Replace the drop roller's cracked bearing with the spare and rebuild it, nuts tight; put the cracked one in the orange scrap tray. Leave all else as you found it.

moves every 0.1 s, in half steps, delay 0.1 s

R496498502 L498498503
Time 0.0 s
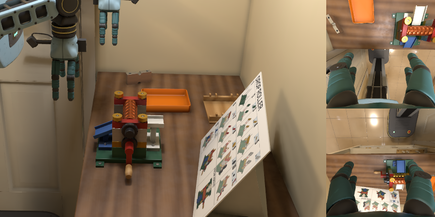C530 R446647530500600500495500600111t519434631i519566631m481566631r481434631e384606487 L467640608500600500505500400112t519566631i519434631m481434631r481566631e444604679

B500497500
B501490500
L497500498 B502480500
B503471500
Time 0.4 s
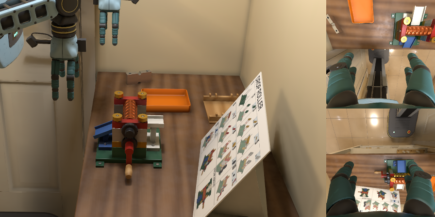C530 R447646528500600500495500600111t519434631i519566631m481566631r481434631e384606485 L467640606500600500505500400112t519566631i519434631m481434631r481566631e444604677

R499504490 B503463499
B504455499
B505450500
B505447500
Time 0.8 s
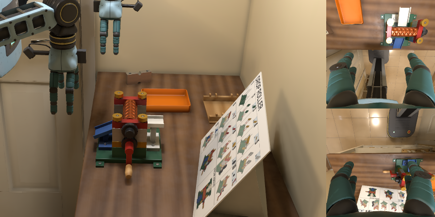C530 R449646509500600500495500600111t519434631i519566631m481566631r481434631e386606470 L469641588500600500505500400112t519566631i519434631m481434631r481566631e446604661

B505445499
B505445499
B505447499
B504451500
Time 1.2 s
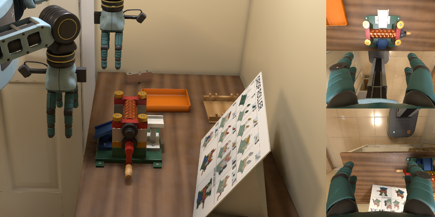C530 R452647485500600500495500600111t519434631i519566631m481566631r481434631e390606446 L473641563500600500504500400112t519566631i519434631m481434631r481566631e450604637

B504456500
B503463500
B503472499
B502482499
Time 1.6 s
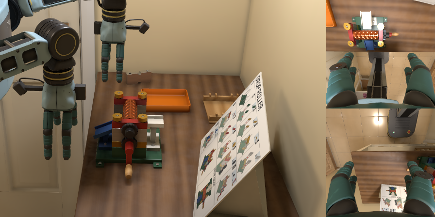C530 R455647466500600500496500600111t519434631i519566631m481566631r481434631e392606426 L475641544500600500504500400112t519566631i519434631m481434631r481566631e453604618

B501491500
hold
hold
hold
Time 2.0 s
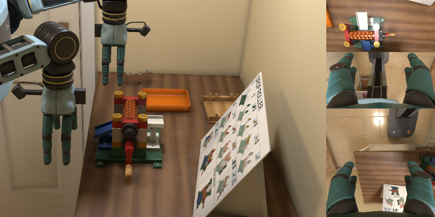C530 R455647464500600500496500600111t519434631i519566631m481566631r481434631e393606421 L476641542500600500504500400112t519566631i519434631m481434631r481566631e453604613

hold
hold
hold
hold
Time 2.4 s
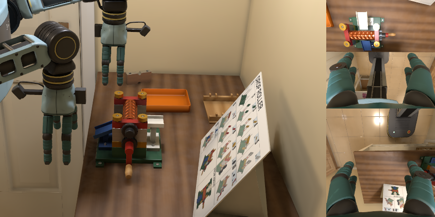C530 R455647463500600500496500600111t519434631i519566631m481566631r481434631e393606421 L476641541500600500504500400112t519566631i519434631m481434631r481566631e453604612

hold
hold
R501500503503502499500
R508506503508508498500e508520496
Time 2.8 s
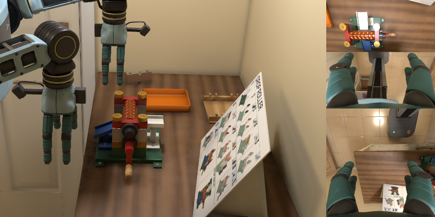C530 R455647464500600500496500600111t519434631i519566631m481566631r481434631e393606421 L476641542500600500504500400112t519566631i519434631m481434631r481566631e453604612

R519512508517514497500e514544490
R531520518524520497500e529566488
R546528533530524498500e550580490
R559532551532524502500e572590497
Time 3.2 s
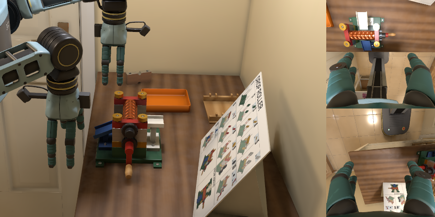C530 R459649465502600510504490599111t519434631i519566631m481566631r481434631e394611420 L476641542500600500504500400112t519566631i519434631m481434631r481566631e453604612

R571534574531522504500e595586508 Le499498497
R577532597524518507500e618570521
R579526617513512506500e633548538
R577518630499506504500e645520556
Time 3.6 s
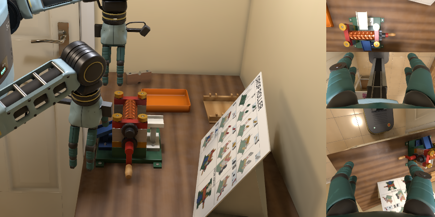C530 R470654476500597526516474595111t519434631i519566631m481566631r481434631e408625421 L476641541500600500504500400112t519566631i519434631m481434631r481566631e453604612

R570510633487504501500e642486565
R562504623476504496500e628460575 Le501502498
R553498605469506492500e609440577
R544494582464508488500e589430576
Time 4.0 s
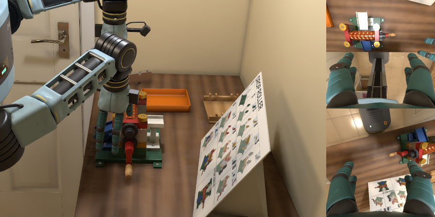C530 R482657496499598520519481596111t519434631i519566631m481566631r481434631e430626430 L476641542500600500504500400112t519566631i519434631m481434631r481566631e453604613

R538492559467508485500e567432569
R529492539471508486500e546442554
R519492522479506488500e526456537
R509494511
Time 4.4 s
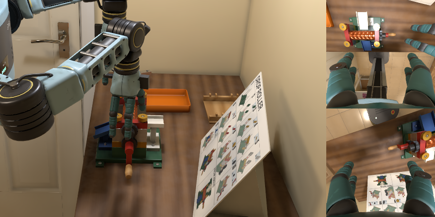C530 R488656505505600502522497597111t519434631i519566631m481566631r481434631e443616441 L476641542500600500504500400112t519566631i519434631m481434631r481566631e453604612

hold
hold
hold
hold
hold
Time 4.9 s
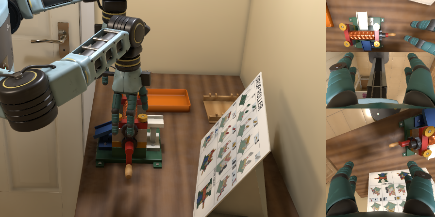C530 R489655506508600498523500597111t519434631i519566631m481566631r481434631e444612443 L476641542500600500504500400112t519566631i519434631m481434631r481566631e453604612

hold
R496498502
R495498504
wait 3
R499502512t500504500i500496500m500495500r500504500 L496506514502516501500t500495500i500505500m500505500r500495500e496488509
R503506524t500512500i500488500m500488500r500512500 L496514528502538501500t500488500i500512500m500512500r500488500e496490521
R508512542498498499500t500512500 L497526551504570501500t500488500i500512500m500512500r500488500
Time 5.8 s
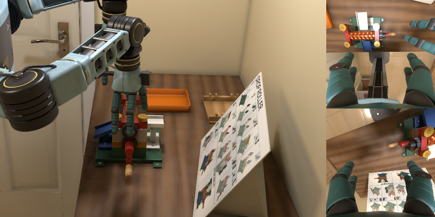C530 R489655507508600498523500597111t519436631i519564631m481564631r481436631e444612444 L475641542499600501500501400111t519563631i519436631m481436631r481564631e453604613

R513518557498496499500t500511500i500489500m500489500r500511500 L497538573507596504500t500489500i500511500m500511500r500489500
R516524570499494497500t500511500i500490500m500489500r500510500 L499548585508618506500t500489500i500511500m500511500r500489500e489514567
R518526577501494498500t500511500i500489500m500489500r500511500 L501552592508630506500t500489500i500511500m500511500r500489500e486518572
R519526580501494498500t500511500i500489500m500489500r500511500 L503554593508636506500t500489500i500511500m500511500r500489500e482526577
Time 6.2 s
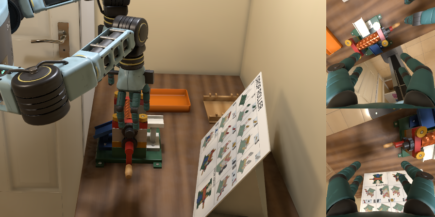C530 R492659515508600498521501598082t519452631i519550632m481550632r481450632e449612449 L476647553499600504450503414082t519548631i519450631m481450631r481550631e452605621

R518528581501494498500t500511500i500490500m500489500r500510500 L504554592507640504500t500489500i500511500m500511500r500489500e482536574
R520528583501494498500t500511500i500489500m500489500r500511500 L508556589507642504500t500489500i500511500m500511500r500489500e479538572
R520528583501494498500t500511500i500489500m500489500r500511500 L509556585507642504500t500488500i500511500m500511500r500489500
R521528581501494498500t500510500i500489500m500489500r500511500 L511556582507642504500t500490500i500512500m500512500r500488500
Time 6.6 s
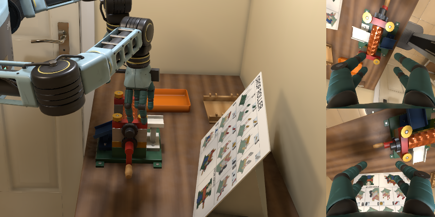C530 R495663528508600498518501598056t519465631i519538632m481537632r481462632e455613460 L477656568502600507404504473056t519535631i519463631m481463631r481537631e449610633

R519528580501494498500t500505499i500490499m500495499r500510499 L510556576505640503500t500495500i500506500m500506500r500494500
R518528577501494498500t500504499i500495499m500494499r500506499 L510554569504636505500t500497500i500505500m500505500r500495500
R517524569t500503499i500496499m500496499 L508550560502628504500t500496499i500504499m500504499r500496499
R513520557501496498500t500509498i500488497m500486497r500512497 L504542548502604504500t500491498i500513497m500513497r500488497
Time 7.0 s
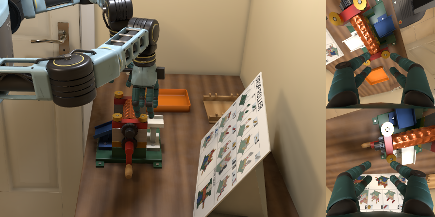C530 R499668541508600498515501599039t519473631i519528631m481529631r481472631e459615472 L479665580505600507412502547040t519527631i519471632m481471632r481529632e444616644

R508514542t500503500i500495499m500495499r500506499 L502530533502578501500t500496499i500506499m500506499r500494499
R503508524501498498500t500509498i500485496m500486496r500516496 L499518519502548501500t500502500i500500501m500500501r500500501
Rt500496502i500504502m500505502r500496502 Lt500505501i500496501m500496501r500504501
Rt500495501r500494502 L497502501
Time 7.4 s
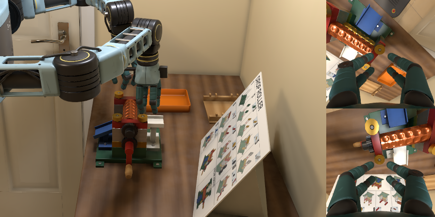C530 R500670548508600498514501599021t519480629i519518629m481518629r481483629e461616480 L480670585507600504439501579031t519524630i519477631m481477631r481523631e440620650

Li500498500m500498500
Rm500504501
Ri500502500
hold
hold
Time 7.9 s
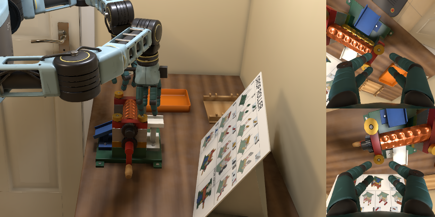C530 R501670548508600499513500599035t519474631i519526631m481526631r481475631e461617480 L480670585507600505440500580036t519526631i519474631m481474631r481526631e440620650

R498498496 L497498498
R499498494
L495498497
L497498498
hold
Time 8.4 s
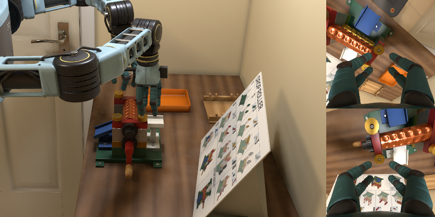C530 R501670547508600499513500599036t519474631i519526631m481526631r481474631e461617480 L480670585507600505440500580036t519526631i519474631m481474631r481526631e440620650

hold
R498514496t500501500 L498512496
R498528496 L499526494t500499500
R496538495 L500538493501502498500
R498538496 L500538493
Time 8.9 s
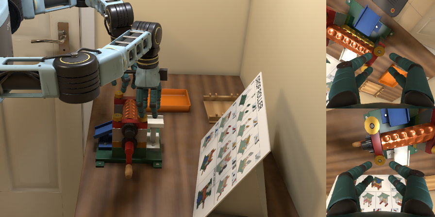C530 R501673547508600499513500599035t519474631i519526631m481526631r481474631e461617479 L480673585507600505440500580035t519526631i519474631m481474631r481526631e440621650

R498530496 L500530493
R498518496t500505500i500494500m500494500r500506500 L499518494t500494500i500506500m500506500r500494500
Rt500512500i500488500m500487500r500512500 Lt500488500i500512500m500512500r500488500
R497504498500498500500i500488500r500512500 L496502499500498500500t500488500i500512500m500512500
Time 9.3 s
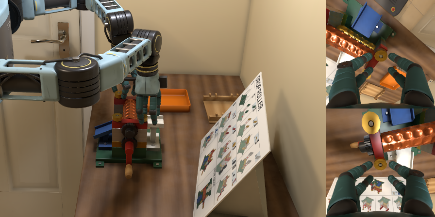C530 R501677547508600499513500599030t519477631i519524631m481524631r481477631e461620479 L480677584507600505441500581030t519522631i519476631m481476631r481524631e441623649

Rt500504499i500493498m500493498r500507498 Lt500498499i500504499m500504499r500496499e500496500
Rt500516492i500474487m500477488r500523488 L498500499t500485492i500523488m500521489r500479489
R499502502500492500500t500528483i500458471m500464473r500537473 L498502499500492500500t500473484i500541473m500535475r500465476
R499500502500480500500t500533480i500454464m500462468r500538468 L497500501500482500500t500476487i500537477m500530480r500470480
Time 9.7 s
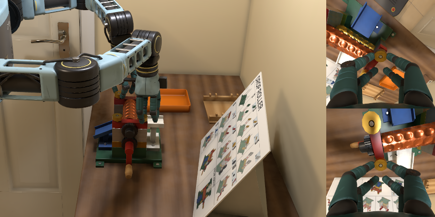C530 R501678547508600499512500599020t519482630i519518631m481506627r481494627e461620479 L480678584507600505440500580021t518518630i519481631m481492627r481508627e441622649

R497498505501462498500t500533480i500454464m500468473r500532473 L493498503500462500500t500474486i500538475m500523484r500477484
R497498508501444498500i500454463 L492498504500444500500t501471484i500542470m500526480r500473480
R495498511500420500500m500469473 L488498507500420500500t501468480i500545464m500530475r500470475
R491498513500398500500 L484498506500398500500
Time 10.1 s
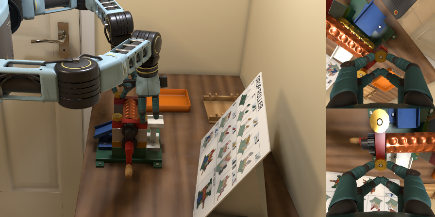C530 R501678548509600501491500600019t520482630i519518631m481505626r481495626e461620479 L479678585506600506425500566020t518518630i519482630m481495625r481505625e441622649

R487498516500374500500 L479498506500374500500t501468481
R485498516500358500500e498506499 L477498502500356500500e502496497
R480498513500346500500 L475498498500346500500
R476498511500340500500 L476496493500340500500
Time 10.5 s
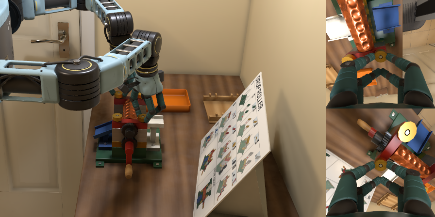C530 R499678550506600506431500572019t519483630i519518630m481505626r481495626e461621479 L477678586501600508400500504019t519517629i519482630m481495625r481505625e441623649

R475498505500338500500 L477496487500338500500
R474498500500338500500 L479498484500338500500
R474498495500338500500 L483498479500338500500
R475498491500338500500 L487498477500336500500
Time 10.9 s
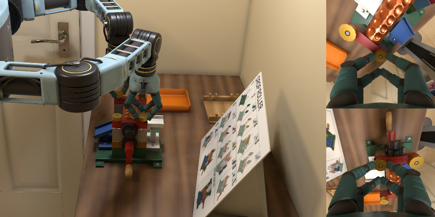C530 R496678552499600508400500492019t519483630i519518630m481505626r481495626e461622479 L473678584494600506433500426019t519517629i519482630m481495625r481505625e441623649

R477498485500338500500 L493498474500336500500e502496497
R482498481500338500500 L498498474498336499500
R487498477500338500500 L504498476498338499500
R491498475500338500500 L508498477498338499500
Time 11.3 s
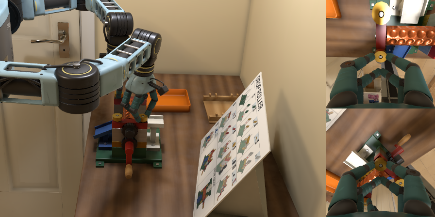C530 R492678550493600504444500417019t519483630i519518630m481505626r481495626e461623479 L472678580492600499517500401019t519517629i519482630m481495625r481505625e441623649

R496498473500338500500 L513498480498338499500
R502498472500338500500 L518498483498338499500
R507498476500338500500 L519498489498336499500
R513498477500338500500 L522496493498336499500e499494502
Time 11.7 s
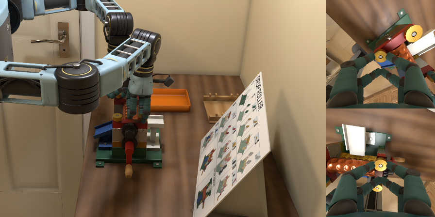C530 R492678546492600497529500404019t519483630i519518630m481505626r481495626e461623479 L474678577496600493587500451019t519517629i519482630m481495625r481505625e441623649

R517498482500338500500 L523496498498336499500e500490500
R520498484500338500500 L521498504500338500500
R521498490500338500500 L521498509500338500500
R522498496500338500500 L517498514500338500500
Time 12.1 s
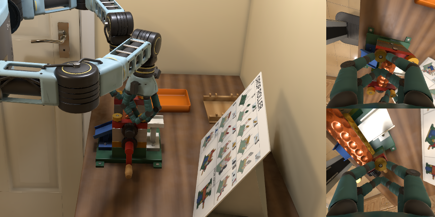C530 R494678543497600492593500463019t519483630i519518630m481505626r481495626e461622479 L478678577503600493593500537019t519517629i519482630m481495625r481505625e441622649

R523498501500338500500 L512496518499338497500
R522498507500340500500 L508496520499342497500
R518498509500358500500 L504496519499358497500e500494500
R512498511500388500500t500525487i501462475m500475481r500525481 L500498514500388500500t500476488i500538476m500524483r500476483e503490495
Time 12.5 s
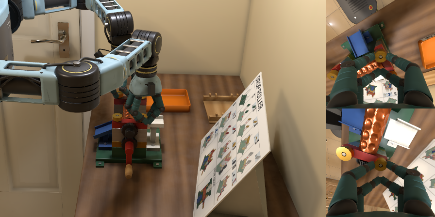C530 R498678543504600493588500548019t519483630i519518630m481505626r481495626e461622479 L481678580508600498531500595019t519517629i519482630m481495625r481505625e441622649

R502498504501452498500t500509497i500485494m500491495r500510495 L498498506500450500500t500491497i500515494m500509495r500491495e503494495
R495498497501518498500t500499500i500501500m500501500r500499500 L496498495500518500500t500501500i500499500m500499500r500501500
R488498492500580500500t500497500i500503500m500503500r500497500 L494498487500580500500t500503500i500497500m500497500r500503500
R482498491500622500500t500496500i500505500m500504500r500495500 L491498482502622501500t500504500i500495500m500496500r500504500
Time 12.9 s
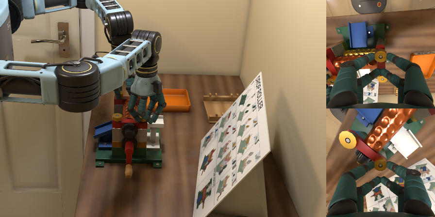C530 R499678544506600494574500567022t519480630i519519631m481507626r481494626e461622478 L481677581509600499508500600023t519519630i519481630m481494626r481507626e441621649

R477498492500646500500t500493501i500506500m500512503r500488503 L489498481502644501500t500506500i500494500m500488503r500512503
R474498495500654500500m500514504r500486504 L486500481500654500500t500506501m500486504r500514504
R474500500500658500500t500497501m500514504r500487504 L482500483500658500500t500503501m500486504r500513504e500502500
R475500505500658500500r500491502 L477498487500658500500i500499501m500490503r500509503e501498498
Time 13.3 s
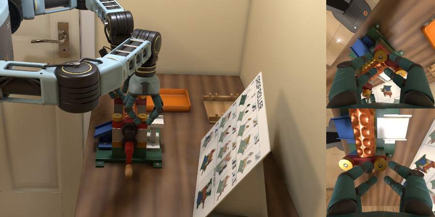C530 R496677543500600492600500496035t519474631i519525631m481518629r481483629e461622479 L479677578505600494575500566034t519526630i519475630m481483628r481518628e441622649

R477500509500658500500t500501500m500506501r500494501 L474498492500660500500r500506502
R480498513499660502500m500503501r500496501 L473498497500660500500
R485498516499660502500e502500504 L474498502500660500500
R487498520500660500500 L478500507500658500500
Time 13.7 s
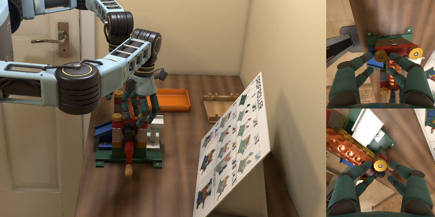C530 R493677544494600495561500421035t519474631i519526631m481525631r481475631e461623479 L476677577499600492599500484035t519526631i519474631m481476631r481525631e441622649

R493500522500658500500m500501500 L480500513500658500500
R496500521500658500500 L482500517500658500500
R503498521500658500500 L485498519500660500500
R507498519500660500500 L490498519500660500500m500499500
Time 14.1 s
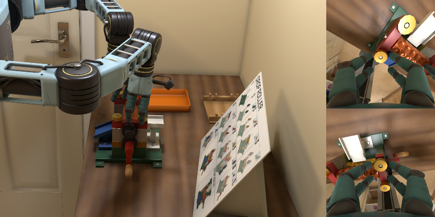C530 R492678548492600502478500402035t519474631i519526631m481526631r481475631e461623479 L473677579493600496552500414035t519526631i519475631m481475631r481525631e441623649

R512498518500660500500 L496498521502660501500
R516500513500660500500 L500500522502658501500
R518498509501658498500 L506500521502658501500e504496498
R519498503501658498500 L509498518502658501500e501492498
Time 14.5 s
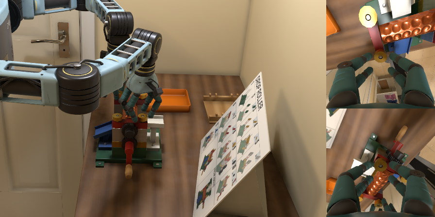C530 R494678551496600507411500454035t519474631i519526631m481526631r481475631e461623479 L472677583492600503467500406035t519526631i519475631m481474631r481525631e441623649

R520498499501658498500e500490500 L514498514500660500500e501492498
R521500494502660501500e501490503 L517498511500660500500
R518498491502660501500 L519498508502660501500
R516498487500660500500 L521498504502658501500
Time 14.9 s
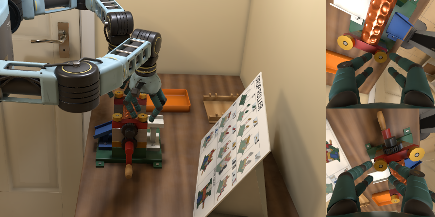C530 R498678551503600508408500539035t519474631i519526631m481526631r481475631e461622479 L475677585497600508406500465035t519526631i519475631m481474631r481525631e441622649

R512498482500658500500 L521498497502658501500
R510500478500656500500t500505500i500496500m500495500r500505500 L520498492500656500500t500496500i500506499m500504500r500495500
R504500479501640498500 L517500489500640500500
R502498482501616498500t500505500i500496500r500505500 L512500489501616498500t500496500i500506500
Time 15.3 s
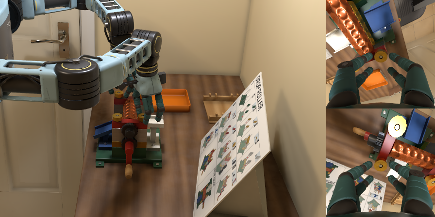C530 R500678548508600502470500595031t519477631i519524631m481524631r481476631e461621479 L479677585504600507412500548031t519524631i519477631m481476631r481523631e441622649

R499498487500578500500t500505500i500496500m500495500r500505500 L506500492501578498500t500496500i500505500m500504500r500495500
R497498493500542500500t500504500i500496500m500496500r500505500 Lt500496500m500504500r500496500
Rt499500500i500496500m500496500 Lt500496500i500501500m500504500
Rt500505498i500494498m500494498r500506498 L498498499t499500500m500501500r500500501
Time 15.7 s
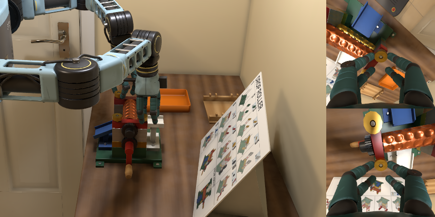C530 R501677546508600499512500599023t519481631i519521631m481519631r481482631e461620479 L480677584507600505440500580023t519520631i519481631m481480631r481518631e441623649

Rt500516494i500478491m500479491r500521491 Lt499488495i500521491m500518493r500482492
Rt500525488i500467482m500468482r500532481 Lt500476488i500537479m500533481r500466480
R498498499500494500500t500523490i500469484m500474486r500526485 L498498499500496500500t500474487i500540476m500535479r500464477
R498498503500470500500t500521491i500471486m500484491r500516491 L495498504500472500500t500477489i500535479m500520487r500479486
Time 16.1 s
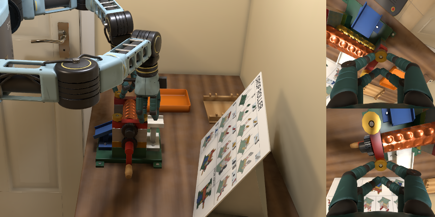C530 R501678546508600499513500599019t519483630i519519630m481506626r481495626e461620479 L480678584507600505441500581019t519518630i519483631m481494626r481504626e441623649

R499498509500440500500t500518493i500474488m500487493r500513493 L491498506500440500500t500480491i500532482m500517490r500483490
R496498514500402500500t500516494i500476490m500489495r500511495 L486498507500400500500t500481492i500530484m500514492r500486492e501496498
R492498519500372500500t500515495i500478491m500491496r500509496 L480498508500372500500t500483493i500528486m500513493r500487493e501492498
R488498518500354500500t500514495i500479492m500492497r500508496 L477498506498354499500i500527487m500512494r500488493
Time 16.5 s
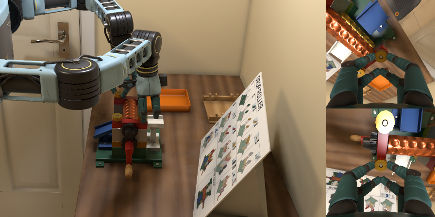C530 R501678548508600502478500597020t519483630i519519630m481506627r481495627e461620479 L479678585505600507417500555019t518518630i519483631m481494626r481504626e441623649

R483498518500346500500t500513495i500481493m500494497r500507497 L474498502498346499500t500484494i500526488m500511495r500489494
R478498514501342498500t500512496i500483494m500495498r500505498 L473498497500342500500t500485494m500510495
R476498511501342498500t500511497i500484495m500497499r500503499 L474498492500340500500i500525488r500490495
R473498504500342500500t500510497i500486495m500498499r500503499 L477498487500340500500m500510495
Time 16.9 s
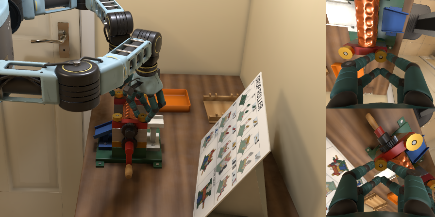C530 R498678551504600507412500548020t519482631i519519631m481506627r481494627e461622479 L475678586498600508403500475020t518518630i519482631m481493626r481505626e441622649

R474498500500342500500r500502499 L479498484500340500500t501486495i499524489m500509495r500491495
R473498494500340500500t500509497i500488496m500500499r500501500 L484498480500342500500i499524489e504502498
R476498489500340500500t500508498i500490497m500501500r500499500 L488498478500342500500i499524489m500509496e503500499
R478498483500340500500t500507498i500491497m500502501r500498501 L493498474498340499500e503500499
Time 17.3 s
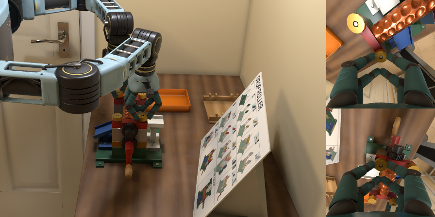C530 R495677552497600507407500464021t519482631i519519631m481508627r481494628e461623479 L472677583493600504457501410020t519519630i519482631m481493626r481505626e441623649

R482498481500342500500 L498498474498340499500e500500500
R487500477500342500500 L504498476498340499500e499498497
R491500475500342500500r500499500 L508498477500340500500i499523490m500508496r500492496
R496498473500340500500t500507498i500492497m500501500r500499500 L513498480500340500500
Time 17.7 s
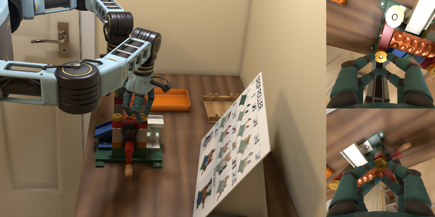C530 R492677549493600503468500405021t519482631i519519631m481509628r481492628e461623479 L472677579493600497542500409020t519519630i519482631m481493627r481505626e441623649

R500498474499340502500i500492498 L518498483500342500500
R507498476499340502500t500506498r500499500 L519498489498342499500
R512500479500342500500t500507498 L522498493498340499500t500487495i499523490
R517500482500342500500i500490497m500499500r500501500 L523498498498340499500i499523490e499494502
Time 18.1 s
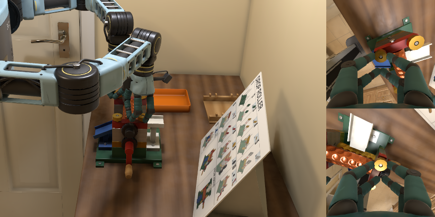C530 R492677545493600496553500415021t519482631i519519631m481510628r481491628e461623479 L475677577498600492597500474020t519518630i519482631m481493627r481505626e441623649

R519498486500342500500t500508498m500498500 L522498503500340500500i499523490e501490498
R521498490500340500500r500502499 L521498509500342500500i499523490
R522500496500340500500 L517498514500342500500
R522500500498340499500t500507497i500492497m500501500r500499500 L513498516501340498500
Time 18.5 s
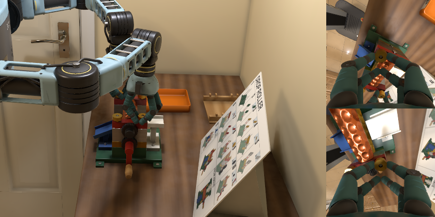C530 R495677543499600492599500486021t519482631i519519631m481508628r481492628e461622479 L479677577505600493582500558020t519518630i519482631m481493627r481505626e441622649

R520500506498344499500t500506498i500493498m500503501r500497501 L508498520501344498500
R516498508498360499500t500505498i500495498m500504501r500496501 L504498519499360497500
R512498508500388500500t500504499i500496499m500502501r500498501 L502498516498388499500t500490497i499518493m500506497r500494497
R504498505500452500500t500501500i500498500m500499500r500501500 L498498506500452500500t500497499i500506498m500502499r500498499e502494497
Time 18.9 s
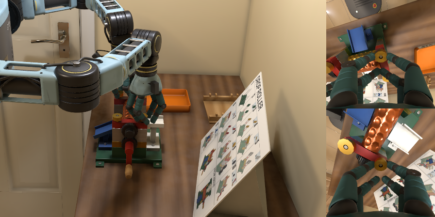C530 R499677543505600493578500563022t519482631i519520631m481511629r481490628e461622479 L481677581509600499513500599020t519519630i519482631m481493627r481505626e441622649

R497498498500518500500t500499500i500501500m500499499r500501499 L498498496500518500500t500501500i500499500m500499500r500501500
R488500492500582500500t500497500i500503500m500501499r500499499 L496498488500580500500t500503500i500497500m500497500r500503500
R482500491500622500500t500495500i500505500m500504500r500496500 L492498483500622500500t500505500i500495500m500495500r500505500
R477500492501644498500t500492500i500507500m500512502r500488502 L487498480500644500500t500507501i500493500m500488503r500513503
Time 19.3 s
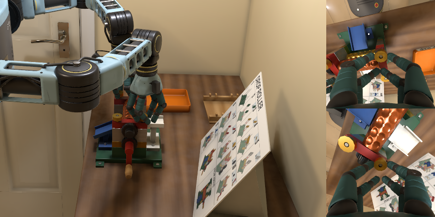C530 R499677543504600493584500555026t519479631i519521631m481511628r481490628e461622479 L481677580508600498523500597025t519521630i519480631m481491627r481507627e441621649

R474498495500654500500t500495500i500503500m500512502r500487503 L483500482500654500500i500494500m500487504r500515504
R474498500500658500500t499498500m500511502r500489503 L479500484500658500500t500501501i500497500m500488504r500513504
R475498505500658500500r500493501e502506501 L477498487501660498500t500499500m500492502r500509502e502500497
R477500509500658500500e501500503 L477498492501660498500m500495501e500496500
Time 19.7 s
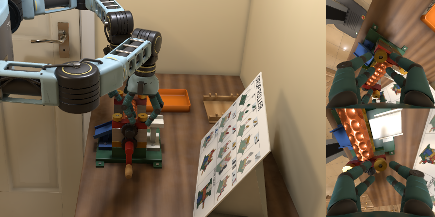C530 R495677543498600492597500474036t519473631i519526631m481523630r481478631e461623479 L478677577504600493588500548036t519526631i519474631m481478631r481521630e441622649

R480500513500660500500t500501500r500498500 L476498496500658500500
R485500516500660500500 L474500502500658500500r500502500
R487500520500660500500 L476500508500658500500
R493498522500658500500m500501500r500499500 L478500512500660500500
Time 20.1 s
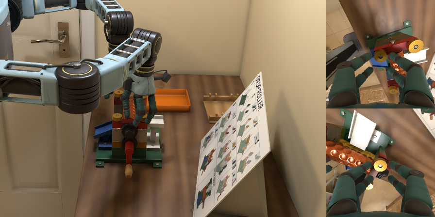C530 R492677545493600497542500409035t518474631i519526631m481525631r481475631e461623479 L475677577497600492593500464035t519525631i519474631m481475631r481525631e441622649

R497498522500658500500 L483498515500660500500
R503498521500660500500 L485498519502660501500
R507498519500660500500 L491498521502660501500
R511498517502660501500 L496500521502658501500
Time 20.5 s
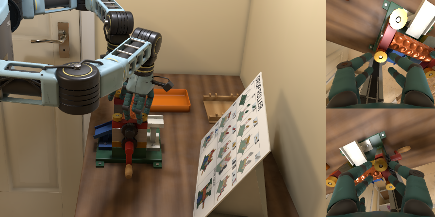C530 R492677549493600503457500410035t519474631i519526631m481525631r481474631e461623479 L472677580492600498532500405035t519525631i519474631m481475631r481525631e441623649

R516498513502658501500 L500500522500658500500
R519500508500658500500e499490502 L506500521500658500500e503496499
R521500504500658500500 L509498518500660500500e501492498
R520498499500660500500 L513498516502660501500
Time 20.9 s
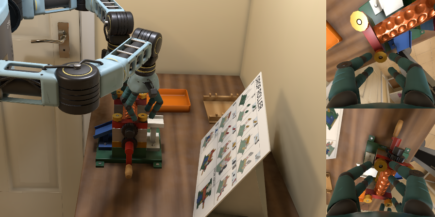C530 R495677551498600508403500475035t519474631i519526631m481525631r481474631e461623479 L473677584493600504448500415035t519525631i519474631m481475631r481525631e441623649

R519498496501660498500 L517498511502660501500
R518498491501660498500 L519498508502658501500
R516498487500658500500 L522498503500658500500
R512498482500658500500 L521498497500658500500
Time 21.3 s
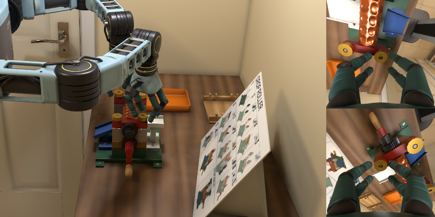C530 R499677551505600507419500558035t519474631i519526631m481525631r481474631e461621479 L476677586499600508401500486035t519525631i519474631m481475631r481525631e441623649

R509500479500656500500t500506500i500495500m500496500r500504500 L519498493501656498500t500495500i500505500m500505500r500496500
R504500479500640500500 L516500491501640498500e500496500
R502498482501616498500t500506500i500495500m500496500r500504500 L512500489501616498500t500495500i500505500m500505500r500496500e500496500
R500498486501578498500t500505500i500495500m500496500r500504500 L506498492500578500500t500495500i500505500m500505500r500496500e500496500
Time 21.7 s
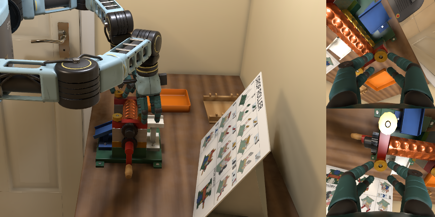C530 R501677548508600501487500599026t519479631i519522631m481523631r481477631e461620479 L479677585506600507422500563028t519521631i519478631m481479631r481523631e441623649

Rt500501499i500495500m500496500r500504500 L502498494i500505500m500504500r500496500
Ri500499500m500496500r500504500 Lt499500500r500496500
Rt500507498i500492497m500494498r500506498 Lt500495498i500507498m500506498r500495499
Rt500518493i500476489m500479491r500521491 Lt500486494i500520491m500519492r500482493
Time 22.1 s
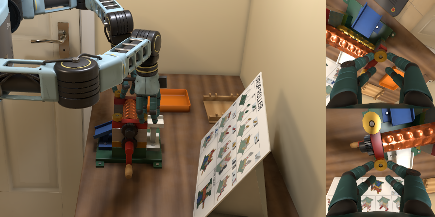C530 R501677547509600499513500599023t518480631i519520632m481518631r481481631e461620479 L480677584507600505441500580024t519520632i519480632m481483631r481518631e441622649

Rt500526488i500464480m500468482r500532482 Lt500478490i500531484m500528485r500473486
R497498501500496500500m500473484r500527484 L498498499501496498500t500481492i500528487m500521489r500479489
R497498505500470500500t500521491i500469484m500486492r500514492 L494498501500472500500t500482493i500526488m500512494r500488494
R496498509500440500500t500518493i500473487m500490495r500510495 L492498504500440500500t500484494i500524490m500509496r500491496
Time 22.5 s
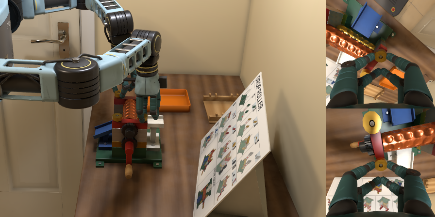C530 R501677546509600499512500599019t518483630i519519631m481505625r481495625e461620478 L480677584507600505440500580020t519518630i519482631m481496626r481507626e441622649

R496498514500402500500t500516494i500475489m500492497r500508497 L486498507500402500500i500522491m500508497r500492497
R491498518500372500500t500515494i500477490m500494497r500506497 L480498508500372500500t500485495i500521491m500507497r500493497
R488498518500354500500t500514495i500479491m500495498r500505498 L477498506500352500500t500486495i500520492m500506497r500494497
R483498518500346500500t500513496i500480492m500496498r500504498e499508502 L474498502500344500500t500487496i500519493m500505498r500495498e502498497
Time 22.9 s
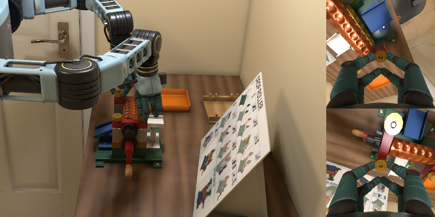C530 R500677549508600503459500591019t518483630i519519631m481506626r481494626e461620479 L478677585504600508408500539020t519518631i519482631m481495627r481507627e441622649

R478498514500342500500t500512496i500481493m500497499r500503499e501506506 L475498498500342500500t500488496i500518493m500504498r500496498
R475498509500342500500i500482493m500498499r500502499 L477498492500340500500i500517493m500503498
R473498504500342500500t500512496i500483493 L477498487500340500500t500489497i500516494m500502499r500497499
R474498500500342500500t500511497i500484494m500499500r500501500 L481498482500340500500i500515494m500501499r500498499
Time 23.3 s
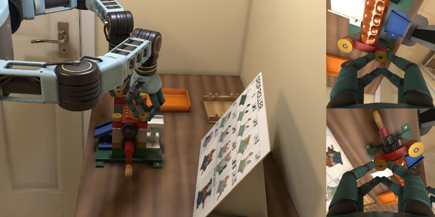C530 R497677552502600508404500528020t518482631i519519631m481506627r481493627e461621479 L474677585496600507411500454020t519518631i519482631m481495627r481508627e441622649

R476498493500340500500 L484498480500340500500t500489497i500515495
R476498489500340500500r500501500 L488498478500340500500t500490497i500514495m500501500r500499500
R479498484500340500500t500510497i500486495m500501500r500499500 L494498477500340500500t500491497i500513496m500500501r500501500
R482498481500342500500t500509497i500488495m500502500r500498500 L498498474500340500500i500512496m500499501e501500498
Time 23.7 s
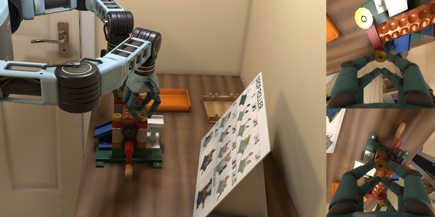C530 R494677551496600507417500444020t518482631i519519631m481507627r481493627e461623479 L472677582492600502478500402021t519518631i519481631m481494627r481508627e441623649

R487498477500342500500t500507497i500489496m500503501r500497501 L504498476500340500500t500492498i500511497m500498501r500502501e501498498
R491498475500342500500t500507498i500490497m500504501r500496501 L508500477500342500500t500493498i500510497r500502501e500496500
R496498473500340500500i500488496m500502501r500498501 L512500482500342500500m500498501r500502501e499498502
R500498474500340500500t500510497i500485495m500497499r500503499 L515498484500340500500i499509497m500498501r500502501e500496500
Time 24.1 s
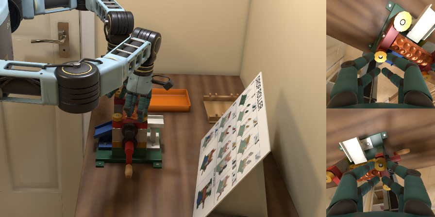C530 R491677548492600501489500401021t518482631i519519631m481510628r481490628e461623479 L473677578493600495561500421021t518518631i519481631m481493628r481510628e441623649

R507498476500340500500t500512495i500482493m500494497r500506497 L519498489500340500500t500494498i499509497m500498500
R512498479500340500500 L520498492500340500500i499509497m500498500r500502500
R517498482498342499500t500511496i500484494m500497499r500502499 L521498497498340499500i499508497r500502500
R519498486498342499500m500499500 L519498503499340497500i499509497r500501500
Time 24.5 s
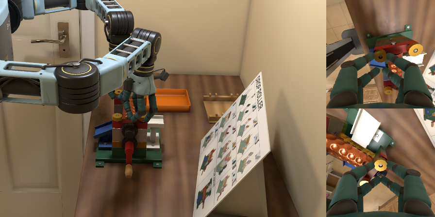C530 R493677544494600495570500428020t518482631i519519631m481507626r481493626e461623478 L476677577499600492600500496021t518518631i519481631m481491628r481512629e441622649

R521498490498342499500t500512496i500482493m500497499r500503499 L519498508499340497500t501492498i499513496m500503499r500497499
R522498496500340500500 L517500511500342500500t501490497i499516495m500506498r500493498e502494497
R523498501500340500500 L513498516500342500500t500489496i499517494m500507497r500492497e502488497
R520498506500344500500 L509498518500344500500i499515494m500504498r500496498
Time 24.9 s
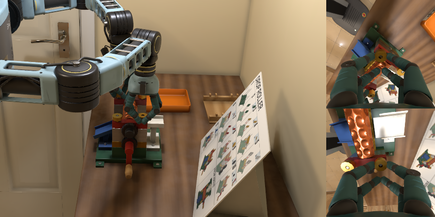C530 R496677543501600492600500507020t518482631i519519631m481507627r481493626e461622479 L480677578506600495567500574021t519519631i519482631m481493628r481509628e441622649

R516498508500360500500 L505498518498360499500t500491497i499513495m500501500r500500499
R511498509500388500500t500509497i500487495m500498499r500501499 L502498516498388499500t500494498i499509497m500499500r500501500
R504498505500452500500t500503499i500495499m500499500r500501500 L498498506500452500500t500498499i500503499
R495498497501518498500t500499500i500501500m500501500r500499500 L498498496500518500500t500501500i500499500
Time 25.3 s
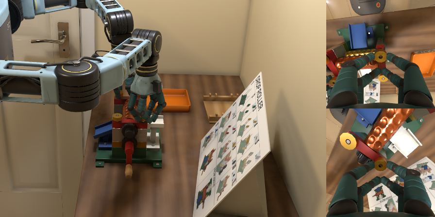C530 R499677544506600494570500572020t519482631i519519631m481507627r481493626e461622479 L481677581508600500501500600021t518519631i519481631m481494627r481509627e441621649

R488498492500582500500t500497500i500503500m500503500r500497500 L494500487500582500500t500503500i500497500m500497500r500502500
R482498491500624500500t500495500i500505500m500505500r500495500 L493500481500622500500t500505500i500495500m500495501r500505501
R477500492500646500500t500493500i500507500m500513503r500488503 L487500480500646500500t500508500i500492500m500486503r500512503
R474500495500656500500t500493500i500505500m500514504r500487504 L484498480500654500500t500506500i500494500m500486503r500513503e502500497
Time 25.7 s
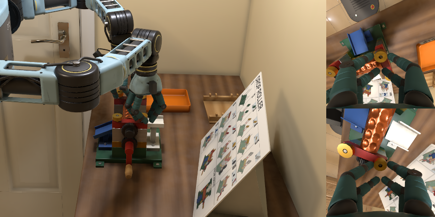C530 R498677543503600493593500537029t518477631i519523631m481510627r481490627e461622479 L480677579507600497542500591029t518523631i519477631m481490628r481511628e441622649

R474500500500658500500t500497500i500502500m500512504r500488504 L479498484500658500500t500502500i500498500m500487503r500511503
R475498505500660500500t500501500m500508502r500492502 L477498487501660498500t500499500r500507502
R477498509500660500500t500502500r500495501 L476500493500660500500m500495501r500504501
R480498513500660500500m500503500 L475500498500660500500
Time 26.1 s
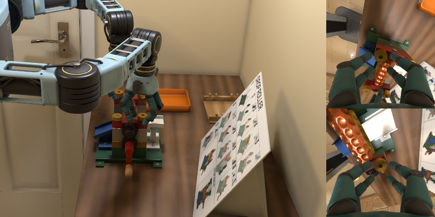C530 R494677543496600493588500453036t518474631i519526631m481523631r481477631e461623479 L477677577502600492596500527037t518527631i519474631m481477631r481523631e441622649

R485500516500660500500 L476500503500660500500r500502500
R487500520499660502500 L476498508500660500500
R493500522499660502500r500499500e502498504 L478498512500662500500e504500498
R497498522500660500500 L482498517500662500500e501496496
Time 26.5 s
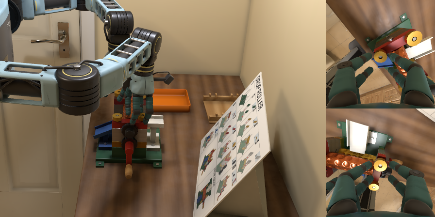C530 R492677546492600498520500402035t518474631i519526631m481525631r481475631e461624479 L474677578496600494582500443036t518526631i519474631m481475631r481525631e441623649

R503498521500662500500 L487500520500660500500
R507498519500658500500t500506500i500494500m500495500r500505500 L491500521502656501500t500494500i500507500m500506500r500494500
R509498516500642500500t500502500i500497499m500498500r500502500 L495498518502640501500t500497499i500504499m500503499r500496499
R509498511500612500500t500508498i500487496m500488497r500512497 L497498515502612501500t500491497i500513496m500513496r500487496
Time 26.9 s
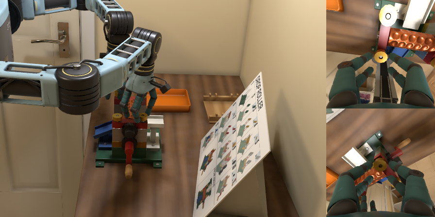C530 R493677550494600505438500422030t518477631i519524631m481524631r481476631e461623479 L472677581492600500509500400031t518523631i519477631m481477631r481524631e441623649

R502500504500548500500t500505500i500495500m500496500r500504500 L498498506500550500500t500495500i500506500m500505500r500495500
R495500497501482498500m500496501r500504501 L498498496500482500500t500497501i500501501m500503501
R489498491501418498500t500498501i500503501m500498502r500502502 L497498486500418500500t500503501i500498501m500501502r500499502
R487500484500376500500i500502500m500497501r500503501 L499500480500376500500t500497499i500507498m500504499r500496499e501500498
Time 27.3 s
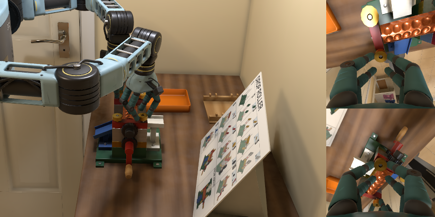C530 R493677551495600506421500438023t518480631i519520631m481518631r481482631e461623479 L472677582492600501486500401024t518520631i519480631m481483631r481517631e441623649

R487500480500354500500t500508497i500489496m500491496r500509496 L503500478500354500500t500489496i500518493m500515494r500485494e501496498
R489498476500346500500t500517494i500476491m500481491r500520491 L507500478498346499500t500480492i500529487m500525487r500475487e500496500
R495498475500342500500t500522491i500469486m500475486r500525486 L510498481498342499500t500481492i500529486m500523488r500477488e499496502
R499498476499340502500t500520492m500481490r500519490 L514498483498340499500t500481492i500529486m500516491r500484491e499498502
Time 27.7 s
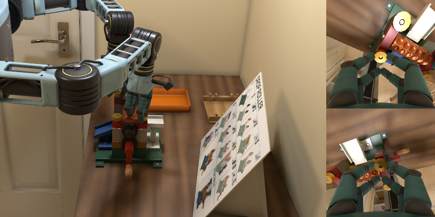C530 R492677548492600501487500401021t519481631i519519631m481507627r481494627e461623479 L473677579494600495559500419020t518518630i519482631m481495626r481506626e441623649

R504498476499340502500t500520492 L518498488500340500500m500515492r500485492e502496497
R510498478500340500500 L520498492500340500500e502494497
R515498481500340500500 L521498497500340500500
R517498485500338500500 L521498502498338499500
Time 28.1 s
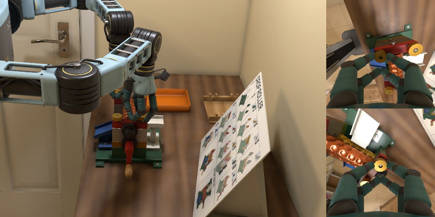C530 R493677544494600494568500427020t519482631i519519631m481505626r481495626e461623479 L476677577499600492600500494020t518518630i519482631m481495627r481506627e441622649

R519498489500338500500 L520498506498338499500
R521498494500340500500 L517498511498340499500
R522498500500340500500 L514498514500340500500
R519498503500342500500 L509498518500342500500
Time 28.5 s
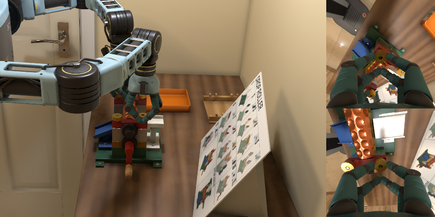C530 R496677543501600492600500507020t519482631i519519631m481505626r481495626e461623479 L480677578506600494568500574020t518518630i519482631m481495627r481506627e441622649

R516496508500358500500 L505496518501358498500
R512494508498382499500 L502494516501382498500e502490497
R507488504498422499500 L499486509501422498500
R503480502501458498500 L499480504
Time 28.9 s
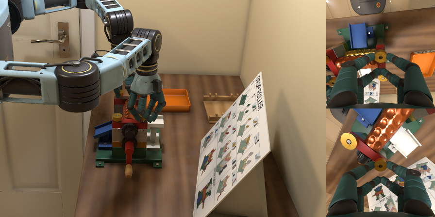C530 R499676544506600494568500573020t519482631i519519631m481505626r481495626e461622479 L481676581509600500499500600020t518518630i519482631m481495627r481506627e441621649

R500474500 L499474502
R498472499 L498474499
L498480499
hold
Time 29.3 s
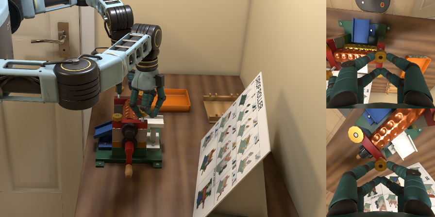C530 R500673544507600495559500581020t519482631i519519631m481505626r481495626e461620479 L481673582509600502487500599020t518518630i519482631m481495627r481506627e441619649

hold
L496496499
hold
hold
R503496485500518500500 L495498511500516500500
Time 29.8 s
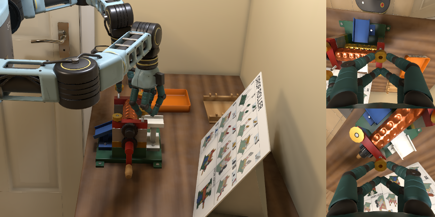C530 R500672544507600495559500581020t519482631i519519631m481505626r481495626e461620479 L481672582509600502487499599020t518518630i519482631m481495627r481506627e441619649

R508494467500538500500 L494498527500534500500
R518494437500570500500 L487500552500564500500
R525500411500596500500 L482506570500592500500
R528514396500620500500 L479526579500616500500
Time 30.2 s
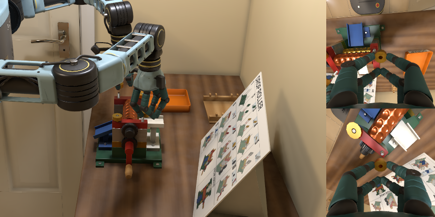C530 R502672539506600494577500564020t519482631i519519631m481505626r481495626e461620476 L480672587509600499509500600020t518518630i519482631m481495627r481506627e438619652

R525534397499634502500 L474550579502630501500
R515566416499642502500e491526463 L471578572502638501500
R507596440497644501500 L470600564502642501500
R499618458498646499500 L469612561500644500500e453530527
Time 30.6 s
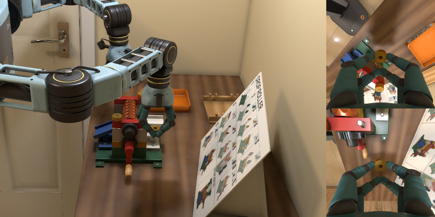C530 R506678524499600492600501497020t518482631i519519631m481505626r481495626e459622468 L476680599506600494572500570020t518518630i519482631m481495627r481506627e427623662

R495628471498646499500 L467618560500644500500e458526523
R494626479498644499500 L467616560500642500500
R494620487498640499500 L468608556501636498500
R493598496498634499500 L471588543501632498500
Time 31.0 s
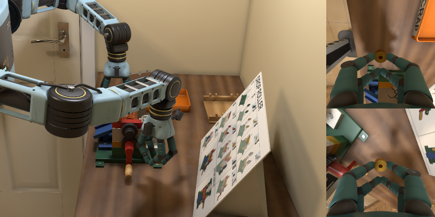C530 R505698519493600494567500426020t518482631i519519631m481505626r481495626e458630466 L472699609499600491600501499020t518518630i519482631m481495627r481506627e420628666

R495574504499628497500 L476568529499624497500
R494550508499608497500 L479546517500606500500
R496532509501582498500t500515494i500477490m500489494r500511494 L486530510500580500500t500486495i500523490m500511494r500488494
R497518505501550498500t500505498i500492497m500496498r500504498 L491518503500550500500t500495498i500508497m500504498r500496498
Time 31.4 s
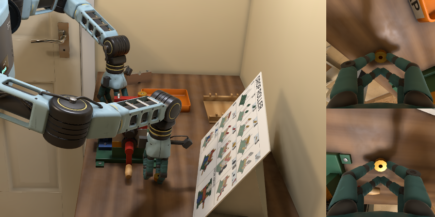C530 R505710520491600499507499400020t518482631i519519631m481505626r481495626e457637467 L468710614494600493579500438020t518518630i519482631m481495627r481506627e418631667

Rt500499500i500501500m500501500r500499500 Lt500501500i500499500m500499500r500501500
R497502501t500497500i500503500m500503500r500497500 Lt500503500i500497500m500497500r500503500
Rt500495500i500505500m500505500r500495500 Lt500505500i500495500m500495500r500505500
Rt500492500i500507500m500513503r500487503 Lt500508500i500493500m500486502r500514502
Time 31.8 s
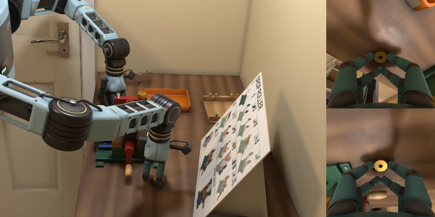C530 R505712521491600500491500400026t518479631i519522631m481508627r481492627e457639467 L467712614493600494568500427025t518521630i519479631m481492627r481508627e418632667

Rt500495500m500515503r500485503 Li500495500m500485503r500515503
Ri500502500m500513503r500487503 Lt500502501m500487503r500513503
Rm500509502r500491502 L498498499m500492502r500508502
R498496499500506500500 L498496499500504500500m500495501r500505501
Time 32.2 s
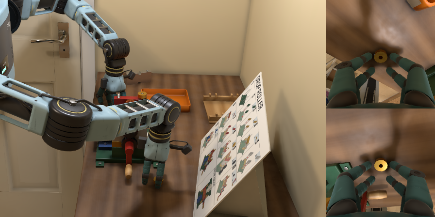C530 R505712521492600500491500400037t518473631i519527631m481522630r481478630e457639467 L467712614493600494568500427037t518527631i519474631m481478630r481522630e418632667

R499486502500530500500m500503501r500497501 L495484504501532498500m500497501r500503501
R500470507500558500500 L494470506501564498500
R498446513500588500500 L499450502500598500500e507476500
R498424518500612500500r500499500 L506434494500620500500
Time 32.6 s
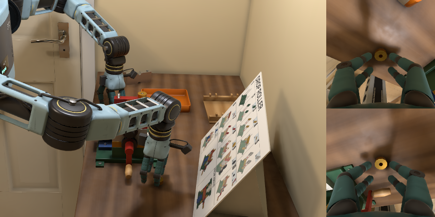C530 R505709522492600502473500404036t518473631i519526631m481525631r481475631e457638467 L467709615493600496552500414036t518526631i519474631m481475631r481526631e418631667

R497404522500626500500 L517420485500632500500
R498392525500632500500 L525412476500636500500
R495386526500636500500 L533408472500638500500
R491384528500638500500 L538406468502640501500
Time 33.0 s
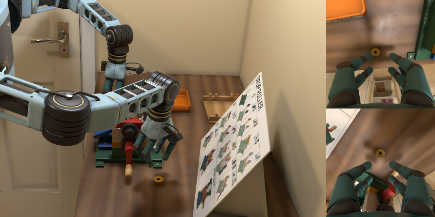C530 R505694525496600507418500442036t518473631i519526631m481525631r481474631e457634465 L470697613492600501483500401036t518526631i519474631m481474631r481526631e421627666

R485388531500638500500 L542404466500640500500
R475398534502638501500e506472506 L544406462500642500500e549464465
R459424544502638501500e503462509 L549412456500642500500e550462461
R443448553502638501500 L556422448501642498500
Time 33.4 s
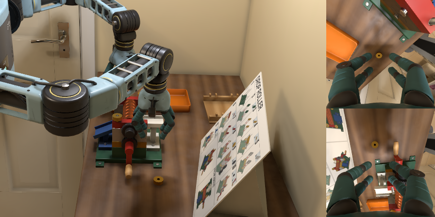C530 R503677531502600508401501515036t518473631i519526631m481525631r481474631e457627464 L477682608495600506419500442036t518526631i519474631m481474631r481526631e428623662

R430470559501638503500 L562438436501640498500
R424482560501636503500 L569456426501638498500
R422490556502630501500 L570470417501634498500
R426492550500618500500 L567482417501624498500
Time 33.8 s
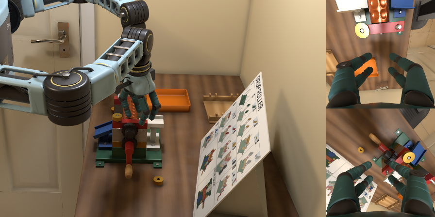C530 R493672540507600505438500578036t518473631i519526631m481525631r481474631e458623466 L488673598501600508401500515036t518526631i519474631m481474631r481526631e437618653

R439494538500596500500 L553488427501600498500
R453496527502570501500 L539494444501574498500
R470498516502542501500 L522496467501546498500
R484498509502522501500 L509498482
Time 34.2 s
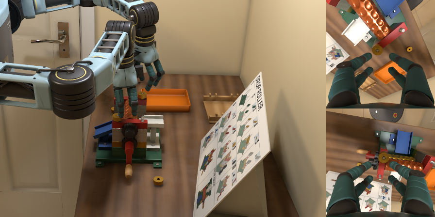C530 R484671546509600501484500599036t518473631i519526631m481525631r481474631e460621471 L496671587505600507422499563036t518526631i519474631m481474631r481526631e445618643

hold
hold
L498500499498500499500
hold
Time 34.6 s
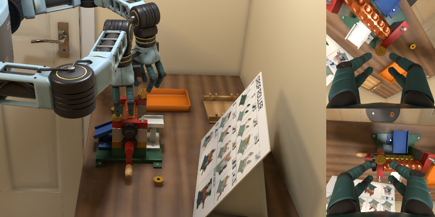C530 R483671547508600501490500600036t518473631i519526631m481525631r481474631e460621472 L497671585506600507427500568036t518526631i519474631m481474631r481526631e446618641

hold
R497512498m500499500r500501500 L497512501i500501500
R497524498t500503500i500494499m500494499r500506499 L497524501
R497534498t500499500i500499500m500500501r500501500 L497534501
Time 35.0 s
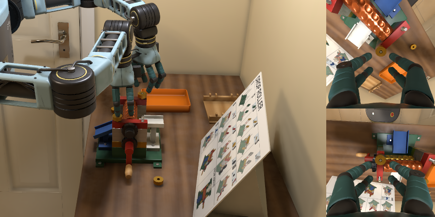C530 R483672547508600501490500600036t518474631i519526631m481525631r481474631e460622472 L497672585506600506427500568036t518526631i519474631m481474631r481526631e446618642

R498534499t500504500i500494499m500495499r500506499 L499534502
R497526501t500500501i500502501m500503501r500497501 L498526499
R497516501t500505500i500495500m500494500r500505500 L498516499t500494500i500506500m500506500r500494500
R497508501500498500500t500511500i500490500m500490500r500509500 Lt500488500i500512500m500512500r500488500
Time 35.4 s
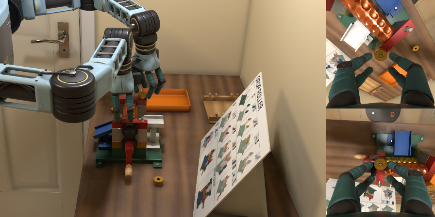C530 R483677547508600501490500600031t518476631i519523631m481523631r481477631e460624472 L498677586506600506427500568035t518526631i519475631m481474631r481526631e446620642

Rt500509497i500486496m500486496r500514496 Lt500488500r500488500
Rt500521491i500469485m500469484r500531485 Lt500496498i500505498m500505498r500494498
Rt500532481i500455467m500459469r500541469 Lt500484492i500526488m500522489r500478489
R498500499500492500500t500534479i500453462m500464469r500536469 L497500501500492500500t500472483i500542471m500536474r500464474
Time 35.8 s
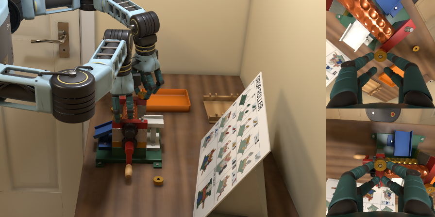C530 R483678547508600501489500599021t518481630i519518631m481505626r481494626e460624472 L497678586506600506427500568024t518520632i519480632m481485630r481515630e446620642

R497498501500482500500t501535479i500452461m500466471r500534471 L494500501500480500500t500467480i500547464m500538469r500462469
R495498504500464500500m500467471 L492498502500462500500t501467480i500546464m500531474r500469474
R494498506500444500500 L487496501500444500500t501466479i500548462m500532473r500468472e503496495
R492498509501422498500t500534480 L484496499500422500500t501467480r500468473e504494493
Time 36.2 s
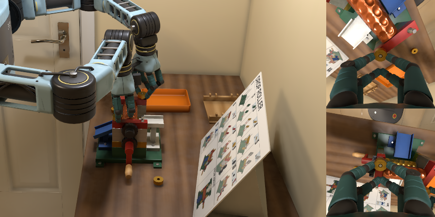C530 R483678547508600502477500597019t519482630i519518630m481504626r481495626e460625472 L497678587505600507419500558018t518517629i519483630m481495625r481505625e446621642

R488498511501400498500 L479496498500400500500e504496493
R483498511501376498500 L476496493500376500500e504498493
R481498511500358500500 L472496491497356501500e504502493
R477498509500344500500 L474496485497344501500e503502495
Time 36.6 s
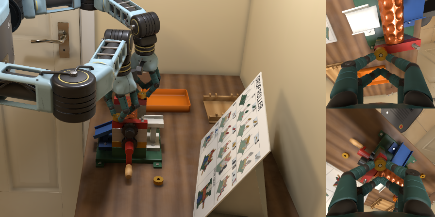C530 R481678550506600506429500571018t520482630i519517630m481504626r481495626e460624471 L495678588501600509400500507017t518517629i519484630m481495625r481505625e446620642

R475498505500338500500 L474496481498338499500e504504493
R474498500502338501500 L481496475500336500500e506502492
R474498495502338501500 L486496471500336500500e504502493
R475498491502338501500 L491496470500336500500e504502493
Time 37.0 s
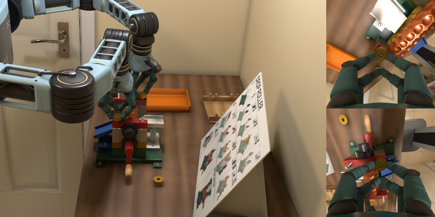C530 R477678551499600508400500491018t519482630i519517630m481504626r481495626e460625472 L490678586494600506430500428016t518517629i519484630m481495625r481505625e446620642

R478498486502336501500 L498496470498336499500e503500495
R482498481500336500500 L505496470498336499500e503500495
R486498478500336500500 L512496472498336499500e501498498
R491498477500336500500 L518496476498336499500e502498497
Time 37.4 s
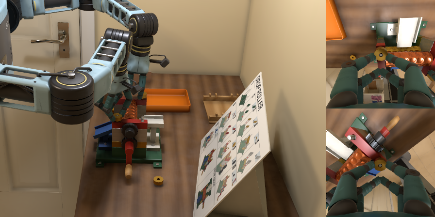C530 R474678549493600505445500417018t519482630i519517630m481504626r481495626e460625472 L488678582491600499512500401017t518517629i519484630m481495625r481505625e446620642

R495498475499338502500 L522496481501334498500e502496497
R502498475499338502500 L526496486501334498500e501496498
R505498477499338502500 L529496493501334498500e501494498
R512498479500336500500 L529496500499336497500e500492500
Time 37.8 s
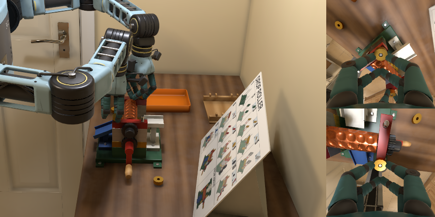C530 R474678545492600498530500405018t519482630i519517630m481504626r481495626e460625472 L491678577495600493585501447016t518517629i519484630m481495625r481505625e447620641

R514498483500336500500 L527496506499336497500e496486502
R518498488500338500500 L524496514501336498500e495486504
R520498492498338499500 L521496519500336500500
R521496497498338499500t499534480i501453461 L517496525500336500500
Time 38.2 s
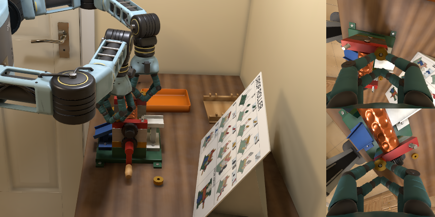C530 R477678542497600493593501463018t519482630i519517630m481504626r481495626e460625472 L496678576503600492594500533016t518517629i519484630m481495625r481505625e446619641

R521498502498338499500i501453461 L510496528500336500500
R519498508498338499500i501453461 L505496529500336500500
R517498511498340499500i501453461 L497496529500340500500
R513498513498358499500i501453461 L492496526502356501500
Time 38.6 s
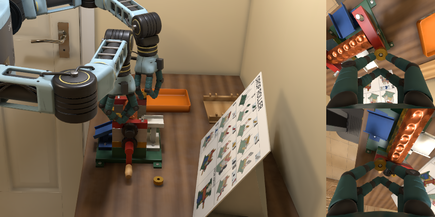C530 R480678542504600493587500549018t519482630i519517630m481504626r481495626e460624472 L500678580508600497533501594016t518517629i519484630m481495625r481505625e446617641

R507498512500388500500t499527487i501461474m500473480r500527480 L487496520502386501500t501474487i499538474m500526481r500474481
R499498504501452498500t500510497i501485494m500490495r500510495 L487496508502450501500t500491497i500515494m500510495r500490495
R495498497501518498500t500499500i500501500m500501500r500499500 L488496497502518501500t500501500i500499500m500499500r500501500
R488498489500580500500t500497500i500503500m500503500r500497500 L487496487502580501500t500503500i500497500m500497500r500503500e501498498
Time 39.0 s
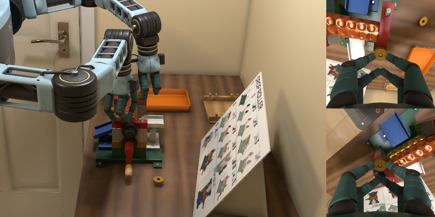C530 R482678544507600496550500586020t519481630i519517630m481505626r481494626e460624472 L500678583509600501481500598018t518517629i519482630m481495626r481505626e446616642

R483498486500622500500t500495500i500505500m500504500r500496500 L487498480500622500500t500505500i500496500m500496500r500504500
R479498488500644500500t500493500i500506500m500513502r500488502 L486498478500646500500t501507501i500495500m500488503r500512503
R478500490498654499500t500494501i500506500m500515504r500486504 L487500480500656500500t501508501i500495500m500486504r500514504
R477500495498658499500t500498501m500514504r500487504 L486500481500658500500t501503501i500497500m500486504r500514504
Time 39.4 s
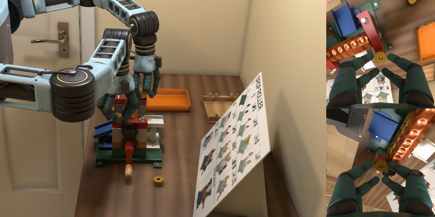C530 R479677542503600493592500540032t519475630i519524631m481513627r481487627e460624472 L498677580508600496543500590030t518524630i519477631m481487627r481513627e446617642

R477500499500658500500i500501501m500509503r500491503 L482500483500658500500m500491503
R476498503500658500500r500494501 L479498488500658500500m500494502r500506502
R477498509500660500500i500499500m500503501e500504500 L476498493500658500500
R480498513500660500500r500498500e501502503 L474498500500660500500
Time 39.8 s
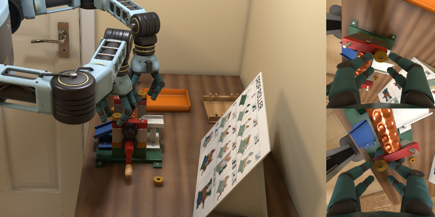C530 R476677542496600493590500456035t519474631i519526631m481524631r481476631e460625472 L496678578502600492597500525034t519525631i519475631m481476631r481524631e446619642

R483500518500660500500e501502503 L473498504500660500500
R487500520500658500500e501504503 L476498508500660500500
R493500522500658500500e500502500 L480500513500658500500
R497498522500658500500 L482500517500658500500
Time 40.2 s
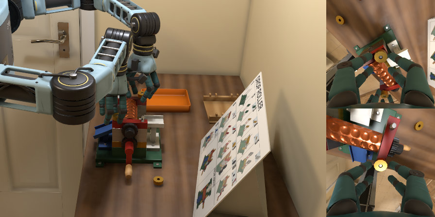C530 R474678545492600498523500403035t519474631i519525631m481525631r481475631e460625472 L492677579495600493581500441034t519525631i519475631m481475631r481525631e446620642

R503498521500660500500 L487500520500658500500
R507498519500660500500 L491498521500660500500
R511498517500660500500 L496498521500660500500e502498497
R514500514500658500500 L500498522500660500500e503496495
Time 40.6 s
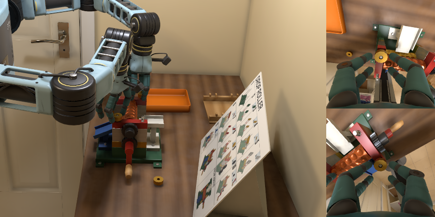C530 R475677549494600505440500420035t519474631i519525631m481525631r481475631e460625472 L490678582492600500507500400034t519525631i519475631m481475631r481525631e446621642

R518500509500658500500 L506498521500658500500e502496497
R520500506500658500500 L511498519500658500500e503498495
R521498502501660498500 L515498517500658500500e503498495
R519498496501660498500 L517500511500660500500e503500495
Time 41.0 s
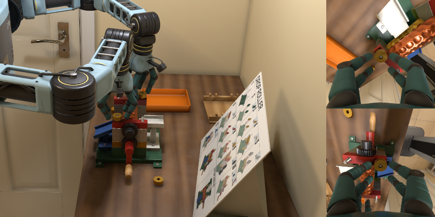C530 R478678551499600508400500495035t519474631i519525631m481525631r481475631e460625472 L491677585494600506428500431034t519525631i519475631m481475631r481525631e446620642

R518498491501660498500 L520500506501660498500e503500495
R517498485500658500500 L521498502501660498500e502500497
R514498483500656500500t500505500i500495500m500495500r500504500 L521498497501656498500t500496500i500504500m500505500r500495500e502500497
R509500482500640500500 L516498494500640500500e501500498
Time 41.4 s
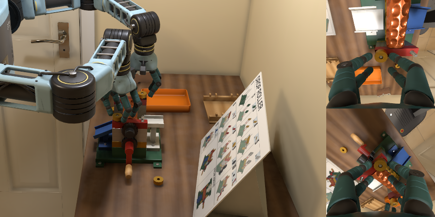C530 R481677549506600505432500573034t519474631i519525631m481525631r481475631e460624472 L495677587501600508401500511034t519525631i519475631m481475631r481525631e446620642

R506500484500616500500t500505500m500495500 L513500492500616500500t500496500i500504500m500505500r500495500
R502500489501578498500t500505500i500495500m500495500r500504500 L506498494501578498500t500496500i500504500m500505500r500495500
R500498493t500505500i500496500m500496500r500504500 L502498497t500496500i500504500m500504500r500496500
Rt500501500i500496500 Lt499500500i500501500m500501500r500499500
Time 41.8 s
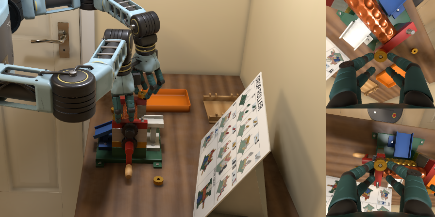C530 R483678547508600501485500599023t519480631i519520631m481519631r481480631e460624472 L497677586506600506424500565026t519521631i519479631m481481631r481519631e446620642

Rt500506498i500492497m500492497r500507498 Lt500488495i500519492m500518492r500481492
Rt500517493i500475489m500477489r500522491 L498500499t500477489i500535481m500533481r500466480
Rt500525488i500464480m500466480r500532482 Lt500473486i500540475m500536476r500463475
R496498499500496500500t500521490i500470484m500477487r500522488 L497498498500496500500t500478490i500534481m500521487r500479487
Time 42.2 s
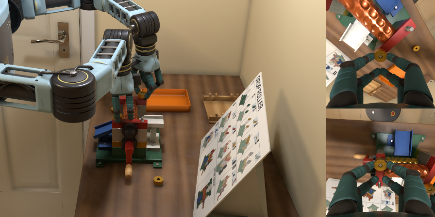C530 R483678547509600501490500599020t519482631i519518631m481506627r481492627e460624472 L498678586506600506427501568021t519518630i519481630m481494626r481505626e446620642

R496498502500472500500t500519492i500472487m500487493r500513493 L491498499500470500500t500482493i500529486m500516492r500485492
R494498508500440500500t500517494i500475489m500490495r500510495 L487496501499440502500t500480492i500531484m500518490r500483490
R491498513500402500500t500515494i500477490m500492496r500509496 L483496503499400502500t500478491i500534482m500520488r500480488
R487498516500372500500t500514495i500479491m500493497r500507497 L479498503499372502500t500479491i500532483m500519488r500481488
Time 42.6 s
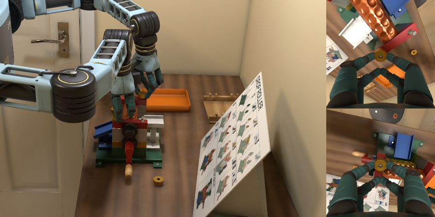C530 R483678548508600502471500596019t519482631i519518631m481504626r481493627e460624472 L497678586505600507416500554021t518518630i519482630m481495626r481505626e446620642

R483498515500354500500i500480492m500494497r500506497 L474498500500352500500t501480492i500531485m500517490r500482490
R480498513500346500500t500513496i500481493m500495498r500505498 L474498495500344500500i500529486m500516491r500483490
R476498508500342500500i500482493 L475496491500340500500t501481492i500528486m500515491r500484491e504500493
R473498504500340500500t500512496i500483493m500496498r500504498 L477496485500340500500t500482493i500528487m500515492r500485491e504498493
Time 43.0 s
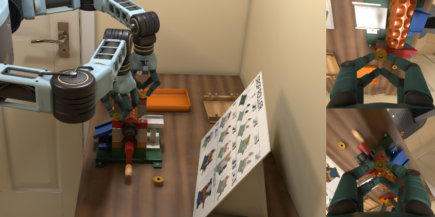C530 R480677550504600507412500547020t519481631i519518631m481505627r481493627e460625472 L493678587498600508402500479021t519519630i519482630m481495626r481505627e446620642

R475498498500340500500t500512496i500484494m500497499r500503499 L482498481500340500500i499527487m500514492r500486492e504498493
R476498493502340501500t500511496i500485494m500498499r500502499 L486498478500338500500e503500495
R476498489502342501500t500510497i500486495 L489498476500338500500i499526488m500513493e503502495
R479498484500342500500m500499500r500501500 L495498475500338500500t501483494r500487493e502502497
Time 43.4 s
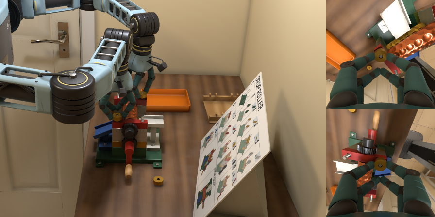C530 R476677551497600508407500462020t519481631i519518631m481505627r481492627e460625472 L490678584493600504454500411021t518519630i519482630m481495627r481505627e446620642

R483498482500342500500i500487496 L500498474500338500500e502500497
R487498477500340500500 L504498476500338500500i499525489e502500497
R492498476500340500500 L510498478498338499500e501498498
R497498476500340500500t500509498i500488496m500501500r500500499 L515498481498338499500t500484494i499525489m500512494r500488494e501498498
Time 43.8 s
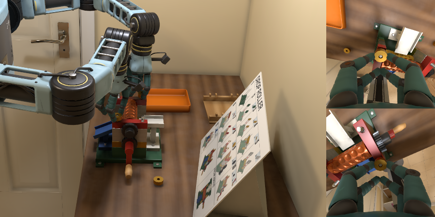C530 R474677548492600503469500405020t519481631i519518631m481506627r481491628e460625472 L490677580492600497538500408021t518519630i519482630m481495627r481505627e446620642

R501498477500342500500t500508498i500489496r500499500 L519498486498338499500i499524489m500511494e501496498
R505498477500342500500i500490497m500502501 L521498490500338500500i499524489r500489494e502494497
R510500481500342500500t500507498i500491497m500502501r500497501 L522498496500340500500t501485495i499523490m500510495e502494497
R515500484500340500500t499506498i500492497m500503501 L522498500500340500500e499488497
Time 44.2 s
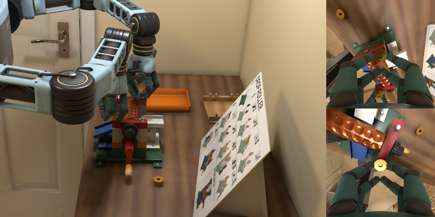C530 R474677544493600496553500415021t519481631i519519631m481507628r481491628e460625472 L493677577498600492596500471021t518519630i519481630m481494627r481506627e446620642

R518500488500340500500m500503501r500497501 L522498507498340499500e497488501
R520498492498340499500i500492498 L521498512498338499500i499522491r500490495e497488501
R521498497498340499500t500507498i500490497m500499500r500501500 L518498517500338500500t500485495i499522491m500509495e501494498
R521498502498340499500t500509497i500487495m500496498r500504498 L513498520500338500500t500486495i499522491r500491495e501494498
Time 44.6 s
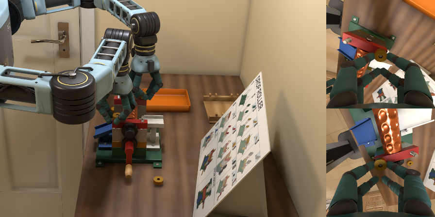C530 R478677542499600492599500487021t518481631i519519631m481510629r481488629e460625472 L497677578505600493584500554021t519519630i519481631m481494627r481506627e446618642

R519498508500342500500t500510497i500486495m500495498r500505498 L507498522500338500500i499521491m500508496r500491496e502494497
R517498511500344500500t500509497 L503498524500342500500t500487495i499521491r500492496e498488499
R513498513500360500500i500487496m500498500r500501500 L498498521500358500500i499520491e499490497
R508498513500388500500t500506498i500490497m500499500 L496498517500386500500t500490497i499516494m500506497r500494497
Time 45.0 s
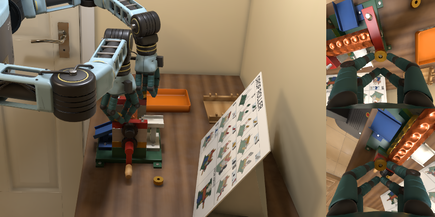C530 R481677543505600494574500567020t519482631i519519631m481506627r481492627e460623472 L499677582508600499513500599022t518519630i519481631m481494627r481506627e446616642

R501498506500452500500t500502499i500497499m500501500 L496498507500450500500t500497499i500505498m500502499r500498499
R495498497500518500500t500499500i500501500r500499500 L495498497500516500500t500501500i500499500m500499500r500501500
R488498489500580500500t500497500i500503500m500504500r500497500 L496498488500580500500t500503500i500497500m500497500r500503500
R483500486498622499500t500495500i500505500m500505500r500495500 L493498481501620498500t500505500i500496500m500495500r500505500
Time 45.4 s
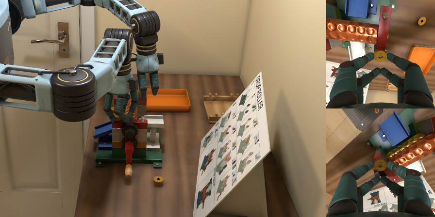C530 R482677544507600495557500582023t518480631i519520631m481507628r481491628e460623472 L499677583508600501489500599025t518520631i519479631m481493627r481507627e446616641

R480500487498646499500t500493500i500508500m500514502r500488502 L492498480501644498500t500507500i500493500m500487502r500513502
R478500490498654499500t500496500i500507500m500514503r500488503 L488500478501654498500t500504500i500496500m500486503r500514503
R477500495500658500500i500502500m500513503r500489503 L484500480500658500500i500498500m500487503r500513503
R476500501500658500500 L481500485500658500500m500492502e500504500
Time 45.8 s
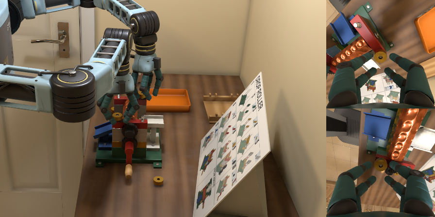C530 R479677542502600492598500519037t518474631i519527631m481519630r481480630e460624472 L498677579507600495562500579036t518526631i519474631m481481629r481519629e446617642

R475498505500658500500m500505501r500496501e499502502 L478498490500658500500r500505501e500502500
R476498511500658500500 L476498493500658500500m500497501
R480498513498660499500 L475498498500660500500
R482500517500660500500r500499500 L474500502500660500500
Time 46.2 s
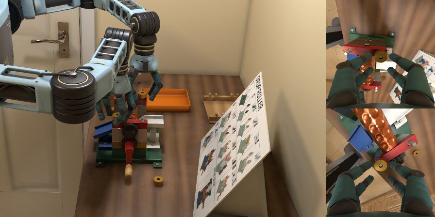C530 R475677543495600494578500437036t518474631i519526631m481525631r481475631e460625472 L494677578500600492600500503036t518526631i519474631m481475631r481525631e446618642

R487500520500660500500 L477500509500660500500
R493500522500658500500 L480500513500658500500
R497498522500658500500 L482498517500658500500
R503498521500660500500 L485498519500658500500
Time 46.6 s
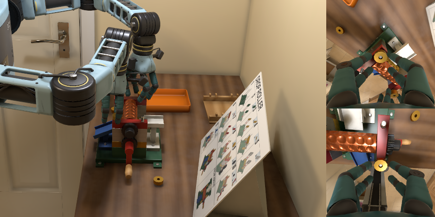C530 R474677546492600500501500400036t518474631i519526631m481525631r481475631e460626472 L491677579494600495566500425036t518526631i519474631m481475631r481525631e446620642

R507498519500660500500 L490498522500660500500
R511498517500660500500 L496498521500660500500e502500497
R516500513500658500500 L502498523500660500500e503496495
R518500509500658500500 L506498521500658500500e503496495
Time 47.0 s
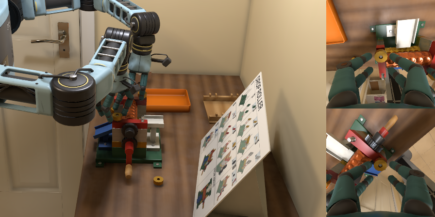C530 R475677550495600506424500435036t518474631i519526631m481525631r481475631e460626472 L490677583492600501485500401036t518526631i519474631m481475631r481525631e446621642

R520500506500658500500 L509500518502658501500e503498495
R521498502500660500500 L514500514500658500500e503500495
R519498496500660500500 L518500512501660498500e502498497
R518498491501660498500 L519498508501660498500
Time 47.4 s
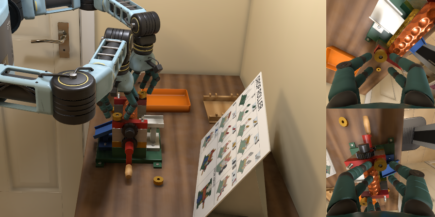C530 R479677551501600508401500517036t518474631i519526631m481525631r481475631e460625472 L492677586496600507415500448036t518526631i519474631m481475631r481525631e446620642

R517498485501658498500 L521498502501660498500
R514500483500656500500t500505500i500494500m500495500r500505500 L519498496502656501500t500495500i500505500m500505500r500496500
R509500482500640500500 L516500494502640501500t500490500i500510500
R506500484500616500500t500505500m500495500r500505500 L514500493500616500500t500496500i500504500m500505500r500496500
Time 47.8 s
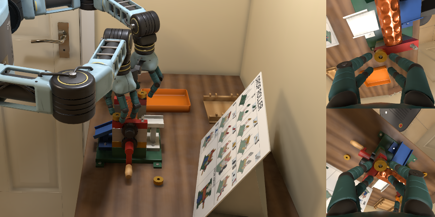C530 R482677549507600504449500586031t518476631i519524631m481524631r481476631e460625472 L496677586502600508405500531032t518524631i519476631m481476631r481524631e446620642

R502498489500576500500t500506500i500494500m500495500r500505500 L509500494501576498500t500496500i500504500m500505500r500496500
R500498493500542500500t500501500i500498500m500499500r500501500 L502498497501542498500t500501500i500499500m500505500r500496500
Rt500509497i500486495m500487496r500513496 L499498497r500496500
Rt500519491i500471486m500473487r500527487 L498498499500506500500t500488496i500519493m500517493r500483494
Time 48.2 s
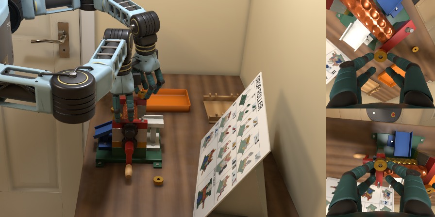C530 R483677547508600501488500599024t518480632i519520632m481519631r481481631e460625472 L497677586506600506426500567026t518521631i519479631m481482631r481519631e446620642

Rt500525488i500464479m500467481r500533481 Lt500476489i500536481m500532481r500468482
Rt500521490i500468482m500478487r500522487 Lt500470484i500544472m500538473r500462474
R497498501500494500500t500519492i500470485m500486492r500514492 L496498499500494500500t501475488i500538478m500522485r500478485
R495498504500470500500t500518493i500472487m500487494r500513494e502492501 L493496500500470500500t501478490i500534481m500519489r500481489
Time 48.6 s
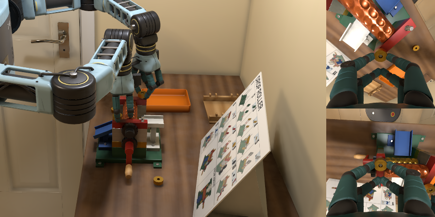C530 R483677547508600501490500599019t518482630i519518631m481505626r481495626e460625472 L498677586506600506427500568020t518518630i519482630m481496625r481505626e446620642

R494498508500440500500i500473487m500488494r500512494 L487496501500440500500t501478491i500534482m500518490
R491496513500402500500t500517494i500474488m500489495r500511495 L482496502500402500500t500479491i500532483m500517490r500483490e503498495
R487496516500372500500t500516494i500475489m500490495r500510495 L477496502500372500500t500480492i500531484m500516491r500484491e503496495
R483498515501354498500t500515495i500476490m500491496r500509496 L474498500500352500500t500481493i500530486m500515492r500485492e503498495
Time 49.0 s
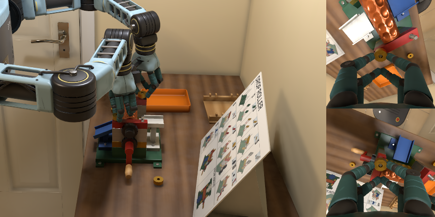C530 R482677548507600503456500590020t519482630i519518631m481506626r481494626e460624472 L496677587503600508408500539020t518518630i519482630m481495626r481506626e446620642

R478498512501346498500t500515495i500478491m500492496r500508496 L474498495498344499500t500482493i500528487m500514493r500486493e503500495
R476498508500344500500t500514495i500479492m500493497r500507497 L475498491500340500500m500513493r500487493e503502495
R476498503500342500500t500513496i500481493m500495498r500505498 L477496485500340500500t501483494i500526489m500511494r500488494e503502495
R475498498502342501500t500512496i500482493m500496498r500504498 L481498482500338500500t501484494i500524489m500510494r500489494e503502495
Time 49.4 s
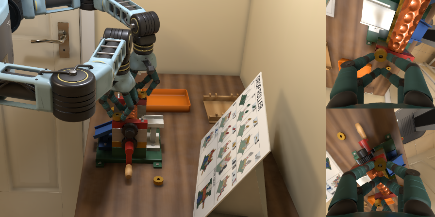C530 R479677551503600507404501527020t519481631i519518631m481506627r481494627e460624472 L492677587497600508409500458021t518518630i519482631m481495627r481506627e446620642

R476498493502340501500i500483494m500497499r500503499 L486498478500338500500i500523490m500509495r500490495e503502495
R476498489500340500500t500511496i500485494m500498499r500502499 L489498476500338500500t500485495m500508496r500491496e502502497
R479498484500340500500t500510497i500486495 L495498475498338499500i500522491r500492496e502502497
R483498482500340500500m500499499r500501499 L500498474498338499500t500486495i500521491m500507496e500502500
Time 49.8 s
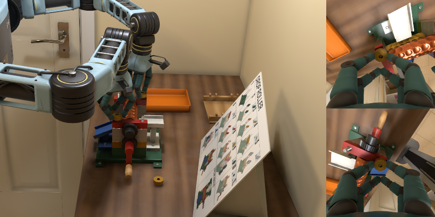C530 R475677550496600507418500443020t519481631i519518631m481506627r481493627e460624472 L490677583492600502474500403021t518519630i519482631m481495627r481507627e446620642

R487498480500342500500 L507498476500340500500r500493496e502500497
R492498476500342500500i500486495m500499500r500501500 L510498478500340500500i500520492m500506497r500493497e502498497
R497498476499342502500 L515498481500338500500t501487495r500494497e502496497
R502498475499340502500 L519498486500338500500e501496498
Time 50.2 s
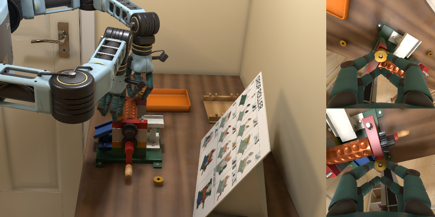C530 R473677547492600501491500400021t519481631i519518631m481507627r481493627e460625472 L490677579493600495557500418021t518519631i519481631m481495627r481507627e446620642

R505498477500340500500 L521498490498338499500e501494498
R510498481500340500500 L522498496498338499500e501494498
R514498483500342500500t499509498i501487496m500500499r500500499 L523498501498338499500e501492498
R518498488500342500500t499508498i501488496r500499500 L522498507500338500500e499488497
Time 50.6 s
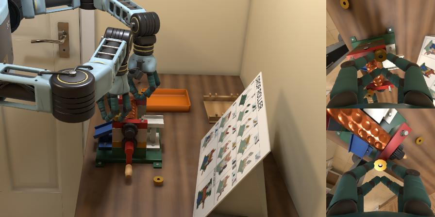C530 R475677543494600494571500429021t519481631i519518631m481507628r481493628e460624472 L494677577499600492600500492021t518519630i519481631m481495627r481507627e446619642

R520498492500340500500i501489496m500501500 L519498510500340500500e498488499
R521498497500340500500i501489496m500501501 L516498515500340500500
R521498502498340499500i501489496 L513498520500340500500
R519498508498342499500i501489496 L509498523500338500500t500486495i500522491m500507496r500493496
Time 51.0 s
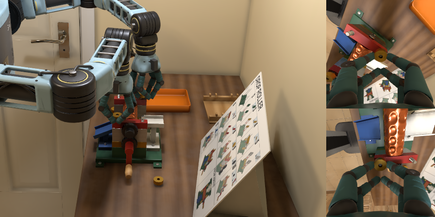C530 R479677542500600492600500509021t518481631i519519631m481508628r481492628e460624472 L498677579506600494570500571021t518519630i519481631m481495627r481507627e446617641

R517498511500344500500 L503498524500342500500
R513498513500360500500t500507498m500501500r500499501 L497498522500358500500
R508498513500388500500t500505498i501492497 L495498518500386500500t501490497i500517494m500505498r500494498
R501498506501452498500t500502499i500497499r500499500 L494498508500450500500t500497499i500506498m500502499r500498499
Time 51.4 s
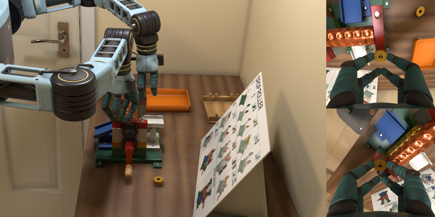C530 R482677544506600495561500579021t518481631i519519631m481509628r481491628e460623472 L499677582508600500496500600021t518519630i519481631m481495626r481507627e446616642

R495498497501518498500t500499500i500501500 L495498497500516500500t500501500i500499500m500499500r500501500
R488500489500582500500t500497500i500503500m500503500r500497499 L494498487501580498500t500503500i500497500m500497500r500503500
R483500486500622500500t500495500i500505500m500505500r500495500 L493498481501622498500t500505500i500496500m500495500r500505500e501500498
R479500488500646500500t500493500i500507500m500512502r500488502 L492498480501646498500t500507500i500494499m500486502r500512502
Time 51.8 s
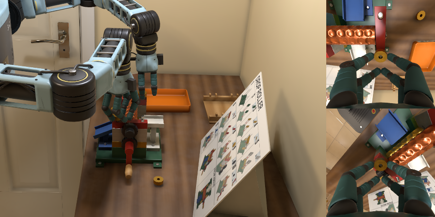C530 R481677543506600494569500572026t518479631i519522631m481510628r481490628e460623472 L499677582509600499505500600027t518521631i519478631m481493627r481509627e446617642

R478500490500656500500t500496500m500512503r500488503 L488498478500654500500t500504500i500496499m500485503r500513503
R477500495500660500500i500502500m500511503r500489503 L484500480500658500500i500498500m500487503r500512503
R475498498500660500500 L479500484500660500500t501499500m500492502r500508502
R475498505498660499500t500501500r500496501 L478500490501660498500m500495502
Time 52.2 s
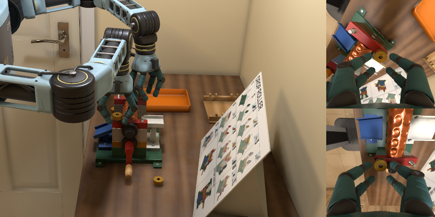C530 R478677542500600492600500496036t518474631i519527632m481522631r481478630e460624472 L497677579505600493578500563036t518526631i519474631m481479630r481522630e446617642

R476498511500660500500m500502500 L476498493501660498500r500503501
R478498514500660500500 L474498500500660500500
R483500518500660500500r500499500e500500500 L473500504500660500500
R488500518499660502500m500501500 L477498509500660500500
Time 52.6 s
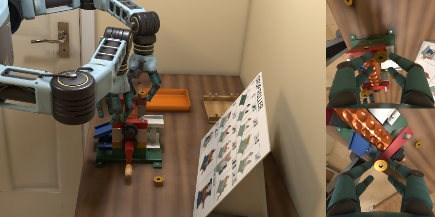C530 R474677544494600495561500421035t518475631i519526632m481525631r481475631e460625472 L493677578498600492598500480035t519525631i519474631m481475631r481525631e446619642

R493500522500660500500 L480498513500662500500
R497500522500660500500 L482500517500662500500
R502498523500658500500t500506500i500493500m500494500r500506500 L485500519500658500500t500495501i500506500m500506500r500494500
R505498518500642500500t500503499i500496499m500496499r500503499 L491498518500640500500t500498500i500503499m500503499r500497499e503498495
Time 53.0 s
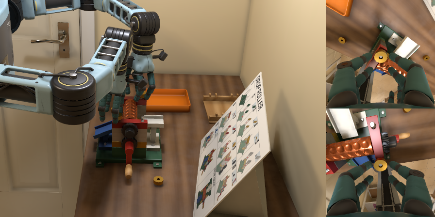C530 R474677547492600502477500403035t518475631i519526632m481525631r481475631e460625472 L490677580493600496546500411035t519525631i519474631m481475631r481525631e446620642

R506498513500612500500t500509497i500486496m500487496r500513496 L494498516500612500500t500493499i500512497m500513497r500488497e503496495
R502498504500548500500t500505500i500494500m500495500r500505500 L498498506500548500500t500495500i500505500m500505500r500495500e503498495
R495500497500482500500t500499501i500501501r500503501 L498498496500482500500
R492498487500418500500t500498501m500499502r500501502 L502498487500418500500t500502500i500497501m500502501r500498501
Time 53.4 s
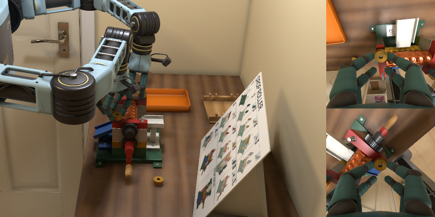C530 R475677549494600505432500427024t518480631i519520631m481516630r481484630e460625472 L490677582492600500496500400024t519520631i519480631m481484630r481517630e446620642

R491500482500378500500t500504499i500494498m500497499r500503499 L503500481500378500500t500495498i500507498m500506498r500495498
R493500478500354500500t500513496i500482493m500485494r500514494 L508500481500354500500t500488495i500519493m500516493r500484493e502498497
R497498476500344500500t500519492i500472487m500476488r500524488 L510498481500344500500t500481492i500529486m500524487r500476487e502494497
R499498476502342501500t500519492i500471486m500477488r500523488 L514498483500340500500t500482493i500528486m500521489r500479489e502494497
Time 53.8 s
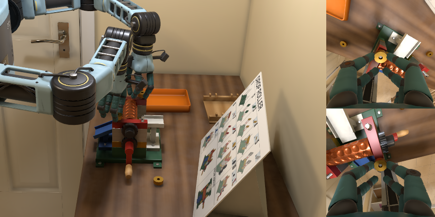C530 R474677547492600500489500401021t518481631i519518631m481510628r481490628e460625472 L491677580493600495557500418021t519518630i519481631m481492627r481509627e446620642

R504498476500340500500t500519492i500471486r500516492 L516498487500340500500t500482493i500529486r500485492e499492497
R509498479500340500500m500485492e501498503 L520498492500340500500r500486493e499490497
R514498483500340500500i500471486e502494501 L519496496500340500500
R516498487499340502500 L521496502498340499500
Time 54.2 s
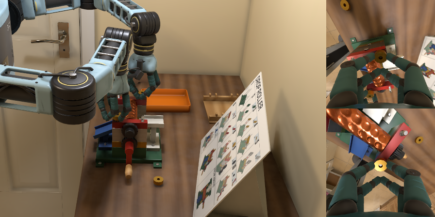C530 R475677543494600494569500428019t518482630i519518631m481505627r481495627e460625472 L494677578499600492600500491020t519518630i519482630m481495626r481506626e446619642

R518498491500340500500 L520496506498340499500
R519498496500338500500 L517498511498340499500
R522498500500338500500 L514498514500338500500
R520498506500338500500 L509498518500338500500
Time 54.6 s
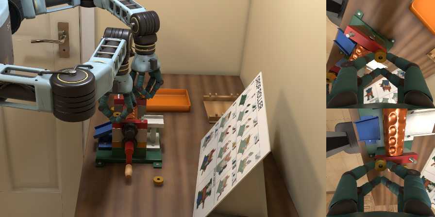C530 R478677542501600492600500508019t518482630i519518631m481505627r481495627e460624472 L497677579506600494570500571020t519518630i519482631m481495626r481506626e446617642

R518498509500342500500 L506496521500342500500
R514496512500360500500 L502496518500360500500
R509494511500384500500 L499494516500384500500
R504486508500422500500 L498488511500422500500
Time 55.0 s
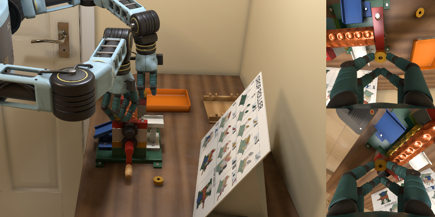C530 R482677544507600495561500579019t518482630i519518631m481505627r481495627e460623472 L499677582508600500495500600020t519518630i519482630m481495626r481506626e446616642

R502480504 L498480506
R499474502500482500500 L499474502
R497474501t500516494i500474488m500488494r500512494 L497472501
R497480501t500510497i500482493m500496498r500504498
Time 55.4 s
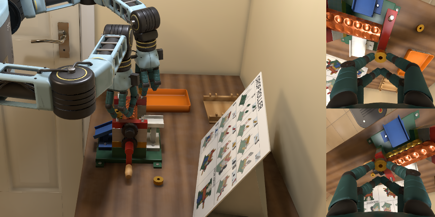C530 R482674544508600497539500592019t518482630i519518631m481505627r481495627e460622472 L499674584508600502470501595020t519518630i519482631m481495626r481506626e446615642

Rt500508498i500486495m500499500r500501500
R498494499
L498496499
hold
hold
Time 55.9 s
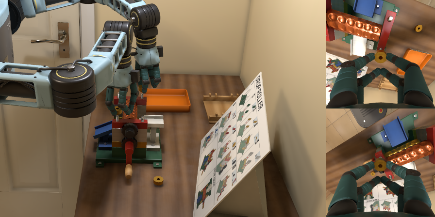C530 R482672545508600497539500592021t518481631i519518631m481507628r481493628e460621472 L499672584508600502469500595020t519518630i519482631m481495626r481506626e445614642

R491498484500518500500 L509496501500504500500
R483498467500540500500 L523496505500510500500
R471498442500574500500 L546496511500518500500
R461498421500604500500t500510497i500484495m500496498r500503498 L567500515501524498500
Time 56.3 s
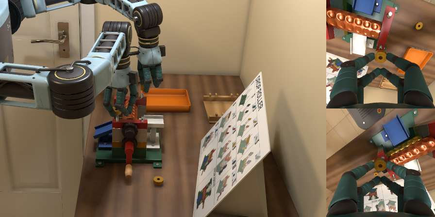C530 R481672542507600496550500587021t518481631i519518631m481507628r481493628e459621470 L501672584508600502472500596020t519518630i519482631m481495626r481506626e446614641

R452500406500626500500t500512496i500482493m500493497r500506497 L579510519501530498500
R447506403500640500500t500514495i500479491m500491495r500509495 L583524519501534498500
R447528414499646502500t500516494i500476489m500489494r500511494 L573548517501538498500
R450552434499648502500t500517493i500473488m500487493r500513493e470518440 L558568514501538498500
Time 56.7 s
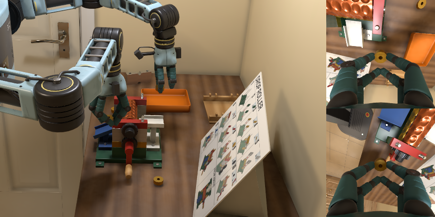C530 R474672528504600493593499536020t518482631i519518631m481506627r481494627e455622459 L514674587508600501488500599020t519518630i519482631m481495626r481506626e449616636

R456574454499650502500t500519492i500471486m500485491r500515491 L543586512501536498500
R462586470499650502500 L535594509501536498500
R466592480499650502500m500485491 L532598507499536497500t500483494i500529485
R468594486499648502500 L529596507499534497500
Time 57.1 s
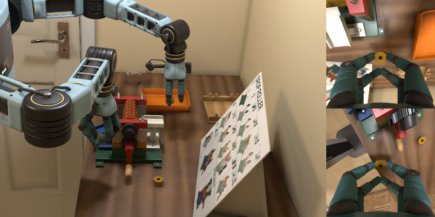C530 R467684520497600493590500456019t518482630i519518631m481505627r481494627e451626451 L521687589507600499509500600020t519518630i519482630m481495626r481506626e452622630

R472596491500648500500 L524588504499530497500
R476596493500648500500 L518578505502526497500
R481588497500648500500 L512562503502518497500
R486578503500648500500 L506550502501512498500
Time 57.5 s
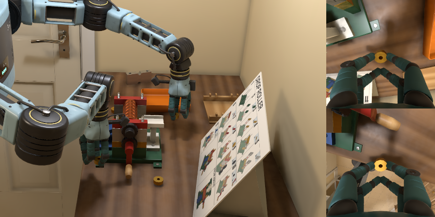C530 R464699519492600498530500405019t518482630i519518631m481505627r481494627e448634448 L526701589507600498525500597020t519518630i519482630m481495626r481506626e454630625

R493562510500646500500 L501544503
R500548514500640500500 L499538502
R503534514500618500500e493522503 L497536501
R503524509500590500500t500514495i500477490m500489494r500511494 L497532501t500487495i500522490m500511494r500489494
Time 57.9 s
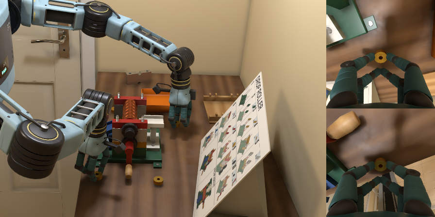C530 R463710520492600504453500412019t518482630i519518631m481505627r481494627e445641446 L526708589508600498528500596020t519518630i519482630m481495626r481506626e454634621

R501512506499554497500t500505498i500492497m500496498r500504498 Lt500496498i500508497m500504498r500496498
Rt500499500i500501500m500501500r500499500 Lt500501500i500499500m500499500r500501500
R499500502t500497500i500503500m500503500r500497500 L497502501t500503500i500497500m500497500r500503500
Rt500495500i500505500m500505500r500495500 Lt500504500i500495500m500495500r500505500
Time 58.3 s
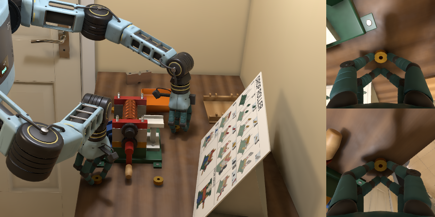C530 R464712521494600506429500430023t518481631i519520631m481507627r481493627e444643446 L527712589508600498528500596023t519520630i519480631m481493627r481507627e454636620

Rt500492500i500508500m500514502r500487502 Lt500508500i500492500m500487502r500513502
Rt500494500i500505500m500515503r500485503 Lt500505501i500495501m500485504r500514504
Rt500498500m500513503r500487503 Lm500486504r500513504
Rm500509502r500491502 Lr500509502
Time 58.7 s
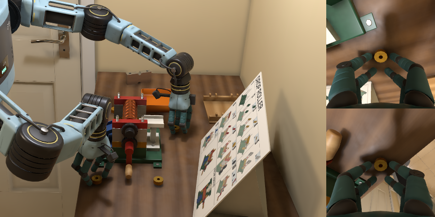C530 R464712521495600506428500431036t518473631i519526631m481519629r481481629e444643446 L527712589508600498528500596036t519527631i519474631m481482629r481519629e454636620

Lm500495501r500505501
Rm500503501r500497501
L496498502r500502501
R498500503
Lm500499500
L496498502
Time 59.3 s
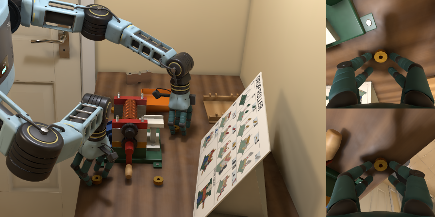C530 R464712522495600506428500430035t518474631i519526631m481526631r481474631e444643446 L527712589508600498528500596037t519526631i519474631m481475631r481526631e454636620

hold
hold
R497482501503508499500 L494482501
R499466502505516496500 L494466501
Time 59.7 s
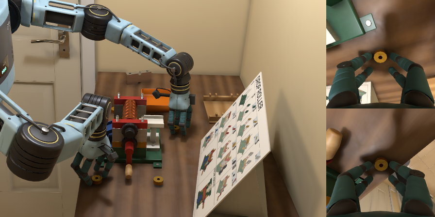C530 R464712522495600506428500431035t518474631i519526631m481526631r481474631e445643447 L526712590508600498528500596037t519526631i519474631m481474631r481526631e454636620

R502444504508524496500 L491444499497508498500
R507428507511528498500t500493500i500506500m500506500r500493500 L488428497492520494500t500505500i500495500m500494501r500505500
R513408513515530503500t500482500i500518500m500518500r500482500 L482408495484538492500t500517500i500483500m500482501r500517500
R517392521518532505500t500471500i500529500m500530500r500470500 L474390492478554490500t500528500i500471500m500471500r500529500
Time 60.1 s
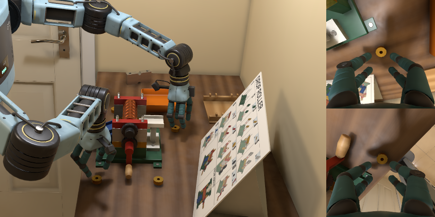C530 R464703523497599511420505440041t518471631i519529631m481528631r481472631e443640444 L526703589510599495534501594041t519529631i519472631m481472631r481528631e453633624

R522382524522534507500t500467501i500535500m500535500r500465500 L463378490477564487500t500532500i500465499m500465499r500535499
R523378527522536510500t500477500 L451374487476572486500
R527380532522536510500t500487499 L435380483477576485500t500514499
R534388542521538512500 L416392478478580483500
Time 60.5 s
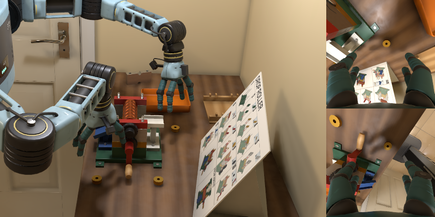C530 R468685527497597523410507457110t518436632i519563632m481563632r481437632e443636442 L520685587512597479564508576108t519562632i519438631m481438631r481562631e449626637

R548416561521538512500e536478540 L395420474481582482500
R562446580520538513500e545488556 L378448470482582483500i500499500m500499500r500501500e447492568
R571472592518538512500 L367472469487580484500
R572488594518536512500 L367488469488574485500
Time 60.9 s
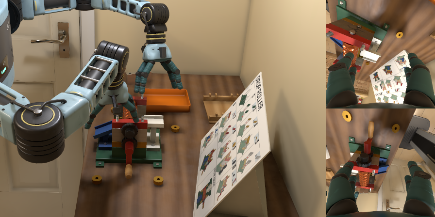C530 R476672537496594534403504478111t518434631i519566631m481566631r481434631e448632447 L504672582510593465591506541112t519566631i519434631m481434631r481566631e441623649

R560508580515530510500 L386506473492562487500
R544526560512522508500 L413526479494546491500
R527550535508514503500 L447548486496528495500
R513564516t501506500i500494500m500494500r500506500 L472564491t500494500i500507500m500507500r500493500
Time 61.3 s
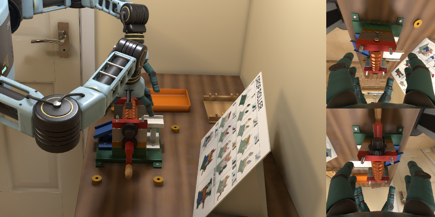C530 R486673549496591541400499493111t518434631i519566631m481566631r481434631e454633457 L487673579505591459599499510112t519566631i519434631m481434631r481566631e433624657

R504554505t501512500i500488500m500488500r500512500 L488552497t500488500i500513500m500513500r500487500
Rt500512500r500512500 L494532498t500489500i500512500m500512500r500488500
Rt500511500i500489500m500490500r500511500 L496512499500502500500t500489500i500512500m500512500r500488500
Rt499500500i500502500m500490500r500511500 L496504499t500502500i500499500m500512500r500488500
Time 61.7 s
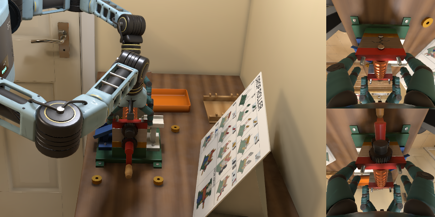C530 R487681551497590543400499495097t519444631i519558631m481555632r481445631e454637459 L485681578503591458600499506097t519557631i519444631m481445631r481554631e432628658

Rt500499500m500489499r500511499 Lm500512500r500488500
Rm500490500r500511500 Lm500511500r500488500
Rm500489500r500511500 Lm500511500r500488500
Rm500488500r500512500 Lm500512500r500488500
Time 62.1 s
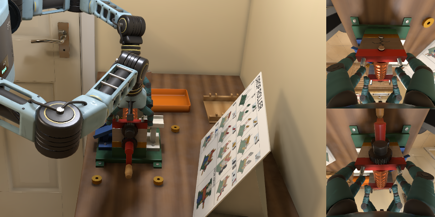C530 R487681551498590542400500495101t518443631i519560631m481544631r481457631e454637459 L485681578503591458600499505101t519560631i519442631m481458631r481541631e432628658

Rm500489500r500512500 Lm500512500r500489500
Rm500489500r500511500 Lt500492502i500513502m500509499r500491499
Rt500518502i500476503m500481496r500519496 Lt500474502i500539500m500529491r500471491
Rt500535500i500450498m500462485r500537485 Lt500458498i500561488m500545477r500455476
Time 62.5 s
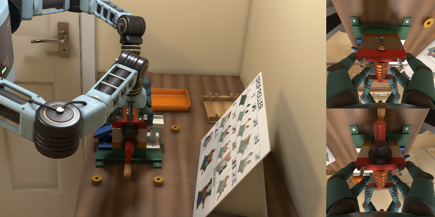C530 R487681551498590543400500495100t518443631i519560631m481532631r481470631e454637459 L485681578503591458600499505097t519558632i519445632m481471631r481529631e432628658

Rt500547494i500432486m500452472r500547472 Lt500454496i500566483m500544474r500456473
Rm500464478r500535478 Lt500453493i500569476m500530479r500470479
Rt500550490i500431479m500476484r500524484 Lt500452491m500523484r500477485
Li500569477
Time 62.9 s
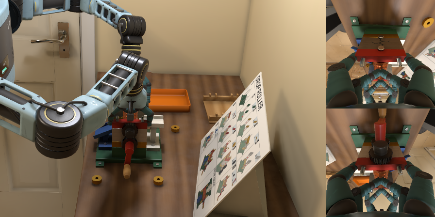C530 R487681551498590543400500495093t518447631i519556632m481505623r481495622e454637459 L485681578503591458600500505093t519555631i519446632m481495623r481504622e432628658

hold
hold
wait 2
R497498498499502502500
hold
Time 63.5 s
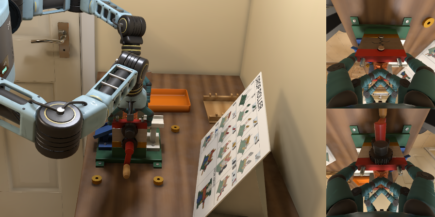C530 R487681551498590543400500495092t518447631i519556631m481505624r481496623e454637459 L485682578503591458600500505092t519554630i519446631m481494623r481504623e432628658

hold
hold
R496480499 L496480499
R496462499 L496460499
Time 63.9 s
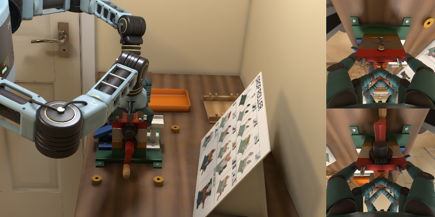C530 R487681550498591542400499496092t518447631i519556631m481505624r481496623e454637459 L485682578503591458600500505092t519554630i519446631m481494623r481504623e432628658

R496442499 L497442498
R496436495 L497434501
R498440474 L504436515
R499454447 L516448534
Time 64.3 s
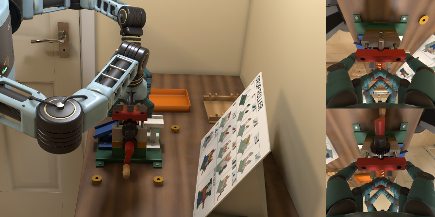C530 R487673550498591542400499496092t518447631i519556631m481505624r481496623e454634459 L485673578503591458600499505092t519554630i519445631m481494623r481504623e432626658

R501482407500500500500 L535470564
R504508378 L549498585
R507542363 L554534596
R507566363 L551564594
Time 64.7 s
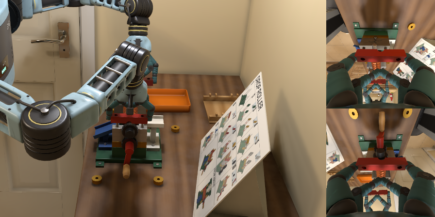C530 R488671536498590543400500496092t518448631i519557631m481505624r481496623e450633450 L491670588503591458600499505092t519554630i519445631m481494623r481504623e430624660

R505584366 L542592578
R504596375 L530612560
R501612393 L520618542e506536492
R500624416 L510616528e507536490
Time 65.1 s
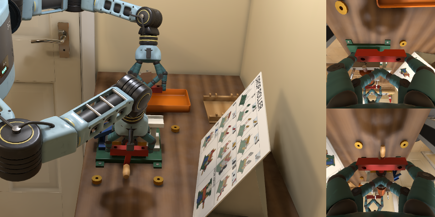C530 R489684516497590543400499496092t518448631i519557631m481505624r481496623e438636438 L498684600502590457600500505092t519554630i519445631m481494623r481504623e429629660

R498622438498498499500 L506614516e509536487
R497608457 L499610509e510538485
R498586474 L498596503501500498500e510532485
R496568488t500536495i500444491m500481487r500519487 L496578499t500464497i500555489m500519488r500482488
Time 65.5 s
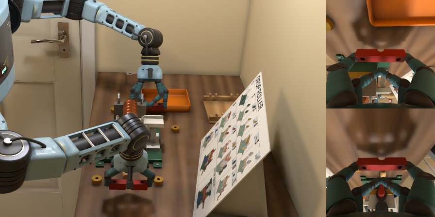C530 R490704506497590543400499495092t518448631i519557631m481505624r481496623e433641434 L500702603502590457600500505092t519554630i519445631m481494623r481504623e430635659

R496542495t500513501i500480502m500493497r500507497 L496550499t500488501i500520501m500507496r500494496
Rt500499500i500501500m500501500r500499500 Lt500501500i500499500m500499500r500501500
Rt500497500i500503500m500503500r500497500 Lt500503500i500497500m500497500r500503500
Rt500495500i500504500m500504500r500496500 Lt500505500i500496500m500495500r500504500
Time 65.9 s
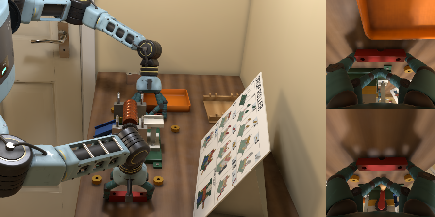C530 R490711505497590543400499495096t518447630i519560630m481507625r481494624e432644435 L500710603503590457600499505097t519556630i519443631m481493624r481506624e431638657

Rt500487501i500507501m500531506r500468506 Lt500513500i500491500m500468506r500532506
Rt500486500m500549508r500453508 Lm500451508r500547508
Rt500492500i500504500r500455506 Lt500506501m500457507r500548507
Rt500499500m500532500r500467501 Lt499499501i500498500m500469501r500534501
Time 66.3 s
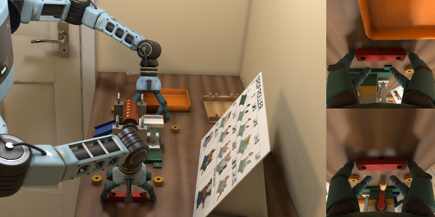C530 R489711505497590543400500495111t518433631i519567631m481539633r481463632e432644435 L499710603503591458600499505112t519568630i519434631m481461632r481537632e431638657

Rt500504500i500499500m500517498r500482498 Lt499496501m500484499r500518499
Rt500504500 Lt500495501i500502501
R498486499i500497500r500495499 L497490501t500497500i500504500m500496499r500504499
R498462499i500497500 L497472501m500498499
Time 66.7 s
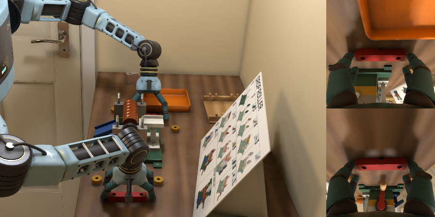C530 R489711505497590542400500495111t518436631i519566631m481562632r481439631e432644435 L499710603503591458600499505112t519564631i519434631m481438632r481562632e431638657

R498434499 L498458499503502495500t500489500i500512500m500510499r500489500
R497410501 L498450499509506489500t500488500i500512500m500511500
R498396511497500501500t500512500i500489500m500489500r500512500e511464498 L497446498519516479500t500489500i500512500m500511500r500489500
R495388526493498500500t500513500i500488500e525464509 L496446499528528468500t500489500i500512500m500511500r500490500
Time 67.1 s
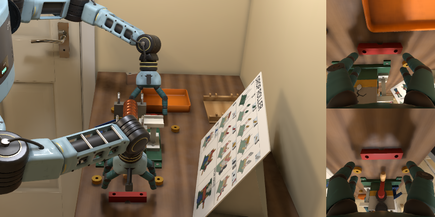C530 R490700505498591542400500495110t518437631i519563631m481562631r481437631e432641434 L499704603505592460600496503091t519553631i519446631m481446631r481553632e430636658

R495386552486498500500t500512500i500488500m500489500r500512500e546466528 L494444498538540461500t500489500i500512500m500511500r500490500
R494388582478498500500t500512500i500489500m500490499r500511500e568466550 L493442500545550453500t500489500i500512500m500511500r500489500
R492400610474500500500t500506500i500488500m500490499r500511500 L493438500548556453500t500489500i500512500m500511500r500490500
R490416630469500499500t500505500i500495500m500491500r500505500 L494436501550562454500t500489500i500512500m500511500r500489500
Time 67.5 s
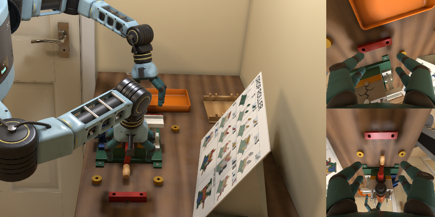C530 R489683514497594535400499494078t518454631i519549631m481549631r481452631e437635436 L499696603519596477595476478066t519541631i519459631m481458631r481542632e428631661

R488440645468500498500t500504500i500496500m500495500r500504500 L496438499550566457500t500490500i500511500m500511500r500489500
R488464655468500498500i500496500m500495500r500504500 L494438501551568462500t500495500i500505500m500505500r500495500
R488482660469500496500t500513499i500481498m500482498r500519498 L494438501551572467500t500497500i500504500m500505500r500495500
R485492663467500495500t500505500i500493500m500493500r500507500 L493438500550574471500t500496499i500505499m500505499r500495499
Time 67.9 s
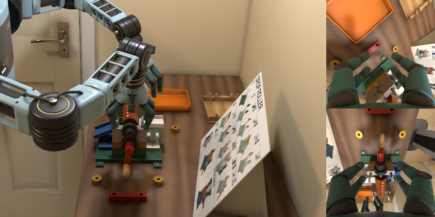C530 R488674536497598518400498495067t518459631i519542631m481541631r481458631e453630455 L499686604536593494573468439046t519530631i519469631m481468632r481533632e426626662

R485504649472500496500t500498500i500502500m500502500r500498500 L494438501549576477500t500492498i500512498m500512498r500488498e493472503
R487520621476500496500 L494440501548574482500t500499500i500501500m500502500r500498500e492470504
R489538582485500497500i500506500m500507500 L494444501545570487500t500502500m500499500r500501500
R493554543492500497500t500499500 L496450499540564493500t500504501
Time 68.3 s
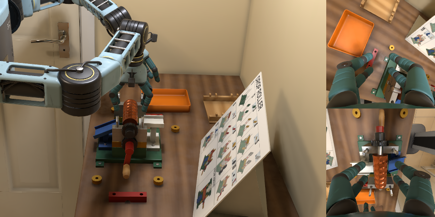C530 R486675559499600502400499495063t518460631i519539631m481539631r481461631e461626483 L499676605547588501537481409035t519526631i519475630m481474631r481526631e425622663

R496558517 L497458498534552496500
R498558503 L499468497524538499500
R498546499t500512500i500488500m500488500r500512500 L499478497517526499500
R498528499
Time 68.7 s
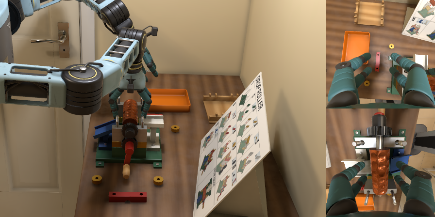C530 R486684562499600499400499495065t518459631i519541631m481541631r481459631e461630490 L499670605550587503510498400041t519529631i519472631m481471631r481529631e424619664

Rt500512500i500488500m500488500r500512500
Rt500512500i500488500m500488500r500512500
Rt500501500i500488500m500488500r500512500
R497500498t500507498i500490498m500490498r500511497 L497498498
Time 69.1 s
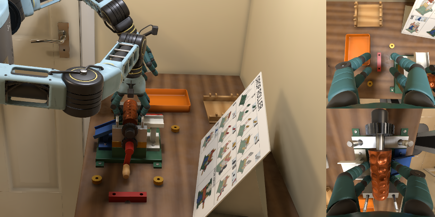C530 R486686563500600500400500495039t518472632i519527632m481527631r481471632e461632490 L499669605550587503505501400041t519529631i519472631m481471631r481529631e424619664

Rt500522492i500469487m500469487r500532486
Rt500535483i500454471m500454471r500549470
Rt500538481i500450466m500451466r500552465
hold
Rt500536482i500451466m500451466
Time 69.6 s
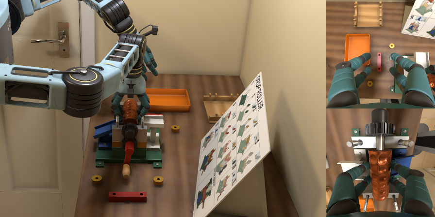C530 R486687563500600500400500495035t518473630i519525631m481525631r481473631e461632490 L499669605550587503505501400041t519529631i519472631m481471631r481529631e424619664

L498498496
hold
hold
L498498496
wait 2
R497476498
R497452498
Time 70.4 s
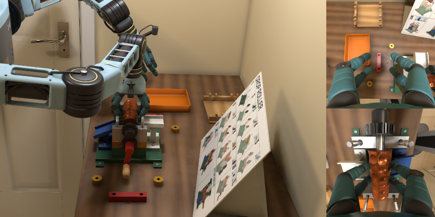C530 R486687563500600500400499495035t518473630i519525631m481525631r481473631e461632490 L499669605550587503505501400041t519529631i519472631m481471631r481529631e424619663

R497424498
R496406495 L492496494
R495400482 L482496481
R497410465 L469498463
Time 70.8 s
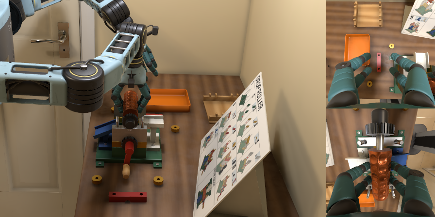C530 R486677562500600500400500495035t518474630i519525631m481525631r481473631e462628490 L499669605550587503505500400041t519529631i519472631m481471631r481529631e424619663

R499434437 L454498439
R501458412 L442500421
R503472394 L433498410
R504480390 L429502408
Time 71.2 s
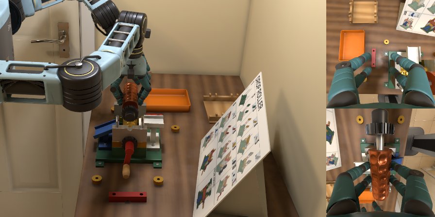C530 R487668553500600500400500495035t518474630i519525631m481525631r481473631e461624483 L492669595550587503505501400041t519529631i519471631m481471631r481529631e427618661

R502484403 L434512418
R500486423 L446528433
R499488451 L464550457
L478566478e522522481
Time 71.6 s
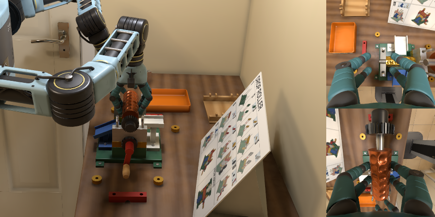C530 R487667538500600500400500495035t518474630i519525631m481525631r481473631e459624469 L483672583550586504505501400041t519529631i519471631m481471631r481529631e435618655

L488578492
L493582500t500495500i500505500m500505500r500495500
L493578500
L496566499t500495500i500505500r500495500
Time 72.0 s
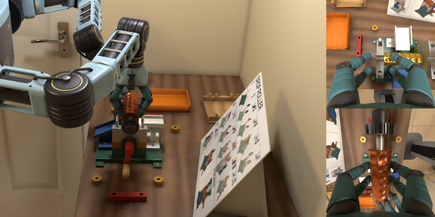C530 R488667536499600500400499495035t518474630i519525631m481525631r481473631e458623466 L481684581550587503505501400037t519527631i519473631m481473631r481527631e438622653

L496544499t500495500i500505500m500505500r500495500
L496524499t500495500i500505500m500505500r500495500
Lt500495500i500505500r500495500
Rt501535483i500451465m500451465 Lt500495500i500505500m500505500r500495500
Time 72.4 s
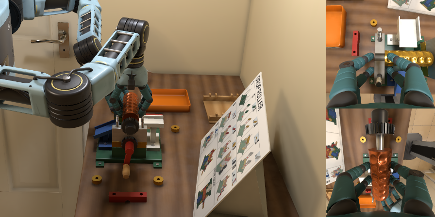C530 R488667536499600500400499495035t518474630i519525631m481525631r481473631e458623466 L481691581550587503505501400025t519521631i519479631m481479631r481522631e438626652

Lt500495500i500505500m500504500r500495500
Lt500495500i500501500m500504500r500495500
Lt500495500i500499500m500499500r500495500
Lt500499500m500499500r500495500
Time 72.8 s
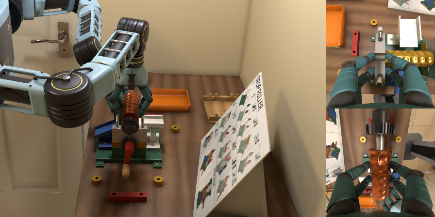C530 R488667536499600500400499495035t519474630i519525631m481525631r481473631e458623466 L481691581550587503505501400018t519516631i519482631m481482631r481516631e438626652

Lt500493497i500512496m500511496r500490496
Lt500480490i500534483m500533483r500471484
Lt500469480i500547465m500547466r500458467
Lt500467477i500549459m500548460r500455461
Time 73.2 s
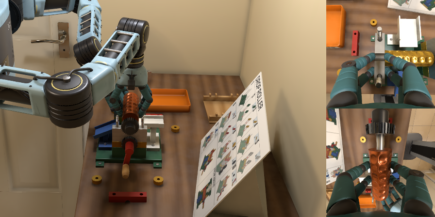C530 R488667536499600500400499495035t519474630i519525631m481525631r481473631e458623466 L481692581550587503505501400014t519513631i519483631m481483631r481513631e438626652

hold
hold
R494490498 L496496499
L494496501
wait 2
L496464499
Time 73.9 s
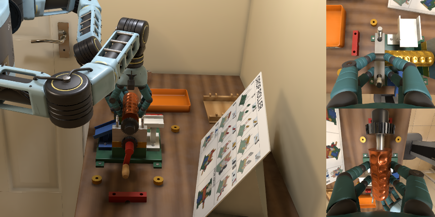C530 R487667536499600500400499495035t519474630i519525631m481525631r481473631e458623466 L481692581550587503505501400013t519512630i519484631m481484630r481513630e438626652

L496428499
L496386499
L497366505e487440508
L512382529e471450526
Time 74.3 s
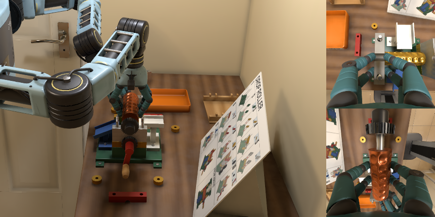C530 R488667536499600500400499495035t519474630i519525631m481525631r481473631e458623466 L481683581550587503505500400013t519512630i519484631m481484630r481513630e437623653

L528418559e454470541
L546462590500498500500e440494551
L556496611e434510552
L561522617e435518548
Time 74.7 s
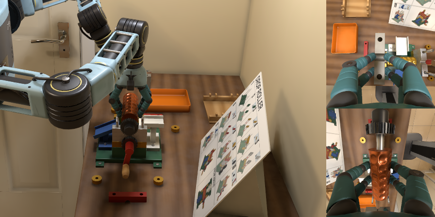C530 R487667535499600500400499495035t519474630i519525631m481525631r481473631e458623466 L485668588549587503505500400012t519513630i519484631m481484630r481513630e431617658

Re502500501 L560538616
R496490495 L559548611
L555554609
L555560609
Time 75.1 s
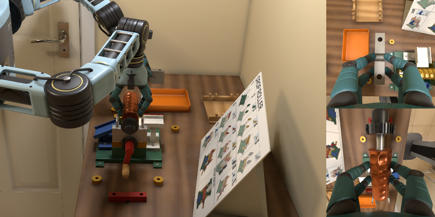C530 R488667536499600500400499495035t519474630i519525631m481525631r481473631e458624466 L496674606549587503506500400012t519513630i519484631m481484630r481513630e421619665

L557564610
R496490499 L557564610
L553562605
L544552589
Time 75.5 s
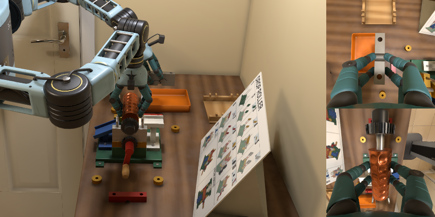C530 R488667536500600500400500495035t519474630i519525631m481525631r481473631e458624466 L505684624549587503506500400012t519513630i519484631m481484630r481513630e417623668

L533538570t500468479
L519522544
hold
hold
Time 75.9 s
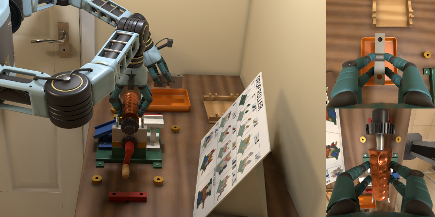C530 R487667536499600500400499495035t519474630i519525631m481525631r481473631e458624466 L512691636549587503506500400012t519513630i519484631m481484630r481513630e417625668

Rt499535484i501450464r501551466
hold
L497496498501500498500
hold
L497496498
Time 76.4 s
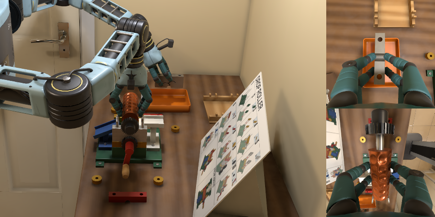C530 R487667536499600500400499495035t518473630i519525631m481525631r481473631e458624466 L513692638550587503506500400012t519513630i519484631m481484630r481513630e417625668

L495500497
L488526492499500497500
L482556488
L482572488
L487572491
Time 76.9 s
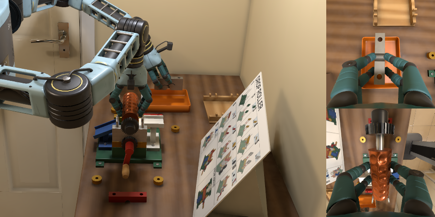C530 R487667536499600500400499495035t518473630i519525631m481525631r481473631e458624466 L512696637550586503506500400012t519513630i519484631m481484630r481513630e417626668

L491558496
L492544497t500475486i500540472m500539473r500462473
L494526498t500491497i500516494m500515494r500485494
Lt500501500i500499500m500499500r500501500
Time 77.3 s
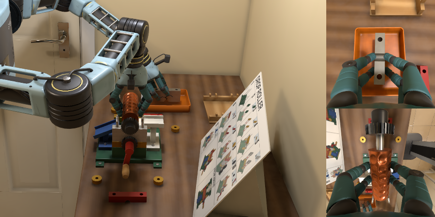C530 R488667536499600500400499495035t518473630i519525631m481525631r481473631e458624466 L511707636550586503506500400013t519513630i519484631m481484630r481513630e419630667

L497502498501498498500t500503500i500497500m500497500r500503500
Lt500505500i500495500m500496500r500505500
Lt500514500i500487500m500487500r500515500
L497498498500500500500t500514500i500489500
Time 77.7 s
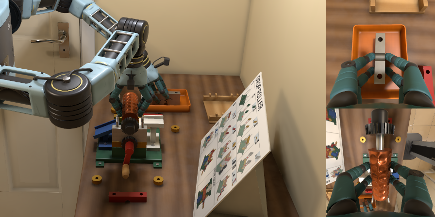C530 R487667536499600500400499495035t518473630i519525631m481525631r481473631e458624466 L511708636551586503506500400020t519517630i519481631m481481631r481517631e419630666

Lt500509500i500493500m500492500r500510500
Lm500498500
L496494499t500501501i500499500m500499500
L496480499r500501500
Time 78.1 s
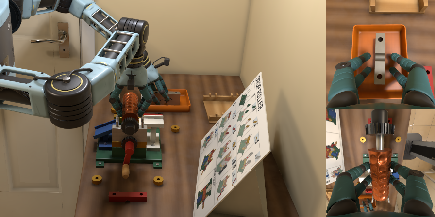C530 R487667536499600500400499495035t518473630i519525631m481525631r481473631e458624466 L511709636551586503506500400042t519529631i519471631m481471631r481529631e419631666

L497464498t500501500
L497448498
Rm500451464 L494438501
L486438517498494503500
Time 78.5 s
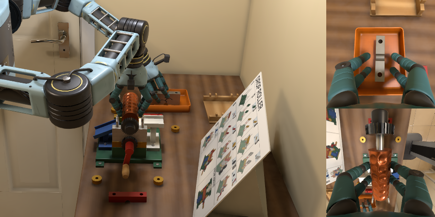C530 R487667536499600500400499495035t518473630i519525631m481525631r481473631e458624466 L511704636551586503506500400043t519530631i519470631m481470631r481530631e418629667

L474444536497488508500
L456458569494478516500
L439476599493470522500
L429486618491464525500
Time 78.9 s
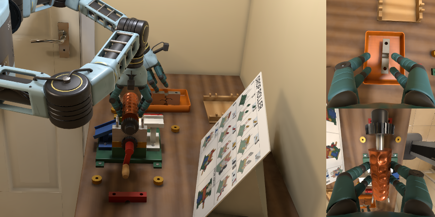C530 R487667536499600500400499495035t518473630i519525631m481525631r481473631e458624466 L508696641548588505512499401044t519530631i519470631m481470631r481530631e413627669

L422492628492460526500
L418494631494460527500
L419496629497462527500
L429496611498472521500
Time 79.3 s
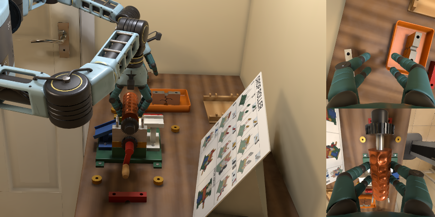C530 R487667536499600500400499495035t518473630i519525631m481525631r481473631e458624466 L496694661534594509532497405044t519530631i519470631m481470631r481530631e404626672

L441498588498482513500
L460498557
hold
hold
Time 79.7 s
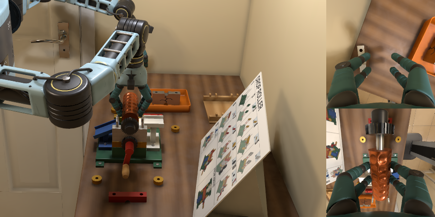C530 R487667536499600500400499495035t518473630i519525631m481525631r481473631e458624466 L487694677524596511543499410044t519530631i519470631m481470631r481530631e398625674

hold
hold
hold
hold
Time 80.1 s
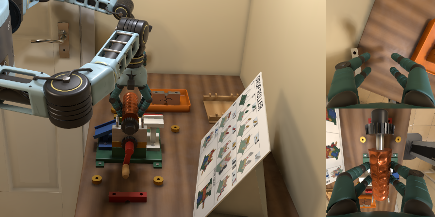C530 R487667536499600500400499495035t518473630i519525631m481525631r481473631e458624466 L486694678523597511544500410044t519530631i519470631m481470631r481530631e397625674

L479498503503496495500t500498500i500504499m500503500r500497500
L460500510507494490500t500492499i500514497m500513498r500487498
L435504515511492483500t500497500i500506499m500506499r500494499
Re502496501 L417506520513490480500t500489498i500516496m500516496r500484496e399504500
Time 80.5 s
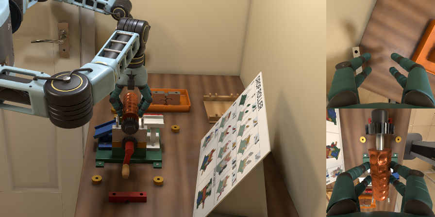C530 R488667536499600500400499495035t518473630i519525631m481525631r481473631e458624466 L484695679525596513545500411038t519528631i519474631m481473631r481527631e394625674

Re502496501 L405508521514488476500t500502501i500494501m500495501r500505501e385504493
L404510522514488476500e384504483
L416518519513490477500i500490502m500491502r500509502e405502480
L435530512509492482500
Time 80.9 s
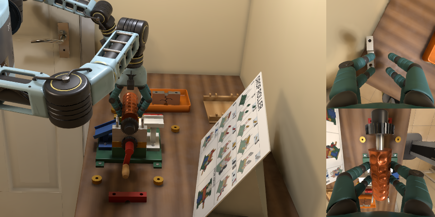C530 R487667536499600500400499495035t518473630i519525631m481525631r481473631e458624466 L470696683536591522551501414031t519525631i519478630m481477630r481522630e376625673

L458544506
Rt501534485i500450463m500451463 L477554502
L488556499
L494552498t500494500i500505500m500506500r500494500
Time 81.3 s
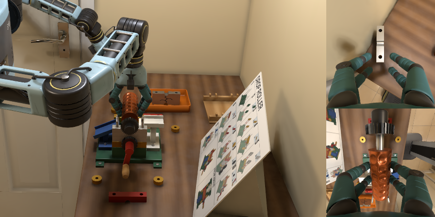C530 R487667536499600500400499495035t518473630i519525631m481525631r481473631e458623466 L463702685542587527554501416038t519527631i519473631m481473631r481526631e368625672

L494536498t500488500i500511500m500512500r500488500
Li500511500r500489500
Lt500495498i500508498m500508498r500492498
Lt500499500i500503500m500503500r500497500
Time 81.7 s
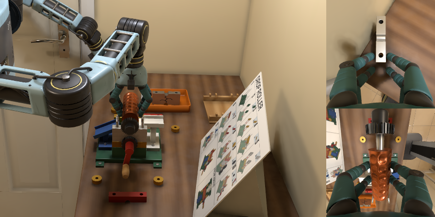C530 R487667536499600500400499495035t519473630i519525631m481525631r481473631e458623466 L462709685542587527554501416021t519518631i519481631m481482631r481518631e371625672

L498498499t500494498i500506498m500506498r500494498
Lt500488497i500514495m500514495r500486495
Lt500482493i500524489m500523489r500477489
Lt500484493i500525488
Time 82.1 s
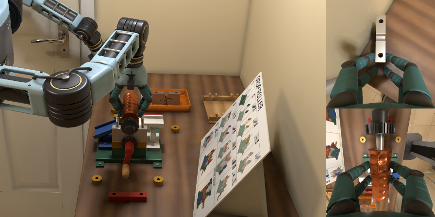C530 R487667536499600500400499495035t519473630i519525631m481525631r481473631e458623466 L462709685542587527554501416016t519515631i519483630m481489629r481511629e371625672

Lt500486495i500521491m500511495r500489495
Lt500490496i500517493m500506497r500494497
L496496495t500493498i500512496m500502500r500498500
L501496481501504498500t500495498i500509497m500499500r500501500
L503496463499510497500t500496499i500508498m500498501r500502501
L507498447499516497500t500497499i500506498m500497501r500503501
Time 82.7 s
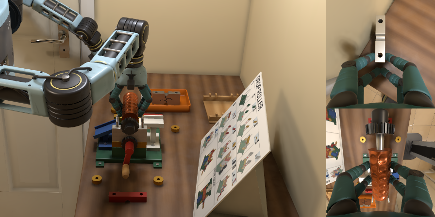C530 R487667536499600500400499495035t519473630i519525631m481525631r481473631e458623466 L463709685542587527553501415015t519514631i519483631m481493628r481507628e371625672

L509498436498518499500i500505498m500497501r500504501
L509498436500520500500t500497499i500504499m500496501r500504501
L510496442500518500500t500498499i500503499m500498501r500502501
L506496458t500499500i500501500m500501500r500499500
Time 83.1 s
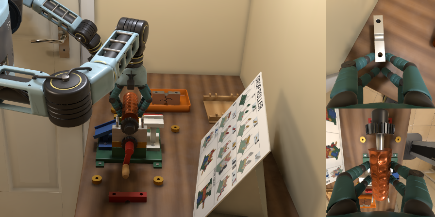C530 R487667536499600500400499495035t519473630i519525631m481525631r481473631e458623466 L464709676545586523546500411016t519515631i519482631m481490629r481510629e372625673

Lt500501500i500499500m500501499
Lt500503500i500497500m500499499r500501499
Lt500505500i500496500m500496500r500504500
Lt500513500i500487500m500484502r500516502
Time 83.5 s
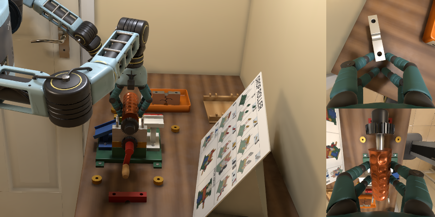C530 R487667536499600500400499495035t519473630i519525631m481525631r481473631e458623466 L465709671546586521541500409020t519516631i519480631m481490629r481510629e373625673

L497498498i500489500m500484502r500516502
Li500494500m500486502r500514502
Lm500492501
L498498499500498500500
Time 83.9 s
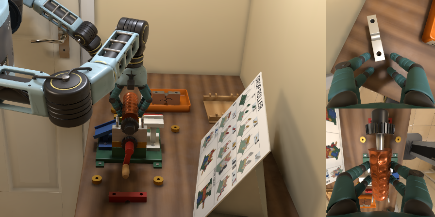C530 R487667536499600500400499495035t519473630i519525631m481525631r481473631e458623466 L465709671546587521541500409042t519528631i519470631m481476631r481525631e373625673

L509496508496492507500r500502500
L524494518490486515500
L538494525485480523500m500499500r500501500
L546492528482476527500t500495500i500505500m500505500r500495500
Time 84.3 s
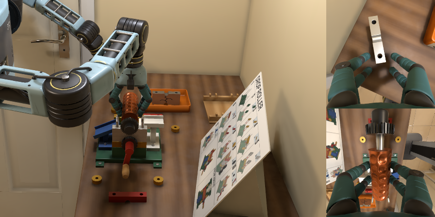C530 R487667536500600500400499495035t519473630i519525631m481525631r481473631e458623466 L467709672542588520544500410043t519529631i519470631m481472631r481528631e376625673

L546490528484474528500
L541490525486476524500t500495500i500505500r500495500
L526490515491484518500t500495500i500506500m500505500r500495500
L513492506t500495500i500506500m500505500r500495500
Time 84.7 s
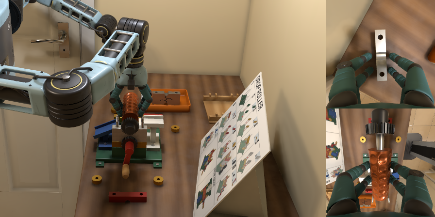C530 R488667536499600500400499495035t519473630i519525631m481525631r481473631e458623466 L474709677526595516556499417034t519525631i519474631m481476631r481524631e389626674

Lt500495500i500506500m500505500r500495500
Lt500495500i500506500m500505500r500495500
Lt500495500i500506500m500505500r500495500
L498498499500498500500t500495500i500506500m500505500r500495500
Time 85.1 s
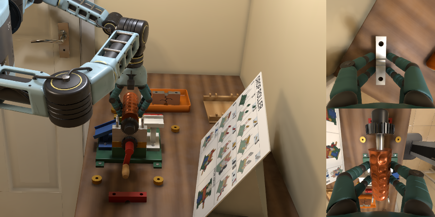C530 R487667536499600500400499495035t519473630i519525631m481525631r481473631e458623466 L476708678521597515559500419022t519519631i519481631m481481631r481519631e392626674

Lt500499500i500506500m500505500r500495500
Lt500486494i500521491m500520491r500480491
Lt500474485i500538474m500538475r500462475
Lt500465476i500547458m500547459r500453459
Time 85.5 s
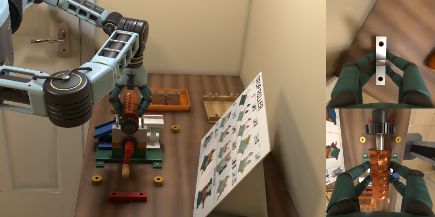C530 R487667536499600500400499495035t519473630i519525631m481525631r481473631e458623466 L476708678521597515559500419016t519516631i519485632m481484632r481516632e393626674

hold
Lt500467478
Lr500455461
Rt499534486i501450462m501451463r501551466
hold
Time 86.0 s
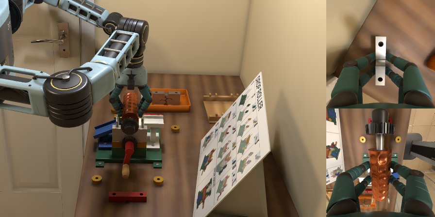C530 R487667536499600500400499495035t519473630i519525631m481525631r481473631e458623466 L476708678521597515559500420012t519514630i519486631m481485631r481514631e393626674

L498496496
hold
Ri501451463m501451463r501551466
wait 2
L497482498
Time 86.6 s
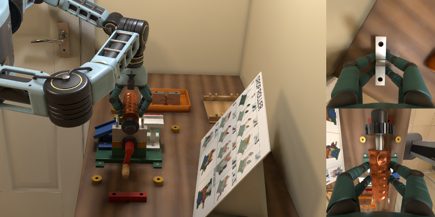C530 R487667536499600500400499495035t518473631i519525631m481525631r481473631e458623466 L476708678521597515559500420012t519514630i519486631m481485631r481514631e393626674

L494468494
L497452472501502498500
L499444447501504498500
L501438415500510500500
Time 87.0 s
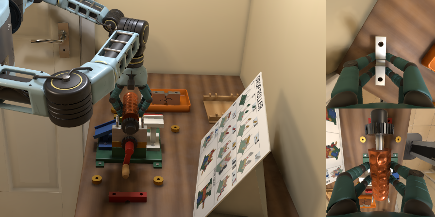C530 R487667536499600500400499495035t518473631i519525631m481525631r481473631e458623466 L476704676521597515559500419012t519514630i519486631m481485631r481514631e391626674

L505436391500516500500
L505436376500520500500t500468480
L505436369500522500500
L505436366500524500500
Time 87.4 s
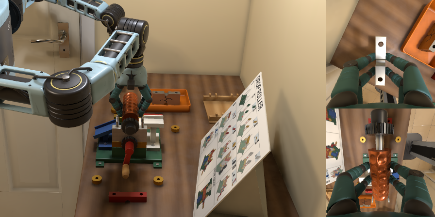C530 R487667536499600500400499495035t518473631i519525631m481525631r481473631e458623466 L477694659523596514552500415012t519514630i519486631m481485631r481514631e392625674

L505438366499526502500e557488494
L505438366499526502500
L506438365499526502500
L504438364500524500500
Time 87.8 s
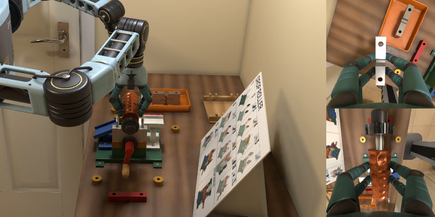C530 R487667536499600500400499495035t518473631i519525631m481525631r481473631e458623466 L479685639524597510540500408012t519514630i519486631m481485631r481514631e399624673

L506438365500524500500e586472471
L503438365500524500500e593466465
L504438368500526500500e593460458
L505440366500526500500
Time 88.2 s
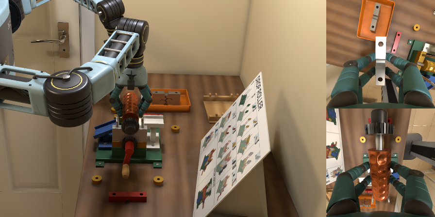C530 R487667536499600500400499495035t518473631i519525631m481525631r481473631e458623466 L480675618525597507528500404012t519514630i519486631m481485631r481514631e412621670

L506446365500526500500
L505460362499524502500
L505474362497524501500
L503490380497520501500
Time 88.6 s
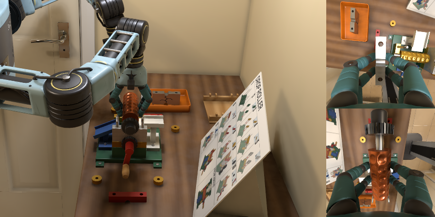C530 R487667536499600500400499495035t518473631i519525631m481525631r481473631e458623466 L482668596525597504515501401012t519514630i519486631m481485631r481514631e427615661

L501500405498516499500
L498504441
L497502469498506499500i500547458m500546459
hold
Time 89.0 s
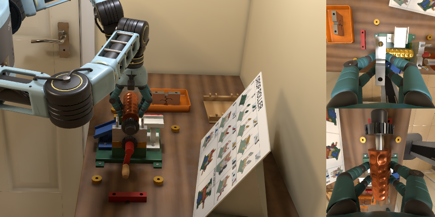C530 R488667536499600500400499495035t518473631i519525631m481525631r481473631e458623466 L483668582525597502506501400012t519514630i519486631m481485631r481514631e438613652

hold
hold
hold
hold
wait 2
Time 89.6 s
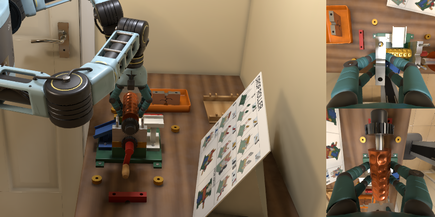C530 R487667536499600500400499495035t518473631i519525631m481525631r481473631e458623466 L483668581525597501505500400012t519514630i519486631m481485631r481514631e439613651

L496498502
hold
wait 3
L496498499500500500500
L497502501499500504500
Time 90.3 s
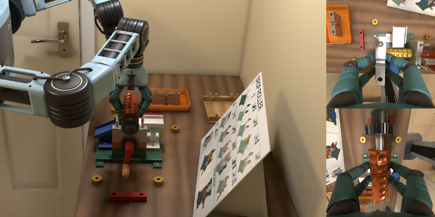C530 R487667536499600500400499495035t518473631i519525631m481525631r481473631e458623466 L483668581525597501505500400012t519514630i519486631m481485631r481514631e438614651

L498506503498500506500t499469481i500547457
L498508503
L498510503499500504500
L497510501
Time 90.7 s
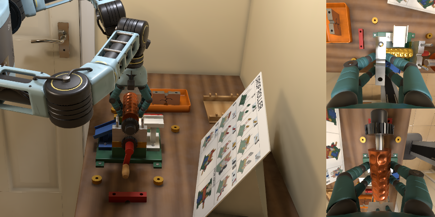C530 R487667536499600500400499495035t518473631i519525631m481525631r481473631e458623466 L483670582522597500505499400012t518514630i519486631m481485631r481514630e439614651

L497510501
L497510501
L497508501e502496497
Le501496498
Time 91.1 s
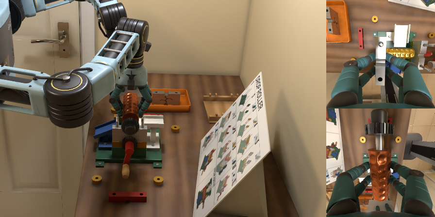C530 R487667536499600500400499495035t518473631i519525631m481525631r481473631e458623466 L483672582521598501505499400012t518514630i519486631m481485631r481514630e439615651

hold
hold
hold
L496514499
L496532499501500498500
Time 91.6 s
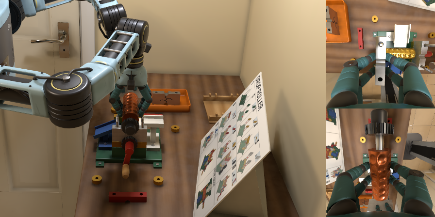C530 R487667536499600500400499495035t518473631i519525631m481525631r481473631e458623466 L484672582521598500505499400012t518514630i519486631m481485631r481514630e439615651

L494552498502500497500
L492562497504502493500
L492568497
L492566497503500495500
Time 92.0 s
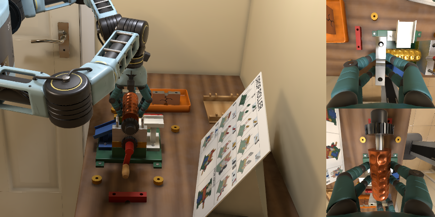C530 R487667536499600500400499495035t518473631i519525631m481525631r481473631e458623466 L483681582523597502505501400012t518514630i519486631m481485631r481514631e440617650

L494554498
L493540500t500476488i500540471m500539472r500462474
Lt500491497i500516493m500515493r500485494
L496510499t500501500i500499500m500499500r500501500
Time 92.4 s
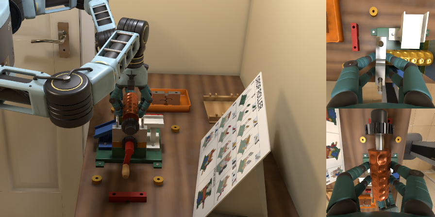C530 R487667536499600500400499495035t518473631i519525631m481525631r481473631e458623466 L483690582524597503506502400013t518515630i519486631m481485631r481514631e441621649

L496502499t500503500i500497500m500497500r500503500
Lt500505500i500495500m500496500r500505500
Lt500514500i500486499m500487499r500514499
Li500486500m500487500r500513500
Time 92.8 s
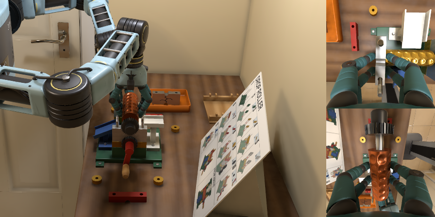C530 R487667536499600500400499495035t518473631i519525631m481525631r481473631e458623466 L483691582525597503505502400022t518519630i519481631m481481631r481518631e441622649

Lt500508501i500491500m500491500r500509500
Li500497500
hold
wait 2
L496468499
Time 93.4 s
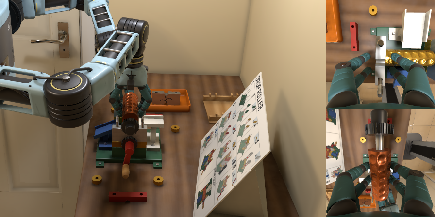C530 R487667536499600500400499495035t518473631i519525631m481525631r481473631e458623466 L483691582525597503505502400043t518529631i519471631m481471631r481529631e441622649

L496436499
L496402499
R495490504 L498388503497498501500e488450507
R494492520 L507400519484482509500e478464519
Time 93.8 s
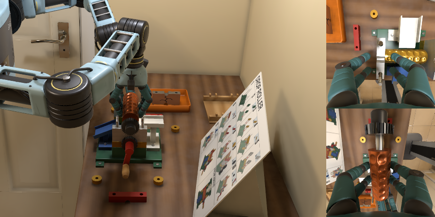C530 R487667536499600500400499495035t518473631i519525631m481525631r481473631e458623466 L483683582525597503505502400043t518529631i519471631m481471631r481529631e440619650

R494492542 L520426539471462519500t500506500i500494500m500494500r500506500
R494496570 L535462564456436531500t500517500i500482500m500482500r500518500
R493496594 L545492580446414538500t500528500i500471500m500471500r500529500
R490498609 L548522583442398543500t500530500i500468500m500468500r500532500
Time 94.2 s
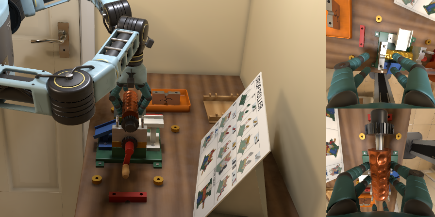C530 R487667541499600500400499495035t518473631i519525631m481525631r481473631e460623471 L486670586517598494523490403054t518535632i519466631m481466631r481534631e435615655

R489502608 L547544574446390546500t500521499i500477499
R487514588 L542566559455384547500
R491526561 L538584544462384547500
R492542533 L531592533472388546500e500534500
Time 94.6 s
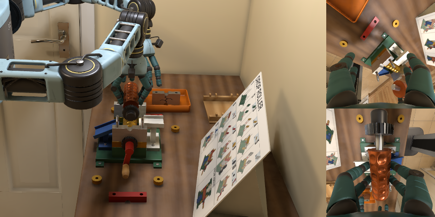C530 R486669558499600499400499495035t518473631i519525631m481525631r481473631e462623486 L493676598503595469575478438112t518565631i519435631m481435631r481565631e430622660

R495550511 L527594525481396543500
R496538502501498498500 L519588518491420532500
R497518498 L512580511496446521500
L504570505498470511500
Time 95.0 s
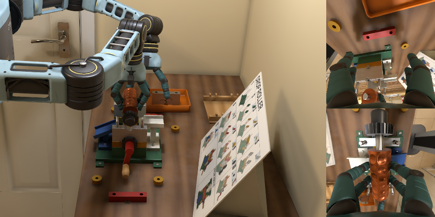C530 R486677562499600500400499495035t518473631i519525631m481525631r481473631e462627490 L499691602501591458600495492112t518566631i519434631m481434631r481566631e430627660

R494494498 L499558502
L496540499
hold
hold
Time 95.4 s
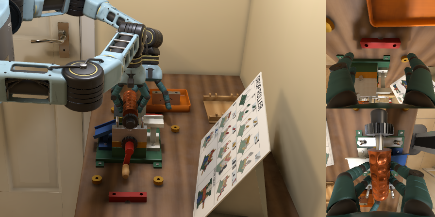C530 R486679562500600500400500494035t518473631i519525631m481525631r481473631e462627489 L500701603502590457600500505112t518566631i519434631m481434631r481566631e431631659

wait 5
L498496496
hold
hold
hold
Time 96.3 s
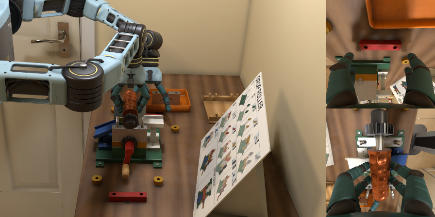C530 R486679562500600500400500494035t518473631i519525631m481525631r481473631e462627489 L500702603502590457600500505112t518566631i519434631m481434631r481566631e431631659

R498500499
R500510500
R498520499
R498524499
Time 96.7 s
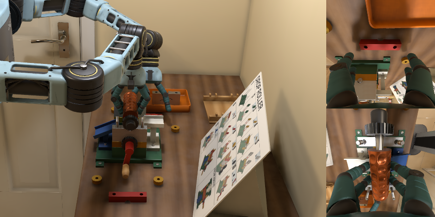C530 R486681563500600500400500494035t518473631i519525631m481525631r481473631e462628490 L500702603502590457600500505112t518566631i519434631m481434631r481566631e431631658

R497526498
R497524498
R495514497
hold
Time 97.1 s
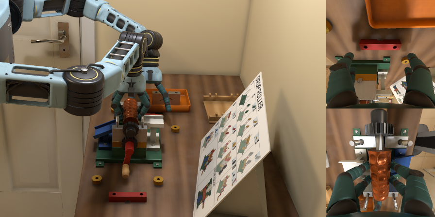C530 R486686563500600500400499494035t518473631i519525631m481525631r481473631e461630490 L500702603502590457600500505112t518566631i519434631m481434631r481566631e431631658

hold
hold
R497492498500500500500
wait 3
R499492497t501530488i499456470m499456470r499546473
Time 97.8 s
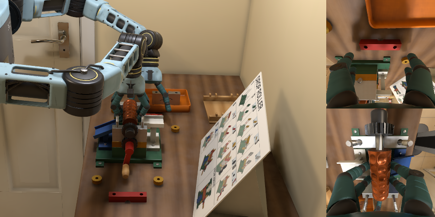C530 R486687563500600499400499494035t518473631i519525631m481525631r481473631e461631490 L500702603502590457600500505112t518566631i519434631m481434631r481566631e431631658

R499498497t500513497i500478492m500478492r500522493
R499482497t500499500i500501500m500501500r500499500
R498462496t499497500i500502500m500503500r500497500
R498440496t500495500i500504500m500504500r500496500
R497432493t500498500r500499500
R498436477504500501500t500491500i500511500m500510500r500491500
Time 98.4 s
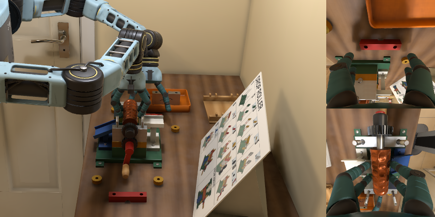C530 R486682563500600500400500494041t518470631i519528631m481528631r481470631e461629490 L500702603502590457600500505112t518566631i519434631m481434631r481566631e431631658

R500444452509500501500t500480500i500521500m500521500r500480500
R501462412514500500500t501469500i500532500m500532500r500469500
R502480377521500502500t501474500i500530500m500530500r500471500
R504494354523500501500t501484499i500520499
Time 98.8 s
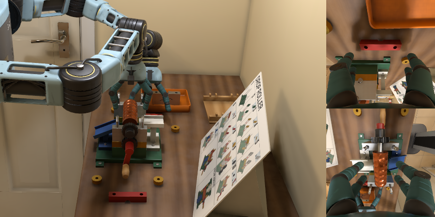C530 R487673557500600504400500494079t518450632i519546632m481546632r481454632e461626482 L500702603502590457600500505112t518566631i519434631m481434631r481566631e431631658

R503504344525500502500
R504524346525500502500t500498500r500497499
R504546354525500502500
R501568364525498502500
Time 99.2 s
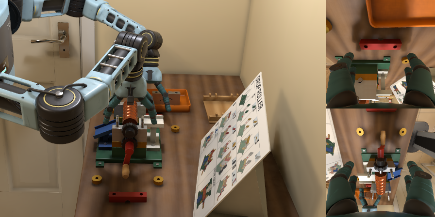C530 R488673534500598518400501494111t519435631i519565631m481566631r481434632e454629456 L500702603502590457600500505112t518566631i519434631m481434631r481566631e431631658

R502588374525498502500
R501604390525500502500
R501612407525500502500
R499604430521500502500
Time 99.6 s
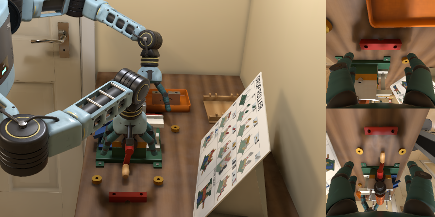C530 R488686514498595532400500493111t519434631i519566631m481566631r481434631e439636438 L500702603502590457600500505112t518566631i519434631m481434631r481566631e431631658

R500588450516500501500
R497556472
R497530486506502499500
hold
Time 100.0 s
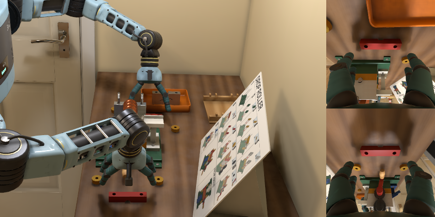C530 R489700505497591541400500493111t519434631i519566631m481566631r481434631e432640433 L500702603502590457600500505112t518566631i519434631m481434631r481566631e431631658

hold
hold
hold
hold
hold
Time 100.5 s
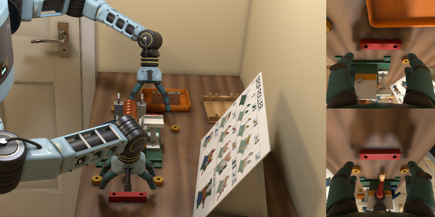C530 R489702504498591542400500494111t519434631i519566631m481566631r481434631e431640433 L500702603502590457600500505112t518566631i519434631m481434631r481566631e431631658

R501498503
hold
hold
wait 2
R497516501 L497516501
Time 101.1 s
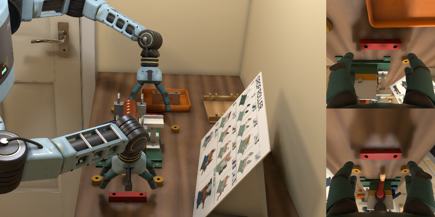C530 R489702505498591542400500494111t519434631i519566631m481566631r481434631e431641433 L500702603502590457600500505112t518566631i519434631m481434631r481566631e431631658

R497534501 L497534501
R497546501 L497548501503500499500
R497548501t500506500i500494500m500494500r500506500 L498550503t500494500i500506500m500506500r500494500
R497534501t500512500i500488500m500488500r500512500 L497536501t500488500i500512500m500512500r500488500
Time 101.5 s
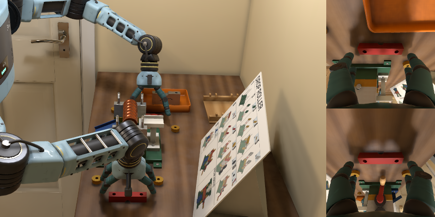C530 R489707505498591542400500494111t519434631i519566631m481566631r481434631e432642434 L500707603502591458600500505112t518565631i519434631m481434631r481566631e432633658

R497520501t500511500i500488500r500512500 L497520501500498500500t500488500i500512500r500488500
Rt500511500i500489500m500489500r500511500 Lt500489500i500511500m500511500r500489500
Rt500498500i500501500m500489500r500511500 Lt500502500i500498500m500511500r500489500
Rm500489500r500511500 Lm500511500r500489500
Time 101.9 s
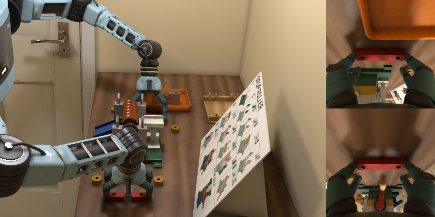C530 R489710505498591542400500494096t519444631i519557630m481553631r481448631e432643434 L500710603503591458600500506097t518555631i519443631m481447631r481553631e432635657

Rm500489500r500511500 L497500501m500511500r500489500
Rm500490499r500511499 Lm500511499r500489499
Rm500489500r500511500 Lm500511500r500489500
Rm500489500r500512500 Lm500511500r500488500
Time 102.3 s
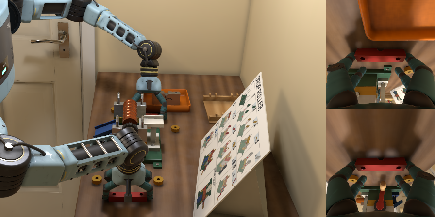C530 R489711505498591542400500494101t519441631i519559631m481541631r481460631e432644434 L500711603503591458600500506102t518558631i519440631m481459631r481540631e432635657

Ri500499500m500493500r500507500 Lt500499500i500501500m500503500r500497500
Rt500518502i500473502m500479496r500521496 Lt500482502i500527503m500522496r500479496
Rt500504500i500495500m500495500r500504500 Lt500495500i500505500m500505500r500495500
Rt500505500i500493501m500494499r500506499 Lt500499500i500501500r500498500
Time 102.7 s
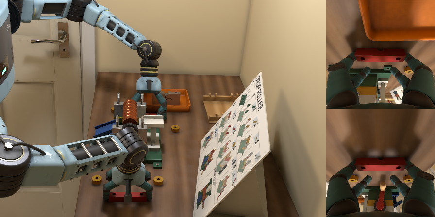C530 R489711505498591542400500494095t519444632i519556631m481526630r481475630e432644434 L500711603503591458600500506096t518555632i519444632m481473630r481527630e432635657

Rt500520502i500466501m500478492r500522492 Lt500482501i500528501m500518494r500482494
Rt500538499i500442492m500459477r500541477 Lt500465499i500554494m500539480r500461480
Rt500545496i500432484m500456470r500543470 Lt500454495i500568485m500547469r500453469
Rt500546494i500432481m500471478r500529478 Lm500531477r500469477
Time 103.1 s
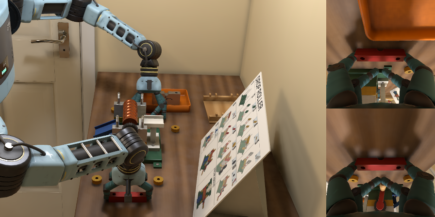C530 R489711505498591542400500494093t519446631i519555631m481506624r481495623e432644434 L500711603503591458600500506093t518554631i519444631m481495624r481505623e432635657

Rt500548491i500431478m500472479r500528479 L499498502t500452491i500569479m500528480r500473480
Lm500527480
Rt500547492i500431479
L497498501
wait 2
R497484501 L497484501
R497466501 L496468499
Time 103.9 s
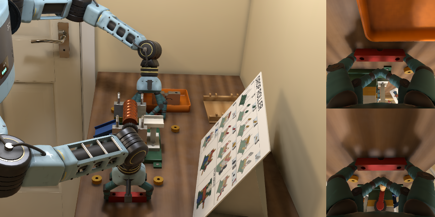C530 R489711505498591542400500494092t519447631i519555631m481505624r481496624e432644434 L500711603502591458600500506092t518552631i519444631m481495624r481505624e432635657

R497436508 L494444494
R497410519 L490424486
R497384534499500502500 L486402478500502500500
R496370550e532462514 L483386472
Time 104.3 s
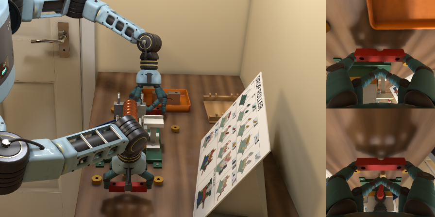C530 R489701507498591542400500494092t519447631i519555631m481505624r481496624e432641434 L499702602503591458600500506092t518552631i519444631m481495624r481505624e431632658

R495370573 L479376467
R493378594500500500500 L477374463
R491392612 L472376455
R490406623 L467386445
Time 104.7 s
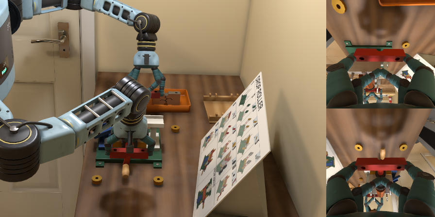C530 R489681518498591542400500494092t519447631i519555631m481505624r481496624e438636437 L496683597503591458600499505092t518552631i519444631m481495624r481505624e429626660

R490428635 L456412425e512462489
R491452640 L449444411
R491476629 L450472412
R491490604 L458490426
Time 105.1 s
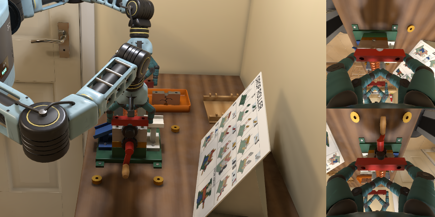C530 R488670540497591542400500494092t519447631i519555631m481505624r481496624e449633449 L490670585503591458600499505092t518552631i519444631m481495624r481505624e430620659

R492498567 L472496452
R494498534
hold
hold
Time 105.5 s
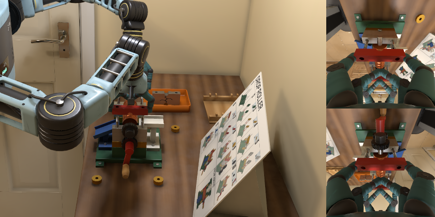C530 R487670551497591542400500494092t519447631i519555631m481505624r481496624e455633459 L486670578502591458600500505092t518552631i519444631m481495624r481505624e432619658

hold
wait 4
R498498496
hold
hold
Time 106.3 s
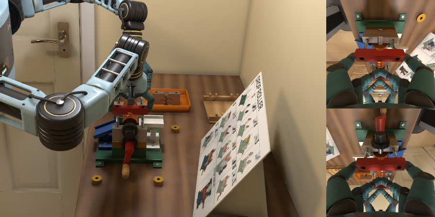C530 R487670551498591542400500494092t519447631i519555631m481505624r481496624e455633459 L486670578502591458600500505092t518552631i519444631m481495624r481505624e433619658

R497498498
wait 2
R498500499497502501500 L497500498502500501500
R498504499496502502500 L498504499505500503500
R499508502493502503500 L499508497507500504500
R499510502493500503500 L501512496507500504500
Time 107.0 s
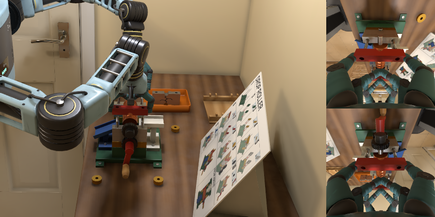C530 R487671551497591541400499495092t519447631i519555631m481505624r481496624e455633460 L486670578502591458600501505092t518552631i519444631m481495624r481505624e433619657

R497512501493500503500 L499512497505500503500
R498512499 L498512499
R498512499 L497512498
R497512501i501432479 L497512498
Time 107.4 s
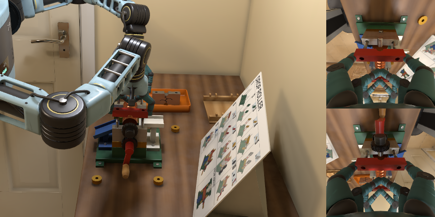C530 R487673551496592538400498495092t519447631i519555631m481505624r481496624e456633462 L486673578499592461600503505092t518552631i519444631m481495624r481505624e435620656

R497512501 L498512499
R497512501 L498512499
R498512499 L498512499
R497512498 L498512499
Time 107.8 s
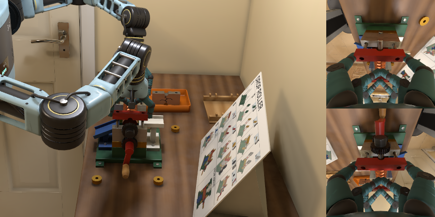C530 R487675551496592538400497495092t519447631i519556631m481505624r481496624e456634462 L486675577499592461600503505092t518552631i519444631m481495624r481505624e435620655

R497514498 L497512498
R496514499 L497512498
R497512501 L497512498
R497512498503500499500 L497512498
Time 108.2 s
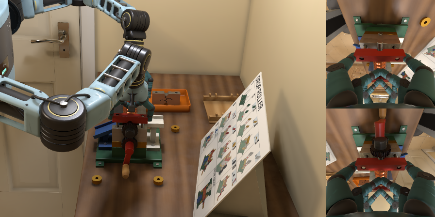C530 R487678551496592538400497495092t519447631i519556631m481505624r481496624e456635462 L486677577500592461600503505092t518552631i519443631m481495624r481505624e435621655

R497512498504502498500 L496512499499500497500
R497512498505502496500 L496514499496500495500
R495512497505502496500 L494512501
R495512497505500496500 L494512501495500497500
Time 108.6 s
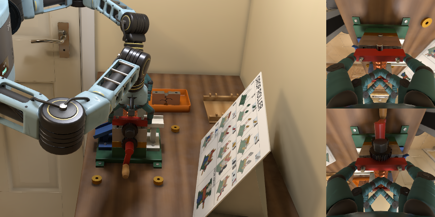C530 R487680551496592540400498495092t519447631i519556631m481505624r481496624e455637461 L486680577500592461600502505092t518552631i519443631m481495624r481505624e435622656

R495510497505500496500t500527499i501459497m500483489r500517489 L496510502495500497500t500473499i499542498m500517490r500483490
R497506498t500502500i500496500m500498499r500502499 Lt500498500i500504501m500502499r500498499
Rt500498500i500502500m500502500r500498500 L497502501t500502500i500498500m500498500r500502500
Rt500496500i500504500m500504500r500496500 Lt500504500i500496500m500496500r500504500
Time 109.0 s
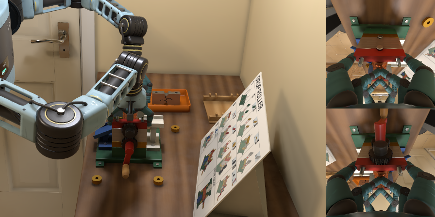C530 R487682551498591542400500495094t519446630i519557630m481506624r481495624e454638459 L486682578502591458600500505094t518553630i519443631m481494625r481505624e433624657

Rt500492501i500508501m500515503r500485503 Lt500508501i500492501m500485503r500515503
Rt500488500i500509501m500542507r500458507 Lt500514500i500492500m500458507r500542507
Rt500491500i500506500m500545507r500450507 Lt501510500i500495500m500454507r500546507
Rt500497500i500502500m500541503r500458503 Lt501504500i500499500m500459503r500541503
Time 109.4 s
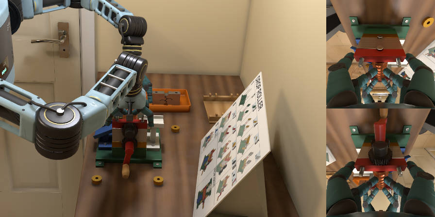C530 R487682551498591542400500495111t519437631i519564631m481521628r481481628e454638459 L486682578502591458600500505112t518563631i519435631m481480628r481520628e433624657

Rm500524499r500475499 Lt500498500m500475499r500525499
Rt500504500m500513498r500488498 Lt500495500
R498486499t500504500i500497500m500506499 L498486499t500496500i500502500m500494499r500506499
R498466499500498500500t500502500i500498500m500501499r500499499 L498466499m500499499r500501499
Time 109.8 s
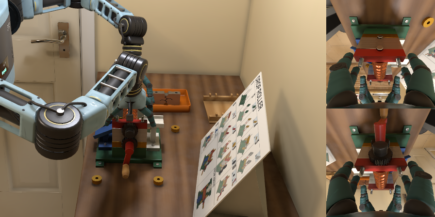C530 R487682551498591542400500495111t519434631i519566631m481560632r481440632e454638459 L486682578502591458600500505112t518565631i519434631m481440632r481560631e433624657

R493448493499490497500t500512500i500488500m500489500r500511500 L503450499502494501500t500488501i500512500m500511500r500488500
R484440485497478493500t500513500i500488500r500512500 L511444502502488504500t500487500i500512500r500488500
R469450470494452484500t500512500i500488500m500488500r500512500 L534452506506474509500t500488500i500512500m500511500r500488500
R453466452489424473500t500512500i500489500m500489500r500511500 L562468512512456515500t500489500i500511500m500511500r500489500
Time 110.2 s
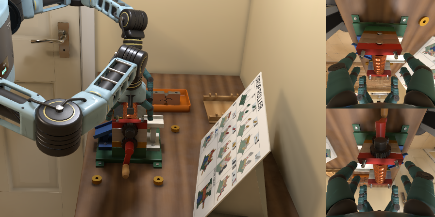C530 R486676550498591542400502491095t519445631i519557631m481554631r481446631e454635458 L487676578503591458600500508096t519554632i519442631m481446632r481554631e433621657

R440484434485398468500t500513500i500489500m500489500r500512500 L590482519516436520500t500488500i500511500m500511500r500488500
R434496423483382467500t500512500i500488500m500489500r500512500e478482457 L612492524519420522500t500488500i500511500m500511500r500488500e556472434
R431502416482374469500t500512500i500489500m500489500r500511500e475480455 L623506529521406523500t500489500i500511500m500511500r500489500
R432506411481370471500t500511500i500489500m500489500r500511500e472486455 L627518534524398521500t500488500i500511500m500511500r500488500
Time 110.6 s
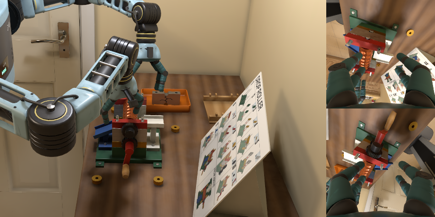C530 R478672541495594534417515446068t519460631i519545631m481542631r481458631e452633453 L499672581504594466593509537069t519540631i519455631m481457632r481541631e440618650

R436516412482366473500t500505500i500488500m500489500r500510500e472496460 L615542533527392518500t500495500i500511500m500511500r500495500
R443530416482366476500t500505500i500490500m500495500r500505500e473500465 L598568534527392513500t500495500i500511500m500505500r500495500
R455550427482364481500i500495500m500495500r500504500 L575586528527396510500i500505500m500505500r500496500
R466568439479364484500i500496499m500495499r500505499 L557594526526406505500t500499500i500501500m500502500r500498500
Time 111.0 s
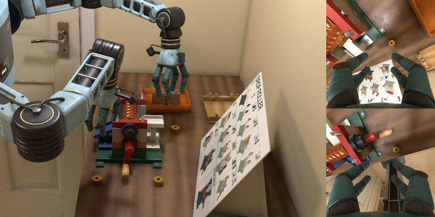C530 R468674527492598519476516404046t519469631i519532631m481531631r481469631e447631446 L518678586506598482557511581048t519531631i519467631m481469632r481532631e449617636

R477578451479368488500t500509498i500487497m500485497r500515497 L538590518521426502500t500494499i500508498m500510498r500491498
R484582458481372492500t499500500i500498500m500499500r500501500 L524580514513448499500t500499500i500502500m500502500r500499500
R489580469484390494500t500499500 L512572508508470498500
R492576476488416497500t500496501i500505501 L504566505m500497500
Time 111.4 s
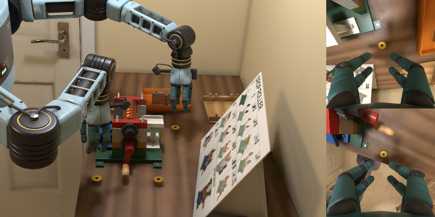C530 R464686518492600502547505412032t519476630i519524630m481522630r481478630e445634444 L526692590507600497516502599038t519527631i519473631m481474631r481526631e454622625

R494578487492446497500 L499558502
R497582493 L497548501
R497570498498488499500 L497536501
R497546498
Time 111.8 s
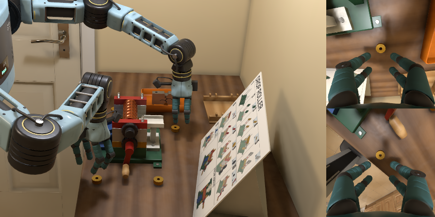C530 R464699515494600494576500436040t519472631i519528631m481528631r481472631e445638445 L527702590508600499510500600041t519528631i519471631m481472631r481528631e455627621

hold
hold
hold
hold
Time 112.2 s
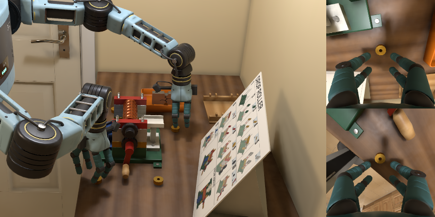C530 R464704514494600493578500437040t519472631i519528631m481528631r481472631e445640445 L527704590508600499510500599041t519528631i519471631m481471631r481529631e455629621

hold
R499498502
hold
R499498504
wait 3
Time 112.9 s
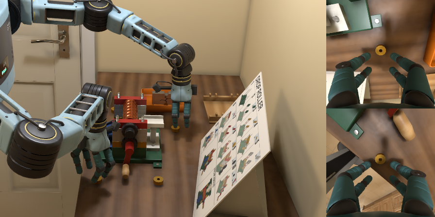C530 R464704515495600493578500437040t519472631i519528631m481528631r481472631e445640446 L527704590508600499510500599041t519528631i519471631m481471631r481529631e455629621

R498502499t500501500i500499500m500499500r500501500 L497502501t500499500i500502500m500501500r500499500
R498514499t500503499i500496499m500495499r500505499 L497514501
R497528501t500506499i500491498m500490498r500510498 L497528501
R497536501t500501500i500499500m500500499r500500499 L496536499m500501500r500499500
R496538499t500499501i500502501m500503501r500497501 L496540502
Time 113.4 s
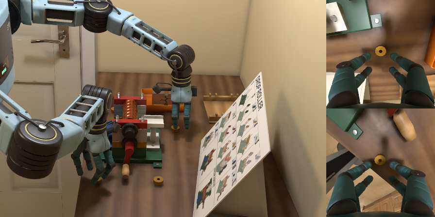C530 R464706515495600493578500437034t519474630i519525630m481524631r481476631e445641446 L527706590508600499510500599039t519527631i519473631m481472631r481528631e455630620

R496530499t500497501m500505501r500495501 L494530501
R496520499t500505501i500495501m500495501r500505501 L497518501t500494500i500507500m500505500r500494500
Rt500503500i500497500m500497500r500503500 L496508499501498498500t500488500i500512500m500512500r500487500
R497502501500498500500t500509498i500487497m500487497r500512497
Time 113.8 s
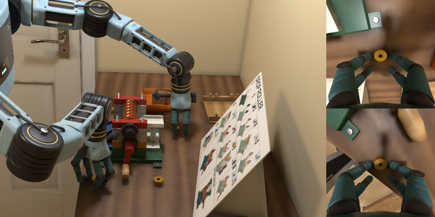C530 R464712515494600493578500437035t519474631i519526631m481526631r481474631e444643446 L527712590508600499510500599036t519526631i519474631m481473631r481527631e455633619

Rt500506500i500494500m500495500r500505500 Lt500496499i500506498m500505499r500494498
Rt500505500m500496500r500504500 Lt500491496i500515494m500512496r500488495
Rt500499500i500502500m500498501r500502501 Lt500484493i500525489m500520491r500480490
Rt500504498i500494498m500496499r500504499 Lt500481492i500528486m500524488r500477488
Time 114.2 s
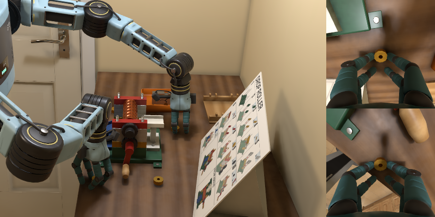C530 R464712515494600493578500438023t519480632i519520631m481517631r481482630e444643446 L527712590509600500509499600022t519519631i519481631m481484630r481515630e455633619

Rt500512495i500483493m500485494r500514494 Li500528486m500517491r500484491
Rt500519493i500473488m500477489r500523489 Lt500481492i500530485m500514492r500486493
R500498500500496500500t500519492i500471486m500477488r500522488 L497496501m500514493
R500488500501482498500i500471486m500485492r500515492 L496486502
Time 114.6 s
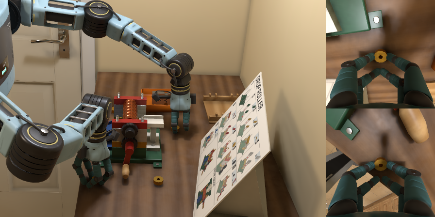C530 R464712515494600493578500438020t519482630i519519631m481506627r481493627e444643446 L527712590509600500509499600020t519518630i519482631m481494626r481505626e455633619

R503472499501462498500t500518493i500470486 L496472502
R509446504500438500500 L494450501498496499500
R515420510500416500500e519456508 L490430501498490499500
R523392520500398500500e526442515 L486404500500482500500
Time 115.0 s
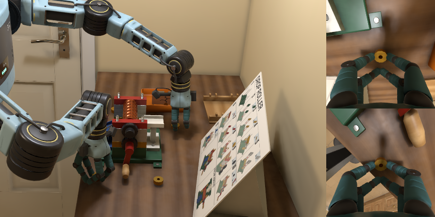C530 R465708514496600493588500452019t519483630i519519631m481505626r481494626e445641446 L527709590509600500509499600020t519518630i519482631m481494627r481505626e455631620

R527374528500388500500 L477384499499476502500
R529366536500384500500 L468372498499470502500
R530366542500380500500 L457370496499468502500
R536382562500378500500 L440378489499466502500
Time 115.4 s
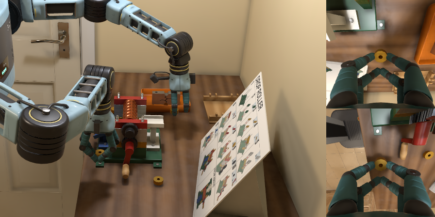C530 R469690518501600492600500508019t519482630i519518631m481505626r481494626e449632449 L525692590509600500497500600020t519518630i519482631m481494627r481505626e453621626

R543404584498378499500 L423394482499466502500
R549438604498382499500 L400424477499466502500
R549466614500392500500 L388454474501468503500
R541486601500412500500 L394480475501472503500
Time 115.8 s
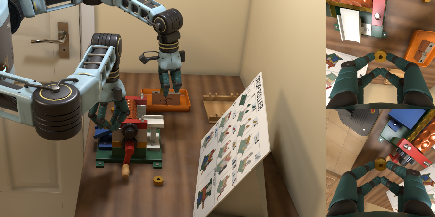C530 R476674530505600494573500568019t519482630i519518631m481505626r481494626e455625459 L514675587510600501479501598020t519518630i519482631m481494627r481505626e449611634

R530496578501436498500 L413492479501478503500
R517500547501460498500 L443498484
hold
hold
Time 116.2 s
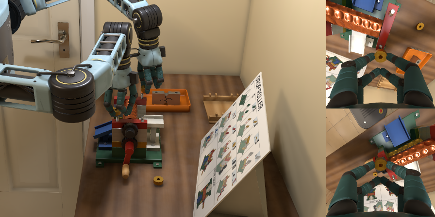C530 R482672544507600496540501592019t519482630i519518631m481505626r481494626e460623472 L500673584509600503466500594020t519518630i519482631m481494627r481505626e445607640

R499500502501498498500 L494500498
hold
hold
hold
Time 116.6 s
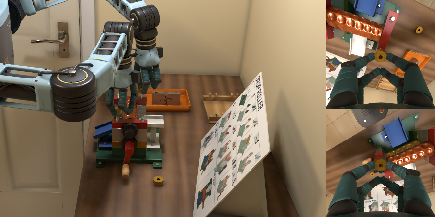C530 R482673545508600497537500593019t519482630i519518631m481505626r481494626e460624472 L499673584508600503465500594020t519518630i519482631m481494627r481505626e445607640

R498502496 L498502499
R498508496 L498506499500502500500
R498512496 L499510497
R498512499 L498510499
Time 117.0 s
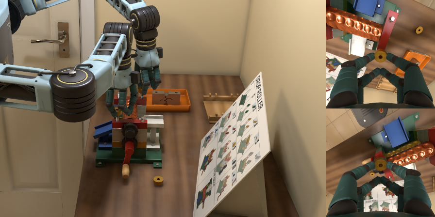C530 R482673545508600497537500593019t519482630i519518631m481505626r481494626e460624472 L499674584508600503466500594020t519518630i519482631m481494627r481505626e445607640

R498512499 L498510499
R498512499 L497510501
R498512499 L498512499
R497512498 L497512498
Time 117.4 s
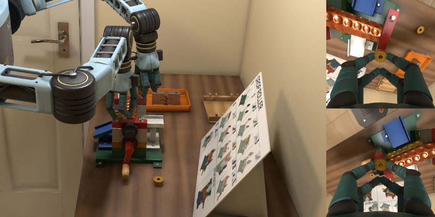C530 R482676545508600497537500593019t519482630i519518631m481505626r481494626e460625472 L499676584508600503466500594020t519518630i519482631m481494627r481505626e445608640

Le503500495
hold
hold
hold
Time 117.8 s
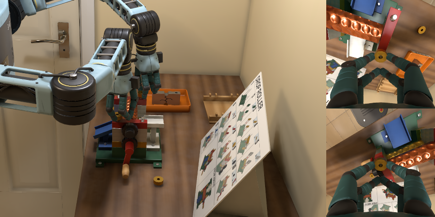C530 R482677544508600497537500593019t519482630i519518631m481505626r481494626e460625472 L499677584508600503466500594020t519518630i519482631m481494627r481505626e445608640

hold
R495500497500530500500 L498498496500528500500
R491500492500562500500 L499498490500562500500
R486500488500602500500 L498498484500600500500
R483500486500628500500 L496498481500628500500
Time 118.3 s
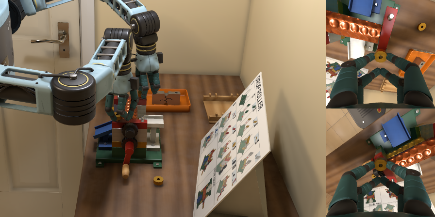C530 R482677544507600496549500587019t519482630i519518631m481505626r481494626e460625472 L499677583508600502478500598020t519518630i519482631m481494627r481505626e445609640

R477500487500646500500 L490498479500646500500
R475500491500654500500 L487498480500654500500e503514499
R473500497500658500500 L482498481501658498500e503512499
R473500501500660500500 L479498484499660497500e503512499
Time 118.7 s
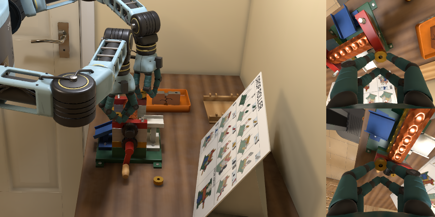C530 R479677542503600493595500531019t518482630i519518631m481505626r481494626e460626472 L498677580507600496550500587020t519518630i519482631m481494627r481505626e446611641

R474500507500660500500 L476498489498660499500
R475500512499660502500 L474498495500660500500
R479500517499660502500 L474500500500658500500
R482500519499658502500 L473498504500658500500
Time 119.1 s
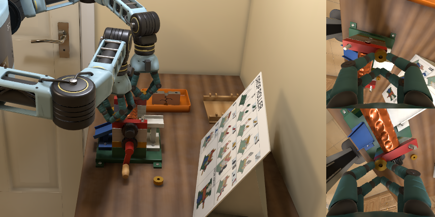C530 R475677542496600494585500447019t518482630i519518631m481505626r481494626e460628472 L495677578501600492599500517020t519518630i519482631m481494627r481505626e446613641

R487500523499658502500 L476498511500660500500
R493500524500658500500e501502503 L478498514500660500500
R498500525500660500500 L482500517500660500500
R503500524500660500500 L487500520500658500500e501502498
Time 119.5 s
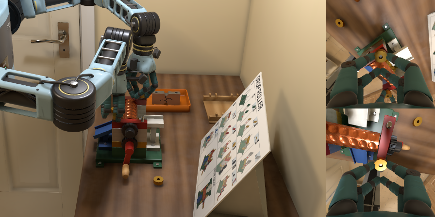C530 R473677546492600499514500401019t518482630i519518631m481505626r481494626e460629472 L491677579494600494576500435020t519518630i519482631m481494627r481505626e446616641

R509500523502660501500 L492498523500658500500
R514500519502660501500 L496498524500660500500
R516500515502660501500 L502498523500660500500
R519500510500658500500 L506498523500660500500
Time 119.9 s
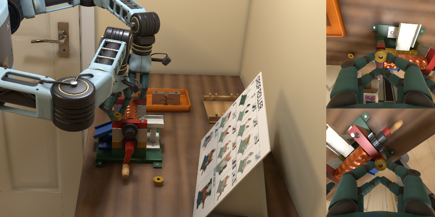C530 R475677550494600506433500426019t518482630i519518631m481505626r481494626e460630473 L490677582492600500499500400020t519518630i519482631m481494627r481505626e446616641

R521500504500658500500 L511498519500660500500
R522500500500658500500 L513498516500658500500e502500497
R521500494501660498500t500518493i500470484 L517498511500658500500e502500497
R519500489501660498500 L520498506500658500500e502500497
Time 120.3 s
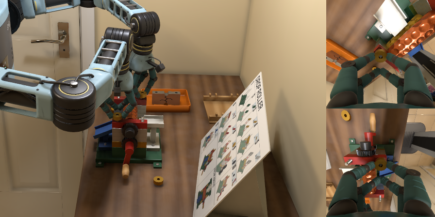C530 R478677551500600508400500504019t518482630i519518631m481505626r481494626e460630473 L491677586495600506423500437020t519518630i519482631m481494627r481505626e446617641

R517500485501660498500 L521498502500660500500e501500498
R515500481500656500500 L521498497500656500500e501502498
R508500481502640501500 L517498492501640498500e501502498
R504500483500612500500t500514495i500477490m500489494r500511495 L513498492501612498500t500486495i500524489m500511494r500490494e501502498
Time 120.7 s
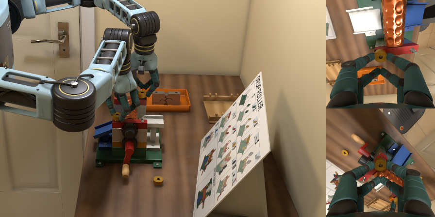C530 R482677549507600505439500579019t518482630i519518630m481505626r481494626e460630472 L495677587501600508402500518020t519518630i519482631m481494627r481505626e446617641

R500500493501548498500t500505498i500492497m500496498r500504498 L503498495500550500500t500495498i500508497m500504498r500496498
R496500502501482498500t500499500i500501500m500501500r500499500 L494498501500482500500t500501500i500499500m500499500r500501500
R491500511500420500500t500497500i500503500m500503500r500497500 L486498503500420500500t500503500i500497500m500497500r500503500
R487500516500378500500t500495500i500505500m500505500r500495500 L481498504500378500500t500505500i500495500m500495500r500505500
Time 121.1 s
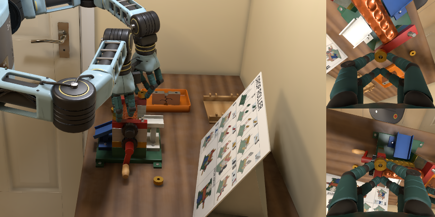C530 R483677548508600503473500596022t518481631i519519631m481506627r481493627e460630472 L497677586505600507416500554022t519519630i519481631m481493627r481506626e446617642

R483498515500356500500t500493500i500507500m500513502r500488502 L477498502500356500500t500508500i500493500m500488502r500514503
R481498514501346498500t500493500m500515503r500486503 L475498498500346500500t500507500i500493500m500486503r500515504e502498497
R477498509501342498500t500498500i500503500m500513503r500488503 L476498493500342500500t500502501i500497500m500488504r500513504e502498497
R475500505501340498500m500509502r500492502 L476498489500340500500t500499500m500492502r500509502e502496497
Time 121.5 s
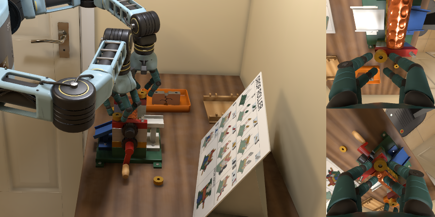C530 R480677550505600507417500555035t518474631i519525631m481516628r481484628e460630472 L494677586499600508401500486036t519527631i519474631m481483629r481516629e446617641

R474500500500340500500i500499500m500505502r500495502 L478500486500340500500t500498500i500501500m500495501e502498497
R474498495500342500500 L483500482500340500500e502498497
R478498490500342500500r500498501 L487500480500342500500i500501500e502500497
R480498487500342500500 L492498476500342500500e499494497
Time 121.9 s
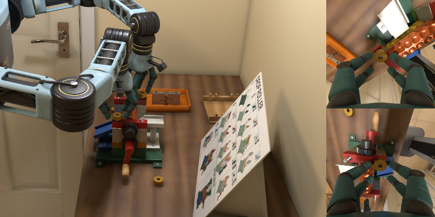C530 R477677551498600508404500471035t518474631i519526631m481525631r481476631e460630472 L490677584493600504448500415036t519526631i519474631m481475631r481524631e446616641

R483500482500340500500 L497498476500342500500
R486500478500340500500 L503498478500340500500
R491498477500340500500 L507498478499340502500
R495498475500340500500 L512498482498340499500
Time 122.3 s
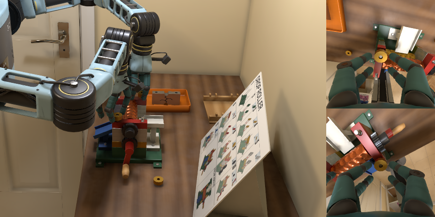C530 R474677548493600503461500408035t518474631i519525631m481525631r481475631e460630472 L490677581492600498532500405035t519526631i519474631m481475631r481525631e446616641

R501500477500342500500 L515498484500342500500
R505500477500342500500 L518498488500342500500
R510500481500342500500 L519498493500342500500e501484496
R514498483500340500500 L521498497498340499500
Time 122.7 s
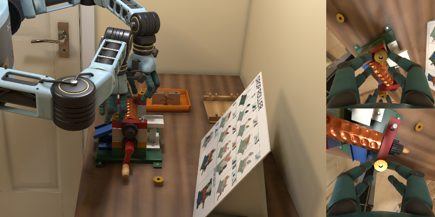C530 R474677544493600496545500411035t518474631i519525631m481525631r481475631e460629472 L493677578497600493593500464035t519526631i519474631m481475631r481525631e446615641

R518498488500340500500 L519498503498340499500
R520498492500340500500 L519500508500340500500
R521500497500342500500 L516498513500342500500
R521500502500342500500 L513500516500342500500
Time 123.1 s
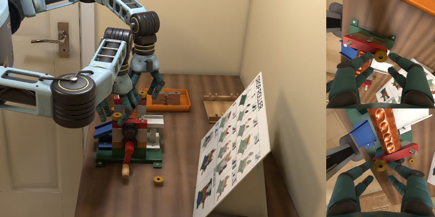C530 R477677542498600492598500478035t518474631i519525631m481525631r481475631e460627472 L496677578504600493587500549035t519526631i519474631m481475631r481525631e446612641

R520498506501342498500 L509498518498342499500e500482493
R518498509501344498500t500505500i500496500m500495500r500505500 L506498521498344499500t500495500i500505500m500504500r500496500
R514498512499360497500t500510500 L501498520500360500500
R509498511498384499500t500504500i500496500m500495500r500505500 L498498518500382500500i500505500
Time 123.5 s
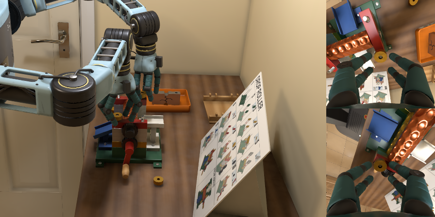C530 R481677543505600494580500560034t518475631i519525631m481524631r481475631e460626472 L499677581508600498519500598034t519525631i519475631m481475631r481524631e445610640

R503500509498422499500t500504500i500496500m500495500r500505500 L497498512500422500500t500496500i500505500m500504500r500496500
R501500506t500499500i500496500m500496500r500504500 Lt500496500i500505500m500504500r500496500
Ri500496500 L496500502t500496500
Rt500503499i500496499m500495499r500504499 Li500505498m500503499r500497499
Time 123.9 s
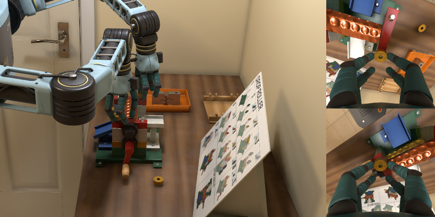C530 R482677545508600497540500592024t518480631i519520631m481518631r481482631e460626472 L499677584508600502468500595024t519520631i519480631m481480631r481520631e445608640

Rt500512496i500486495m500485494r500515494 Lt500491496i500517493m500513495r500487495
Rt500519492i500476489m500476488r500524488 L498500499t500484493i500527488m500523490r500477490
Rt500520492i500474487m500477487r500524487 Lt500482492i500529486m500523489r500477489
Ri500473487m500484491r500516491 Lt500481492i500529486m500517492r500483492
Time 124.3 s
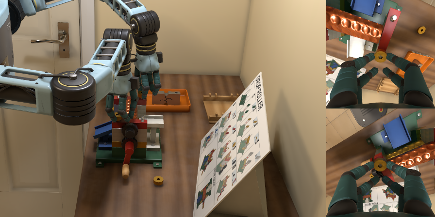C530 R482677545508600497538500593021t518481630i519518630m481506627r481493627e460626472 L499677584508600503466500594021t518518630i519481631m481491627r481509627e445608640

R497498498500516500500i500474488m500486493r500514493 L498498496500514500500t500482493i500527487m500511494r500489494
R494498494500542500500 L500498493500542500500t500483493i500526488m500510495r500490495
R491498489500580500500t500518493 L499498487500580500500t500484494i500525489m500509496r500491496
R487498487500614500500t500517494i500475489m500487493r500513493 L498498482500614500500t500485494i500524490m500508496r500492496
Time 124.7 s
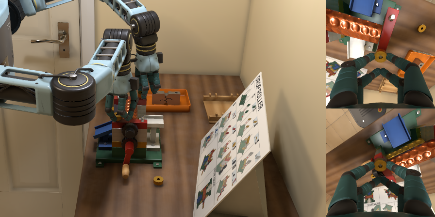C530 R482677544508600496545500589020t518482630i519518630m481505627r481494627e460626472 L499677583508600502474500596020t518518630i519482631m481494626r481505626e445609640

R482498488500638500500i500476489m500488493 L494498479500638500500t500486495m500507497
R478498490500650500500t501516494i500477490m500488494r500512494 L490498479501650498500i500522491r500493497e501510503
R476498493500656500500i500478491m500489495r500511495 L484498480501656498500m500506497
R473498497500658500500t501515495i500479491m500490495r500510495 L481498482500658500500t500487495r500494497
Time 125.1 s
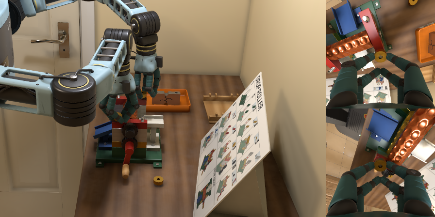C530 R480677542504600492591500541020t518482630i519518630m481505627r481494627e460626472 L498677580507600497540500592020t519518630i519482631m481494626r481506626e446611640

R473498504500660500500t500514495m500491495r500509495 L477500487500660500500t500487496i500521492m500506498
R476498508500660500500i500480492m500492496r500509496 L475498491500660500500i500520492m500505498r500495498
R477498513500660500500t500513495i500481492r500508496 L473500497498660499500
R482498517500660500500t500512496i500482493m500493497r500507497 L473498501500660500500t500488496i500519493m500504498r500496498
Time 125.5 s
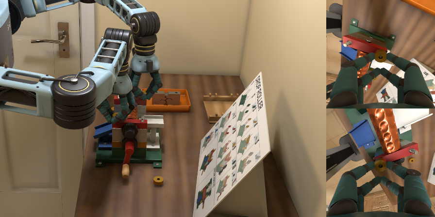C530 R476677542497600493590500457020t518482630i519518630m481506627r481494627e460628472 L496677578502600492596500528020t519518631i519482631m481494627r481506627e446613641

R485498519500660500500 L474500507500658500500t500489496i500518493m500503498r500497498e504512498
R490498522500660500500m500494497r500506497 L476500511500658500500i500516494m500502499r500498499e501504498
R495498523500660500500i500483493e500500500 L480500516500658500500t500490497i500515495m500501500r500499500
R499498523500658500500t500511496 L483500518500660500500
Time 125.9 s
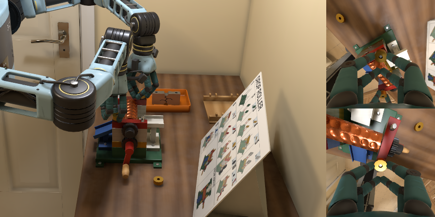C530 R474677545492600498524500403020t518482630i519518630m481506627r481494627e460630472 L492677578496600493583500444020t519518631i519482631m481493627r481506627e446615641

R504498522500658500500m500495497r500505497 L488498521500660500500i500516494m500502499r500498499
R508498520500658500500 L492500523500660500500m500502499r500498499
R513498516501660498500 L499500523500660500500t500491497i500515495m500501499r500499499
R516498513501660498500 L503500524500660500500i500514495m500500499
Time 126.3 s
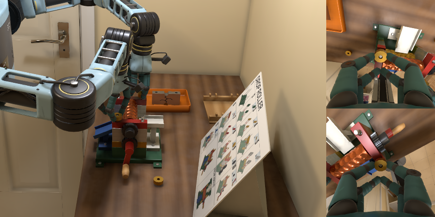C530 R474677549493600505441500419020t518482630i519519630m481506627r481494627e460630473 L490677582492600499510500401021t519518631i519481631m481493627r481507627e446616642

R519498508500660500500t501512496i500482493m500494497r500506497 L508500520500658500500m500499500r500501500
R519498503502660501500 L512500518500658500500m500501500r500499500
R520498499502660501500i500481493m500493497r500507497 L516500513500658500500t500490496i500516494m500503499r500498499e503500495
R519498493500660500500 L518498509503660499500t500489497i500517494m500504499r500496499e503498495
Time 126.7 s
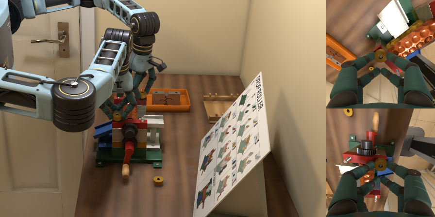C530 R478677551500600508400500493020t519482630i519519630m481506627r481494627e460630472 L491677585494600505430500428021t519518631i519481631m481492627r481507627e446617642

R518498488500658500500 L521498504501660498500e502500497
R515498484500658500500 L522498500501660498500t499489496e502500497
R511500483500648500500t500512496i500483493m500494497r500506497 L519500496500648500500m500502499r500498499
R507498483500630500500 L514500493501630498500t500491497i500514495m500500499r500500499
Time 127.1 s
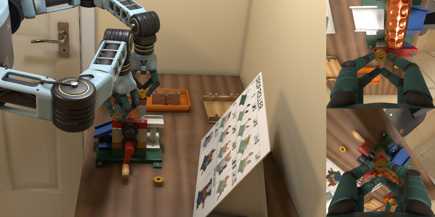C530 R481677549506600506431500572020t519482631i519518631m481506627r481494627e460630472 L495677587501600508400500508021t519518631i519482631m481493627r481506627e446617642

Rt500506498i500491497m500497499r500503499 Lt500495499i500507498m500501500r500500499
R498498499500516500500t501500500i500499500m500499500r500501500 L500498500500516500500t501500500i500501500m500501500r500499500
R494498508501450498500t500498500i500502500m500502500r500498500 L491498503500448500500t500502500i500498500m500498500r500502500
R491498513501396498500t500496500i500504500m500504500r500496500 L482500505500396500500t500504500i500496500m500496500r500504501
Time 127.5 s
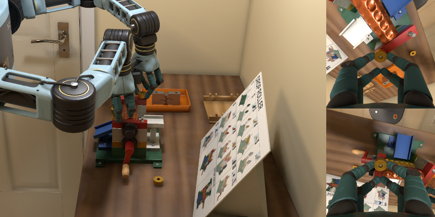C530 R482677547508600502476500597022t519481631i519519631m481506628r481493627e460630472 L497677586505600506417500556022t519519631i519481631m481493627r481507627e446617642

R486500514500364500500t500493500i500507500m500512501r500488501 L478500504500364500500t500508500i500493500m500488502r500512502
R481500514498350499500t499493500i500507500m500514503r500486503 L476500501500350500500t500508500i500493499m500486503r500514503e504498493
R478500512500344500500t500497500i500503500m500513503r500487503 L476498496500344500500t500503500i500497500m500487503r500513503e504496493
R476498508501342498500t500501500m500509502r500491502 L477498492502342501500r500509502e504496493
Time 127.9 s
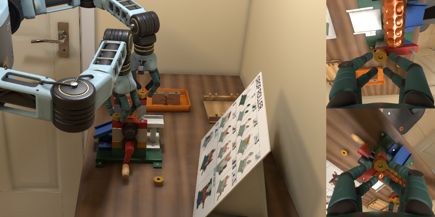C530 R481677550505600506423500564035t519474631i519525631m481515629r481484629e460630472 L494677587500600508400500496035t519526631i519475631m481484629r481516629e446617642

R474498502501342498500t500502500m500506501 L478498486500340500500i500501500m500495501e503498495
R475500498501342498500r500497501 L481498482500340500500e503500495
R477500492500342500500 L486498478500340500500e502500497
R477500487500340500500r500498500 L489498476500342500500e502500497
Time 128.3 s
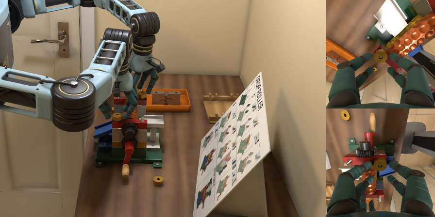C530 R477677551499600508402500482035t519474631i519526631m481524631r481476631e460629472 L491677585494600505439500421036t519526631i519474631m481476631r481524631e446617641

R481498482500340500500r500499500 L494500477499342502500r500501500e502498497
R484498480500340500500 L499500476500342500500m500499500e498492499
R490498479500342500500 L504498479500340500500
R494500477500342500500 L509498479500340500500
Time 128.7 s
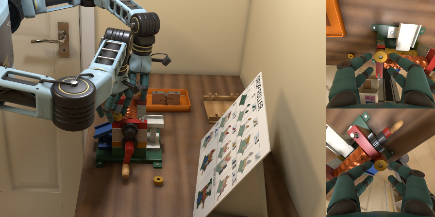C530 R474677549493600504451500413035t519474631i519526631m481525631r481475631e460629472 L490677581492600498521500402036t519526631i519474631m481475631r481525631e446616641

R498500477500340500500 L514498483498340499500
R504500476500340500500 L516500487500342500500
R507498478500340500500 L520498492500342500500
R512498482500342500500 L522498496500342500500
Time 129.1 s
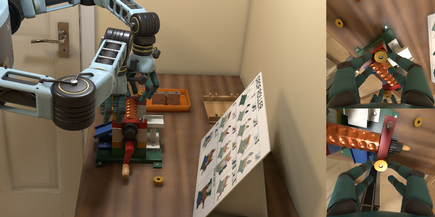C530 R474678545492600497536500407035t519474631i519526631m481525631r481475631e460629472 L492677578496600493589500454036t519526631i519474631m481475631r481525631e446615641

R515498484500342500500 L522498500498340499500e501484496
R519498489500342500500 L520498506498340499500e502484494
R521500494498340499500 L517498511498340499500e501484496
R520500499498340499500 L514498514500342500500e499482494
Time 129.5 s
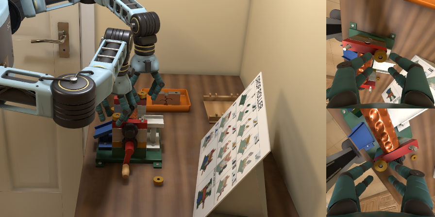C530 R477677542497600493594500467035t519474631i519526631m481525631r481475631e460627472 L496677578503600492592500539036t519526631i519474631m481475631r481525631e446613641

R518498505500340500500 L511498517500342500500
R518498509500340500500 L507500519500342500500
R517498511500352500500t500505500i500495500m500496500r500505500 L503498521500352500500t500495500i500505500m500504500r500496500
R512500511501370498500 L499498519500370500500
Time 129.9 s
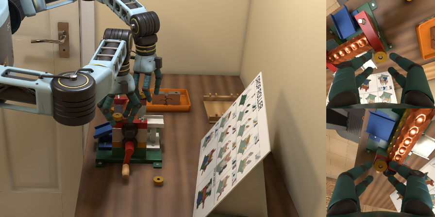C530 R480677543504600493585500552035t519474631i519526631m481525631r481475631e460626472 L499677581508600498529500596036t519526631i519474631m481475631r481525631e446610640

R508500510501404498500m500496500 L497498515500402500500t500495500i500505500r500496500
R503498507500442500500t500505500i500495500m500496500r500505500 L497498508500440500500t500495500i500505500m500504500r500496500
R501498503500472500500i500495500m500496500r500505500 Lt500495500i500505500m500504500r500496500
Rt500499500m500496500 Lt500499500i500501500r500496500
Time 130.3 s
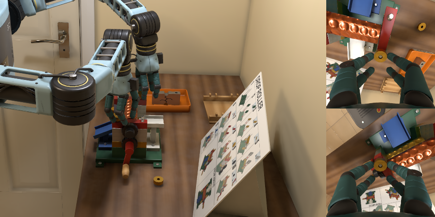C530 R482677545508600497542500591025t519479631i519521631m481521631r481480631e460626472 L499677584508600502470500596025t519520631i519479631m481478631r481521631e445609640

Rt500512495i500482493m500483493r500517493 Lt500499499i500502499m500499500r500499500
Rt500524488i500466481m500468482r500532481 Lt500487495i500520492m500517494r500483494
Rt500528486i500461476m500465478r500535477 Lt500476489i500535481m500531483r500469483
R495498497500516500500t500524489i500466481m500480488r500520487 L498500496501516498500t500474487i500539477m500534480r500466479
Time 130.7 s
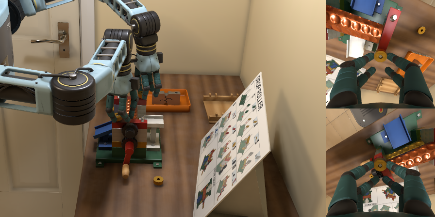C530 R482677545508600497537500593020t519481630i519518631m481506626r481495626e460626472 L499677584507600503466500594023t519519631i519480631m481483630r481516630e446609640

R494498494500544500500t500523490m500481489r500519489 L497498493501544498500t500475488i500536480m500521487r500480487
R489498491500580500500t500522491i500468483m500483490r500517490 L499498487500580500500t500479491i500532484m500515492r500485492
R484498487500614500500t500521491i500469484m500484491r500516491 L496498481500614500500t500481492i500530485m500513493r500487493
R480498487500638500500t500520492i500470485m500485492 L493498478500638500500t500482493i500528487m500512494r500489494e502510501
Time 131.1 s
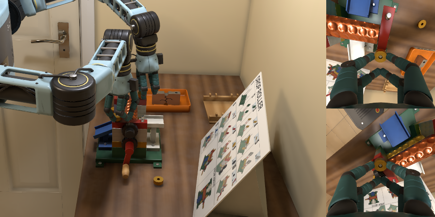C530 R482678544507600496555500584019t519482630i519518630m481506626r481495626e460626472 L499677583508600501485500599020t519517630i519482631m481494626r481505626e445610640

R476498489500652500500i500471485m500486492r500514492 L488498478500650500500t499483494i500527488m500510495r500490495
R476498493500656500500t500519493i500472486m500486493 L484498480500656500500i500526489m500510496r500491496
R473498497500658500500i500473487m500487493r500513493 L481498482500658500500t500484494i500525489m500509496r500492496
R473498504500660500500t500518493 L477498487498660499500t500484494i500523490m500508496r500493496
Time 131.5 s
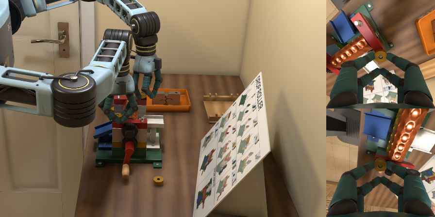C530 R479678542502600492598500521020t519482630i519518631m481506626r481495626e460627472 L498677579507600495559500581020t519518631i519482631m481494626r481505626e446611641

R476498508500660500500i500474488m500488494r500512494 L475500491498660499500t500486495i500522491m500506497r500494497
R478498512500660500500t500516494i500475489m500490495r500510495 L473498497500660500500i500520492m500505498r500495498
R480498516500660500500i500476489 L473500501500660500500t500487496m500504498r500496498e505510496
R485498519502660501500t500515495i500477490m500491496r500509496 L474498507500658500500i500519493m500503499e501504498
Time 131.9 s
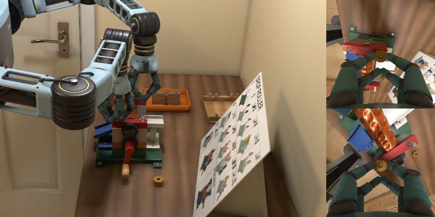C530 R475678543496600494579500438020t518482630i519518631m481506626r481495626e460628472 L495677578501600492600500506020t519518631i519482631m481494626r481506627e446615641

R490498522502658501500i500478490m500492496r500508496 L476500511500658500500t500488496i500518493r500497498
R495498523502658501500t500514495 L480500516500658500500i500517494m500502499r500497499
R499498523500658500500i500479491m500493497r500507496 L485500519500660500500t500489496i500516494r500498499
R504498522500660500500t500513496i500480492m500494498r500506497 L488500521500660500500m500501499
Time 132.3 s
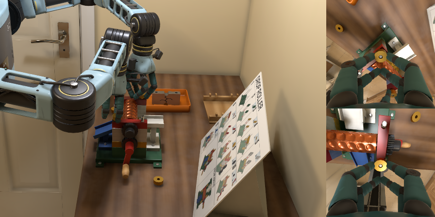C530 R474678546492600500503500400020t518482631i519518631m481506626r481495627e460630472 L491677579494600494569500428021t519518631i519482631m481493627r481506627e446615641

R508498520500660500500t501512496i500481492m500495498r500505497 L493500524500660500500t500489497r500499500
R512498518502660501500r500505498 L499498523500660500500
R517500514502660501500i500482493m500496498r500504498 L503500524500658500500i500517494m500502499r500498499e501498498
R519500508502660501500t500511496i500483493 L508500520500658500500
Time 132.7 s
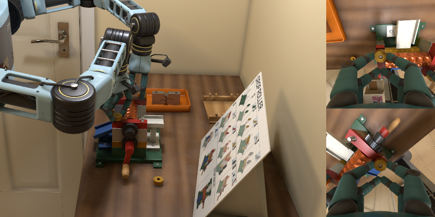C530 R475678550495600506425500434020t519481631i519518631m481507627r481494627e460631472 L490678583492600501488500401021t519518631i519481631m481493627r481507627e446617642

R521500504500658500500m500497499r500503499 L512500518500658500500t500490497i500515495m500501500r500499500
R520500499500658500500t500511497i500484494 L517500514500660500500i500514495m500500501
R521500494500658500500 L519500510500660500500t500491497m500499500r500501500
R518498488500660500500 L521500504501660498500i500513495m500499500r500501500
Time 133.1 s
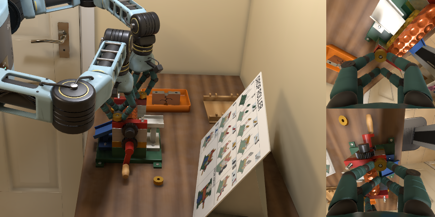C530 R479678551501600508401500515020t519481631i519518631m481507627r481494627e460631472 L492678586495600506416500445021t519518631i519481631m481492627r481507627e446617642

R515500484500660500500t500510497m500498499r500503499e500498500 L522500500501660498500t500492497i500512496m500498500r500502500
R511500483500650500500i500486495m500499499r500501499e500498500 L519500496501648498500
R507500483501630498500t500509497i500487495m500500499e500500500 L514498493501630498500t500491497i500514495m500501500r500499500
Rt500504499i500493498m500499500r500501500e500500500 L509498494t500495499i500507498m500501500r500499500
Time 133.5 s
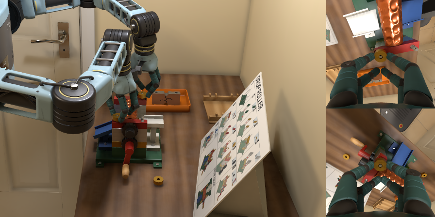C530 R482678549507600504447500585021t519481631i519518631m481507627r481494627e460631472 L496678587502600507404500528021t519518631i519481631m481491627r481508627e446618642

R499498497500518500500t501500500i500499500m500499500r500501500 L499498497500518500500t500500501i500501500
R496498507500454500500t500498500i500502500m500502500r500498500 L492500502500454500500t500502500i500498500m500498500r500502500
R491500513500404500500t500496500i500504500m500504500r500496500 L483500503500404500500t500504500i500496500m500495501r500505501
R487500516500374500500t500493500i500507500m500512502r500487502 L479500503502374501500t500507500i500493500m500489502r500512502e502492494
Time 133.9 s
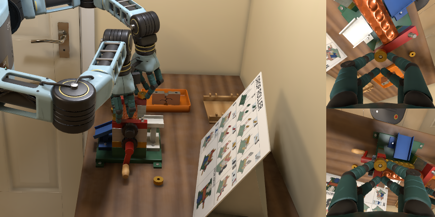C530 R482678548508600502469500595024t519479631i519520631m481508627r481493628e460631473 L497678586504600507414500550024t519520632i519480632m481491627r481508627e446618642

R484500513500360500500t500493500i500507500m500513503r500486503 L477498502502360501500t500507499i500493499m500488502r500513502
R481498511500356500500t500497500i500503500m500512503r500487503 L478498497500354500500t500503499i500497499m500489502r500512502
R478498507501354498500t500501500m500508502r500491502 L477498495500352500500m500492502r500508502
R476498503501352498500m500505501 L478498490500352500500t500499500i500501500r500505501
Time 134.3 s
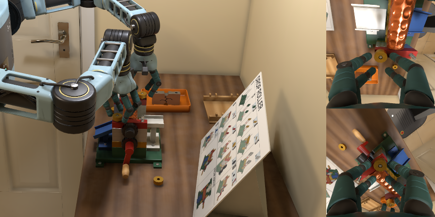C530 R480678550504600507414500551037t519472631i519526631m481520630r481480630e460631473 L493678586498600508402500481038t519527631i519473631m481480629r481520629e446617641

R477498499500352500500m500503501 L480498487500352500500m500497501r500503501
R477498495500352500500 L483498482500352500500
R478498493500352500500r500499500 L487500480500352500500e502496497
R479500488500352500500m500501500r500499500 L493500478500352500500m500499500
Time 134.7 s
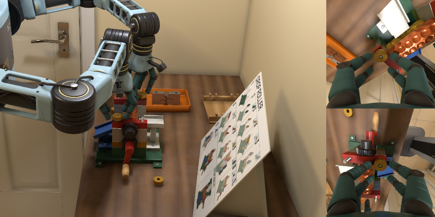C530 R477678551498600508404500473035t519474631i519526631m481525631r481476631e460631472 L490678585493600504447500416036t519526631i519474631m481476631r481525631e446617642

R482500483500350500500 L497498476500352500500r500501500
R484500480500350500500 L501498477499352502500
R490498479500352500500 L504498479500352500500
R494498479500362500500t500506500i500495500m500495500r500505500 L508500481500360500500t500491500i500505500m500504500r500495500
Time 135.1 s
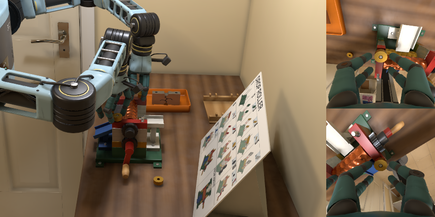C530 R474678548493600504454500411035t519474631i519526631m481525631r481475631e460630472 L490678581492600498525500403036t519526631i519474631m481475631r481525631e446617641

R498500482500378500500 L509500487500378500500r500495500e502494497
R498500489500424500500t500512500i500488500m500488500r500512500 L506498492500424500500t500489500i500512500m500511500r500488500e499490497
R497500498500488500500t500505498i500493498m500493498r500507498 L498498499500488500500t499498499i500505499m500505499r500495499
R496500507500554500500t500516493i500475489m500475489r500524490 L491498506500554500500t500487494i500521491m500521491r500480491
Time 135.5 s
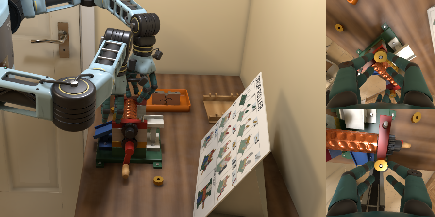C530 R474678546492600499520500402024t519481632i519521631m481520631r481480631e460629472 L492678578495600493580500440024t519519631i519479631m481479631r481520631e446616641

R497500515500606500500t500528483i500459473m500462474r500537475 L487500513500606500500t500474486i500537477m500535478r500465478
R501498520500636500500t500534478i500452462m500459466r500540467 L486498517500636500500t500466478i500546464m500542466r500459466
R506498521500652500500m500468473r500532473 L488498521500650500500t500467480i500545465m500530475r500469475
R509496518502656501500t500534479i500452461m500467472r500533472 L495498523500656500500t500465479i500547463m500532474r500468474
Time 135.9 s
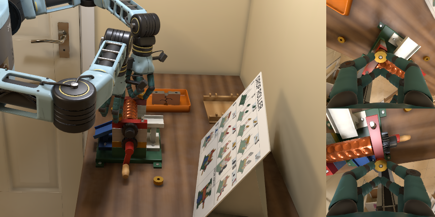C530 R474678548492600502478500402018t519483630i519518631m481504625r481495625e460630472 L490678580493600496548500412019t519517630i519482630m481495625r481505625e446616641

R513496516502660501500 L499496523500658500500e500498500
R514496512500652500500 L503498521500652500500
R514498507500638500500 L507498519500636500500
R512498503501616498500 L507498514500616500500
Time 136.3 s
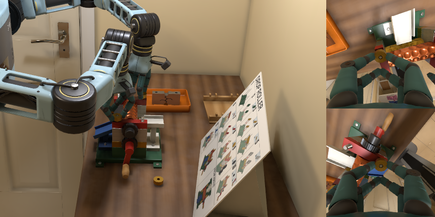C530 R476678550496600507412500453018t519484630i519518631m481504625r481495625e460631472 L490678584492600503466500406018t519517630i519482630m481495625r481505625e446617641

R509496501501592498500 L507496512500592500500
R507496500501576498500 L506496509500576500500
R506496499500568500500 L506496506498566499500
R506496499500564500500 L507498504498564499500
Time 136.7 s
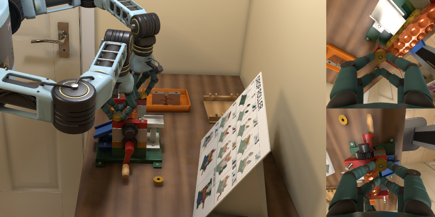C530 R479678551501600509400500508018t519484630i519518631m481504625r481495625e460631472 L491678586494600507420500440018t519517630i519482630m481495625r481505625e446617641

R504496498500562500500 L507498504498562499500
R504496498500562500500 L508496503501562498500
R504496498500562500500 L506496502501562498500
R504498498500556500500 L506496502500556500500
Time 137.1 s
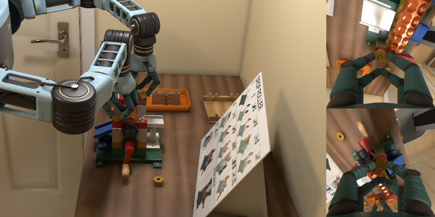C530 R480678550503600508409500541018t518484630i519518630m481504625r481495625e459631472 L493678587497600508405500470018t520517630i519482630m481495625r481505625e446618642

R501496498500544500500 L504498501500544500500
R501496498498534499500 L503498499498532499500
R498496499498526499500 L503498499498526499500
R497498501500496500500 L497498501500498500500
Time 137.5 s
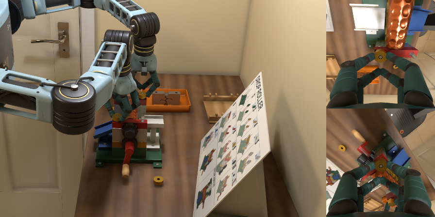C530 R481678550505600507422500563018t517484630i519518631m481504625r481495625e459631472 L494678587500600509400500495019t521517629i519482630m481495625r481505625e446618642

hold
Lt497466480i501547462m500532473r500468473
hold
hold
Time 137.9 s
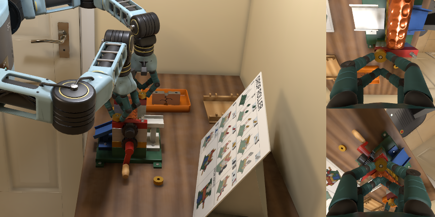C530 R481678550505600507421499562018t517484630i519518631m481504625r481495625e459631472 L494678587499600509400500494019t521517629i519482630m481495625r481505625e446618642

R497484501t501527486i499459473m500474480r500527480 L497484501t498473486i501539474m500526481r500474481
R498468499500500500500t500510497i500484494m500490495r500510495 L495470504500498500500t500490497i500515494m500510495r500490495
R506460492500488500500t500499500i500501500m500501500r500499500 L484462513500478500500t500501500i500499500m500499500r500501500
R515458481501472498500t500497500i500503500m500503500r500497500 L471458526498454499500t500503500i500497500m500497500r500503500
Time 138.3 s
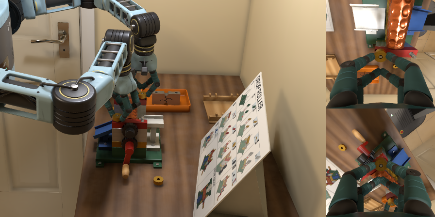C530 R481677550504600507421499561019t518483630i519519631m481505626r481495626e460631472 L494677587499600509400499493020t520518630i519482630m481495626r481505626e446618642

R529472467498446499500t500493500i500504499m500504500r500496500 L452472543498420499500t500506500i500493500m500496500r500504500
R543490457498426499500t500489501i500509500m500516503r500485503 L442490555500394500500t499510501i500490501m500485503r500515503
R555500446498408499500t501491501m500518504r500483504 L437506559500378500500t499508501i500492501m500483504r500517504
R561504437500398500500i500505500m500516504r500484504 L436516556501368503500i500494501m500484504r500516504e446504560
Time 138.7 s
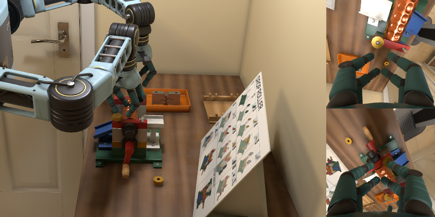C530 R485672546503600508409500541028t518478630i519523631m481510627r481489627e459628470 L488672593497600507409501459029t520523630i519477630m481489626r481510627e441616648

R560508432501392498500m500510502r500490502 L438528550501366503500t499503501m500490503r500511503
R558514431501390498500t500498500m500506501r500494501 L445540543499364502500m500494501
R548534436501388498500m500504501 L451554535499364502500m500496501
R538558443499388497500 L458564530500364500500r500502500
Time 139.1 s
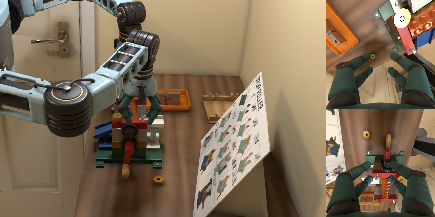C530 R495673536498600509401499485039t518472631i519528631m481526630r481474630e458629465 L479676601493600503459500409040t519528631i519472631m481474631r481526631e433617657

R528578451499388497500 L465572527502364501500
R520590458499388497500 L471576526501364503500e463524526
R515596462501388498500 L475576527499362502500e465522524
R514596464501392498500 L478576526500364500500
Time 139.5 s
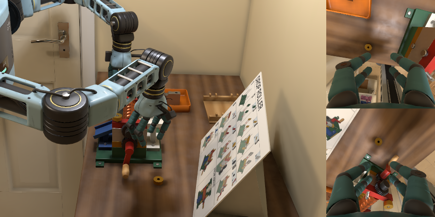C530 R500684528494600506428500430040t518471631i519528631m481528631r481472631e457632464 L473687606492600497533500405041t519529631i519472631m481472631r481528631e426622663

R513588466501402498500 L481572528500370500500
R511578469499414497500 L484568528500380500500
R509558475499434497500 L486554524500402500500
R508542481498452499500 L491540518500428500500
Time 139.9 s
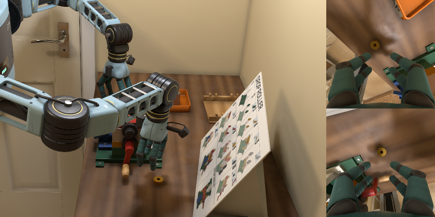C530 R503699522491600502476500403040t518471631i519528631m481528631r481472631e456637464 L470699610496600493587500451041t519529631i519472631m481472631r481528631e420626666

R503524488500472500500 L495522511500456500500
L497510505
R498504496501494498500
hold
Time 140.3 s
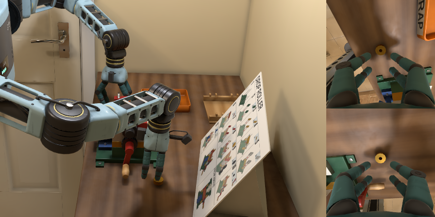C530 R504704520491600500497500400040t518471631i519528631m481528631r481472631e456639465 L470704613498600491598500481041t519529631i519472631m481472631r481528631e417627668

R498498499
hold
R498498499
hold
R498498496
L499500497
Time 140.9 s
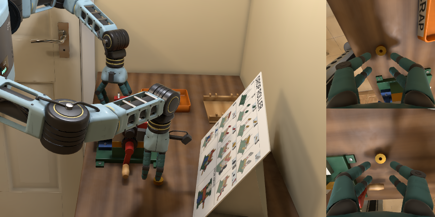C530 R504704520492600500498500400040t518471631i519528631m481528631r481472631e456639465 L470704613498600491598500482041t519529631i519472631m481472631r481528631e417627668

hold
hold
hold
R498514499m500499500 L497512498t500499500i500501500m500501500r500499500
R498528499t500504499i500493499m500492498r500507499 L497526498t500495499i500507499m500506499r500494499
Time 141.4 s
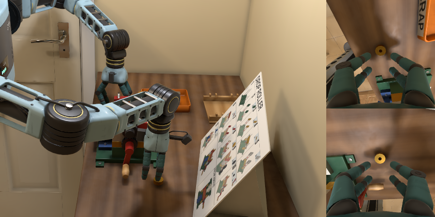C530 R504704520492600500498500400040t518471631i519528631m481528631r481472631e456639465 L470705613498600491598500482041t519529631i519472631m481472631r481528631e417628668

R500540500t500500501i500500501m500499500r500500501 L498536499t500499500i500501500m500501500r500499500
R499540502t500506499i500491498m500491498r500509498 L498538499
R499530502t500500501i500502501m500503501r500498501 L498530499
R497520501t500505500i500495500m500496500r500505500 Lt500494500i500506500m500506500r500495500
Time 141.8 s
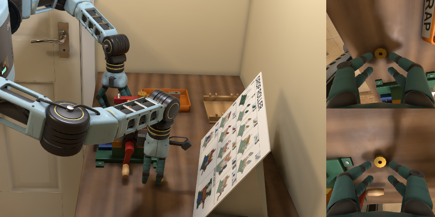C530 R504710520492600500498500400035t518473631i519525631m481524630r481475631e456641466 L470709612498600491598500482036t519526631i519474631m481474631r481526631e418629667

Ri500500501m500501501r500500501 Lt500496500i500503500m500503500r500498500
Rt500505499i500492498m500491498r500508498 L497502498t500492498i500513497m500512497r500488497
Rt500504500i500496500m500497500r500504500 Lt500495500i500505500m500505500r500496500
Rt500504500i500496500m500496500r500504500 L498500499t500495500i500504500r500496500
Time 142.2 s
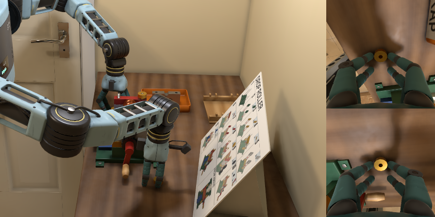C530 R504712520492600500498500400027t518478631i519522631m481522631r481479631e456642466 L470712613498600491598500482028t519522631i519478631m481478631r481523630e419630667

Rt500499501i500502501m500498501r500502501 Lt500502501i500497501m500502502r500498502
Rm500497501r500503501 Lt500502500m500503501r500497501
Rt500501500i500499500m500499501r500501501 Lr500496501
Rt500510497i500487496m500490496r500510496 Lt500491498i500511497m500509497r500492497
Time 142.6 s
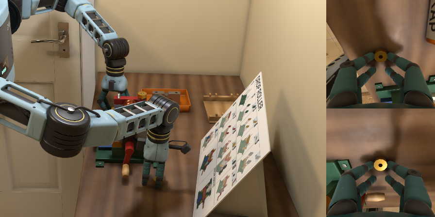C530 R504712520492600500498500400026t518478631i519521631m481517631r481483631e456642466 L470712613498600491598500482026t519521631i519479631m481483631r481518631e419630667

R499498497500496500500t500517494i500476491m500480491r500521491 L498498499500496500500t500496500i500504500m500501500r500498500
R499488494500478500500t500520491i500470486m500474486r500526486 L501488498500482500500t500498500i500501500
R498474492500452500500t500518492m500481490r500519489 L502474497500464500500t500494498i500510497m500509497r500491497
R498450492500420500500t500519492i500470485r500515491 L507454490501444498500t500487495i500522491m500520491r500480491e503482499
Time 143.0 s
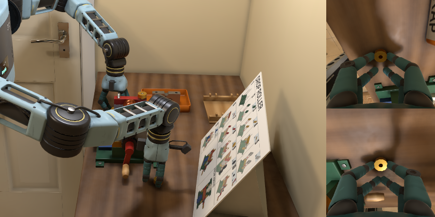C530 R505712520492600500501500400020t518482630i519519631m481506627r481495627e456642466 L470712613498600491599500484023t519519631i519480631m481487631r481514631e419630667

R496428495500396500500t500516494i500472487m500487493r500513493 L512436479501428498500t500482491i500529485m500527485r500474485
R498406499500378500500t501518493i500470485m500485492r500515492 L517416468500416500500t500483492i500527486m500519488r500481489
R499392504500368500500 L519402457500406500500t500483493i500527487m500518490r500482490
R501384510500364500500 L519394453500402500500t500482493i500528486m500519489r500481489
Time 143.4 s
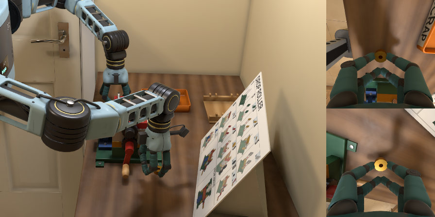C530 R505702519493600496549500413020t518482630i519519631m481506626r481495627e457637465 L472703610502600492598500519020t519518630i519482631m481495628r481505627e419627667

R502382516499364502500t500518493 L519390450500398500500
R500384522499362502500 L519390450500396500500
R499388531499362502500 L518394447500394500500e548462467
R491414554500362500500 L519410436499392502500e558456457
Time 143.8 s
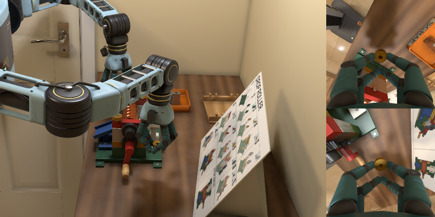C530 R505684521498600492595500470020t519482630i519519631m481506627r481495627e458628466 L475686603506600494573499568020t519518630i519482631m481495628r481505628e423623664

R482444577500362500500 L518428423500390500500e568460444
R474472593500370500500 L518454416500396500500e571470437
R469486597500380500500 L516474417498408499500
R472496582500402500500 L512490431498428499500
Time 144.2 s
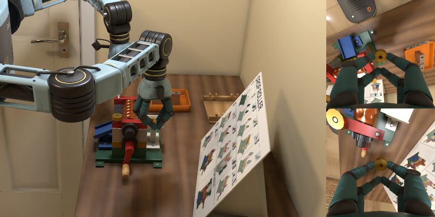C530 R504673532504600493590500543020t519482630i519519631m481506627r481495627e460623472 L479674592508600499523499597020t519518630i519482631m481495628r481505628e433616657

R477500564500426500500 L507496447498448499500
R485500538500454500500 L500500467498468499500
L499500483
Rt500513496i500476490m500491496r500509496
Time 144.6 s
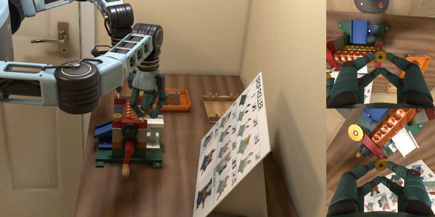C530 R500673544507600494561500579020t519482630i519519631m481506627r481495627e461622478 L481673583508600501489500599020t519518630i519482631m481495628r481505628e440615649

Rt500507499i501485495m500499500r500501500
hold
Rt500509498i501485495
Rt500510497i501486495
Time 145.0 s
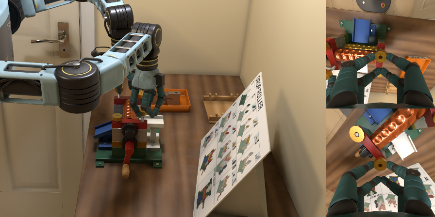C530 R500673544507600495558500582021t519480631i519518631m481507628r481494628e461622479 L481673582509600501486500599020t519518630i519482631m481495628r481505628e440615649

R497502501 L497502498
R497506501 L497506498
R497510501 L498510499502502501500
R498512499 L498510499
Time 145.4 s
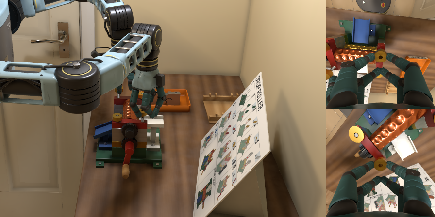C530 R500673545507600495558500581021t519481631i519518631m481507628r481494628e461623479 L481673582509600501486500599020t519518630i519482631m481495628r481505628e440615649

R497512498 L498512499
R497512498 L497512498500500500500
R497512498t500509497i501487495m500499499r500501499 L497512501
R498510499 L497512501
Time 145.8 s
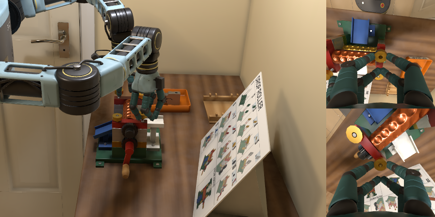C530 R500676545507600495558500581021t519481631i519518631m481507628r481494628e461624479 L481675582508600501487500599020t519518630i519482631m481495628r481505628e441616649

R498508499i501487495
Ri501486495m500498499r500502499
Ri501485495m500497499r500503499
Rt500510497i501485495
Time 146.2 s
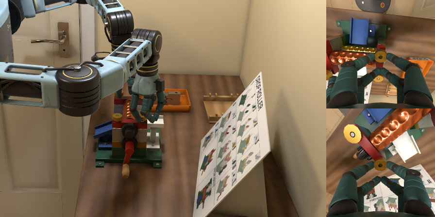C530 R500677544507600495558500581021t519481631i519518631m481507627r481494628e461624479 L481677582508600501487500599020t519518630i519482630m481495628r481505628e441617649

Ri501485495
Ri501485495
R496498499503504499500i501485495 L497498498500504500500
R495498497503526499500i501485495 L496498495500526500500
R490498493500556500500i501485495 L497498491500556500500
R485498490500596500500i501485495 L496498485500594500500
R479500491500626500500i501486495 L493498481500626500500i500529485e503500495
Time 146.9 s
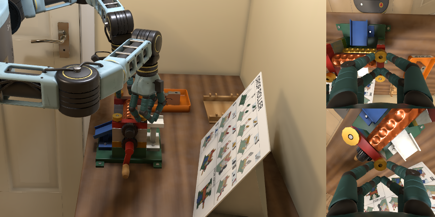C530 R500677544506600495567500574021t518481631i519518631m481507627r481494628e461624479 L481677581508600500499500600020t519518630i519482630m481495628r481505628e441617649

R477500492500644500500t500511496i501483493m500495498r500505497 L487498480500646500500
R474500495500654500500t500513495i501480491m500492496r500508496 L484498480500654500500
R473498501499658502500t500515494i501477490m500490495r500510495 L479498484500658500500
R474498507499658502500t500517493i501475488m500488493r500512493 L477498487500658500500
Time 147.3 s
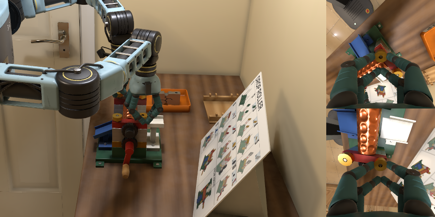C530 R497677543501600492599500510020t518481631i519518631m481507627r481494627e461625479 L480677578506600495566500575020t519518630i519482630m481495628r481505628e441617649

R476498511499658502500t501519493i501472487m500485492r500515492 L476498493500658500500
R478498514500660500500t501519492i501471485m500484491r500516491 L475498498500658500500
R482498519500660500500i501471485 L476498503500660500500e502502497
R487498523500660500500i501471485 L476500508500660500500
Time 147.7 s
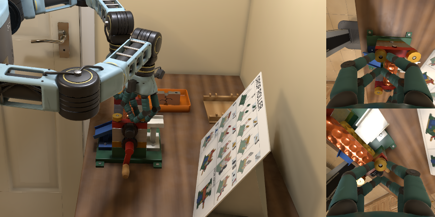C530 R493677544494600494572500431020t518482631i519518631m481506627r481495627e461627479 L476677577499600492600500498020t519518630i519482630m481495628r481505628e441619649

R493498524500660500500 L480498513500660500500
R499498523500660500500 L483498515500660500500
R503498524500660500500 L488498518499660502500
R507498522500658500500 L491500521499658502500e502500497
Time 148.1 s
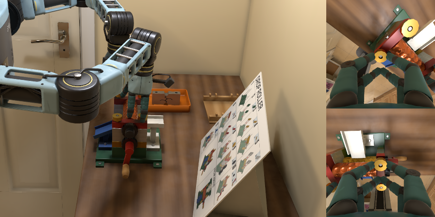C530 R491677548492600501492500400020t519482631i519518631m481506627r481495627e461628479 L473677578494600496562501422020t519518630i519482630m481495628r481505628e441620649

R512498518502658501500e500498500 L496498521500658500500
R517498514502658501500 L500498522500660500500
R519498510500660500500 L506498521500660500500
R521498504500660500500i501470485 L509498518500660500500
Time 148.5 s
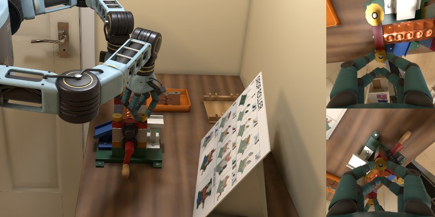C530 R493677551495600507419500442020t519482631i519518631m481506627r481495627e461629479 L472677582492600502480500402020t519518630i519482630m481495628r481505628e441620649

R522498500500660500500i501471485 L514498514500660500500
R521498494500660500500i501471485 L517498511502660501500
R519498489500658500500i501471485 L520498506502660501500
R517498485500658500500i501471485 L521498502500660500500
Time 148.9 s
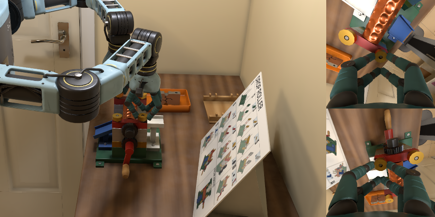C530 R497677552502600508403500525020t519482631i519518631m481506627r481495627e461628479 L474677585496600507412500453020t519518630i519482630m481495628r481505628e441620649

R512498482500660500500i501471485 L519498496500658500500e501498498
R509498479500658500500i501471485 L520500492500656500500e501496498
R504498479500642500500i502471485 L515498488500642500500
R501498481500616500500t500515494i501476489m500488493r500512493 L511498488500616500500t500485495i500524489m500516491r500484492
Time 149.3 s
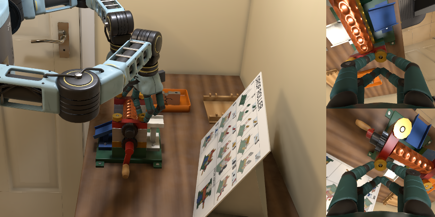C530 R500677549507600504457500590020t519482631i519518631m481506627r481495627e461628479 L478677585503600508407500537020t519518630i519482630m481495628r481505628e441620649

R497498491500556500500t500506498i501490497m500495498r500505498 L504498493500556500500t500494498i500509497m500506497r500494497
R496498502500488500500t500499500i500501500m500501500r500499500 L496498499500488500500t500501500i500499500m500499500r500501500
R493498510500424500500t500497500i500503500m500503500r500497500 L487498506500424500500t500503500i500497500m500497500r500503500
R492498516500382500500t500496500i500505500m500505500r500495500 L483498508501382498500t500504500i500495500m500495500r500505500
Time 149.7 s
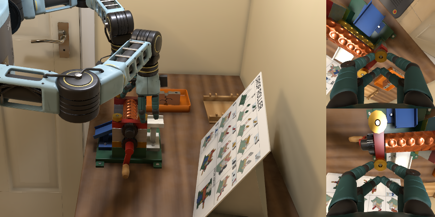C530 R501677547508600501497500600022t519480631i519519631m481507627r481494627e461628479 L480677584506600506430500571022t519519631i519481631m481494628r481506628e441620649

R488498518501358498500t500493500i500507500m500513502r500487502 L478498507501358498500t500508500i500492500m500486502r500514502
R485498516501348498500t500493500i500506500m500514503r500485503 L476498503501346498500t500507500i500492500m500485502r500515502e502496497
R481498514501342498500t500498500i500503500m500513503r500487503 L475498498500342500500t500502500i500497500m500487502r500513502
R477498509501342498500m500508502r500491502 L476498493500342500500m500492501
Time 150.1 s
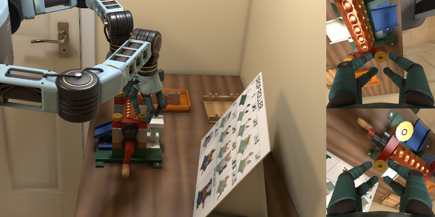C530 R499677550506600506433500575035t519473631i519525631m481517629r481484629e461628479 L477677586501600509400500509036t519527631i519474631m481483630r481517629e441620649

R475498505500340500500m500505501 L478498490500342500500m500495501r500504501
R474498500500340500500 L478500486500340500500r500503501
R474500495500340500500 L483500482500340500500
R477500492501342498500r500499500 L487500480500340500500e501500498
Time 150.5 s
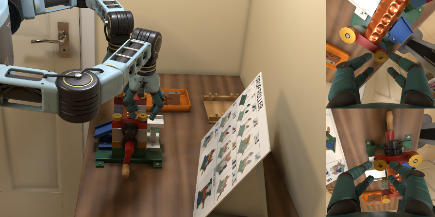C530 R496677552499600508400500496036t519474631i519526631m481524630r481476631e461628479 L473677584494600506429500429036t519526631i519474631m481476631r481524631e441621649

R478500486501342498500 L492500476500342500500e501496498
R481498482501342498500 L498498474500342500500e501494498
R486498478500340500500 L502498475501342498500e501494498
R491498477500340500500 L507498478500340500500e500498500
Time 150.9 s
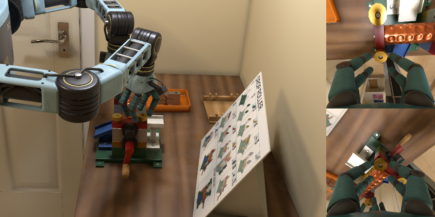C530 R492677550494600505438500421036t519474631i519526631m481525631r481475631e461628479 L472677581492600499509500400036t519526631i519474631m481475631r481525631e441620649

R497498476500340500500 L510498481500340500500e500496500
R499498476500342500500 L515498484500340500500e501496498
R505500477500342500500 L518500488500342500500e500494500
R509500479500342500500 L520500492500342500500
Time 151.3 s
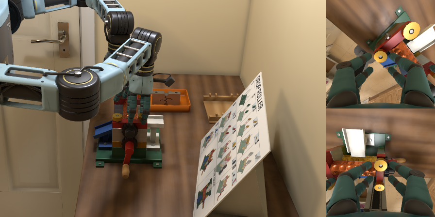C530 R492677546492600499521500402036t519474631i519526631m481525631r481475631e461627479 L474677578495600494582500443036t519526631i519474631m481475631r481525631e441620649

R514500483500340500500 L521498497501342498500
R517498485500340500500 L521498502501340498500
R518498491500340500500 L519498508499340497500
R521498494500342500500 L516498513498340499500e498488499
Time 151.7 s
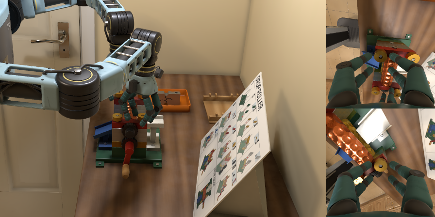C530 R494677543496600493589500454036t519474631i519526631m481525631r481475631e461626479 L478677577502600493596500527036t519526631i519474631m481475631r481525631e441619649

R519498501500342500500 L513498516498340499500e499486497
R519498503501344498500t500504500i500495500m500496500r500504500 L509498518500344500500t500496500i500504500m500505500r500495500e500492500
R516498508501358498500t500505500 L505498518500358500500i500510500e502494497
R513500509501380498500i500495500r500504500 L502500516500380500500t500496500i500506500r500495500
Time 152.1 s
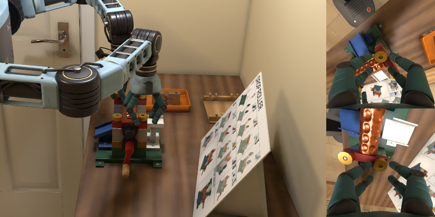C530 R498677543503600493593500538034t519475631i519526631m481525631r481475631e461625479 L480677579507600497541500591035t519525631i519474631m481475631r481525631e441617649

R507500507498418499500t500505500i500495500m500496500r500504500 L499500512501420498500t500496500i500504500m500505500r500495500
Rt500505500i500495500r500504500 L498498506501456498500t500496500m500504500r500495500
R500498500500480500500t500499500m500496500r500504500 Lt500496500i500499500
Rt500502500i500496499m500498500 Lt500498500i500505499m500504499r500495499
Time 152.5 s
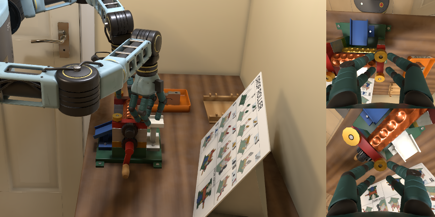C530 R500677545507600495560500580024t519480631i519520631m481520630r481480631e461624479 L481677582508600501490500599024t519520631i519480631m481481631r481519631e441616649

Rt500510497i500485495m500488496r500512496 L498500499500498500500t500491497i500517494m500514494r500486494
Rt500518493i500475489m500479491r500522490 Lt500485493i500527488m500524488r500477488
R497498498500504500500t500521491i500471485m500475487r500525487 L497500498500502500500t500484493i500527487m500522489r500478488
R495498497500528500500t500518492i500473487m500484492r500516492 L496498495500526500500t500483493i500527488m500514493r500486493
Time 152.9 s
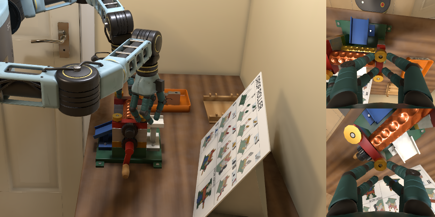C530 R500677545506600496558500582021t519481631i519519631m481510628r481491628e461624479 L481677582508600502487500599021t519518630i519482631m481493627r481507627e441616649

R492498494500558500500t500518493i500473488m500489495r500511495 L497498491500556500500t500484494
R487498491500596500500t500517494i500475489m500491496r500509496 L496498485500596500500
R481498490500626500500t500516494i500476489r500508496 L492498480500626500500i500525489m500512494r500488494
R477498492500644500500t500515495i500477491m500492497r500507497 L487498480500646500500t500485494
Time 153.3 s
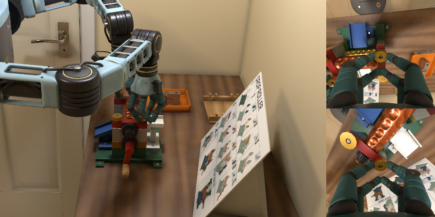C530 R499677544505600494577500564020t519482631i519518631m481506626r481495626e461624479 L481677581508600499512500599020t519518630i519482631m481494626r481505627e441617649

R474498495500654500500t500514495i500479491m500494497r500506497 L484498480500654500500t500485495i500524490m500510495r500489495e502502497
R474498500500658500500i500480492m500494498r500505498 L479498484500658500500t500486495i500523490r500490495
R475498505499658502500t500513496i500481493m500495498r500504498 L477498487500658500500i500522491m500509496
R476498511499658502500t500512496m500496498 L476498493500658500500t500486495i500521491r500491496
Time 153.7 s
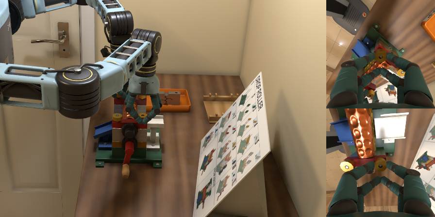C530 R496677543499600493599500488020t518482631i519518631m481506627r481494627e461626479 L479677577505600494581500559020t519519630i519482631m481494627r481505627e441618649

R478498514499658502500i500482494m500497499r500503499 L475498498500658500500t500487496i500521492m500508497r500492497
R483498518500660500500t500511497i500483494m500498499r500502499 L474498502500660500500i500520492
R487498520500660500500t500510497i500484494m500499500r500501500 L476498508500660500500t500488496m500507497r500493496e503502495
R493498522500660500500t500509497i500485495m500500499r500501500 L480500513500660500500t499489496i500518493m500506497r500495497
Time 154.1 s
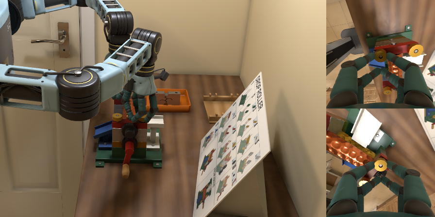C530 R492677545493600496555500417021t518482631i519519631m481507627r481494627e461627479 L475677577498600492597500477020t519518630i519482631m481494627r481506628e441620649

R497500522500660500500t500508497i500486495m500501500r500499500 L482500517500660500500t499491497i500516494m500504498r500496498
R502500523499660502500t501507498i500488496m500502501r500498501 L485500519500658500500i500515495m500503499r500497499
R506500521502660501500m500502501r500497501 L491498521502658501500m500502499r500498499
R511498517502658501500i500487496m500501501r500499501 L496498521502660501500t500492498
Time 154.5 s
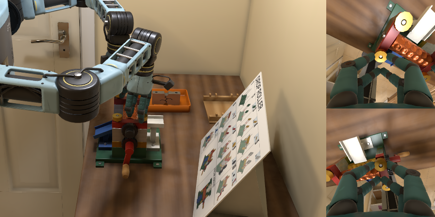C530 R492677549492600502471500404021t518482631i519519631m481508627r481493627e461628479 L472677579493600496544500410021t518518631i519482631m481494627r481506628e441620649

R514498514500658500500 L500498522502660501500i500514495e503496495
R518500509500658500500 L506500521500660500500m500502499
R520500506500660500500 L509500518500660500500r500498499
R522500500500660500500 L513500516500660500500t500493498i500513496m500501500r500499500
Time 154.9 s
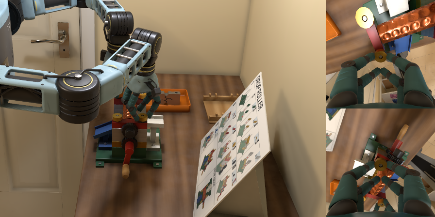C530 R494677551497600508408500461021t519481631i519519631m481509628r481491628e461629479 L472677583493600504459500409021t518519631i519481631m481493628r481507628e441620649

R521500494502660501500t500507498i500489496m500501500r500498500 L517500511502660501500i500512496
R518500491500660500500t500506498i500490497m500502500 L520500506502660501500t500494498m500499500r500500499e503496495
R516498487500660500500 L521498502502658501500i500511496r500500499
R514498483500658500500t500507498i500489496m500501500 L521498497502658501500r500501500
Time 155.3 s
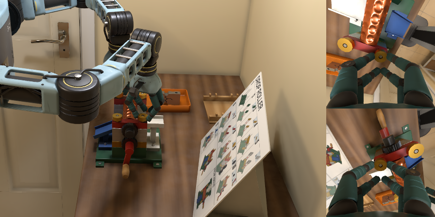C530 R498677551504600508411500546021t519481631i519519631m481510628r481490628e461629479 L475677586498600508404500473021t518519631i519481631m481493628r481507628e441620649

R509500479500656500500t500510497i500486495m500497499r500503499 L520500492500656500500t500493498i500512496m500501500r500499500
R504500479500642500500t500512496i500483493m500494497r500506497 L517500489500642500500t500491497i500515495m500504499r500496499
R501500481500618500500t500510497i500486495m500495498r500505498 L512500489500618500500t500492498i500512496
R499498490500556500500t500503499i500495499m500499500r500501500 L504498493500556500500t500497499i500505498m500501499r500499499
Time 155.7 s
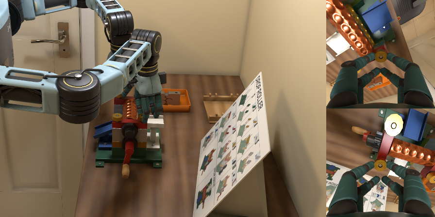C530 R500677548508600502476500597021t519481631i519518631m481509628r481492628e461629479 L479677585504600507416500554021t518519631i519482631m481493628r481507628e441621649

R497498501500488500500t500499500i500501500m500504501r500496501 L496498499501488498500t500501500i500499500m500498500r500502500
R495498511500424500500t500496500i500503500m500507502r500493502 L488498507501424498500t500503500i500497500m500496500r500504500e502492497
R492500516501382498500t500495500i500505500m500508501r500492501 L483500508500382500500t500505500i500495500m500494501r500506501
R489500517501358498500t500493500i500507500m500512502r500488502 L477500506500358500500t500507500i500493500m500487502r500513502
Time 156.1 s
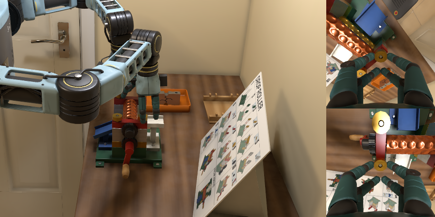C530 R500677548508600501486500599025t519479631i519520632m481510628r481490628e461629479 L479677585505600507422500563025t518521631i519480631m481491628r481508628e441621649

R485500516501346498500t500495500i500505500m500511502r500488502 L474500502500346500500t500506500i500494500m500487503r500513503
R481498514501342498500t500499500i500502500m500509502 L474498500500342500500t500502500i500497500m500489502r500512502
R478498512501342498500r500494502 L476498493500342500500t500499500m500493501
R477498506500342500500m500503501 L478498490500342500500i500501500r500505501e502498497
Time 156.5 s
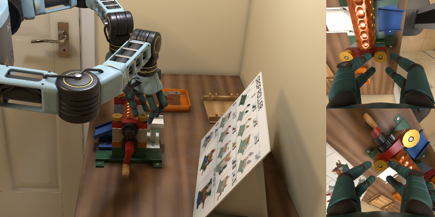C530 R499677551505600507419500558037t519473631i519526632m481522630r481478630e461628479 L476677585499600508401500487038t518527631i519474631m481479630r481521630e441620649

R476498501500342500500m500502501r500498501 L479498484500340500500
R474498495500340500500 L483500482500340500500m500498501
R475500491501340498500 L487500480500340500500
R478500486501340498500 L492500476500342500500
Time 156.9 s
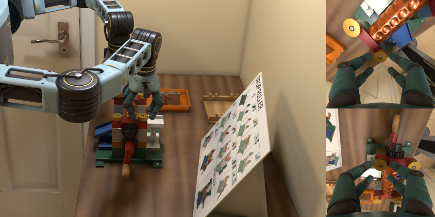C530 R495677552498600508403500475035t519474631i519526632m481525631r481475631e461628479 L473677584493600504446500416035t518526631i519474631m481475631r481525631e441620649

R481498482500342500500 L497498476500342500500e501498498
R486498478500342500500 L502498475500342500500e501494498
R489498476500340500500 L507498478500340500500
R495498475500340500500 L510498481500340500500
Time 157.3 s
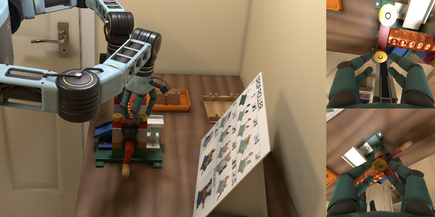C530 R492677549493600504457500410035t519474631i519526632m481525631r481475631e461628479 L472677580492600498530500405035t518526631i519474631m481474632r481525631e441620649

R499498476500340500500 L515500484500340500500
R505500477500342500500 L518500488500342500500
R510500481500342500500 L520500492500342500500e501492498
R514500483500342500500 L521498497500342500500e500490500
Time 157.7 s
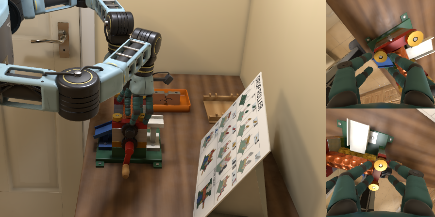C530 R492677545493600497542500409035t519474631i519526632m481525631r481475631e461627479 L475677577497600493593500462035t518526631i519474631m481474632r481525631e441620649

R517498485500340500500 L521498502500340500500e500490500
R518498491500340500500 L519498508501340498500e500492500
R521498494500340500500 L516498513501340498500e500494500
R522500500500340500500 L513498516501340498500e500494500
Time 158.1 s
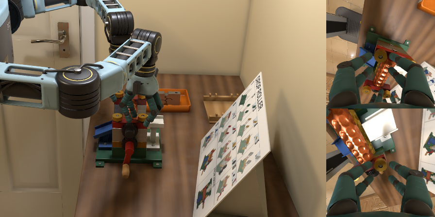C530 R495677543498600493597500474035t519474631i519526632m481525631r481475631e461625479 L478677577503600493588500547035t518526631i519474631m481474632r481525631e441618649

R521498504501344498500t500505500i500494500m500495500r500506500 L509498518498344499500t500495500i500505500m500506500r500495500e499490497
R516498508501358498500t500506500m500494500 L505498518498358499500
R512498508501380498500t500506500i500494500r500506500 L502498516500380500500t500495500i500505500m500506500r500495500
R506498506498418499500t500506500i500494500m500494500r500505500 L499498512501418498500t500495500i500505500m500506500r500495500
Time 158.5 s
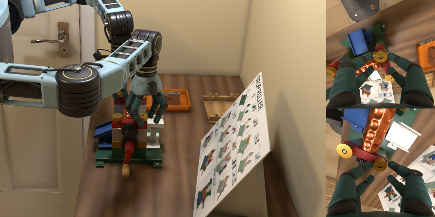C530 R499677544504600494583500556028t519478631i519522632m481522631r481479631e461625479 L481677580508600498523500597029t518522631i519477631m481478632r481523631e441617649

Rt500507498i500489497m500490497r500511497 Lt500499500i500501500m500502500r500499500
Rt500514494i500477490m500479491r500521491 Lt500489496i500517494m500517493r500484494
R500500500500494500500t500517492i500472487m500476488r500524488 L498500499500494500500t500479490i500532483m500531483r500470484
Rt500513494i500478490m500486493r500513493 Lt500475488i500537478m500534479r500466480
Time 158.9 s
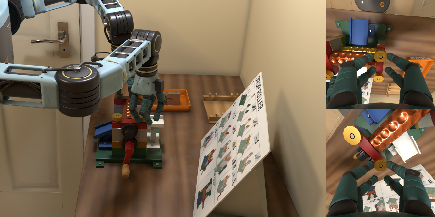C530 R500677545507600495559500581021t519481631i519519632m481512629r481489629e461625479 L481677582509600501488500599023t518519631i519480631m481484631r481517630e441617649

R498498499t500511496i500481492m500495498r500505498 Lt500479490i500533482m500520488r500480488
R497498498500504500500i500482492m500496498r500504498 L497498498500504500500t500480492i500531485m500516492r500484492
R495498497500526500500t500512496m500495498r500505498 L497498493500526500500t500482493i500529486m500514493r500486493
R491498492500556500500i500481492r500506497 L498498489500556500500i500528487m500513493
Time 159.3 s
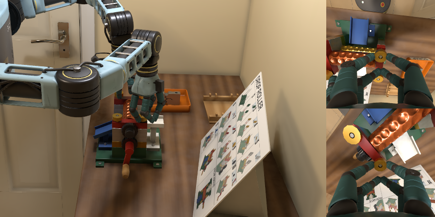C530 R500677545507600495558500581020t519481630i519518631m481506627r481494627e461625479 L481677582508600501487500599020t518518630i519482630m481496626r481506626e441617649

R485498490500596500500 L496498485500594500500t500484494i500526488m500512494r500488494
R481498490500626500500 L492498480500626500500i500524489m500510494r500489495
R477498492500646500500 L487498480500646500500t500485495i500523490m500509495r500490496e501502498
R474498495500654500500 L484498480500654500500t500486495i500522491m500509496r500491496
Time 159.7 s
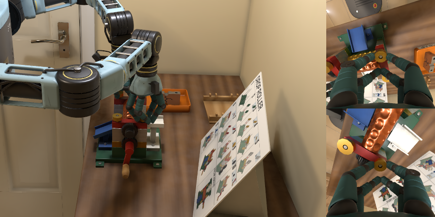C530 R498678543504600493587500550020t519481630i519518631m481507627r481494627e461625479 L481677580508600498529500596020t518518630i519482631m481495627r481507627e441618649

R474498500500658500500 L479498484500658500500m500508496r500492496
R473498504500658500500 L477498487500658500500t500487496i500521492m500507497
R476498511500658500500 L474498492500658500500i500520492r500493497
R478498514500658500500 L473500497500658500500t500488496i500519492m500506497r500494497
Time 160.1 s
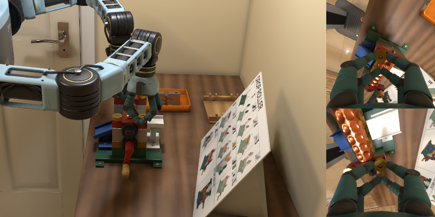C530 R495678543497600492594500467020t519481630i519518631m481507627r481494627e461626479 L478677577503600493591500541020t518518630i519482631m481495627r481507627e441618649

R482498517500660500500 L474500502500660500500t500489496i500518493m500505497r500495498e503508499
R487498520500660500500 L476498508500660500500i500517494m500504498r500496498e502500497
R492498523500660500500 L478498512500660500500t500490497i500516495m500503499r500497499
R496498524502658501500 L482500517500660500500i500516494
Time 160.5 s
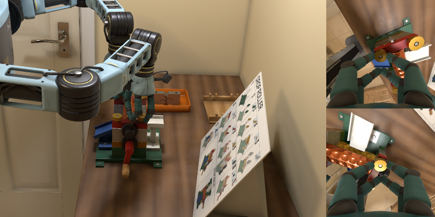C530 R492678546493600497535500406020t519481630i519518631m481507627r481494627e461627479 L474677577496600493590500456021t518518631i519481631m481495627r481507627e441620649

R502498523502658501500 L485500519502660501500t500491497m500503499r500498499
R507498522502658501500 L490500522502658501500i500515495m500502499
R511498519499660502500 L495500523502658501500t500492498i500514495r500499499
R516498515499660502500 L500498522499660502500m500501499e502496497
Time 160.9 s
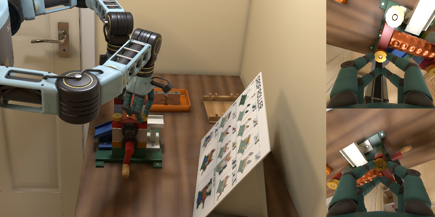C530 R492678549493600505451501413020t519482630i519518631m481507627r481494627e461629479 L472677580492600499524501403021t519518631i519481631m481494627r481507628e441620649

R517498511500660500500 L506498521499660502500r500499500
R520498506500660500500 L511500519499660502500t500493498r500499500
R521498502500658500500 L515500517500660500500i500513496m500501500
R521498497500658500500 L518500512500660500500m500499500r500500499
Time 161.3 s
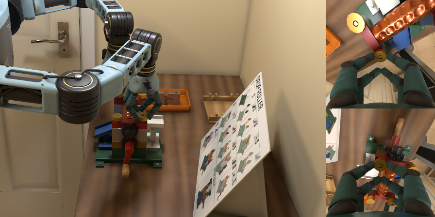C530 R495678552498600508402500482020t519482630i519518631m481507627r481494627e461629479 L473677584493600505440500420021t519518631i519481631m481494627r481508628e441620649

R518498491500658500500 L519500508501660498500t500494498i500512496r500501500
R516498487500660500500 L521500502501658498500e503494495
R514498483500660500500i500482493m500495498r500505498 L521500497501658498500t500493498i500513496m500501500r500499500
R509498479500658500500 L520500492502658501500t500491497i500515495m500503499r500497499
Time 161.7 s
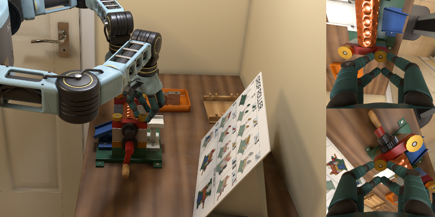C530 R499678551505600507423500564020t519481630i519518631m481507627r481494627e461628479 L476678586500600508400500494021t519518631i519481631m481493627r481509628e441621649

R504498479500642500500 L517500489502642501500i500516494m500504499r500496499
R502498482500616500500t500509497i500485494m500496498r500504498 L512500489500618500500t500492498i500513496m500503499r500497499
R499498490500558500500t500503499i500494498m500499499r500501499 L504498493500556500500t500497500i500505499m500501500r500499500
R497498501500492500500t500499500i500501500m500501500r500499500 L496498499501492498500t500501500i500499500m500498500r500502500
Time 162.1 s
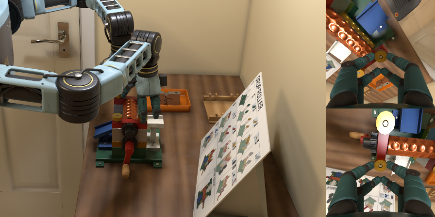C530 R501678548508600501491499600020t519481630i519518631m481507627r481494627e461628479 L479678585505600507426499567021t519519631i519481631m481494627r481508628e441620649

R496498509500432500500t500497500i500503500m500503500r500497500 L489500505501430498500t500503500i500497500m500496500r500504500
R494498516500390500500t500496500i500505500m500505500r500495500 L484500506500390500500t500505499i500495499m500494500r500506500
R489498517500366500500t500493500i500507500m500512502r500487502 L479500506500368500500t500508499i500493499m500486502r500512502e502496497
R486498517501356498500t500493500i500505500m500513503r500486503 L478498504500358500500t500506500i500495500m500486503r500512503
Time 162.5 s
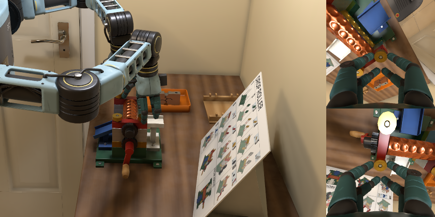C530 R500678549508600503472499596027t519478631i519521631m481509627r481491627e461628479 L479678585504600508414500551028t519522631i519478631m481491628r481511628e441621649

R481498514501354498500t500498500i500502500m500512503r500487503 L477498502501354498500t500502500i500498500m500488503r500511503
R479498510501352498500m500508502 L476498496501352498500m500492502
R477500506501352498500r500495501 L478498490501350498500r500504501
R477500502501352498500m500503501r500497501 L480500487500350500500
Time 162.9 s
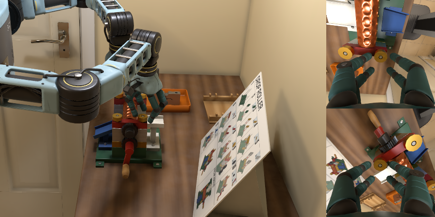C530 R498678551504600508412500547036t519473631i519526631m481522630r481478630e461628479 L475678586498600508403500475037t519527631i519474631m481477631r481523631e441620649

R478500497500352500500 L482500483500352500500r500502500
R477498495500352500500 L485500483500352500500e500498500
R478498490500352500500 L489498481500352500500
R480498487501352498500 L493498478500352500500
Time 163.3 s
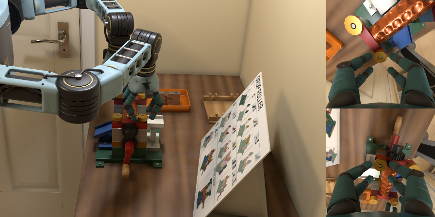C530 R495678552497600508405500468035t519474631i519526631m481525631r481475631e461628479 L472678583493600504453500412036t519526631i519474631m481475631r481525631e441621649

R483498482501352498500 L498498477500352500500
R487498480500354500500t500504500i500495500m500495500r500505500 L503498478500354500500t500496500i500505500m500505500r500496500
R489500481500368500500t500510500 L506498480500368500500t500490500r500495500
R494500484500392500500t500511500i500491500m500491500r500509500 L506500484500392500500t500489500i500509500m500509500r500491500
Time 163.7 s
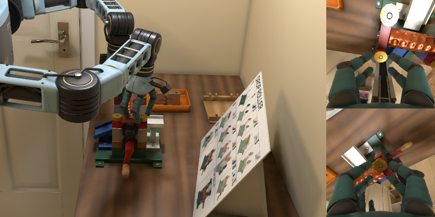C530 R492678549493600504458500409034t519475631i519525631m481524631r481475631e461628479 L472678580492600498531500405035t519526631i519475631m481475631r481525631e441621649

R496500492500450500500t500505500i500495499m500495499r500505499 L500500493501450498500t500494500i500506500m500505500r500494500e500494500
R497498501500514500500t500511495i500478491m500479491r500521491 L494500501501514498500t500494498i500513496m500513496r500487496
R499500509500576500500t500524486i500461476m500463477r500537477 L492500509500576500500t500481490i500531483m500530483r500471484
R503498517500620500500t500533478i500452462m500457464r500543464 L490500515500618500500t500469481i500545467m500542468r500458469
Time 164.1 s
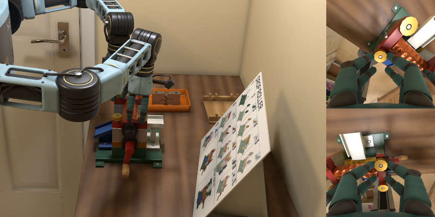C530 R492678548492600501495500400021t519482631i519519631m481515630r481485630e461627479 L473678578494600495564500423022t518519631i519480631m481484631r481516630e441620649

R508498517500644500500t500532480i500453463m500468473r500532473 L492498519500644500500t500468479i500547463m500536469r500464470
R512496518500654500500t499533480i500452462m500467472r500533472 L496498521500654500500t500466479i500548462m500533472r500466472
R516496513500658500500 L502498523500658500500e500496500
R518496509500658500500 L504496522500658500500t500467480
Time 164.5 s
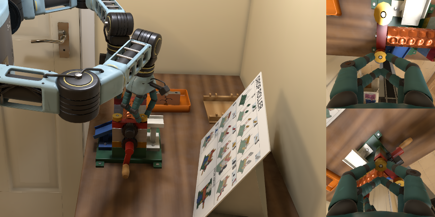C530 R493678550494600506431500427018t519483629i519518630m481504625r481495625e461628479 L472678581492600500499500400018t519517629i519482630m481496625r481505625e441621649

R517496507501646498500 L509496518500646500500
R515496503501630498500 L510498514500630500500
R512496501501606498500 L511498509500606500500
R508496498500586500500 L510496507500586500500
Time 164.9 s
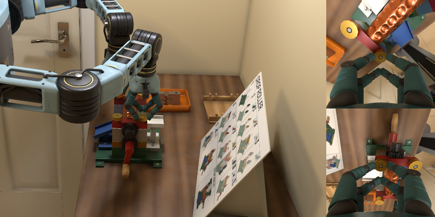C530 R496678552500600508400500500018t518483629i519518630m481504625r481495625e461628479 L473678584494600506427500432018t518517629i519482630m481496625r481505626e441621649

R507496497500572500500 L509496504500572500500
R507496497500564500500 L508496503500564500500
R505496496500562500500 L508498503500562500500
R505496496500562500500 L507498500500562500500
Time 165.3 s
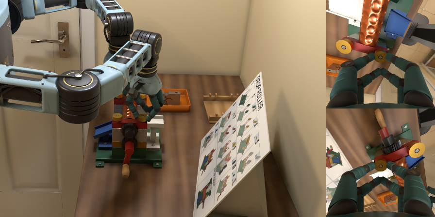C530 R498678551503600508410500543018t518483629i519518630m481504625r481495625e461628479 L475678586497600508405500470018t519517629i519482630m481496625r481505626e441621649

R505496496500562500500 L508498498500562500500
R503496495498562499500 L508498498500562500500
R503496495498562499500 L508498498500562500500
R503496495498560499500 L508498496500562500500e502492497
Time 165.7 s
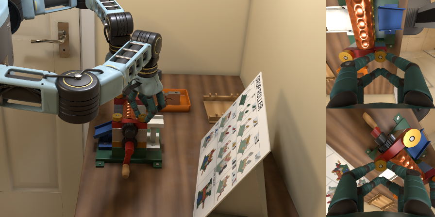C530 R499678550506600507429499571018t517483629i519518630m481504625r481495625e461628479 L476678586500600509400500503019t520517629i519482630m481496625r481505626e441621649

R503496495500550500500 L507498497500552500500
R497498501500486500500 L496500499500486500500i500549460
Rt502532481i499452461 L494500508
hold
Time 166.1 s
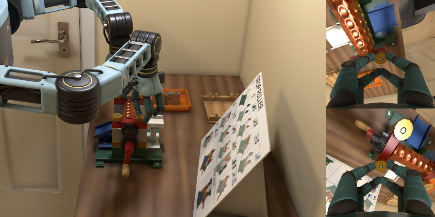C530 R500678549507600505447499585018t517484629i519518630m481504625r481495625e461628479 L477678584502600509403500526017t520516629i519483630m481496625r481505626e441620648

Ri499452461
Ri499452461
R497498501498504499500i499452461
R498500499496520499500i499452461
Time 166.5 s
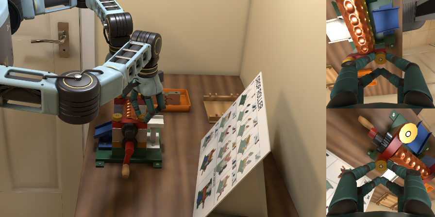C530 R500678550506600506437499578018t518484629i519518630m481504625r481495625e461628479 L477678584501600509401500515017t519516629i519483630m481496625r481505626e441620648

R501500498496534499500i498452461
R502498497496544499500i498452461
R501498496498548499500i498452461
R498498503500498500500i498452461 L498500503500500500500
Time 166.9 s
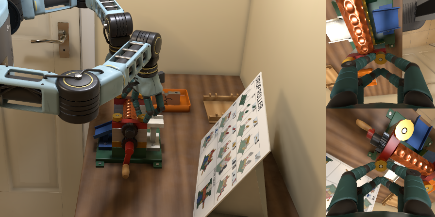C530 R500678549507600504449500586018t518483629i519518630m481504625r481495625e461628479 L477678584501600509401500514017t519516629i519483630m481496625r481505626e441620648

Ri498452461
Ri498452461
Ri498452461
Ri498452461
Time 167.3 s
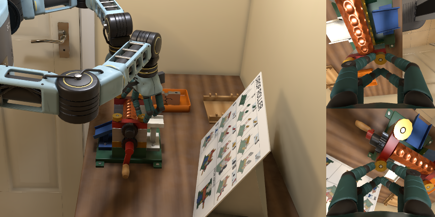C530 R500678549507600505448500585018t518483629i519518630m481504625r481495625e461628479 L477678584502600509401500516017t518516629i519483630m481496625r481505626e442620648

Ri498452461 Lt500471484i501544466m500531475r500469475
Ri498452461 L497500508t500486495i500524489m500516491r500484491
Ri498452461 L499500509t500501500i500499500m500499500r500501500
Ri498452460 L499500512t500502500i500498500m500498500r500502500
Ri498452460 L498500513497496501500t500504500i500496500m500496500r500504500
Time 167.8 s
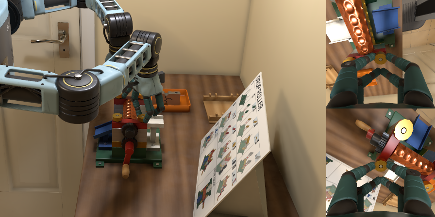C530 R500678549507600505447500585018t518483629i519518630m481504625r481495625e461628479 L477678584502600509401500515021t519518630i519481631m481494626r481506627e442620648

Ri498452460 L498500513
Ri498452460 Lt500503501i500499500m500494503r500506503
Ri497452460 L498500503500500500500t500493498i500515495m500504500r500496500
R498500503i497452460 Lt500479492i500535483m500524488r500476488
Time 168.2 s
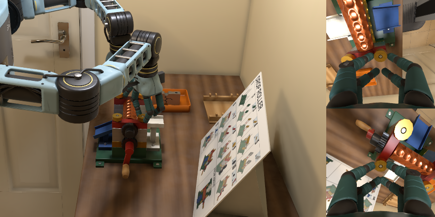C530 R500678549507600504447500585018t518483629i519518630m481504625r481495625e461628479 L477678586501600508401500514027t519522630i519478631m481490627r481511628e440621650

Ri497452460 Lt500467482i500547466m500539470r500461469
Ri497452460 Lt500468481i500547463m500535469r500464469
Ri497452460 Lt500467481i500547463m500535469r500464469
Ri497452460 Li500547462r500464468
Ri497452461 L498498499500510500500
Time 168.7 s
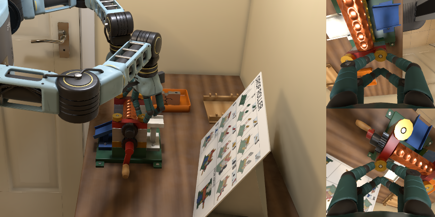C530 R500678550507600504447500585018t518483629i519518630m481504625r481495625e461628479 L477678586501600508401500514019t518518629i519482630m481496626r481505626e440621650

Ri497452460 L501498498500524500500
Ri497452460 L502498497500536500500
Ri497452460 L503498495500542500500
Ri497452461 L502498494500546500500
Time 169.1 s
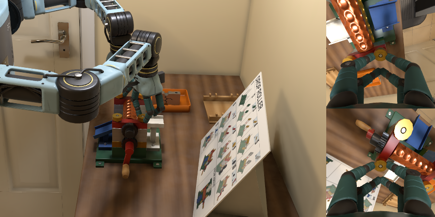C530 R500678550507600504447500585018t518483629i519517630m481504625r481495625e461628479 L478678587503600508404500527018t518516629i519483630m481496626r481505626e440621650

Ri497452461 L503498492499548502500
Ri497453461 L501498491499548502500
Rt501533481i497453461 L501498488499548502500
Ri497453461 L499498487500550500500t500471483
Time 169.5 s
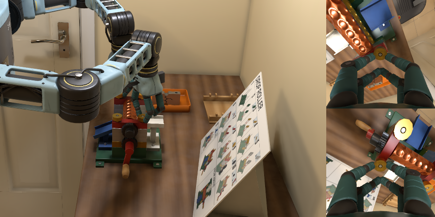C530 R500678550507600504447500585018t518482629i519517630m481504625r481495625e461628479 L479678587504600507413500549017t519516628i519483630m481496626r481505626e440621650

Ri497453461 L497498486500550500500
Ri497453461 L496498485500542500500
R497498501i497453461 Li500543464
Ri497453461 L483496482t501477486i500540466
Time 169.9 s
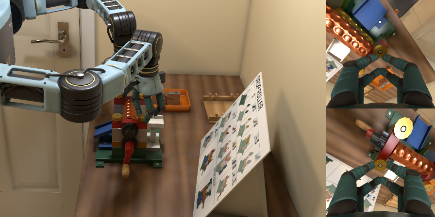C530 R500678550506600504447500585018t519482629i519517630m481504625r481495625e461628479 L482678587506600507427500568005t518510626i519489628m481496626r481505626e440621650

Ri497453460
Ri497453460
Ri497453460 Li500540467m500534470r500465469
Rt500530484i498455466m500469476r500531476 Lt500479488i500537472m500532474r500467474
Rt500515495i498476489m500485491r500516491 Lt500490495i500519490m500516490r500483490
Rt500499500i500501500m500501500r500499500 Lt500501500i500499500m500499500r500501500
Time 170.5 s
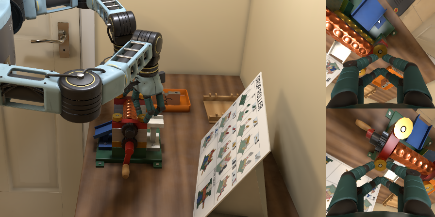C530 R500678550506600504447500585019t519482630i519517630m481504626r481495626e461628479 L482678587507600507429500570006t518510626i519488629m481496626r481505627e440621650

Rt500498500i500503500m500502500r500498500 Lt500502500i500498500m500498500r500502500
Rt500496500i500505500m500504500r500496500 Lt501504500i500497499m500496500r500504500
R495482497t500487500i500514500m500518503r500482503 Lt501515502i500489500m500483502r500517502
R493458496t500484501m500521504r500479504 L487498487499502502500t501523503i500484500m500478503r500522503
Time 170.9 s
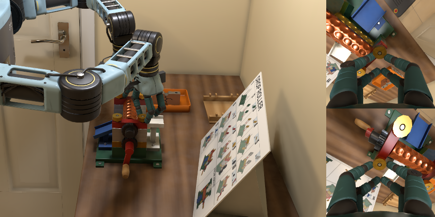C530 R500678550507600504448500585027t519478630i519521630m481508626r481492626e461628479 L481678586506600506429500570019t518515627i519480630m481492627r481509627e440621650

R493438488500482500500t500489501m500520504r500480504 Lt501524503i500484500m500479504r500520503
R494428479500460500500t500498500m500513502r500487502 Lt500509502i500491501r500513502
R497424465500430500500t500502500m500508501r500492501 L501484503t500499501i500497501m500492501r500507501
R492422451500406500500i500501501 L499460502i500501501r500504501
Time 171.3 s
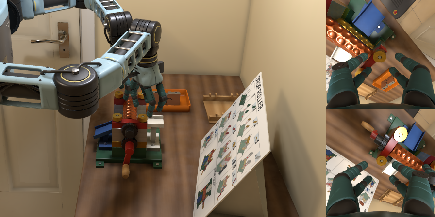C530 R499669548507600505438500578050t519466631i519532630m481529630r481471630e461625478 L479678585506600506429500571055t519537631i519466631m481470631r481529631e441621649

R489430447500404500500 L495438511500482500500
R486444452500418500500 L490426527500460500500r500502500
R489464469500444500500 L485420548500430500500e475468524
R494480484m500501500 L482422567500406500500e466468530
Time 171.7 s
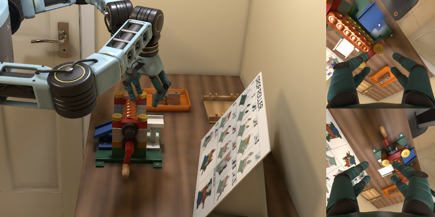C530 R498658541504600508408500540050t519467631i519533631m481532631r481468631e460621472 L479669588505600506421500562050t519533631i519467631m481467631r481532631e439618651

L482432567500404500500e464470529
L484446557502418501500
L488464536502444501500
hold
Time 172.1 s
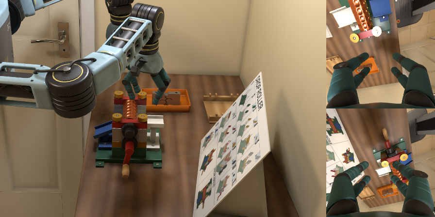C530 R498657540503600508405500532050t519467631i519533631m481533631r481468631e459620470 L476658598502600507402501518050t519533631i519467631m481467631r481533631e433614656

hold
hold
L497498501500498500500
hold
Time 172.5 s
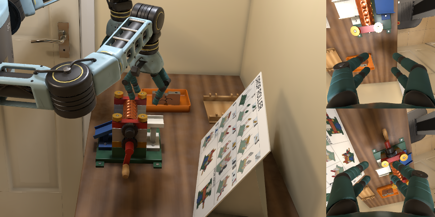C530 R498657540503600508405500532050t519467631i519533631m481533631r481468631e459620470 L476657599501600508400500509050t519533631i519467631m481467631r481533631e432613657

hold
hold
hold
hold
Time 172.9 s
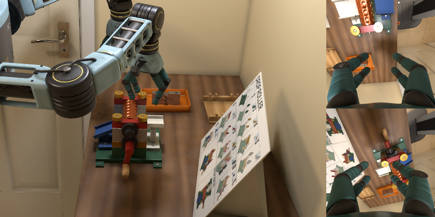C530 R498657540503600508405500532050t519467631i519533631m481533631r481468631e459620470 L476657599501600508400500509050t519533631i519467631m481467631r481533631e432613657

hold
hold
hold
hold
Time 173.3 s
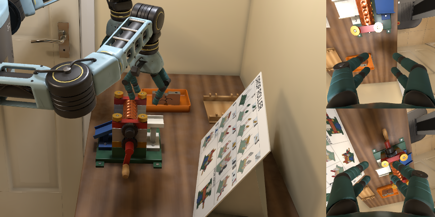C530 R498657540503600508405500532050t519467631i519533631m481533631r481468631e459620470 L476657599501600508400500509050t519533631i519467631m481467631r481533631e432613657

done
